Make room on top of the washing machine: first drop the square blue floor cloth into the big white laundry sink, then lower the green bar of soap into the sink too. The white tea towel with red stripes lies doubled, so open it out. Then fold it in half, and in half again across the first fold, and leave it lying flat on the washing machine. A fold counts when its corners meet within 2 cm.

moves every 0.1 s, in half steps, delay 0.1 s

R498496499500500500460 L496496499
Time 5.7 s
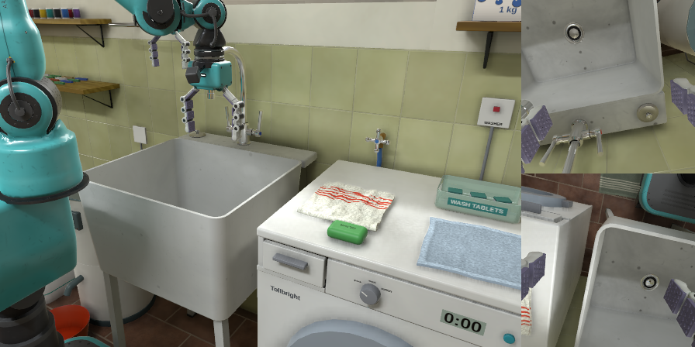C522 R473560464500600500414500551116e387447433 L427536581500600500414500551116e348461510

R511500497501500498460 L485496494
R536504491503500497460 L469498485
R569510484505500495500 L451498476
R600516478508498494460 L438496468
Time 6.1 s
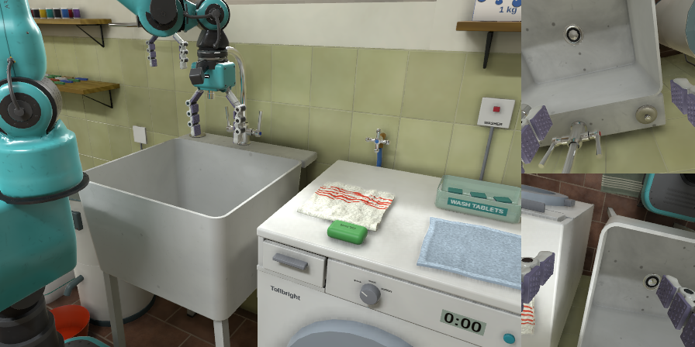C522 R477560463501600501414500551093e388447433 L425536580500600500414500551116e346460509

R621520473510498492460 L431496464
R632522472510498492474 L427496463
R635524471511500491500 L427498463
R637524469509500490500 L427498463
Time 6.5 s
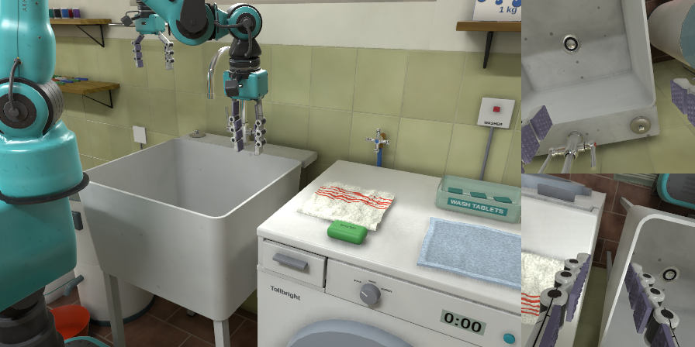C522 R496564459504600506413500550039e404448437 L414536575500600500414500551116e338454503

R637522469509498490500 L434498467
R639522470509498490500 L443496472
R639522470511498491500 L460496481
R639524470511500491500
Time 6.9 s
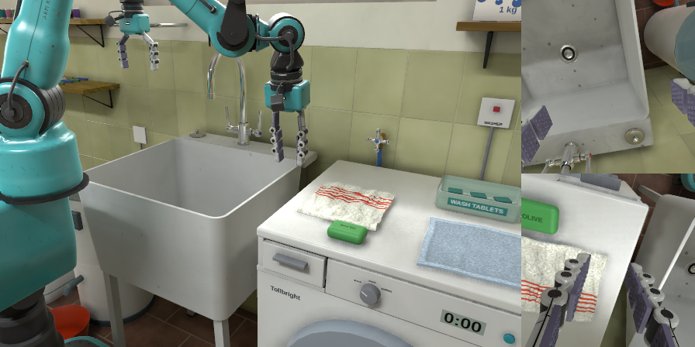C522 R519568454508599512413501549039e422453437 L404536570500600500414500550116e330451497

R639524470511500491500 L489498495
R638524472510500488500
R638522472510498488500
R637522471510498488500
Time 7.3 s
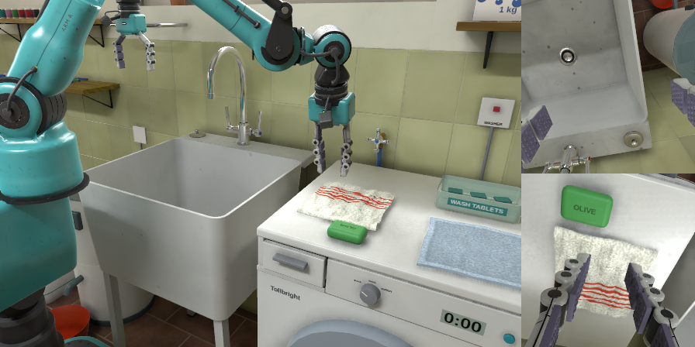C522 R542573449512598518413502549039e439463435 L403536569500600500414500550116e329450495

R637522471511498491500
R639522470511500491500
R638522472511500491500
R638524472511500489500
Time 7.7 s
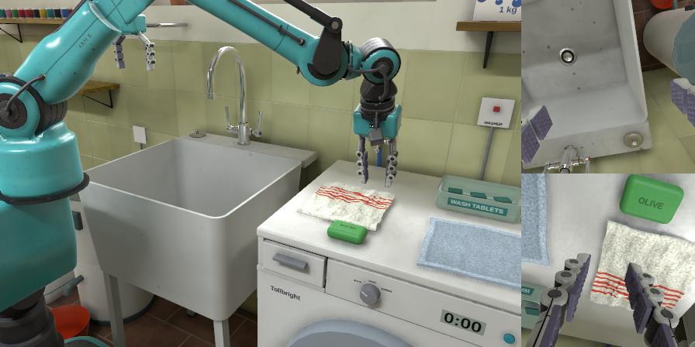C522 R565577445516596524412503548039e454476432 L403536569500600500414500550116e329450495

R632534472511498489500
R623552474511498489500
R600574478
R568592486506500493500
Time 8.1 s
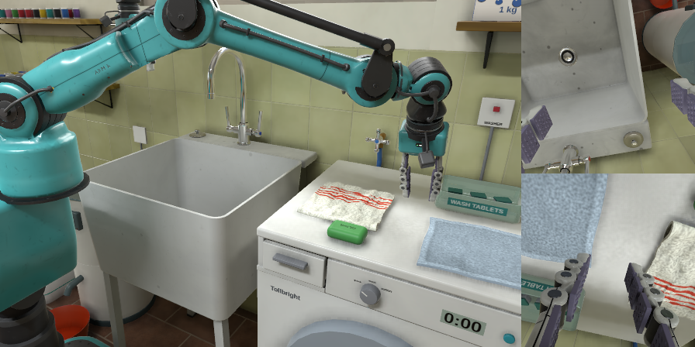C522 R587585440520593530412504548039e469497428 L403536569500600500414500550116e329450495

R537590494
R515576498
R504550499
hold
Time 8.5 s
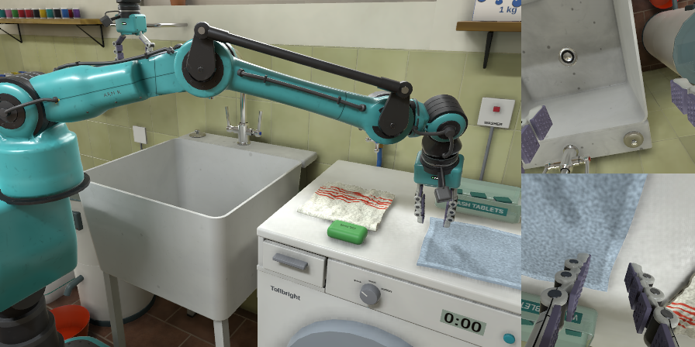C522 R594599439522592532412505548039e475517427 L403536569500600500414500550116e328450495

R498508499
hold
hold
hold
hold
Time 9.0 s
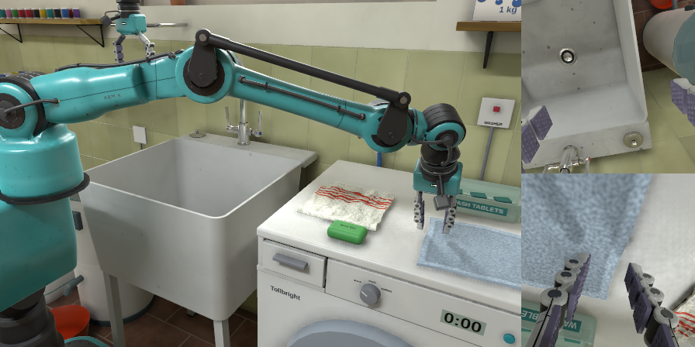C522 R594602439523592532412505548039e476519427 L403536569500600500414500550116e329450495

hold
R496492499 L496496499
R494490498 L494494498
hold
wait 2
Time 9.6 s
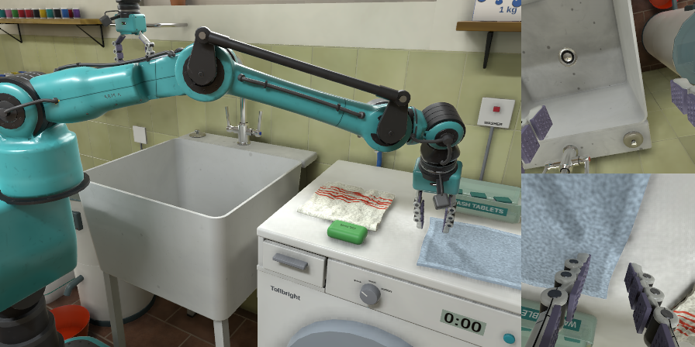C522 R594601439523592532412505548039e476518427 L402536569500600500414500550116e328450495

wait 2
R497500497500502500500
R495504495500504500500
R496508493
R496508493
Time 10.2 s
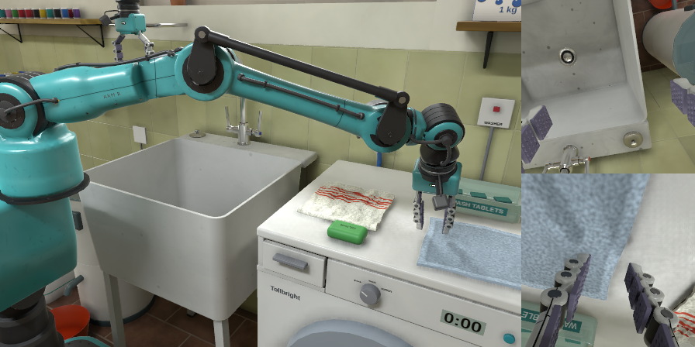C522 R594602438523592531413505549039e476518427 L402536569500600500414500550116e328450495

R498508493
R498508493
R497510495
R497510497
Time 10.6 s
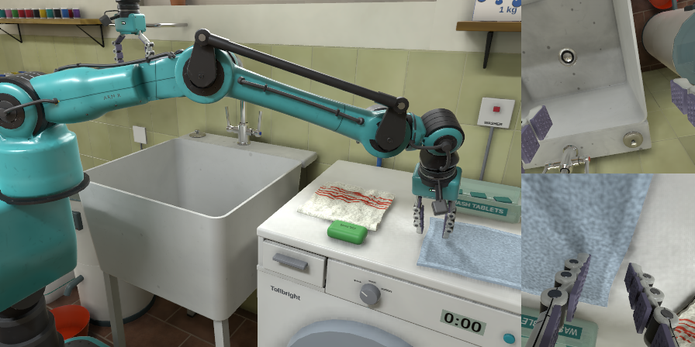C522 R594604437523592531413505549039e476519426 L402536569500600500414500550116e328450495

R496510499
R496510499
R498510499
R498510499
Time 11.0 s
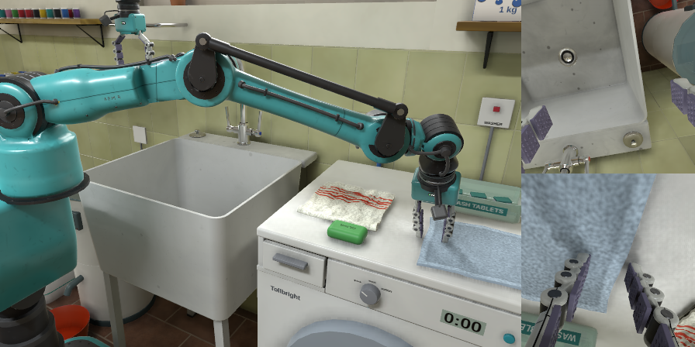C522 R594606437523592531413505549039e476521426 L402536569500600500414500550116e328450495

R496496499
R498496499
hold
hold
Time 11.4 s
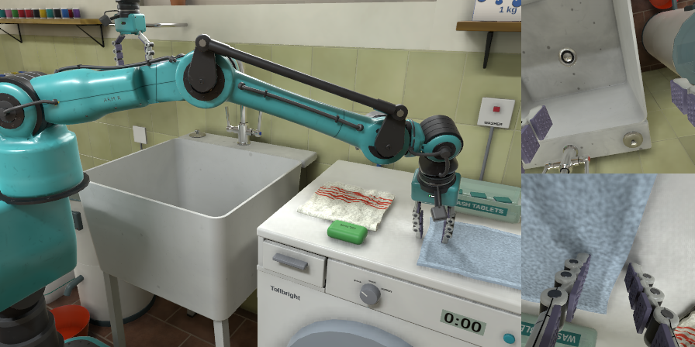C522 R594607437523592531413505549039e476521426 L402536569500600500414500550116e328450495

hold
hold
R496496499500500500461
hold
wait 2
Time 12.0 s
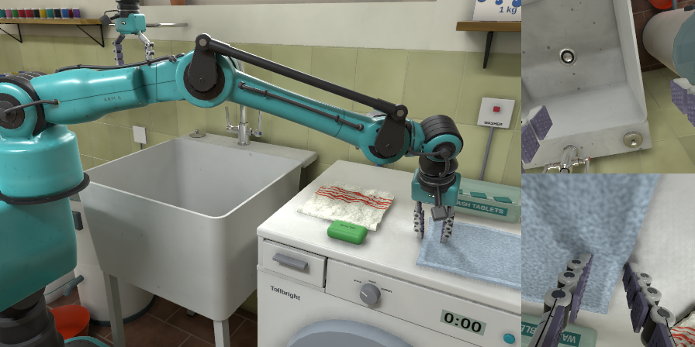C522 R594607437523592531413505549026e476521426 L402536569500600500414500550116e328450495

R498496501
hold
hold
hold
R494470500498500499500
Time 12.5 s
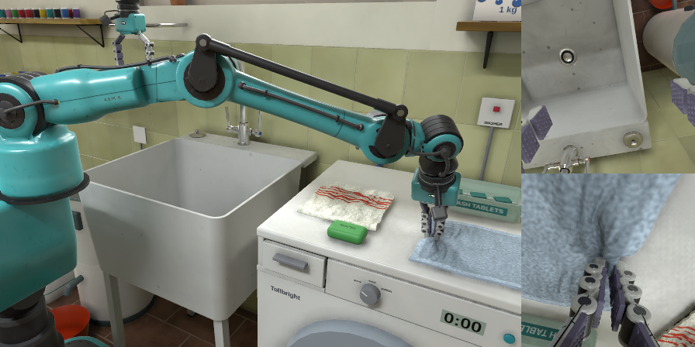C522 R594607437523592531413505549005e476521426 L402536569500600500414500550116e328450495

R491442504
R486406506498500501500
R483380508495500503500
R481362509495500503500
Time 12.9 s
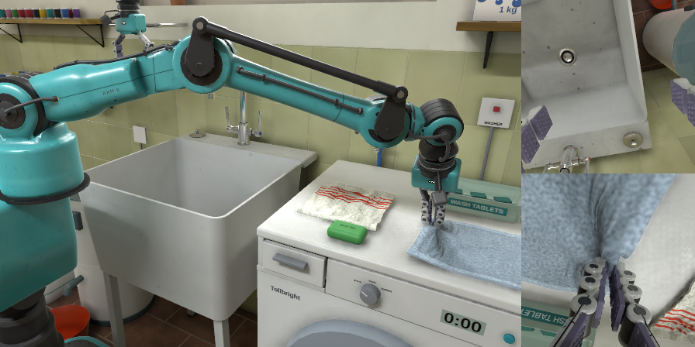C522 R593597438523593530413505549005e475515427 L402536569500600500414500550116e328450495

R478354511495500503500
R478352511495500503500
R478352513495500505500
R473352515
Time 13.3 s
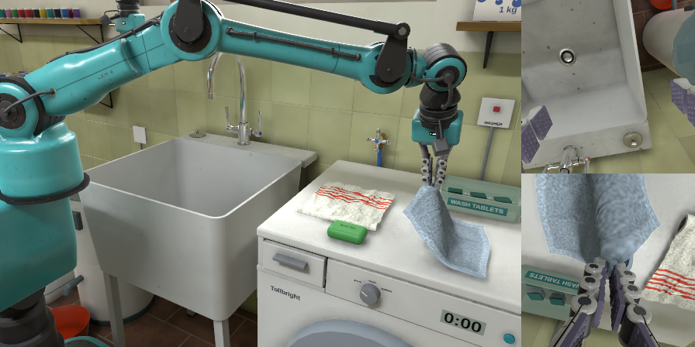C522 R590575439521594527413505549005e471502428 L402536569500600500414500550116e328450495

R466354520495500505500
R451360528495500503500
R437370539495500505500
R420388550495500505500
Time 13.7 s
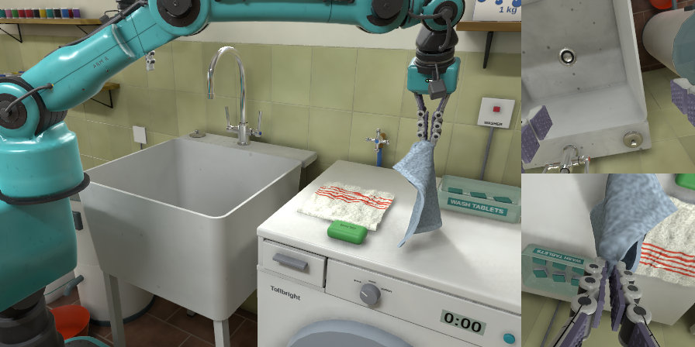C522 R584552443518595524413504549005e466492431 L402536569500600500414500550116e328450495

R404406561495500505500
R392430568493500504500
R382450575495498505500
R377470578495498505500
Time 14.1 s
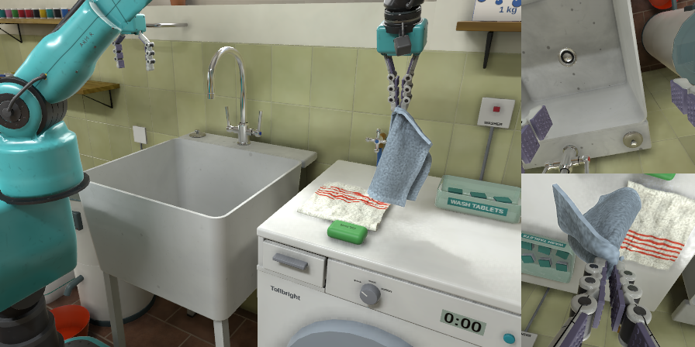C522 R569538453516596521413504549005e453475435 L402536569500600500414500550116e328450495

R374484579494500507500
R374492579
R374496579495500505500
R374496579495498505500
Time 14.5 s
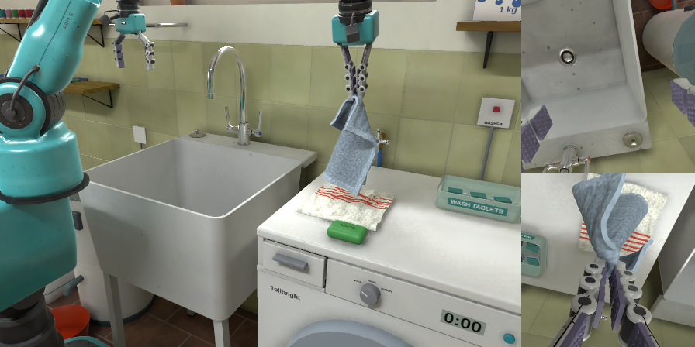C522 R550535466514597518413504549005e437461440 L402536569500600500414500550116e328450495

R374496581495498505500
R374496581496500507500
R374498581496500507500
R374498579496500505500
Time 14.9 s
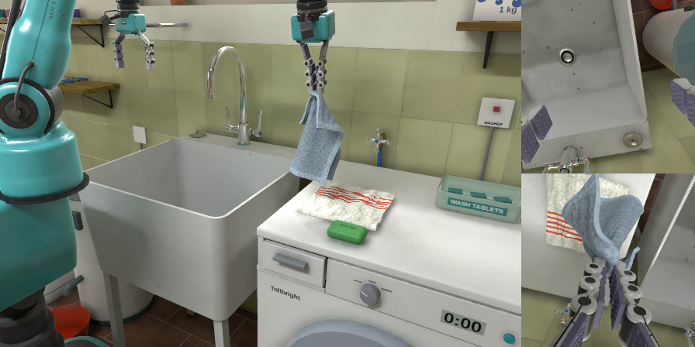C522 R530535480512598515413503548005e422454442 L402536569500600500414500550116e328450495

R374496579495500505500
R374496579495500505500
R374496579
R374498581496498505500
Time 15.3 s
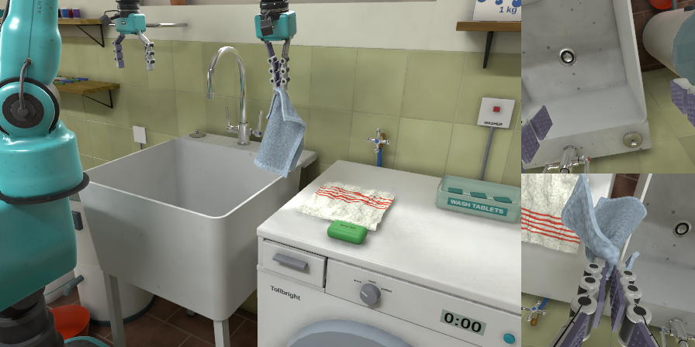C522 R510535493510599511413503548005e410450442 L402536569500600500414500550116e328450495

R374498581496498505500
R374502579496500505500
R376508580496500505500
R376518580496500505500
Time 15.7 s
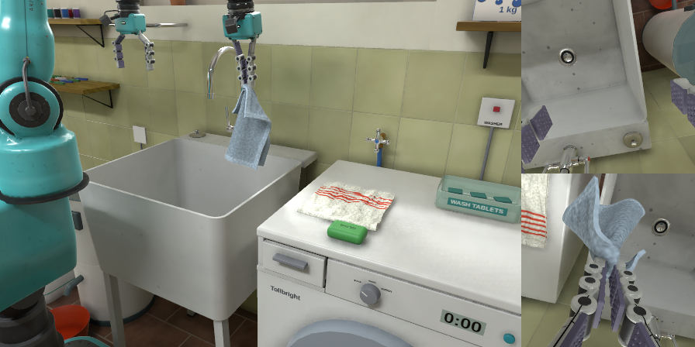C522 R490536506508599509412503548005e400448441 L402536569500600500414500550116e328450495

R379528579494500507500
R379538577
R382546575494500507500
R387556572
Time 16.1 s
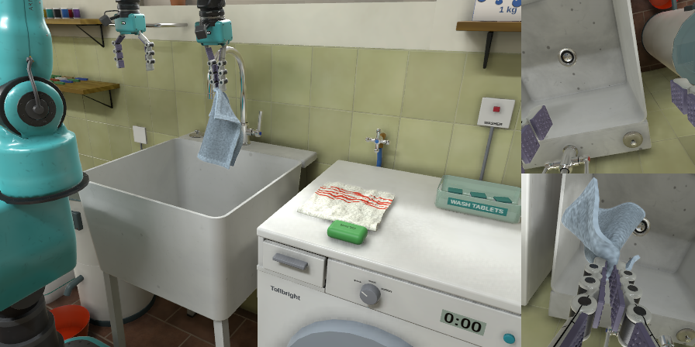C522 R470541519506600505412502548005e397448441 L402536569500600500414500550116e328450495

R391566572496498505500
R396576569496498505500
R399582565496500507500
R407584559496500505500
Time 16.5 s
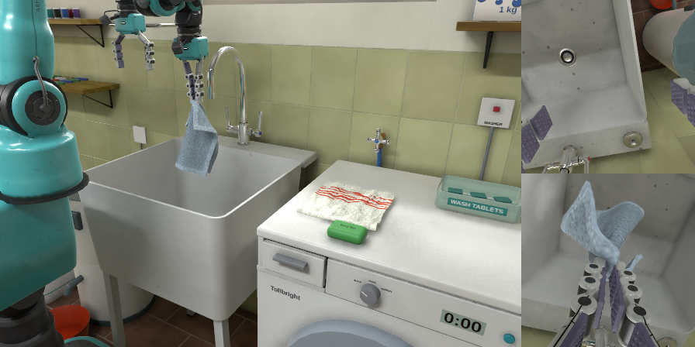C522 R453553531504600503412502548005e398448446 L402536569500600500414500550116e328450495

R415580553496500505500
R433566542497500503500
R450548532497500503500
R468526518
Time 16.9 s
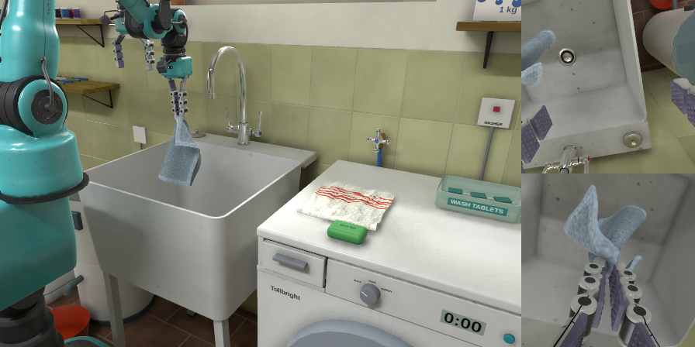C522 R440565540502600500412501548005e400451457 L402536569500600500414500550116e328450495

R483512508
hold
hold
hold
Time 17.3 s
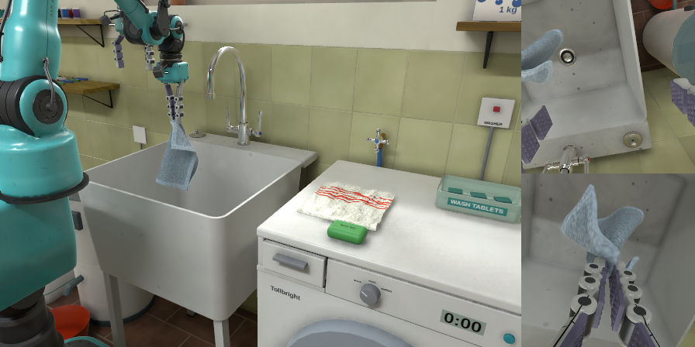C522 R437568542501600500412501548005e401452460 L402536569500600500414500550116e328450495

hold
hold
R501496498
R501498496
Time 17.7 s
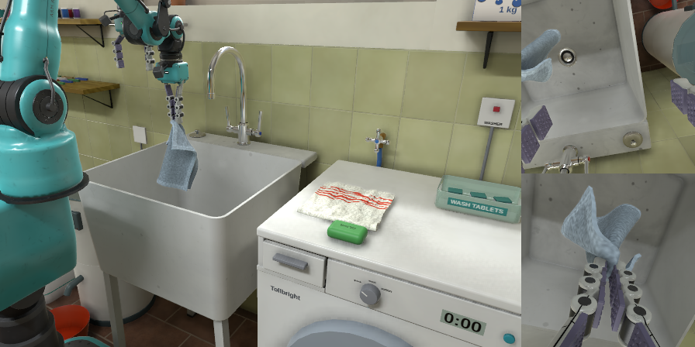C522 R437568542501600500412501548005e401452460 L402536569500600500414500550116e328450495

hold
hold
hold
hold
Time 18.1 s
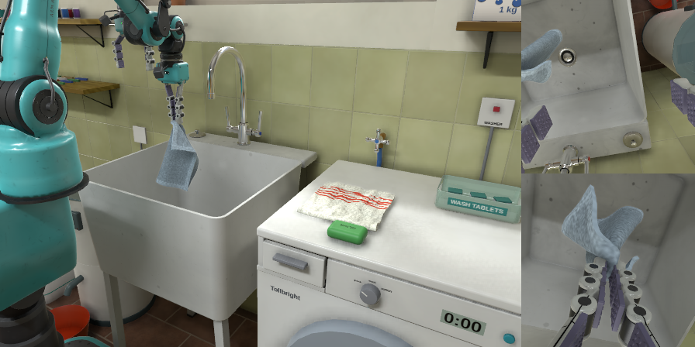C522 R437568541501600500412501548005e401452460 L402536569500600500414500550116e328450495

hold
hold
R498496499
hold
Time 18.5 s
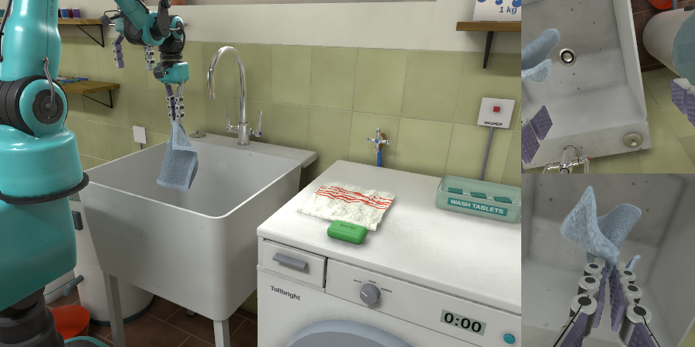C522 R437568541501600500412501548005e401452460 L402536569500600500414500550116e328450495

hold
hold
hold
hold
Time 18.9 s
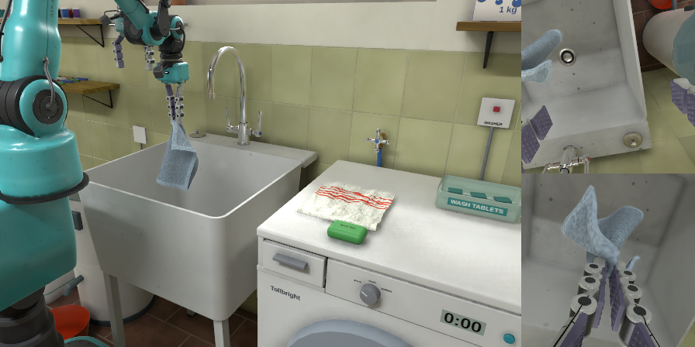C522 R437568541501600500412501548005e401452460 L402536569500600500414500550116e328450495

hold
hold
hold
hold
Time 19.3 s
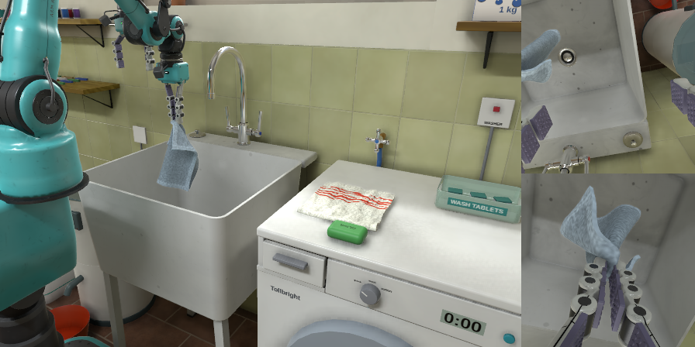C522 R437568541501600500412501548005e401452460 L402536569500600500414500550116e328450495

hold
hold
hold
hold
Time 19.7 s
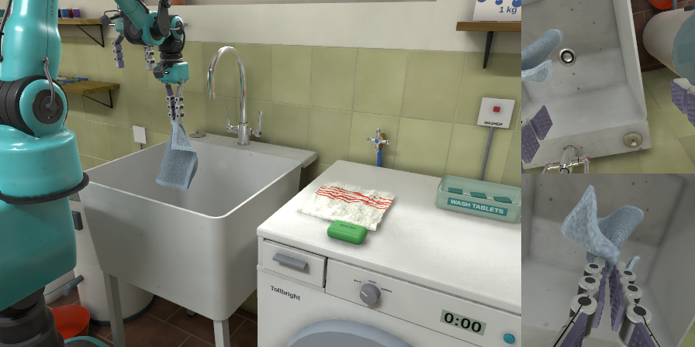C522 R437568541501600500412501548005e401452460 L402536569500600500414500550116e328450495

hold
hold
hold
R499496498500500500540
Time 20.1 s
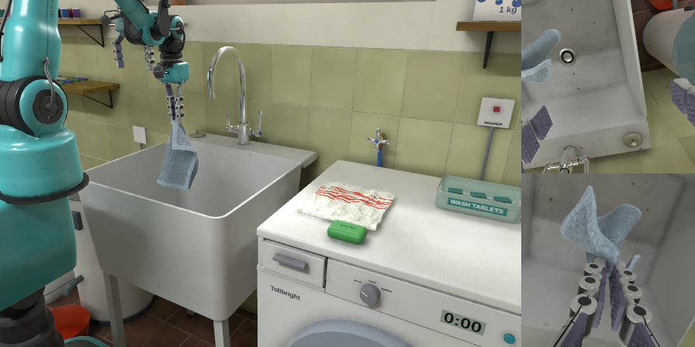C522 R437568541501600500412501548005e401452460 L402536569500600500414500550116e328450495

R499496498500500500540
R499496498500500500540
R499498498500500500540
R498498499500500500540
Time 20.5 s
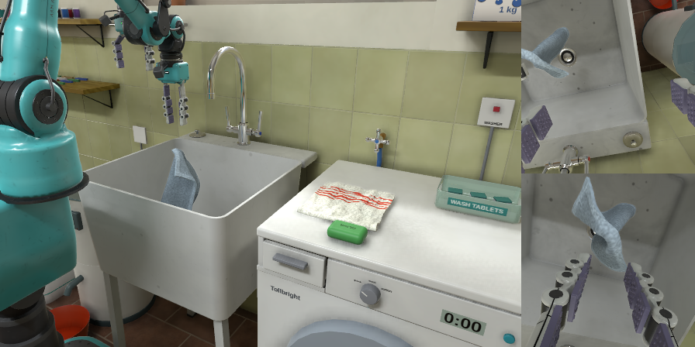C522 R437568541500600500412501548050e401452460 L402536569500600500414500550116e328450495

R498498499500500500540
R498496499500500500540
R499496498500500500526
hold
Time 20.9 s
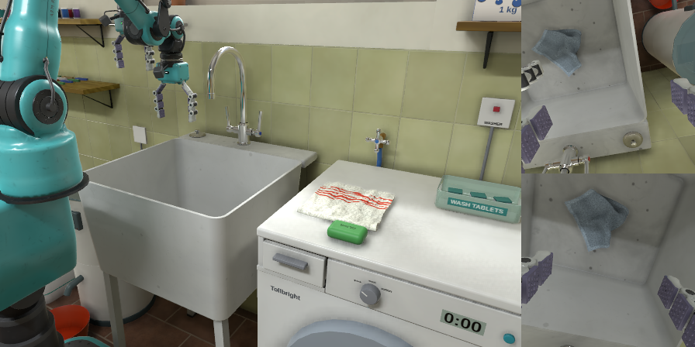C522 R437568541500600500412501548111e401452461 L402536569500600500414500550116e328450495

hold
R501498496
R517500484
R537502464
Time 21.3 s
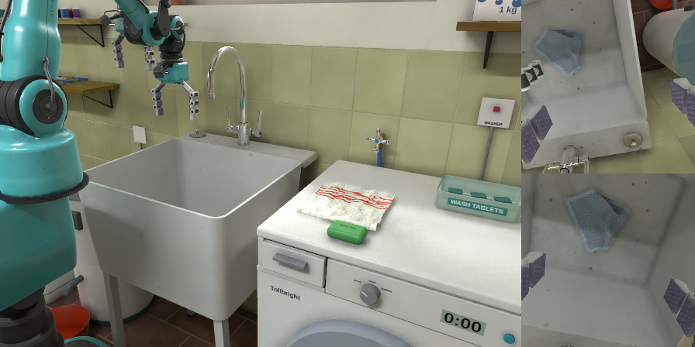C522 R438568541500600499412501548116e401452460 L402536569500600500414500550116e328450495

R564504441
R584508421
R600508409
R606510403500502500500
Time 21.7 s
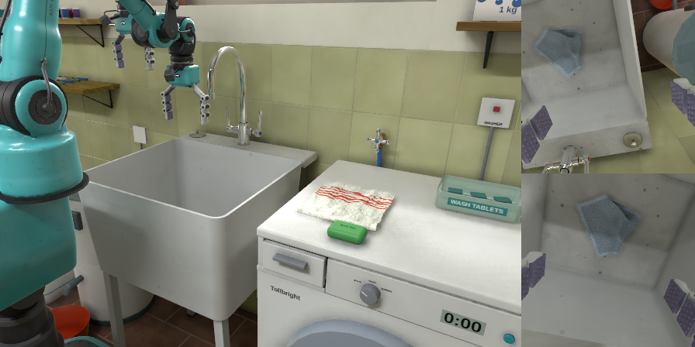C522 R448570532500600500412500548116e403451458 L402536569500600500414500550116e328450495

R609510399
R609510397
R609510397
R609510397499502498500
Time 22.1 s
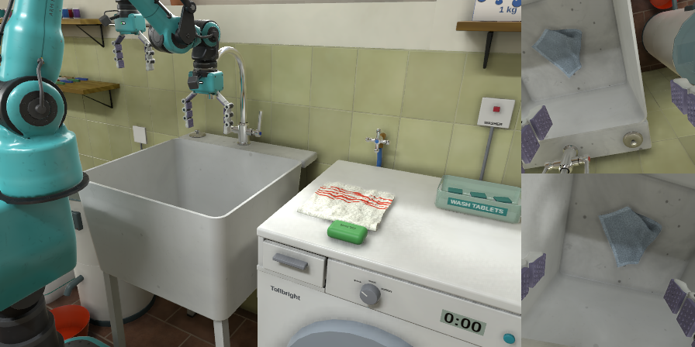C522 R466572516499600500412499548116e407451454 L402536569500600500414500550116e328450495

R609510397
R609510397
R609510399
R609510399
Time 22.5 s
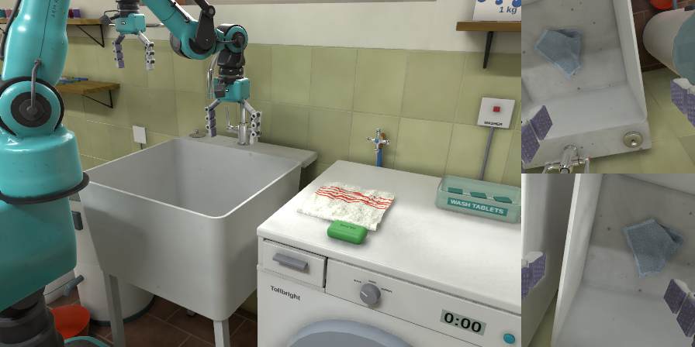C522 R484574500499600501413499549116e414452452 L402536569500600500414500550116e328450495

R611510400499502498500
R611510398
R611510398
R609510397
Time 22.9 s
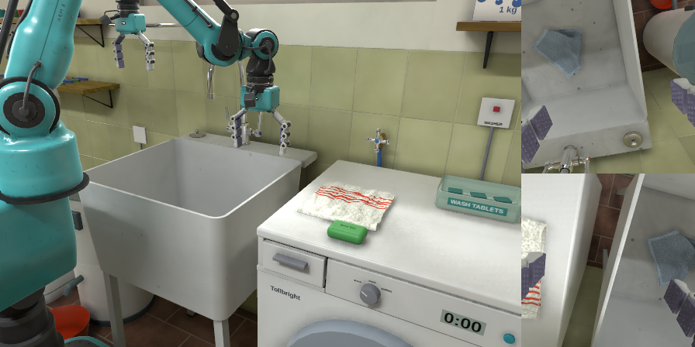C522 R502576483500600501413499550116e423455449 L402536569500600500414500550116e328450495

R609510399
R609510399499502498500
R609510399
R609510399
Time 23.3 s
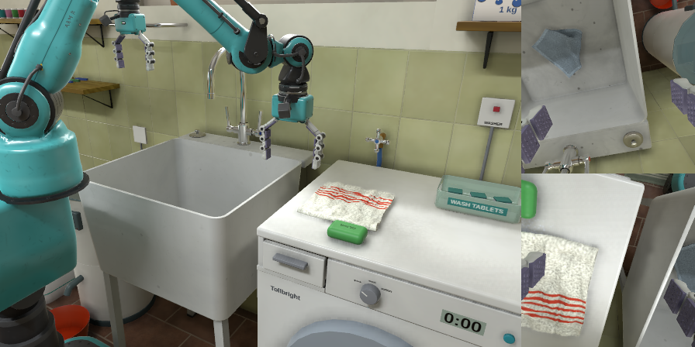C522 R520579467500600501413499550116e434460446 L402536569500600500414500550116e328450495

R608518401
R603528404498502499500
R592548413
R578564426
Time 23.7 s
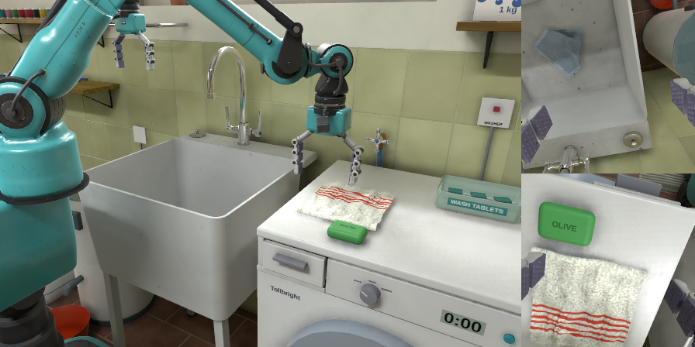C522 R538582451499600500414499551116e446468441 L402536568500600500414500550116e328450495

R556568447
R537558464
R518536480
R507516491
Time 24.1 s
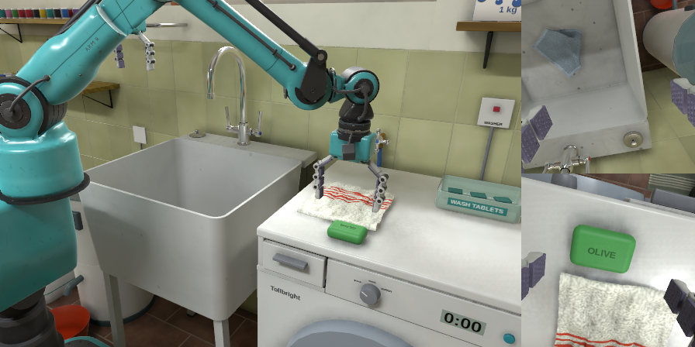C522 R547593442499600500414499551116e456478437 L402536568500600500414500550116e328450495

R501504496
hold
hold
hold
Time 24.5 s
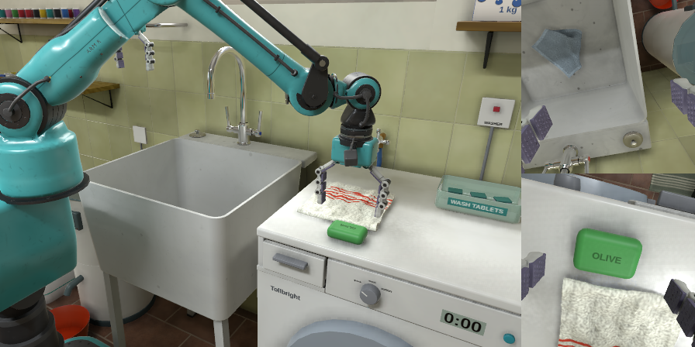C522 R548595442500600500414500551116e458480437 L402536569500600500414500550116e328450495

R499516498
R499536498
R499552496
R501554496
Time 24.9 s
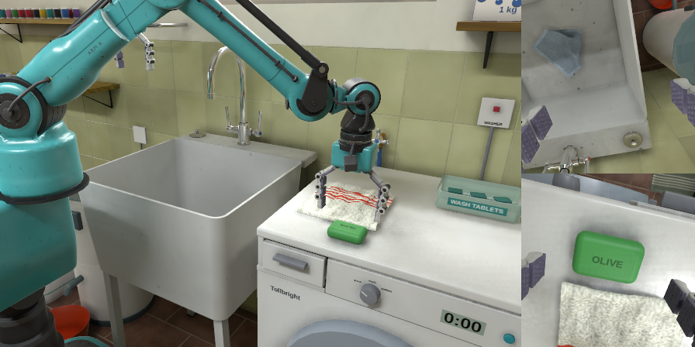C522 R548599441500600500414500551116e459482437 L402536569500600500414500550116e328450495

R499550498
R499542498
R496528499
hold
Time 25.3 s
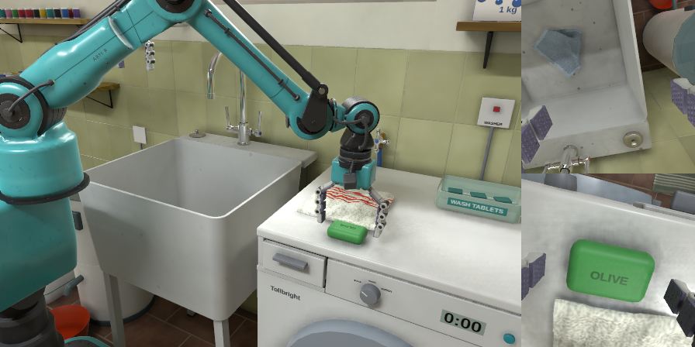C522 R549607441500600500414500551116e463487437 L402536569500600500414500550116e328450495

hold
hold
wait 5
R496494499501500498460
R496494499501500498460
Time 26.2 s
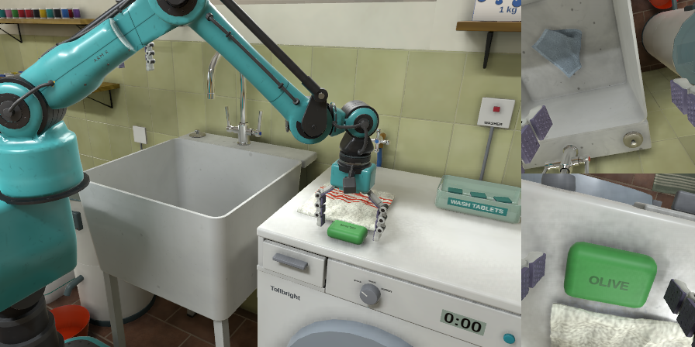C522 R548609441500600500414500551116e464488437 L402536569500600500414500550116e328450495

R498494499500500500460
R498496499500500500460
R498496499500500500472
hold
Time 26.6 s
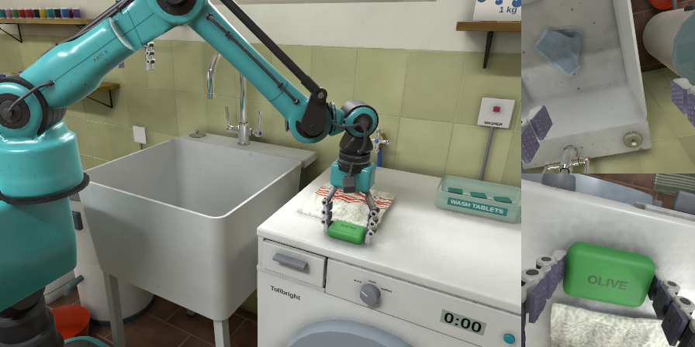C522 R548608441500600500414500551081e463488437 L402536569500600500414500550116e328450495

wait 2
R495474505
R489448511
R480416526
R468398541
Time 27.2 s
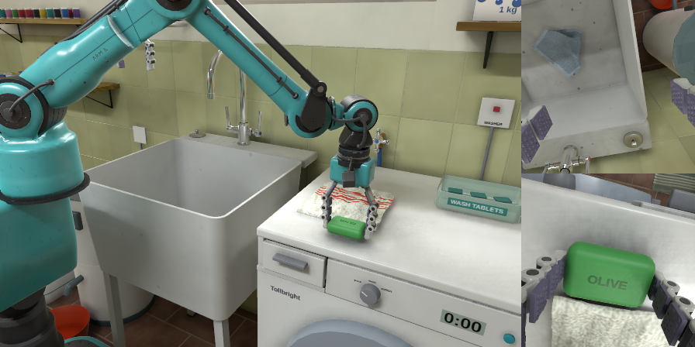C522 R548604442500600500414500551081e462486437 L402536568500600500414500550116e328450495

R453400564
R440416583
R429444599
R423468607
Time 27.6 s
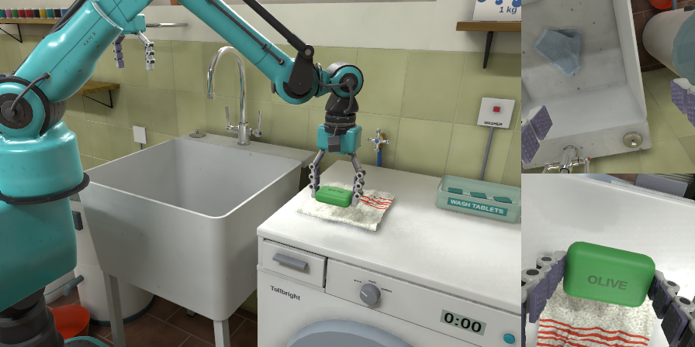C522 R541590453501600500414501551081e453475441 L402536569500600500414500550116e328450495

R419484613
R417492614
R416494616
R416496616
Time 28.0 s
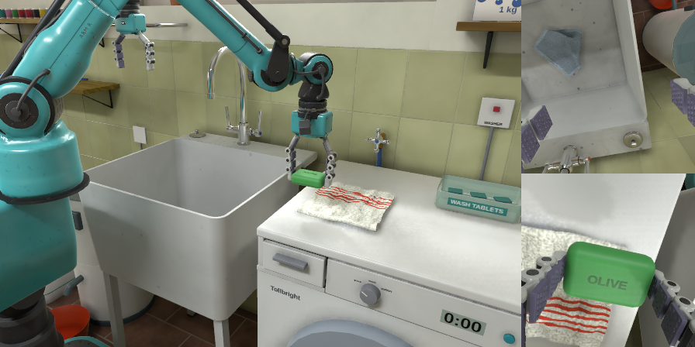C522 R528587471501600499414501551081e445468448 L402536569500600500414500550116e328450495

R416496616
R416496616
R416496616
R416496616
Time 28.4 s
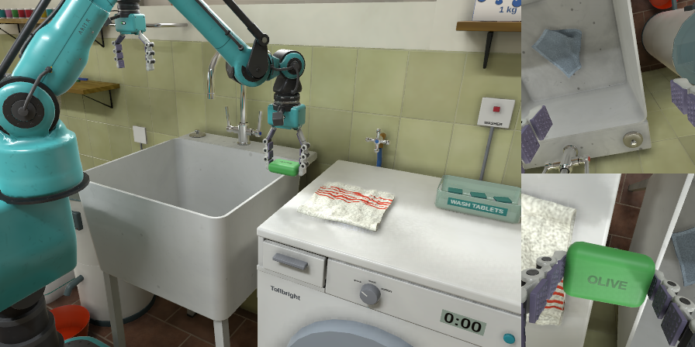C522 R515588490501600499414501551081e439466455 L402536569500600500414500550116e328450495

R416496616
R419496614
R419496614
R419498614
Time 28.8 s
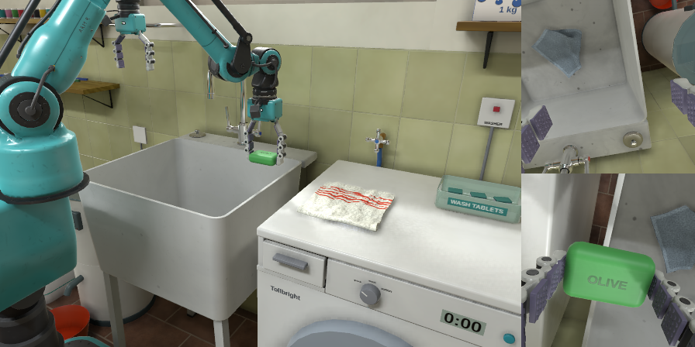C522 R502588509501600499414501551081e433464462 L402536569500600500414500550116e328450495

R419510613
R422528609
R430558595
R444584576
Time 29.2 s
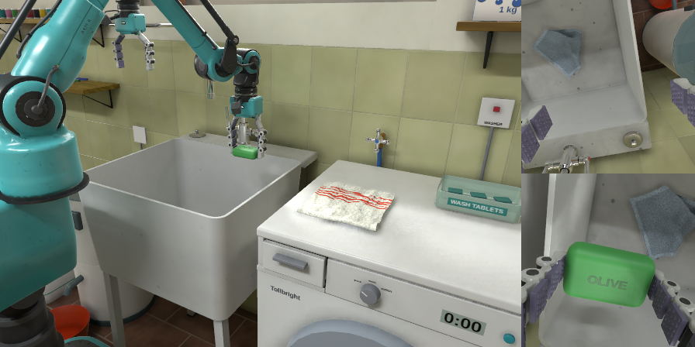C522 R489591528501600499414501551081e430466471 L402536569500600500414500550116e328450495

R461610551
R477624531
R488632515
R492634506
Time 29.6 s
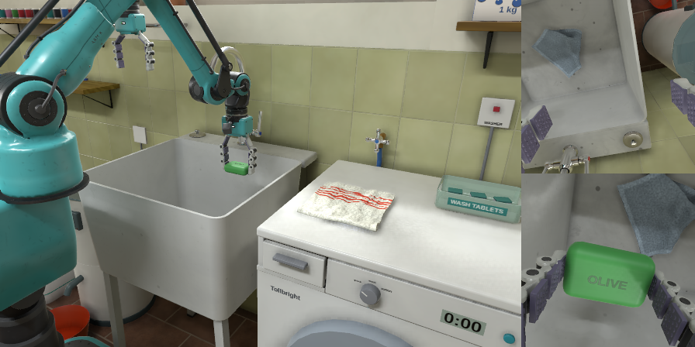C522 R483609537501600500414501551081e433476482 L402536569500600500414500550116e328450495

R495634503
R495636503
R495634503
R495632503
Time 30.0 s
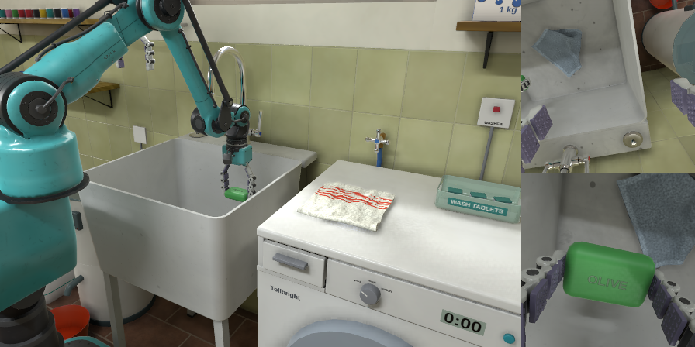C522 R483632538500600500414500551081e441492491 L402536569500600500414500550116e328450495

R495616503
R496596501
R496562501
hold
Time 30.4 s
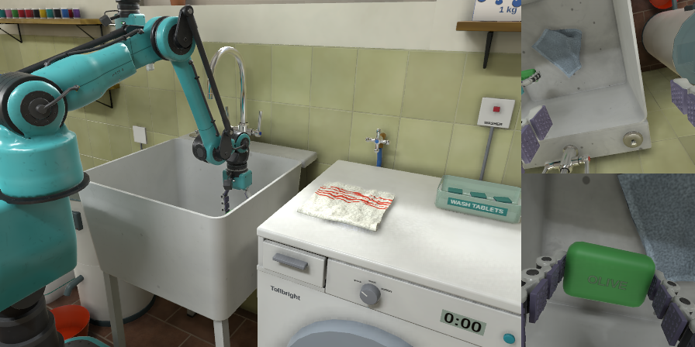C522 R482651538500600500414500551081e445509497 L402536569500600500414500550116e328450495

hold
hold
hold
hold
R498504499e500512500 L498506499e505510505
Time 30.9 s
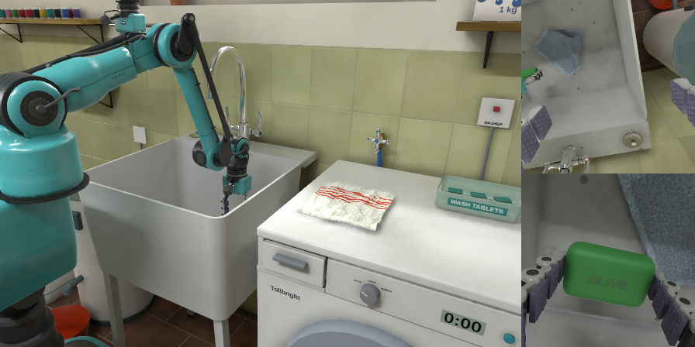C522 R482654538500600500414500551081e446513498 L402536569500600500414500550116e328450495

R498518499e500526500 L496520499e505524505
R498536499e502544501 L496538499e505540505
R500552500e501560502 L498554499e505552505
R500560500e501566502 L498560499e507558506
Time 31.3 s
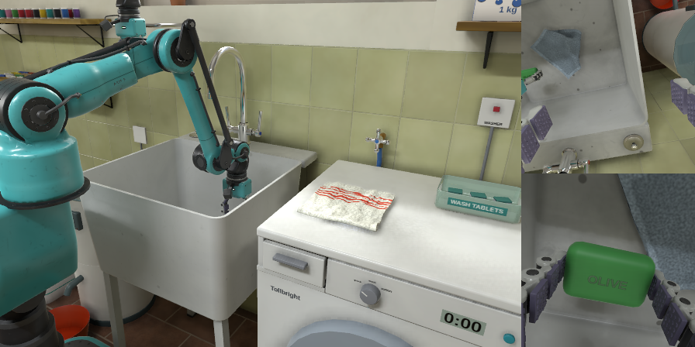C522 R482658538500600500414500551081e446516498 L402540569500600500414500550116e328453495

R498560499e501566502 L498560499e507558506
R499554498e502560501 L497554497e505556505
R499548498e500556500 L497550497e503556505
R498548499e500558500 L497550497e503556505
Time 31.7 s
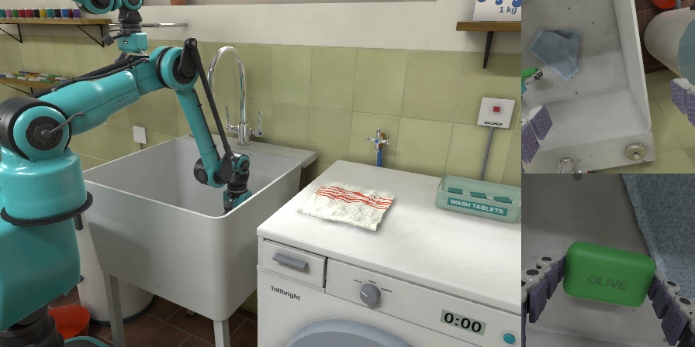C522 R482669538500600500414500551081e446526498 L402551569500600500414500550116e329461495

R498550499e500560500 L498552499e505558505
R498550499e500558500 L498552499e505560505
R498542499e498550499 L498542499e503558503
R498526499 L498526499e501542502
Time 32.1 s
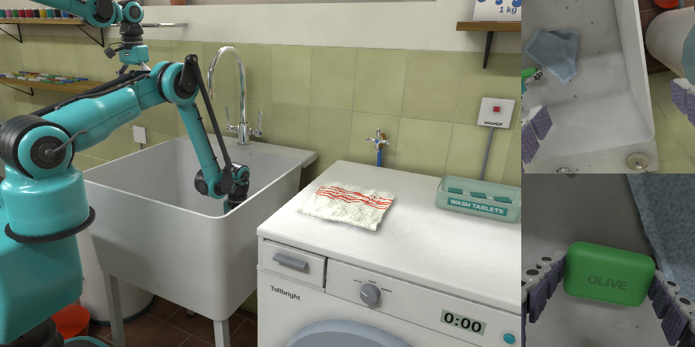C522 R482677538500600500414500551081e446535498 L402559569500600500414500550116e329471495

hold
hold
hold
hold
R500500500
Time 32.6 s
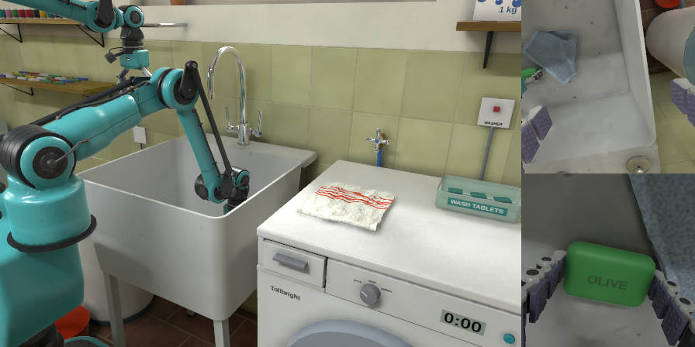C522 R482680538500600500414500551081e446539498 L402562569500600500414500550116e328476495

R500504500
R498508499
R498510499
R498512499
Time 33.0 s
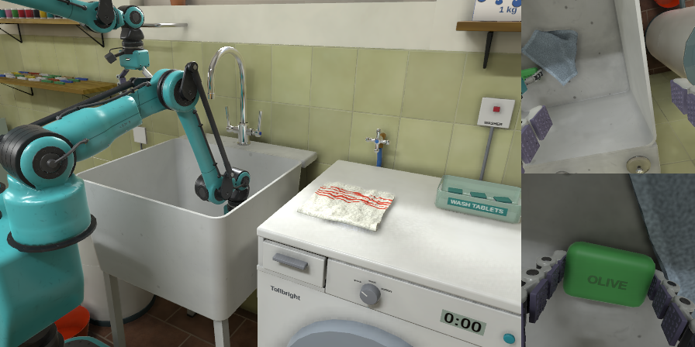C522 R482681538500600500414500551081e446540498 L402562569500600500414500550116e328476495

R498512499
R498512499
R499510498
R498496499
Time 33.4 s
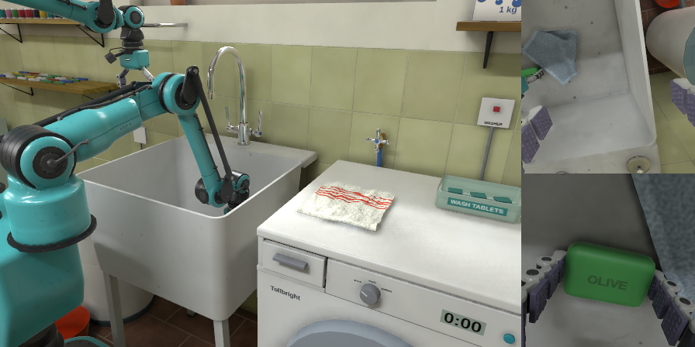C522 R482683538500600500414500551081e446542498 L402562569500600500414500550116e328476495

hold
hold
hold
hold
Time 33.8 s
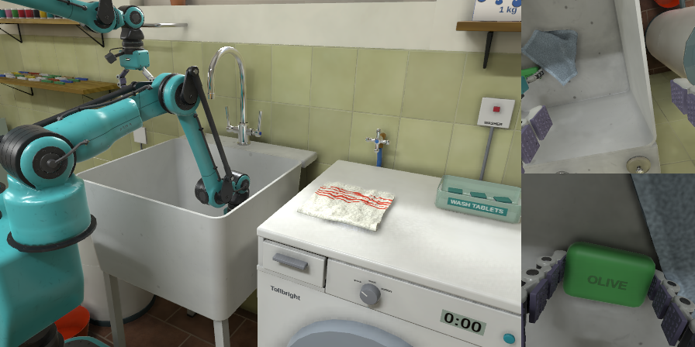C522 R482683538500600500414500551081e446542498 L402562569500600500414500550116e328476495

hold
R500496500500500500520
R501496498
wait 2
R498496499
hold
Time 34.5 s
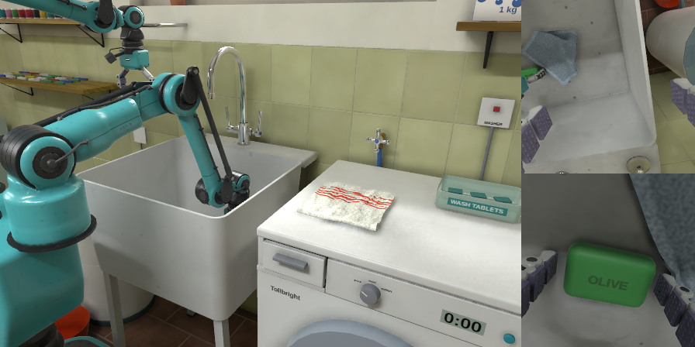C522 R482683538500600500414500551101e446542498 L402562569500600500414500550116e328476495

hold
R498480499
R498456499
R498422499500504500500
R498390499500508500500
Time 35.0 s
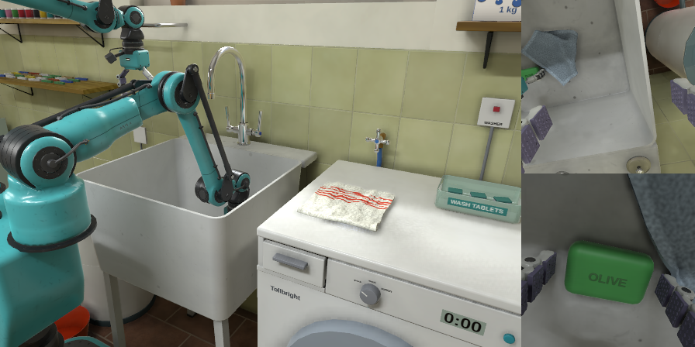C522 R482681538500600500414500551101e446540498 L402562569500600500414500550116e328476495

R498368499500518500500
R499356498500526500500
R499352498500534500500
R499350498500538500500
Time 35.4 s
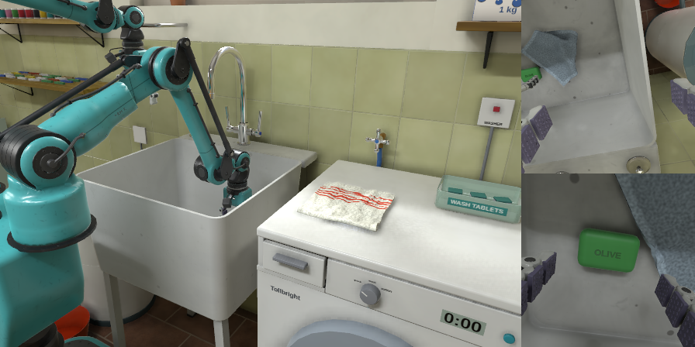C522 R482662538500600500418500558101e442524493 L402562569500600500414500550116e328476495

R498350499501538498500
R498348499501538498500
R498348499501538498500
R498348499502540501500
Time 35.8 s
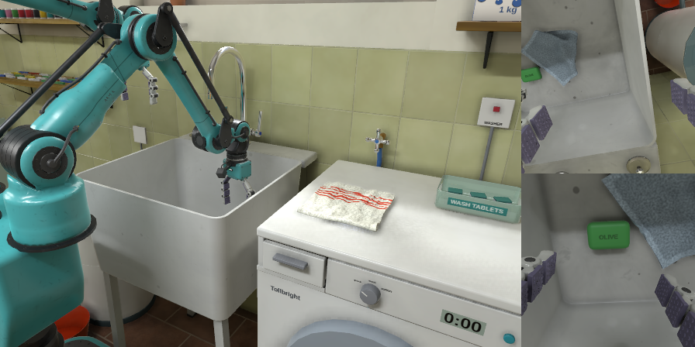C522 R482638538500600499432501573101e435506485 L402562569500600500414500550116e328476495

R498348499502540501500
R499348498502540501500
R504350495500540500500
R509352490500542500500
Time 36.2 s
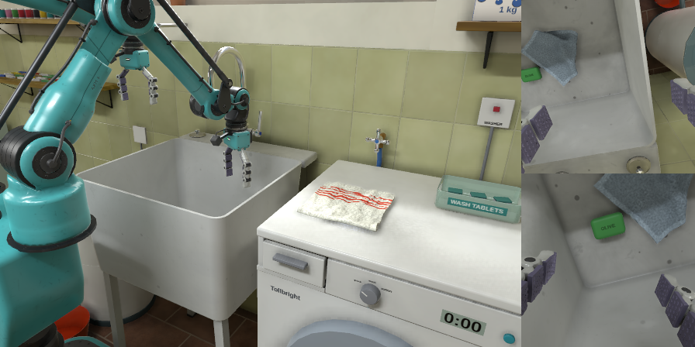C522 R482614538500600500450500587101e426493475 L402562569500600500414500550116e328476495

R526364480501544498500
R549380466501546496500
R577410447500548494500
R600442432500548492500
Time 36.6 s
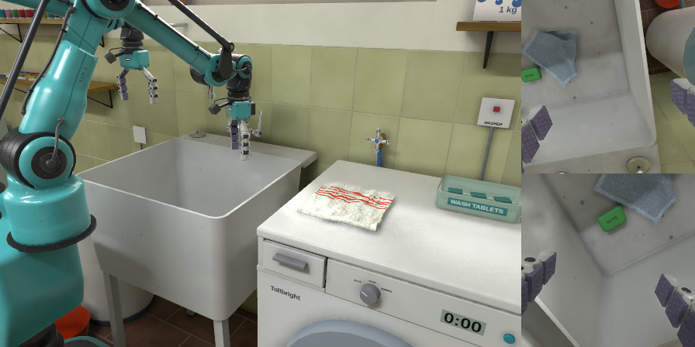C522 R486592536500600500472500596101e420485466 L402562569500600500414500550116e329476495

R615470422499546489500
R622488418499544489500
R623496416499540489500
R623500416499540489500
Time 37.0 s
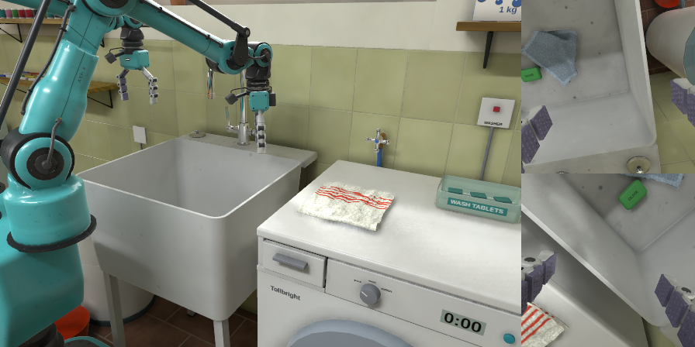C522 R503585524504600499498501600101e423485462 L402562569500600500414500550116e328476495

R621502415497540489500
R623502416497540489500
R623502416499540489500
R623502416499538489500
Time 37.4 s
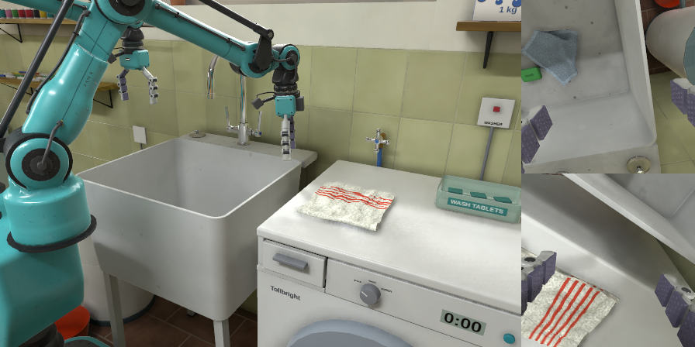C522 R523586511509600496520502598101e432489460 L402562569500600500414500550116e328476495

R620508417499540489500
R618514418497540489500
R608532424498534491500
R595552433498522493500
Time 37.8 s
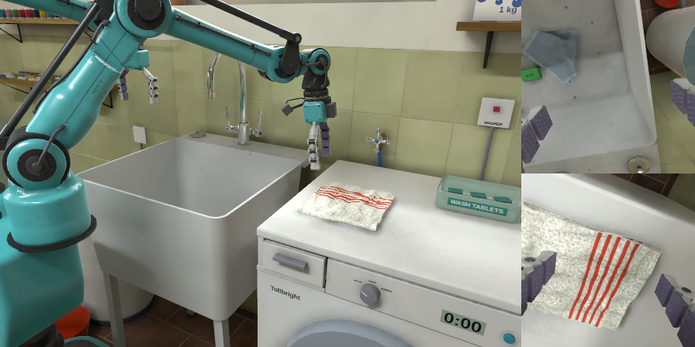C522 R543588497513599493542501591101e442495458 L402562569500600500414500550116e328476495

R573560447499512496500
R549556464
R529540479
hold
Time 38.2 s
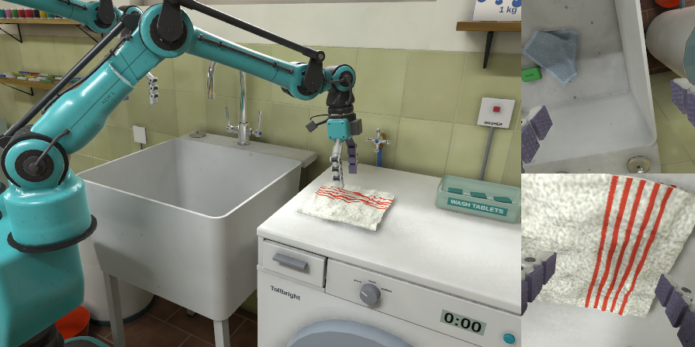C522 R557597488514599491551500586101e452504457 L403562569500600500414500550116e328476495

R504506495
hold
hold
hold
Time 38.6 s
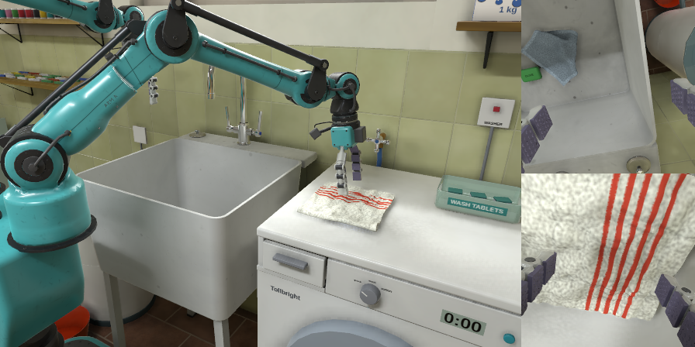C522 R559600486515599491551500586101e454506457 L402562569500600500414500550116e328476495

R497512497
R495526495
R496538493
R498538493
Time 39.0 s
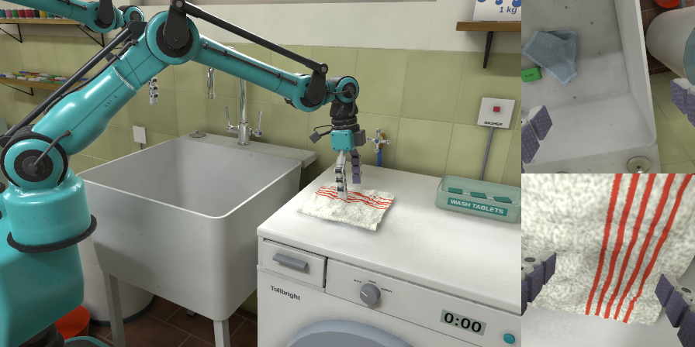C522 R559603486515599491551500586101e454507457 L402562569500600500414500550116e328476495

R497534495
R497528497
R496518499
hold
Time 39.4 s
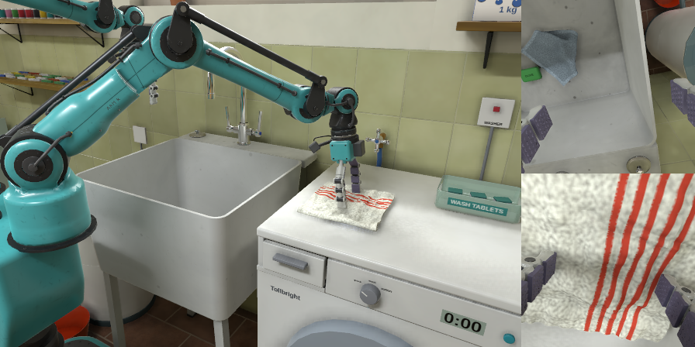C522 R559609485515599491551500586101e456509457 L402562569500600500414500550116e328476495

hold
R498496499500500500497
R498496499500500500508
hold
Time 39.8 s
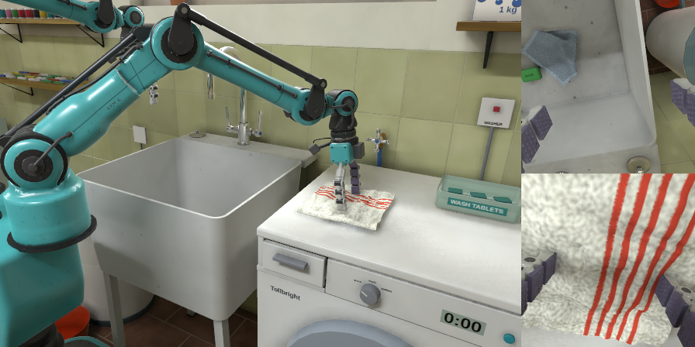C522 R559610485515599491551500586100e456509458 L402562569500600500414500550116e328476495

hold
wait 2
R501496504500496500500
R508498515500488500500
R517498530500478500500
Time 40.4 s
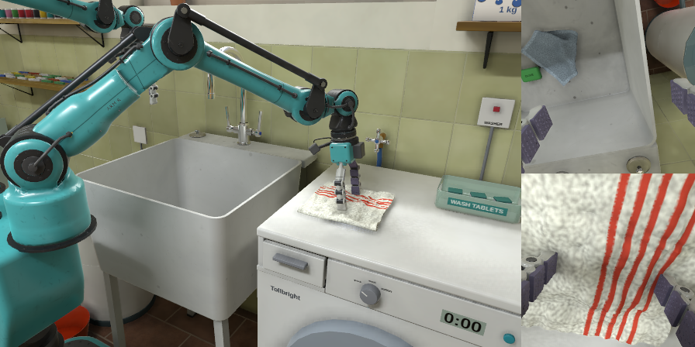C522 R559610485515599491551500586100e457509458 L402562569500600500414500550116e328476495

R525498544501470498500
R533498555501462498500
R535496560501458498500
R539496563500454500500
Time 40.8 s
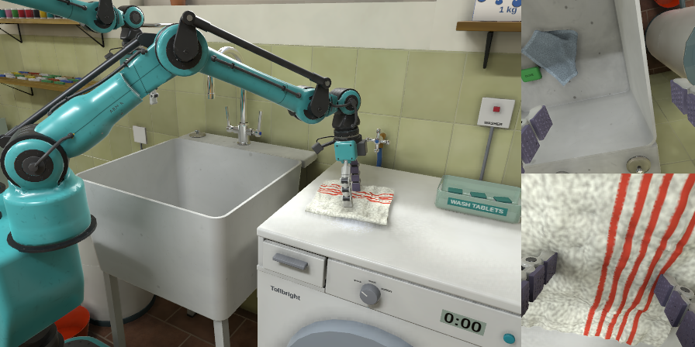C522 R563610491516599494537500593100e459513460 L402562569500600500414500550116e328476495

R539496563500454500500
R537494562501456498500
R532494557501460498500
R527494547501466498500
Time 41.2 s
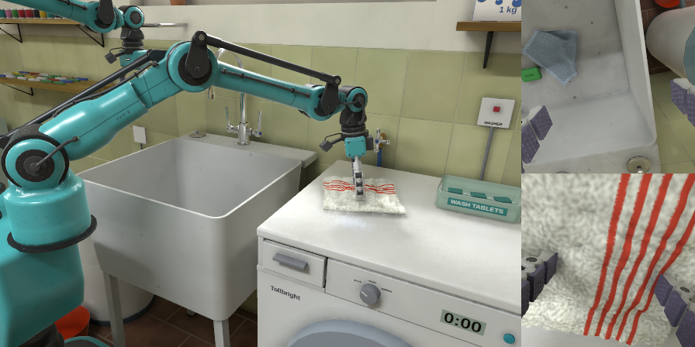C522 R569610502516599497513500599099e463522464 L402562569500600500414500550116e328476495

R520494534501474498500
R512496524501482498500
hold
R500496506
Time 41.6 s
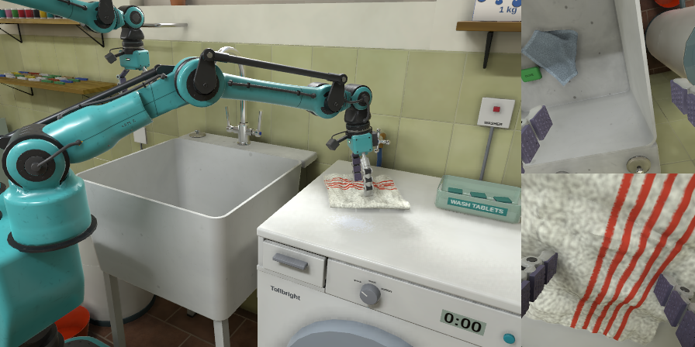C522 R574609508517599500496500600099e465530466 L402562569500600500414500550116e328476495

hold
hold
hold
R498476501502500499500
R498456508504500495500
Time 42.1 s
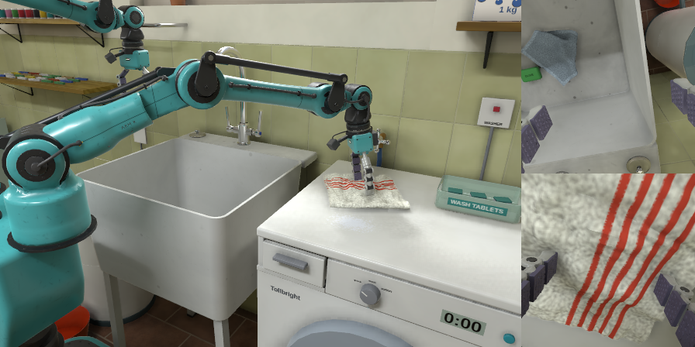C522 R574610509518598501494500600099e465531467 L402562569500600500414500550116e328476495

R497444534505500489500
R498446562504500485500
R496458582504500485500
R499470587504500487500
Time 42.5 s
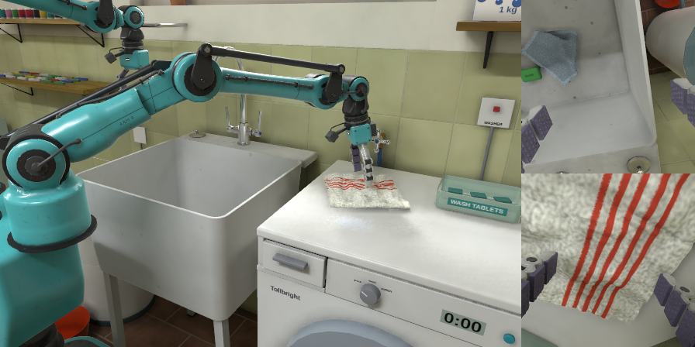C522 R574603514522598503494498600099e463527467 L402562568500600500414500550116e328476495

R498480574505500489500
R497486555505500491500
R497488534
hold
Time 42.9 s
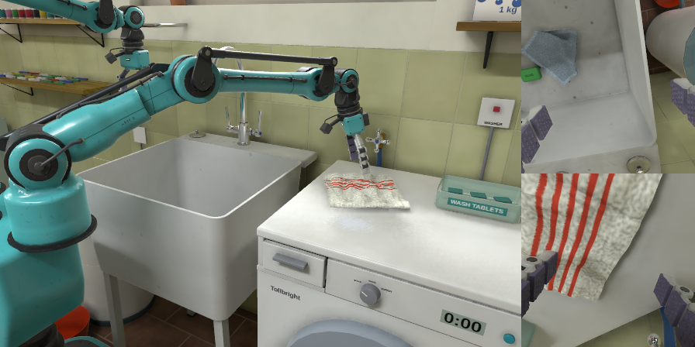C522 R574599526528596505494497600099e462529472 L402562569500600500414500551116e328476495

hold
hold
hold
R496496499
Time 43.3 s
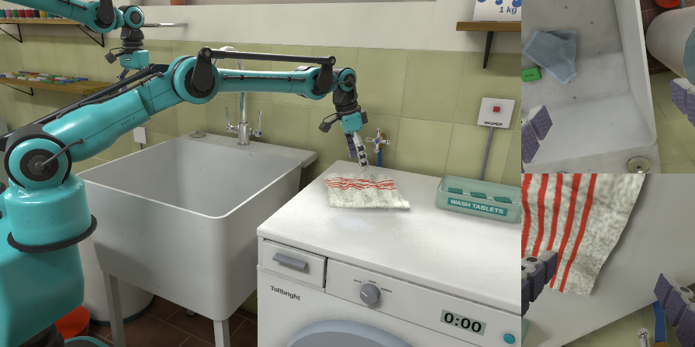C522 R574599528529595506494496600099e461529473 L402562569500600500414500550116e328476495

R499500498500504500460
R500510494500512500460
R502518492500518500460
R503522490500522500460
R502524492500520500461
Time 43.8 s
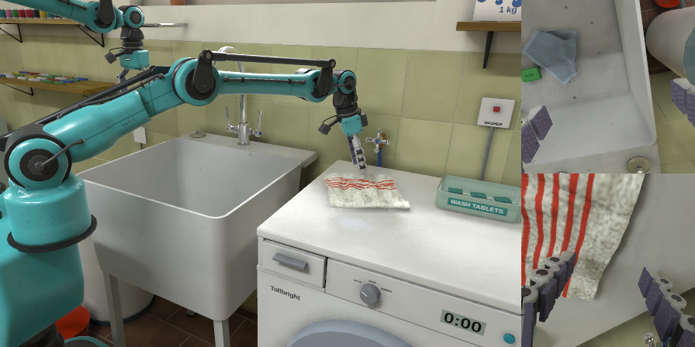C522 R575601528529595504501496600061e462531474 L402562569500600500414500550116e328476495

R502526494
R499524496
R499514498
hold
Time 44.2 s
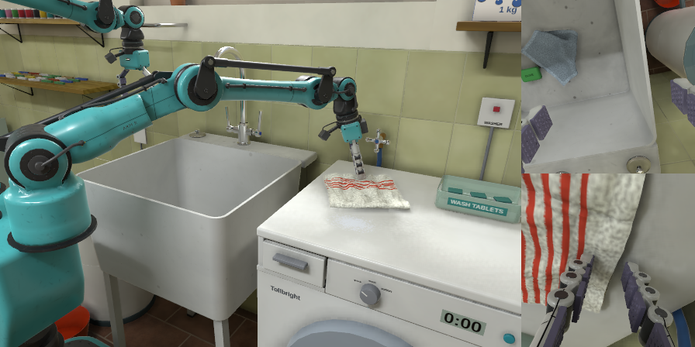C522 R575606527530596502508496600032e463534474 L402562569500600500414500550116e328476495

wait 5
R498498499
hold
hold
R498498499501500498468
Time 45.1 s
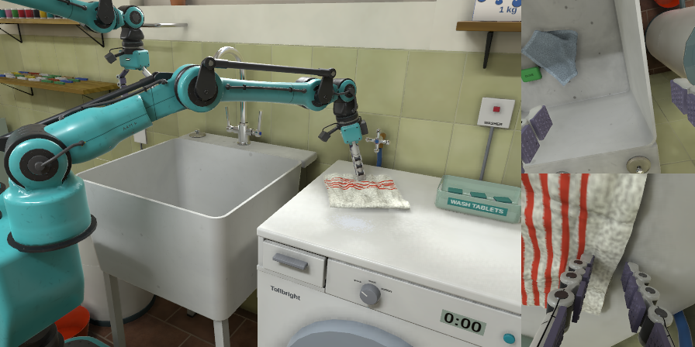C522 R575606527530596501508496600032e463534474 L402562569500600500414500550116e328476495

hold
hold
R498498499500500500500
hold
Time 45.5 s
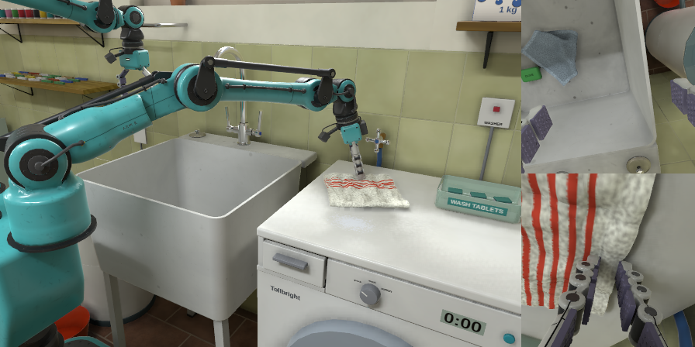C522 R575607527530595502508496600007e463534474 L402562569500600500414500550116e328476495

hold
hold
hold
R496490493509500498500
R496486484517500498500
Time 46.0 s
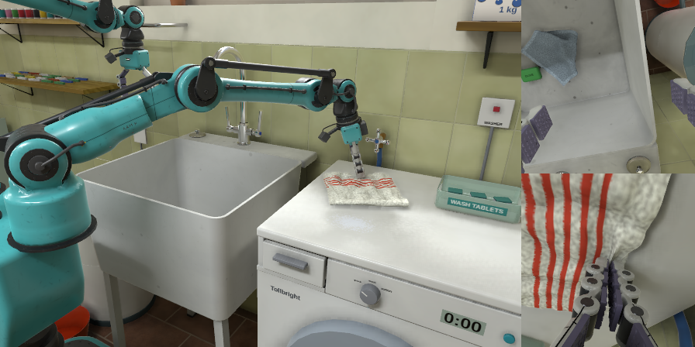C522 R575607527530595502508496600001e463534474 L402562569500600500414500550116e328476495

R495478474528500497500
R495472465536500497500
R494470461544500498500
R495468459547500496500
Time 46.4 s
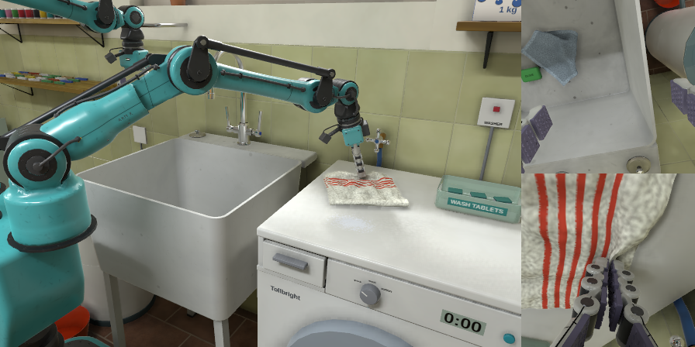C522 R575604523531594516508481598001e461524469 L402562569500600500414500550116e328476495

R495470457549500497500
R494470453549500497500
R495474449549500497500
R495474445549500497500
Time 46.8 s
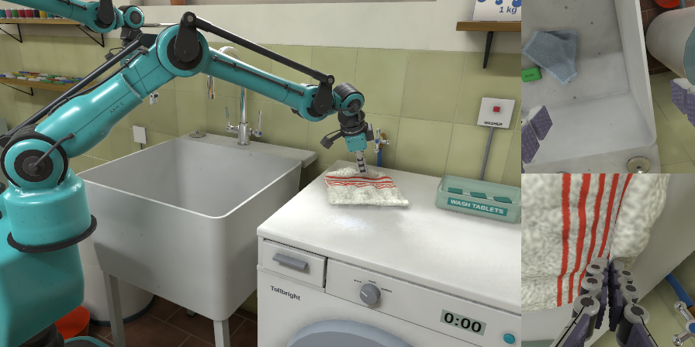C522 R575600516533585540507455589001e459513459 L402562569500600500414500550116e328476495

R494478440549500497500
R492480438549500495500
R493482434549500495500
R494486426547500496500
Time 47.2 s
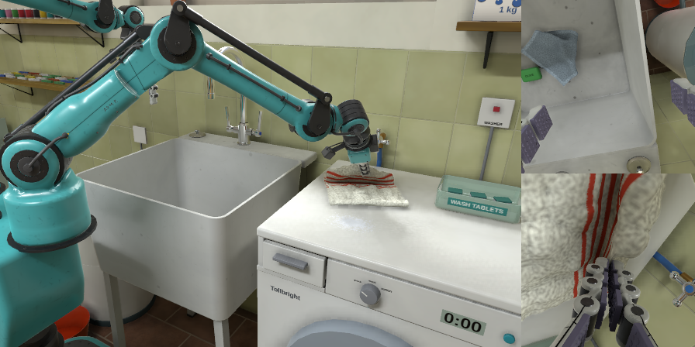C522 R574597507535570562506432573001e458508449 L402562569500600500414500550116e328476495

R491492404538500498500
R488496385530500498500
R487502368519500499500
R486508363
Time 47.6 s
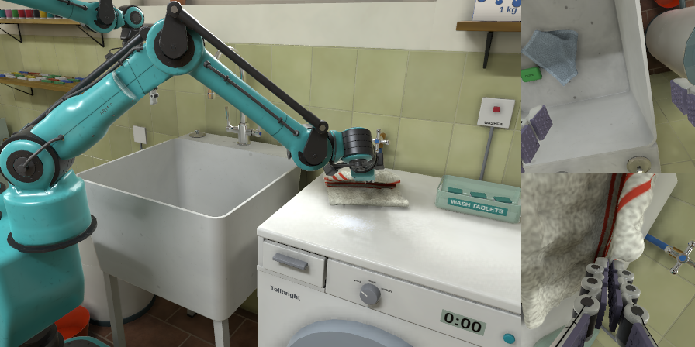C522 R573597491536555575505418558001e460509439 L402562569500600500414500550116e328476495

R487510359
R487510359
R487506359
R487504359
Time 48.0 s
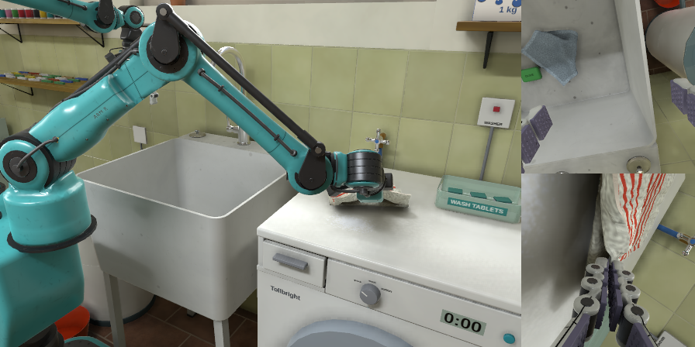C522 R571599468536553577505417555001e461510428 L402562569500600500414500550116e328476495

R487506359
R486508361
R488518370
R489528383
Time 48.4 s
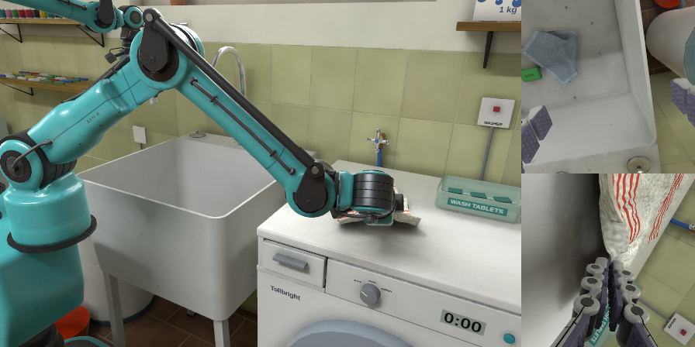C522 R569600445536553577505417555001e461512418 L402562569500600500414500550116e328476495

R490532408
R491528433
R494516463
R497506482
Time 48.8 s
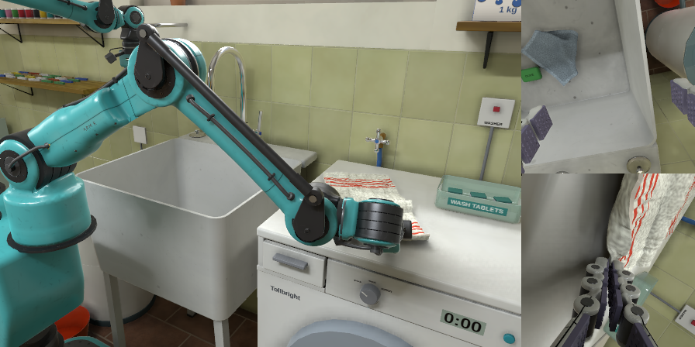C522 R568606431536553577505417555001e462517410 L402562568500600500414500550116e329476495

hold
hold
hold
R498488499500500500518
R497480495
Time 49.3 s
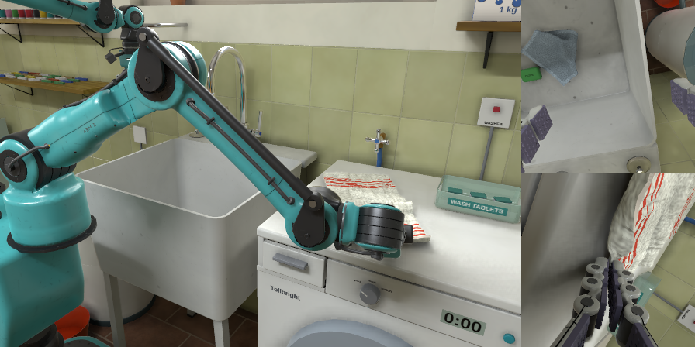C522 R568607430536553576505417556001e462518409 L402562569500600500414500550116e329476495

R495470480
R494460461498500499500
R493434457490500499500
R496408468480500499500
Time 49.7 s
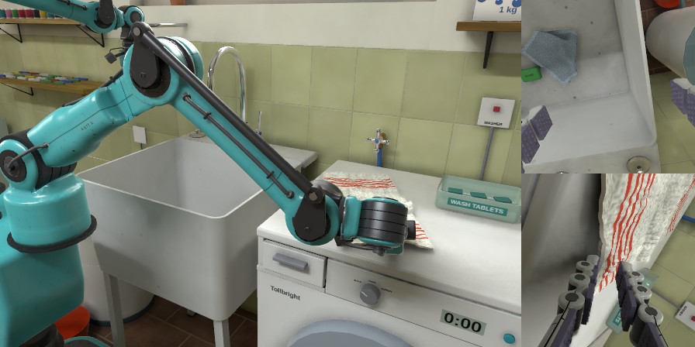C522 R568602426536554576505417556019e461516408 L402562569500600500414500550116e329476495

R498402508469500500500
R500412552463502498500
R504440592461502500500
R505468616463502498500
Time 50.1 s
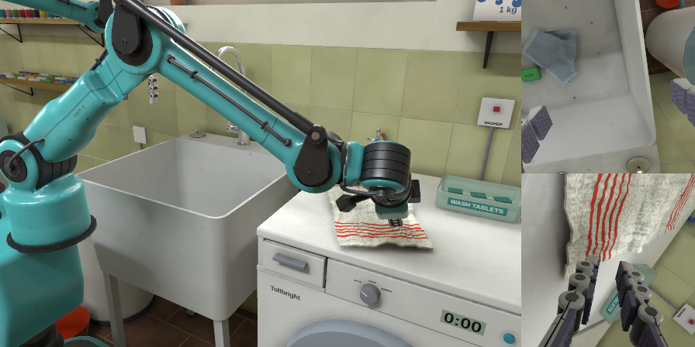C522 R568588428536566566505428569019e454505412 L402562569500600500414500550116e329476495

R506486628463502498500
R507494633465502499500
R504496636465502499500
R504496636465502499500
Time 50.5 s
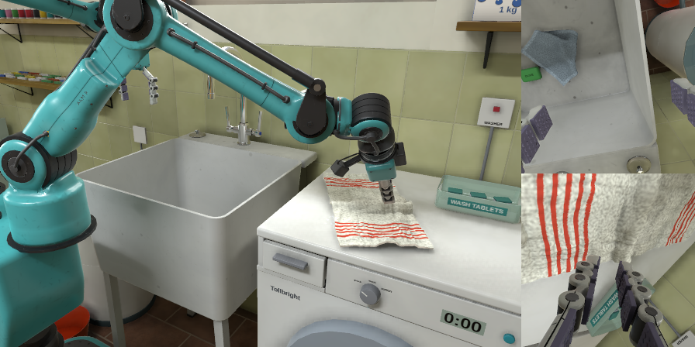C522 R570586449537578551506444583019e449497425 L402562569500600500414500551116e329476495

R506496636465502499500
R506496635465502499500
R506496635465500499500
R506496636465500499500
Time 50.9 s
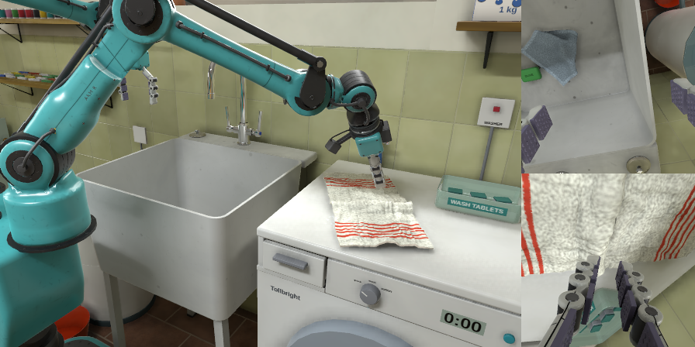C522 R571587471537587534507461592019e448496438 L402562569500600500414500550116e328476495

R506496636465502499500
R506496636465502499500
R506498636466502497500
R506502635466502497500
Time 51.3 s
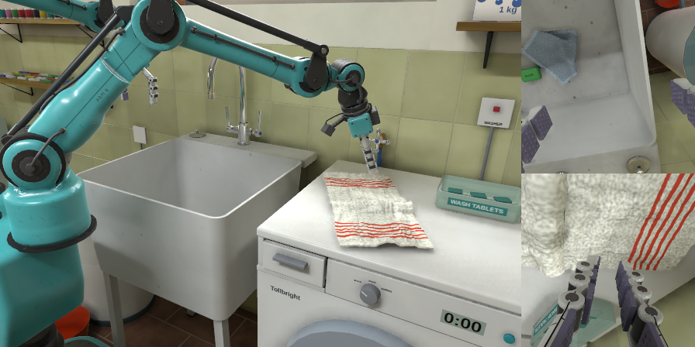C522 R573587493537592515507481598019e450500451 L402562569500600500414500550116e328476495

R506512635469500498500
R506522630475500499500
R504532621484500500500
R504540607
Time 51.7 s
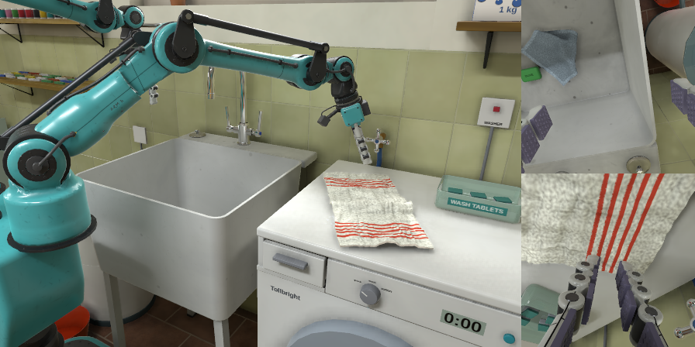C522 R574590515537593500508497600019e455512466 L402562569500600500414500550116e328476495

R502536584
R500530560
R499518535501500498500
hold
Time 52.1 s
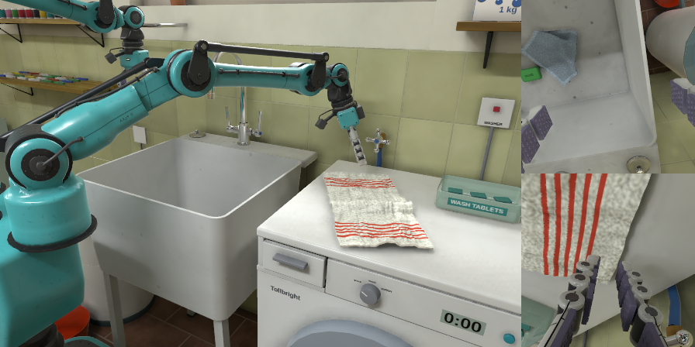C522 R575596528537593497508500600019e459526475 L402562569500600500414500550116e328476495

hold
hold
hold
R497512495501500502512
R496528493500502506500
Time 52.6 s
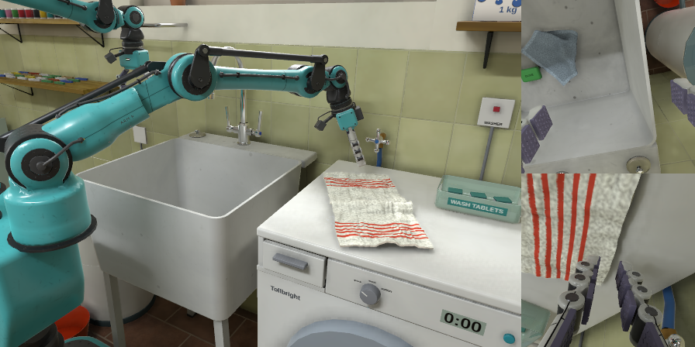C522 R575597530538593497508500600019e459528476 L402562569500600500414500550116e328476495

R496538491500502506500
R498538493500502506500
R497534495501500504500
R497528497
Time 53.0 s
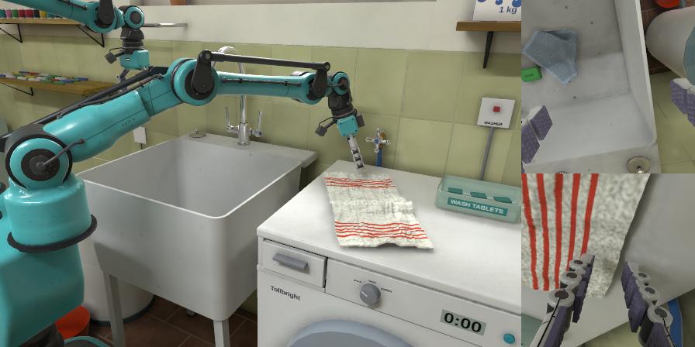C522 R575603529535594497509500600031e461531476 L402562569500600500414500550116e328476495

R496518499
hold
hold
R496496499
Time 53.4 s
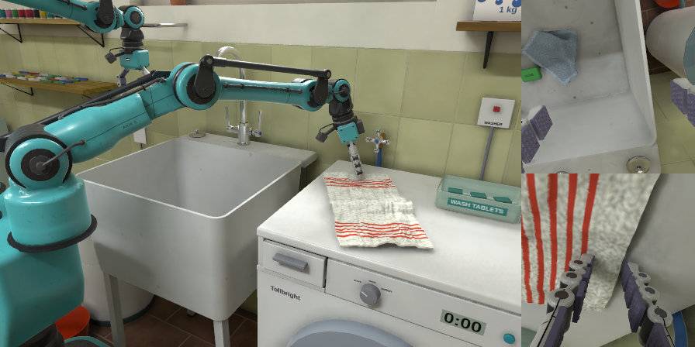C522 R575607529534594497509500600032e462533476 L402562569500600500414500550116e328476495

hold
hold
R496496499500500500468
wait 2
R498496499
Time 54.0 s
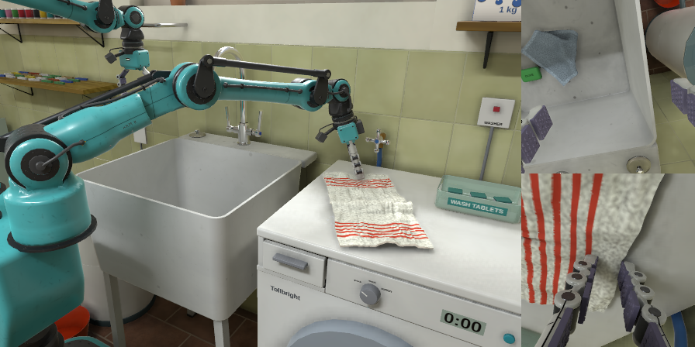C522 R575607528534594497508500600014e462533476 L402562569500600500414500550116e328476495

hold
hold
hold
hold
R498492493509500498500
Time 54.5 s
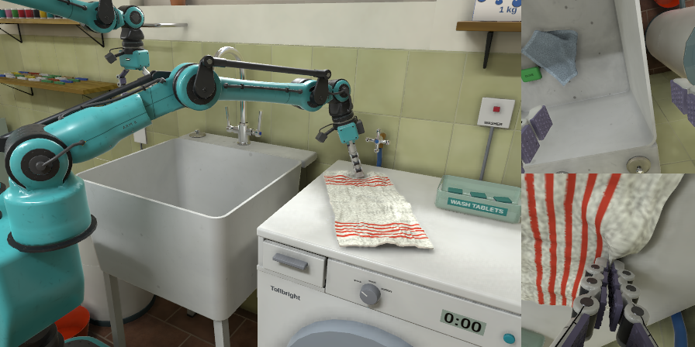C522 R575607529534594497509500600002e462534476 L402562569500600500414500550116e328476495

R497486487517500498500
R496478476530500498500
R494472467538500496500
R494468461545500496500
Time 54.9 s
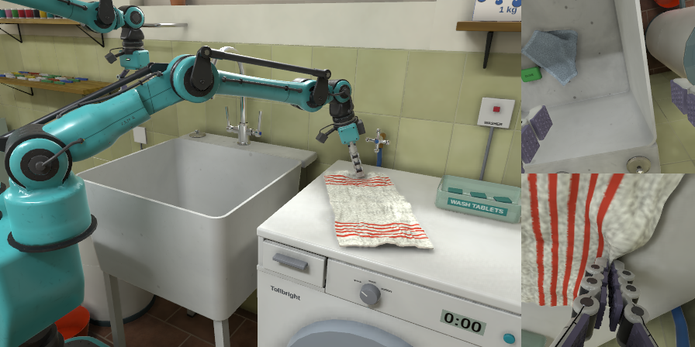C522 R575606527534594504509492599002e461527473 L402562569500600500414500550116e328476495

R493468459549500497500
R495470459551500497500
R495472457551500495500
R495472451551500495500
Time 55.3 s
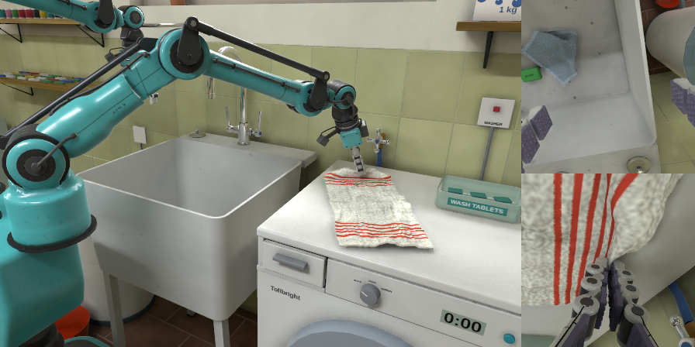C522 R574602521536589528508467594002e458514463 L402562569500600500414500550116e328476495

R495474445549500495500
R494476440549500495500
R494480438551500495500
R493484436551500497500
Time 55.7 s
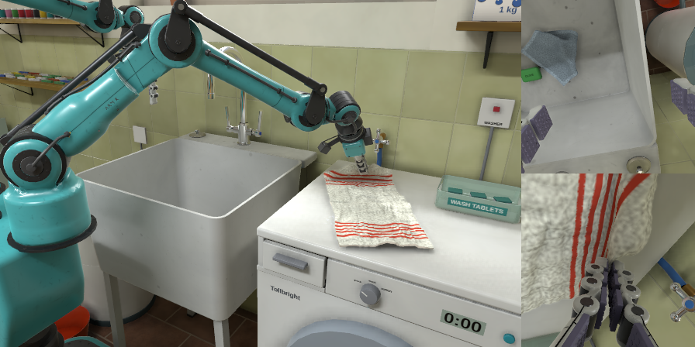C522 R574598513539576551507442581002e457507453 L402562569500600500414500550116e328476495

R492486429549500497500
R490490408540500497500
R488494385532500496500
R487500366521500498500
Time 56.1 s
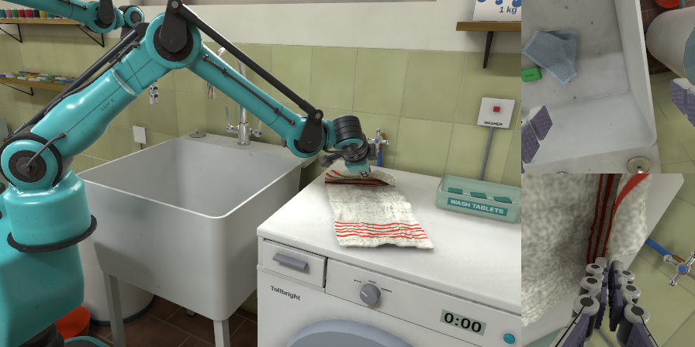C522 R573597501540559570506422563002e458507444 L402562569500600500414500550116e328476495

R487506359
R487510358
R487510358
R485508357
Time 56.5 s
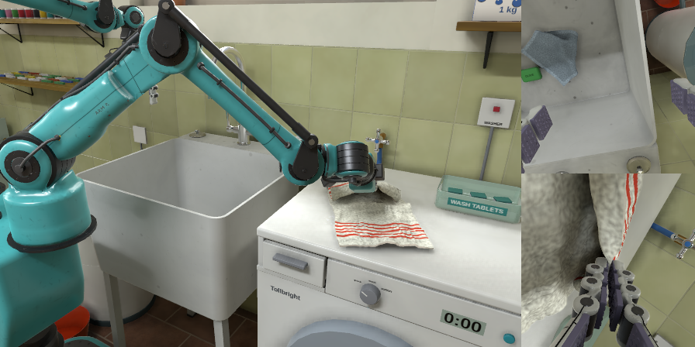C522 R571598479541552575505417555002e460508432 L402562568500600500414500550116e328476495

R486506355
R486504355
R487506358
R487516366
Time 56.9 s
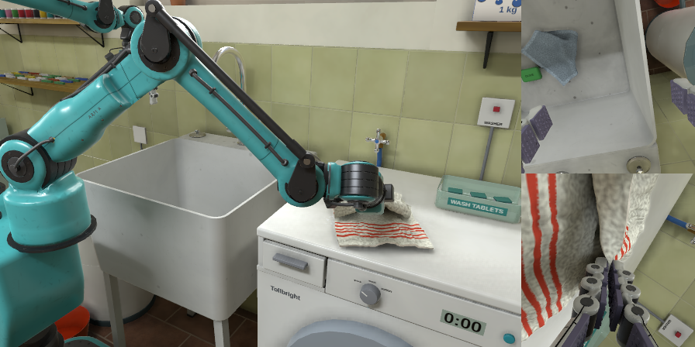C522 R569600456541552575505417555002e460509422 L402562569500600500414500550116e328476495

R487526380
R489530404
R492526431
R495516459
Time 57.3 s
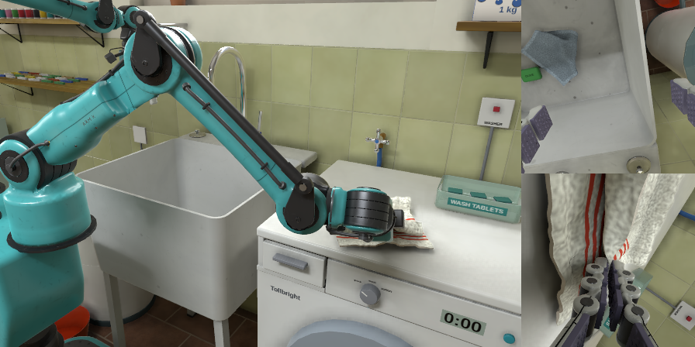C522 R568603435541552575505417555002e460513412 L402562568500600500414500550116e329476495

hold
hold
hold
hold
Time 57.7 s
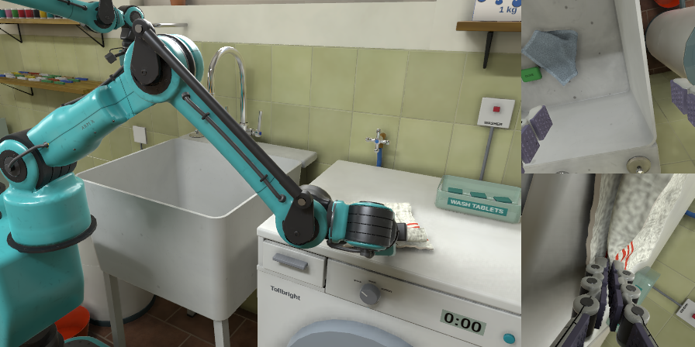C522 R567606430541552575505417555002e461516409 L402562569500600500414500550116e329476495

R498490499500500500518
R497482495
R496470478
R495460459498498499500
R494456455493488496500
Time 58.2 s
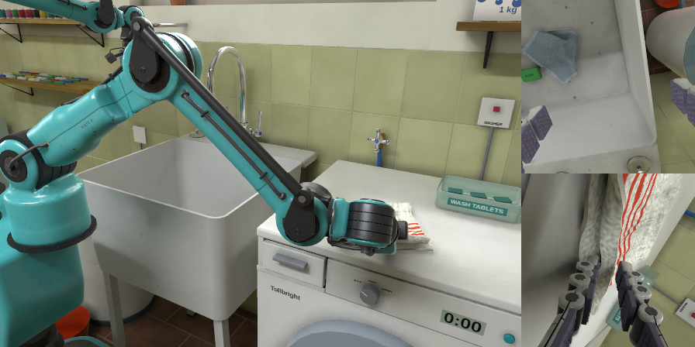C522 R567604429541552575505417555020e460515409 L402562569500600500414500550116e329476495

R492456461485476494500
R494456476478466490500
R494456484474460489500
R494454490472458488500
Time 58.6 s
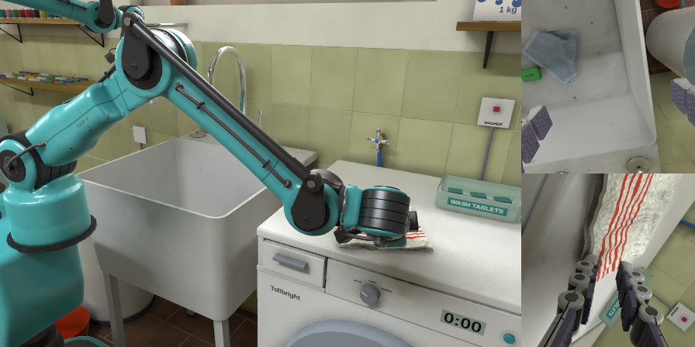C522 R567598423534557575497421561020e459513407 L402562568500600500414500550116e329476495

R494454492472458488500
R494458498472458488500
R495462505472458488500
R496468513474458489500
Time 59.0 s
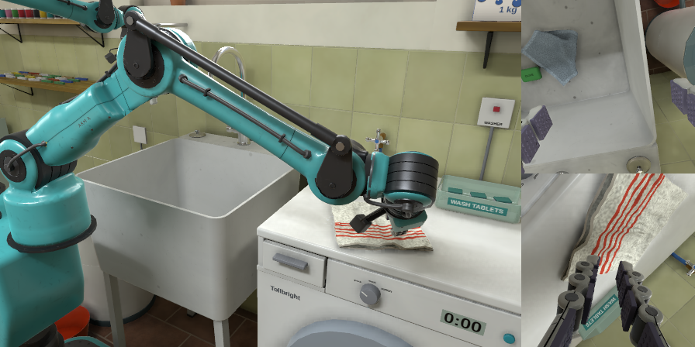C522 R566591422521567572476432570020e459513409 L402562569500600500414500550116e329476495

R495474519474460489500
R497480526472460488500
R495484532472458488500
R496488538472458488500
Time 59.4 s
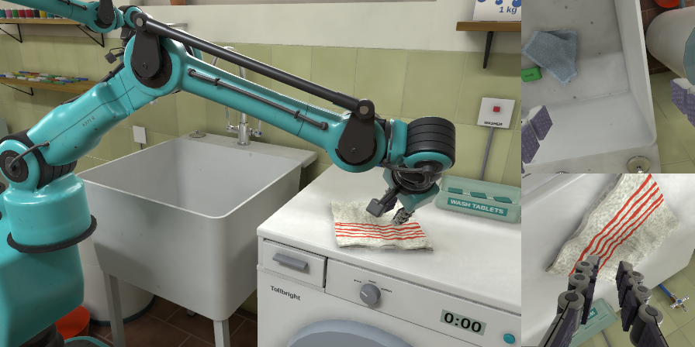C522 R566587424509576564456445571020e460513413 L402562569500600500414500550116e329476495

R497492541472458488500
R497494543472458488500
R496494545472458488500
R496494545472460488500
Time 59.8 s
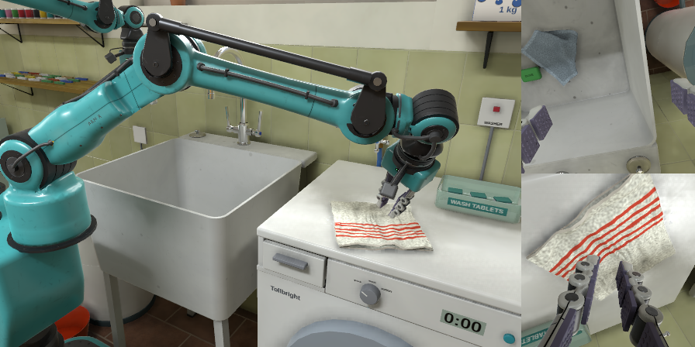C522 R566586431500585552436460566020e462514418 L402562569500600500414500550116e328476495

R498492545472460488500
R498494545472458488500
R498494545472458488500
R498494545472458488500
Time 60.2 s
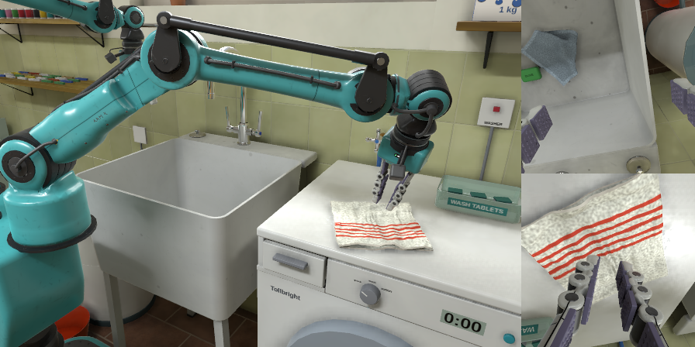C522 R566586438496592538420474554020e463513425 L402562569500600500414500550116e328476495

R498494545474458489500
R497494543474458489500
R497494541472458488500
R498498539472458488500
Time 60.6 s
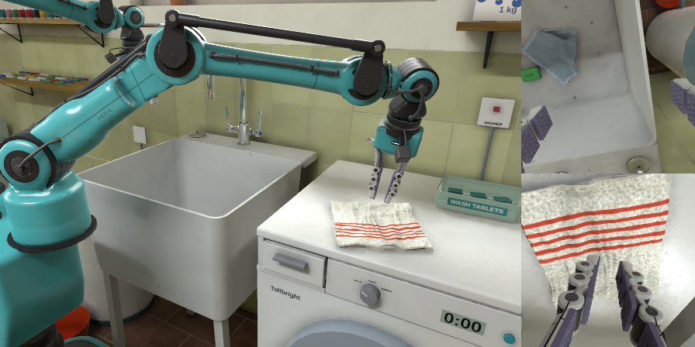C522 R566586445494597522408486536020e463512433 L402562569500600500414500550116e328476495

R498502537472460488500
R499516535476466489500
R497532532482472491500
R497542524489482495500
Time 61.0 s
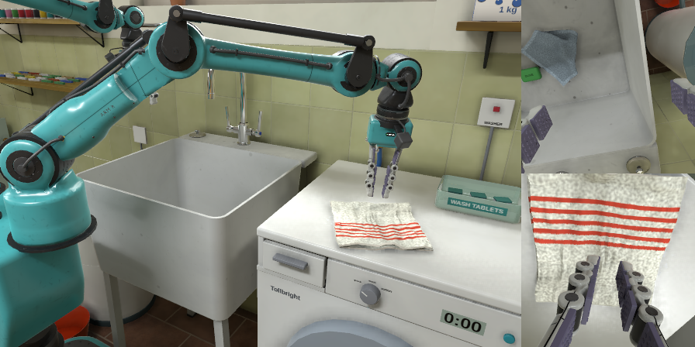C522 R566587452497600506401497516020e461510439 L402562569500600500414500550116e328476495

R498546514
R498532506
R498516501
hold
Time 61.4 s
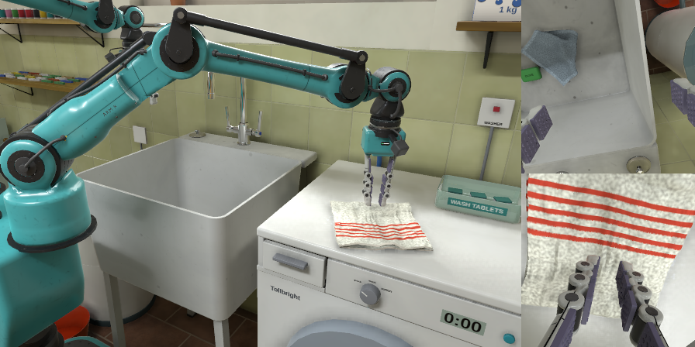C522 R566594455499600501400499508020e462511442 L402562569500600500414500550116e328476495

hold
hold
hold
R498512499500500500540
R496530501501500498540
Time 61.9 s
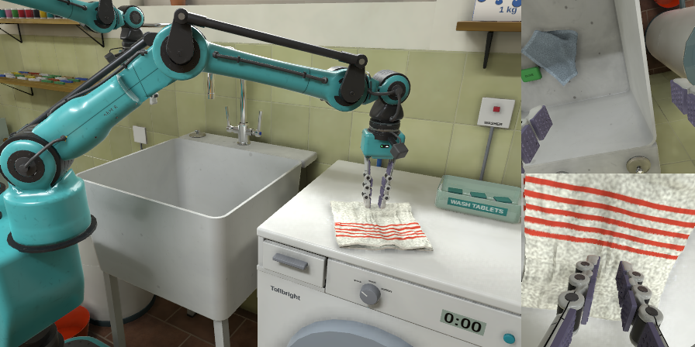C522 R566595455499600501400499508020e462512442 L402562569500600500414500550116e328476495

R496544501501500498540
R498550501500500500540
R498546501500500500540
R498544501500500500540
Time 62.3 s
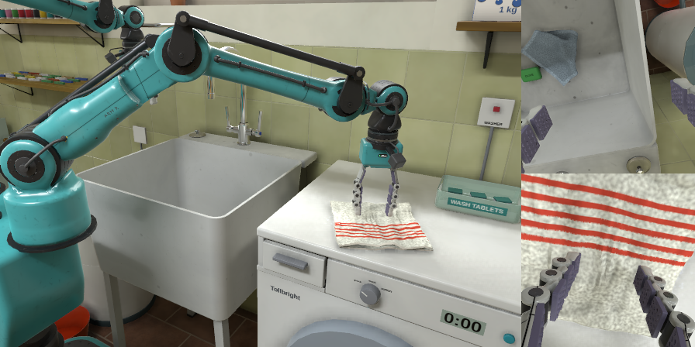C522 R566602455500600501400500508060e463513442 L402562569500600500414500550116e328476495

R496536501
R496528499
R496518499
hold
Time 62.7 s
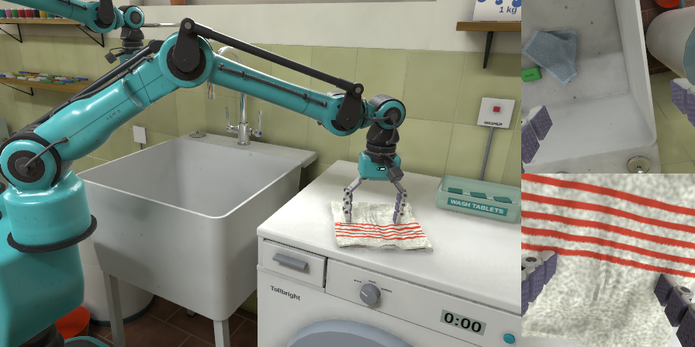C522 R566609455500600501400500508100e464515443 L402562569500600500414500550116e328476495

R498500499
hold
hold
R488498505
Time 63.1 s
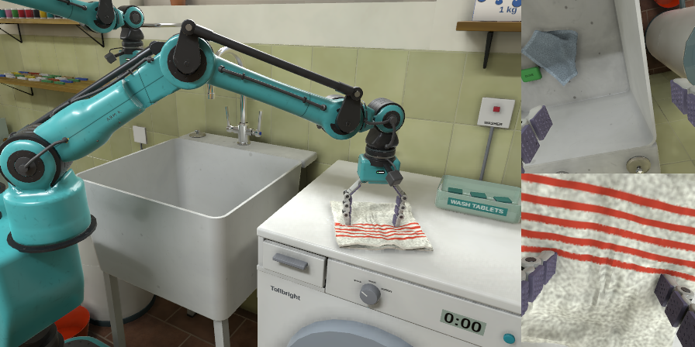C522 R566610455500600501400500508100e465516443 L402562569500600500414500550116e328476495

R472498517
R452498532
R436498545
R433498546
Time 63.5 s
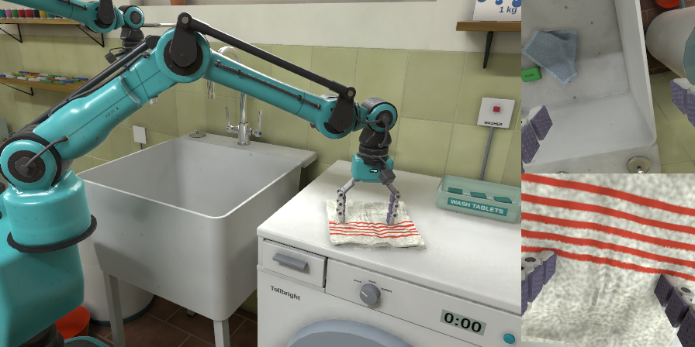C522 R561610459500600501400500508101e463513444 L402562569500600500414500550116e328476495

R442498538
R459498528
R475498514
hold
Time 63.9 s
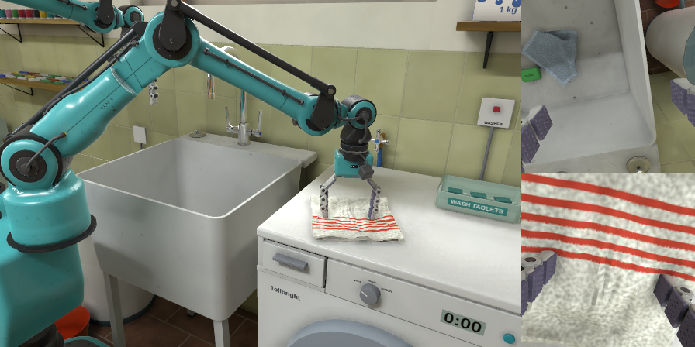C522 R553610464500600501400500508101e458507446 L402562569500600500414500550116e328476495

hold
hold
hold
R504474501504500501500
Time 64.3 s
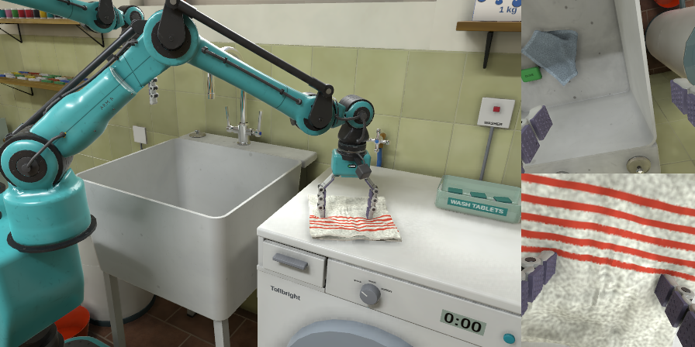C522 R552610465500600501400500508101e457506446 L402562569500600500414500550116e328476495

R514452502508500500500
R547444503514500502500
R582448504518500501500
R609462505518500501500
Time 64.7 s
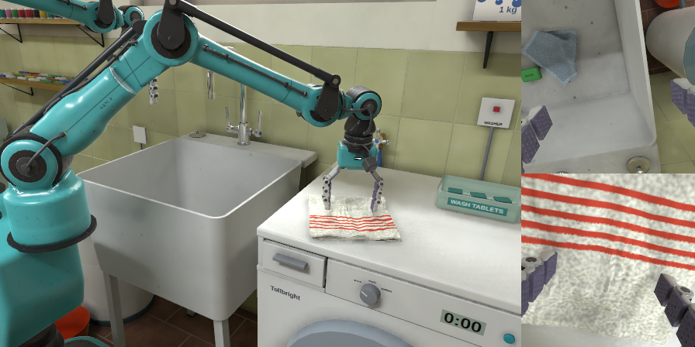C522 R557604466499600505400499508100e457506445 L402562569500600500414500550116e328476495

R615474505518500501500
R596482504515500500500
R570486501513500499500
R539490500
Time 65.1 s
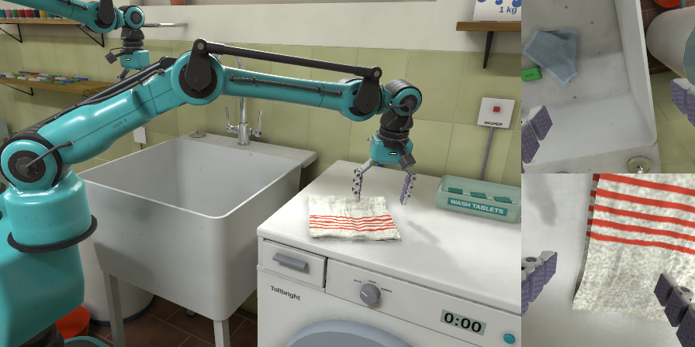C522 R574600466497599514400496508100e468524444 L403562569500600500414500550116e328476495

hold
hold
hold
hold
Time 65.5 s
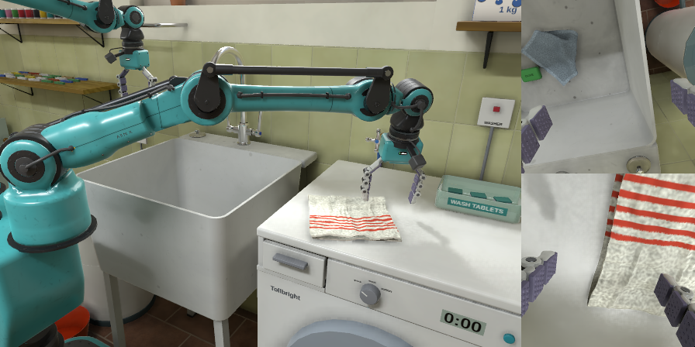C522 R578600467498599517400496507100e473533443 L402562569500600500414500550116e328476495

R494514498501502498460
R490530497501502498460
R490538497500502500460
R492534498500500500500
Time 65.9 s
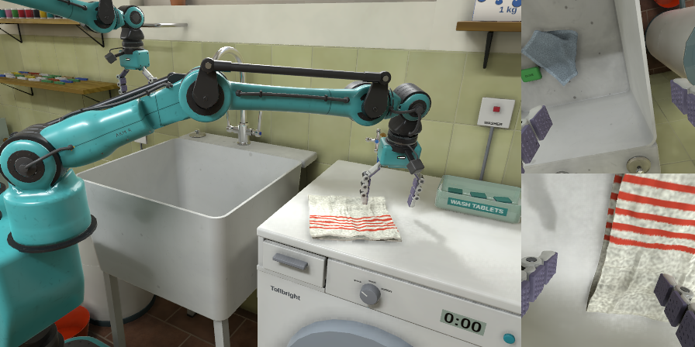C522 R577603466499598517400497508095e472532443 L402562569500600500414500550116e328476495

R494522498500500500460
R496510499500500500471
hold
hold
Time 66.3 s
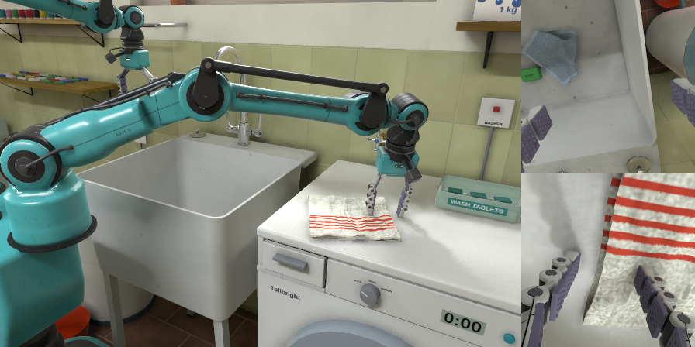C522 R577607466499598517400497508054e472531443 L402562569500600500414500550116e328476495

hold
R498498501500500500497
hold
hold
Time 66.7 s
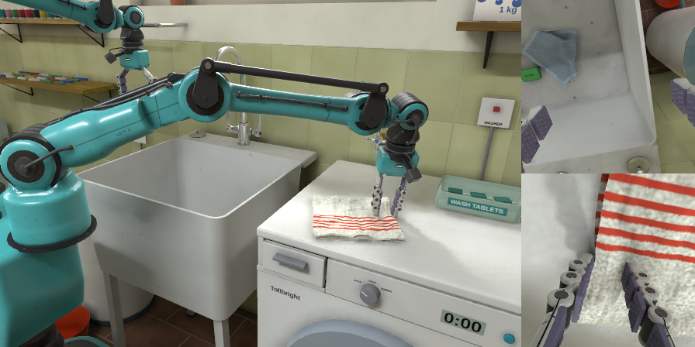C522 R577607466498598517400497508032e472532443 L402562569500600500414500550116e328476495

hold
hold
R496498499500500500490
R496498499500500500490
R498498499500500500490
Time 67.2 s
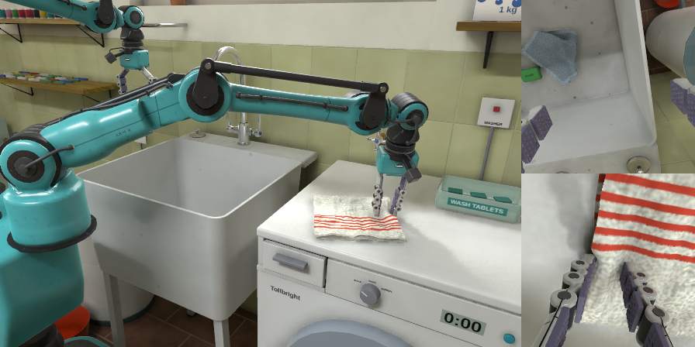C522 R577607466498598517400497508023e472532443 L402562569500600500414500550116e328476495

R498498499501500498490
R498496499501500498493
R496496499500500500494
R498496499500500500500
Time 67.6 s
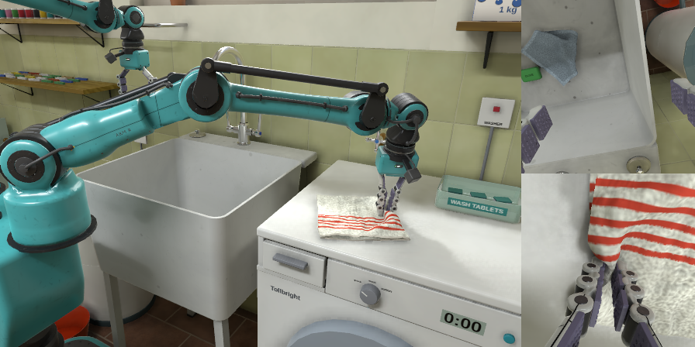C522 R577607466499598517400497508006e472531443 L402562569500600500414500550116e328476495

hold
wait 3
R496496499
hold
hold
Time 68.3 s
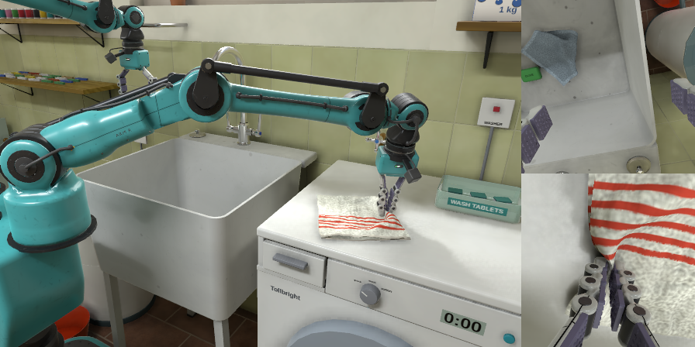C522 R577607466498598517400497508004e472532443 L402562569500600500414500550116e328476495

hold
hold
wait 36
R494490500500500492500
R487484501498500483500
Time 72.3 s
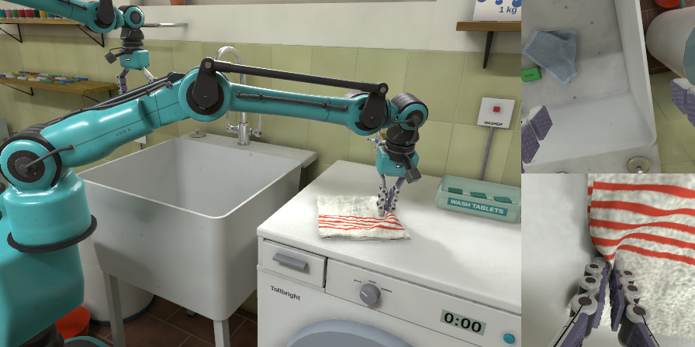C522 R577607466499598517400497508004e472531443 L402562569500600500414500550116e328476495

R479474502498500470500
R470468502496500462500
R464464504496500455500
R460464503496500453500
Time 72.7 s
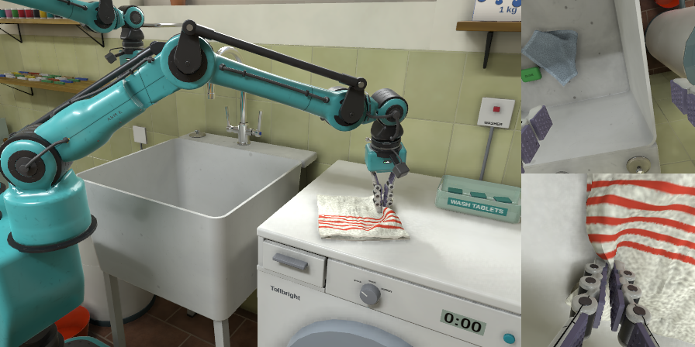C522 R574604467515598516401513508004e465516443 L402562569500600500414500550116e328476495

R458464503497500451500
R456468502497500451500
R451472503495498451500
R449476505495498451500
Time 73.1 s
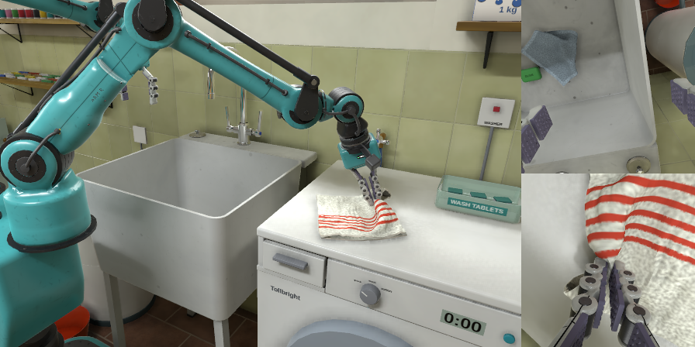C522 R568599467541590514409540508004e450498443 L402562569500600500414500550116e328476495

R447480504495500451500
R443484505497500451500
R428494507497500451500
R413504507496500453500
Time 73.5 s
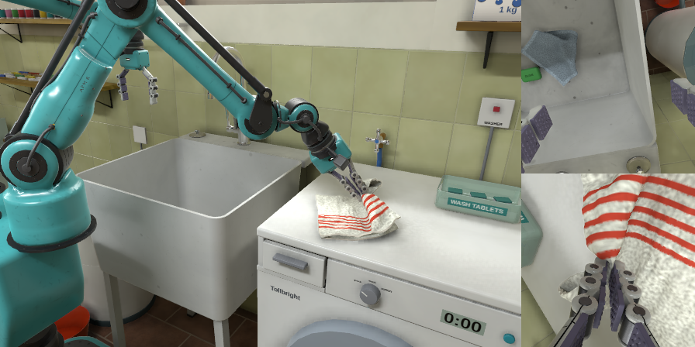C522 R559597468564576512423564506004e439489444 L402562569500600500414500550116e329476495

R404520509497500458500
R406534509497500466500
R423540508498500477500
R445540504
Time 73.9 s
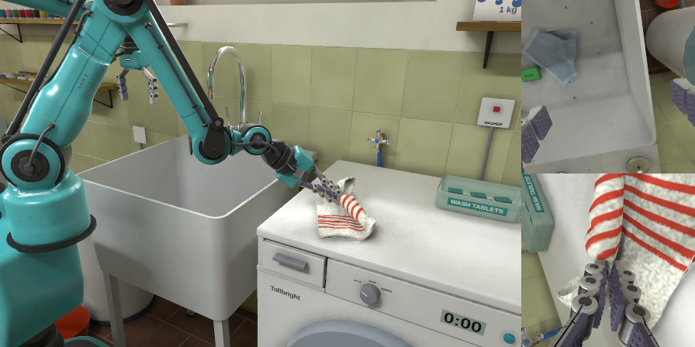C522 R545601470580559511440580505004e437488446 L402562569500600500414500550116e329476495

R468526502
hold
hold
hold
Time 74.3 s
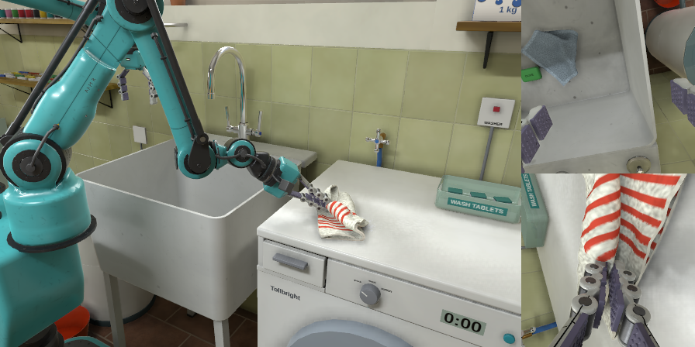C522 R540606470582556510443582505004e441491449 L402562569500600500414500550116e329476495

R498498499
hold
hold
hold
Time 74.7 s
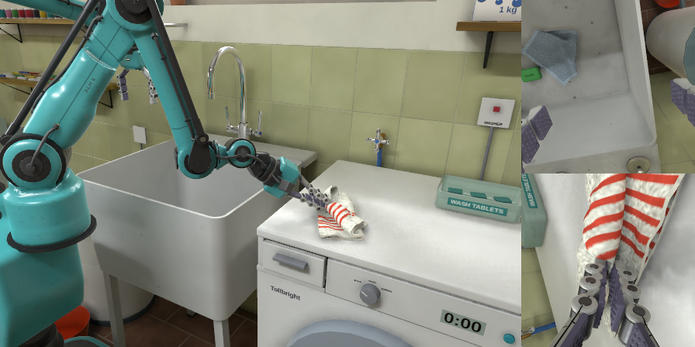C522 R540606470582556510443582505004e441491449 L402562569500600500414500550116e329476495

hold
R498488499500500500514
R494482500
R475472501
R453464504499500502500
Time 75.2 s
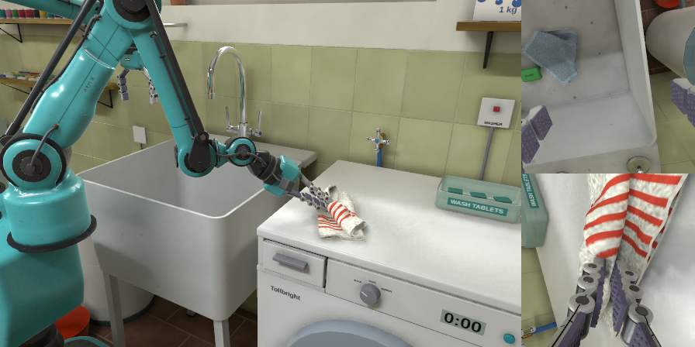C522 R540605470582557510443582505015e440490449 L402562569500600500414500550116e329476495

R443448503501500513500
R445432504503500526500
R456416502504500538500
R466406501504500545500
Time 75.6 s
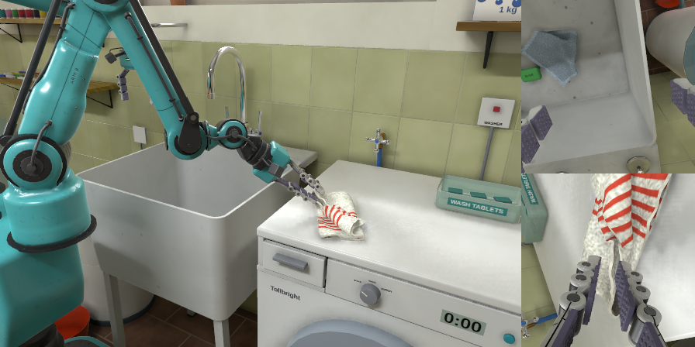C522 R532597471576564511436576505018e428483446 L402562569500600500414500550116e329476495

R475404501504500545500
R479408502505498543500
R483424502503500534500
R487442501503500526500
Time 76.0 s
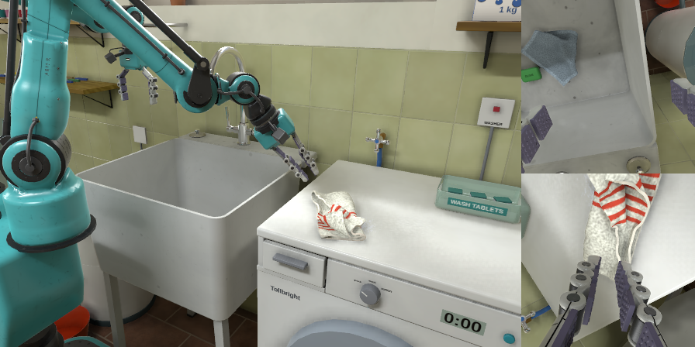C522 R528582471558581512418557507018e410475440 L402562569500600500414500550116e329476495

R492464500502500515500
hold
R496490499
hold
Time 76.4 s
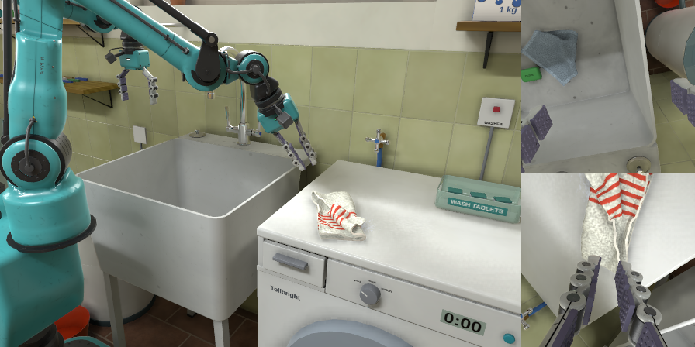C522 R527577472550586513413549507018e406475438 L402562569500600500414500550116e329476495

hold
hold
R511502484497496503500
R524508467492492506500
R542518447489488511500
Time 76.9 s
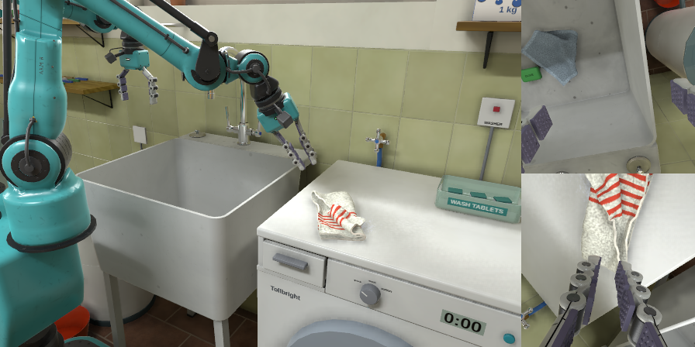C522 R527577471550586513413549507018e406475438 L402562569500600500414500550116e329476495

R554524434484486512500
R558524427484486514500
R557522431484486514500
R545518442486488513500
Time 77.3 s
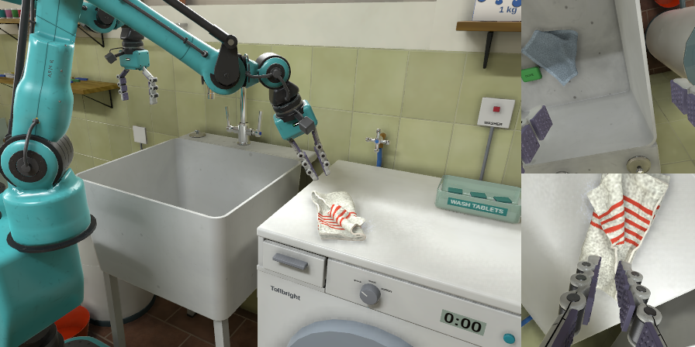C522 R535581462543590510410543497018e416477438 L402562569500600500414500550116e329476495

R533512455489490509500
R518506474
R508500486
hold
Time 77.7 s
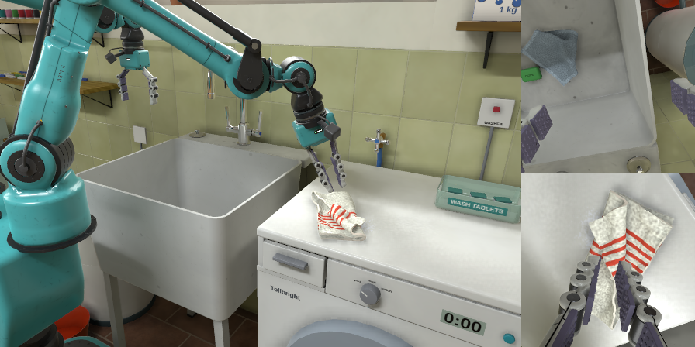C522 R542584454537593506408537488018e424480438 L402562569500600500414500550116e328476495

hold
hold
R502500499498498506540
R509502496496496515540
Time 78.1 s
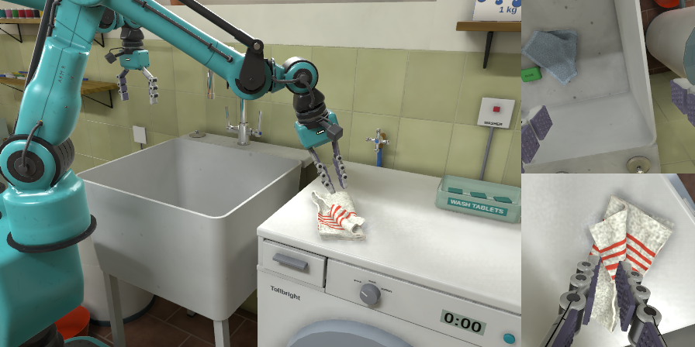C522 R542584453536593506408537488018e425480438 L402562569500600500414500550116e329476495

R519506493493492527540
R526510488490490535540
R528512487491488541540
R531514486490488543540
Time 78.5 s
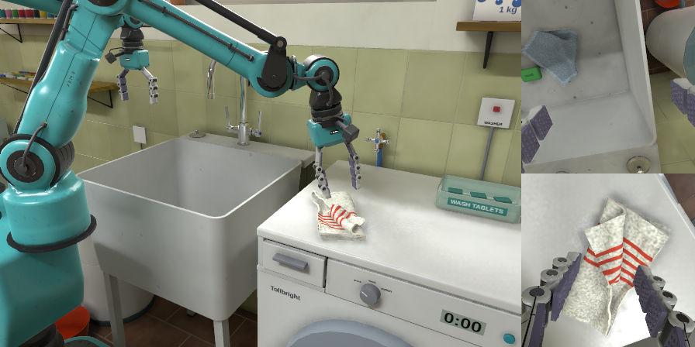C522 R546586452522598503404522483065e432484438 L402562569500600500414500550116e329476495

R531514486490486545525
R531514486490486545500
R528514487488486542500
R524516490489488539500
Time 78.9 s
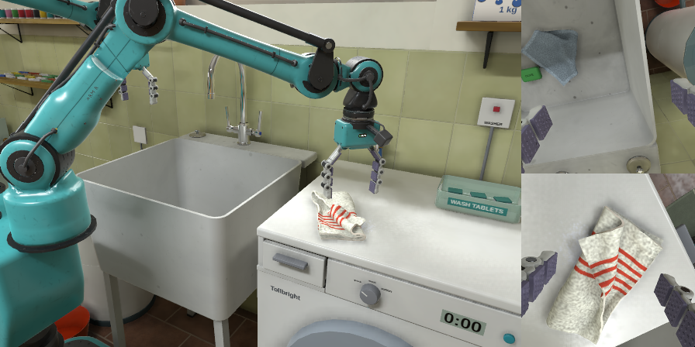C522 R551589450496600499403496475100e449496440 L402562569500600500414500550116e328476495

R517526492492492529500
R512538495495496517500
R505552495
R501558498499500504500
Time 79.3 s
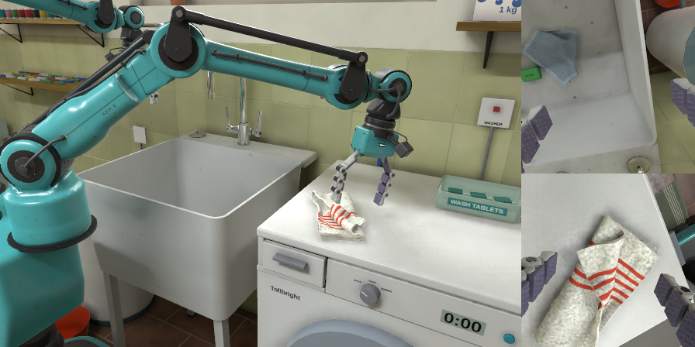C522 R554594449481598494407480471100e461511441 L402562569500600500414500550116e328476495

R499560498
R494554498
R485538494
R475520491
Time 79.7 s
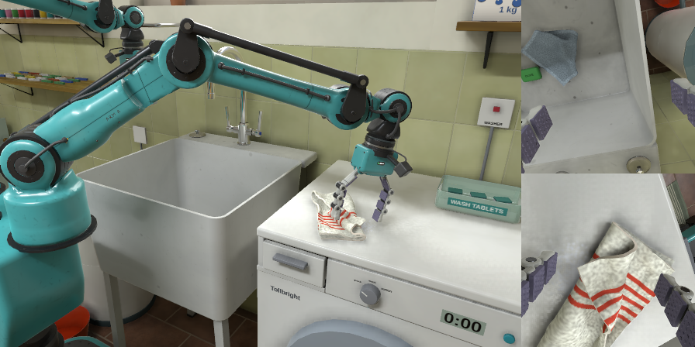C522 R554604448479598493407478471100e464515442 L402562569500600500414500550116e328476495

R468504489
R465494490
R465488490
R465486490
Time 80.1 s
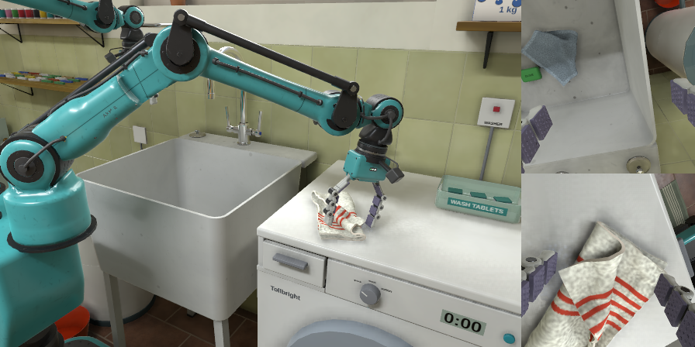C522 R550606447480598494407479471100e462512441 L402562569500600500414500550116e328476495

R466486489
R464486488
R458488486
R452490485
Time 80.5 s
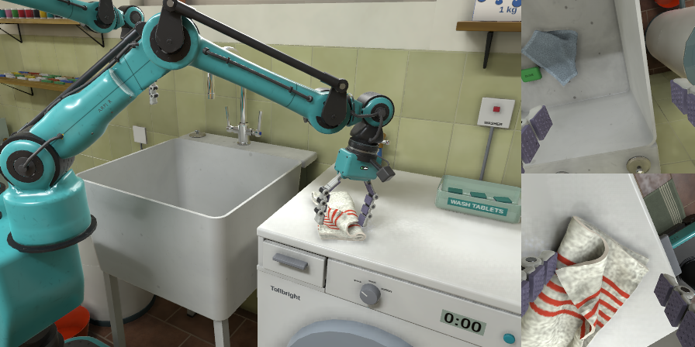C522 R545604445480598494407479471100e458507440 L402562569500600500414500550116e328476495

R448492484
R448494484
R448494484
R448492484
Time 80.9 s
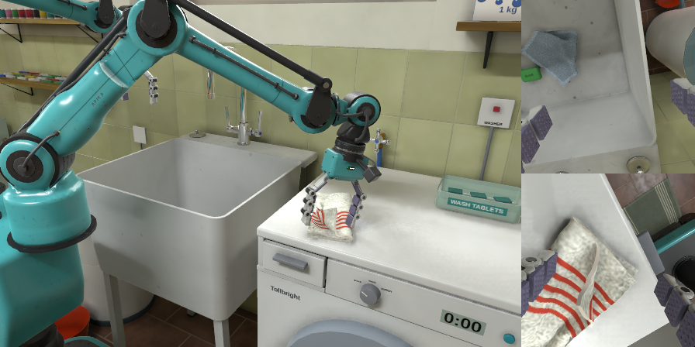C522 R537603443480598494407479471100e453501439 L402562569500600500414500550116e328476495

R450480484
R454464485500500500500
R471442492502500494500
R492424498504502487500
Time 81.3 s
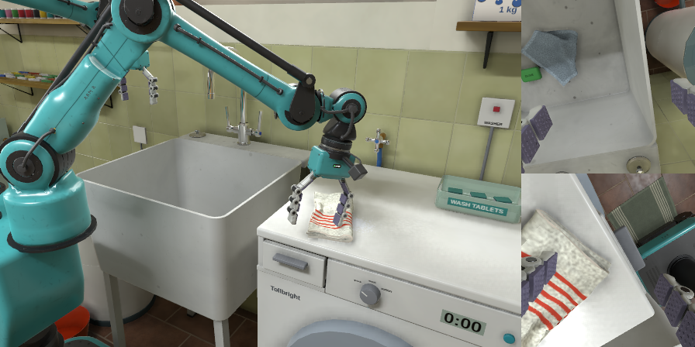C522 R529600440480598494407479471100e448495438 L402562569500600500414500550116e328476495

R517410507506506479500
R536404512507508473500
R540416513507508473500
R532434511506506477500
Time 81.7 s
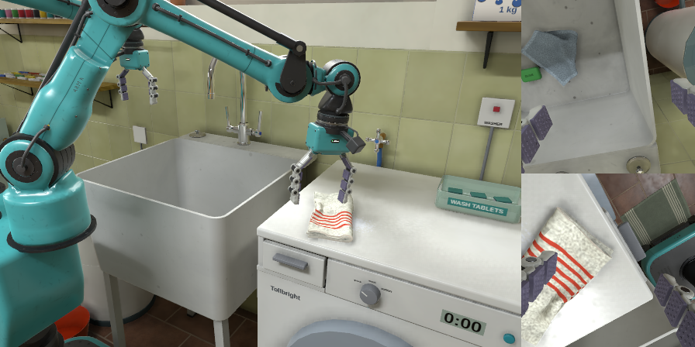C522 R532587441491600497404491473100e439488437 L402562569500600500414500550116e329476495

R519458505
hold
R502490501501500496500
hold
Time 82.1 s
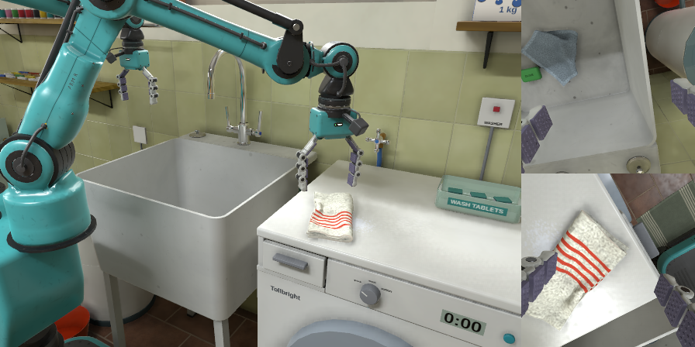C522 R536580442499600499403499475100e435486436 L402562569500600500414500550116e329476495

hold
hold
hold
hold
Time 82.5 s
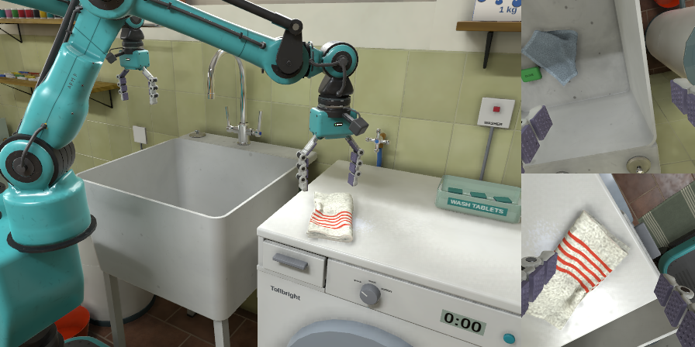C522 R536580442500600499403500475100e435486436 L402562569500600500414500550116e329476495

hold
hold
hold
hold
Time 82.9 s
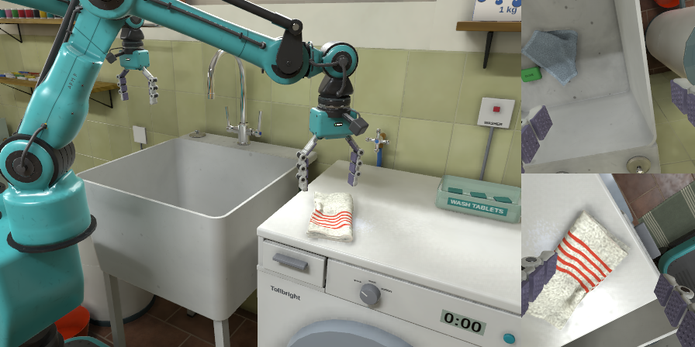C522 R536580442500600499403500475100e435486436 L402562569500600500414500550116e329476495

done
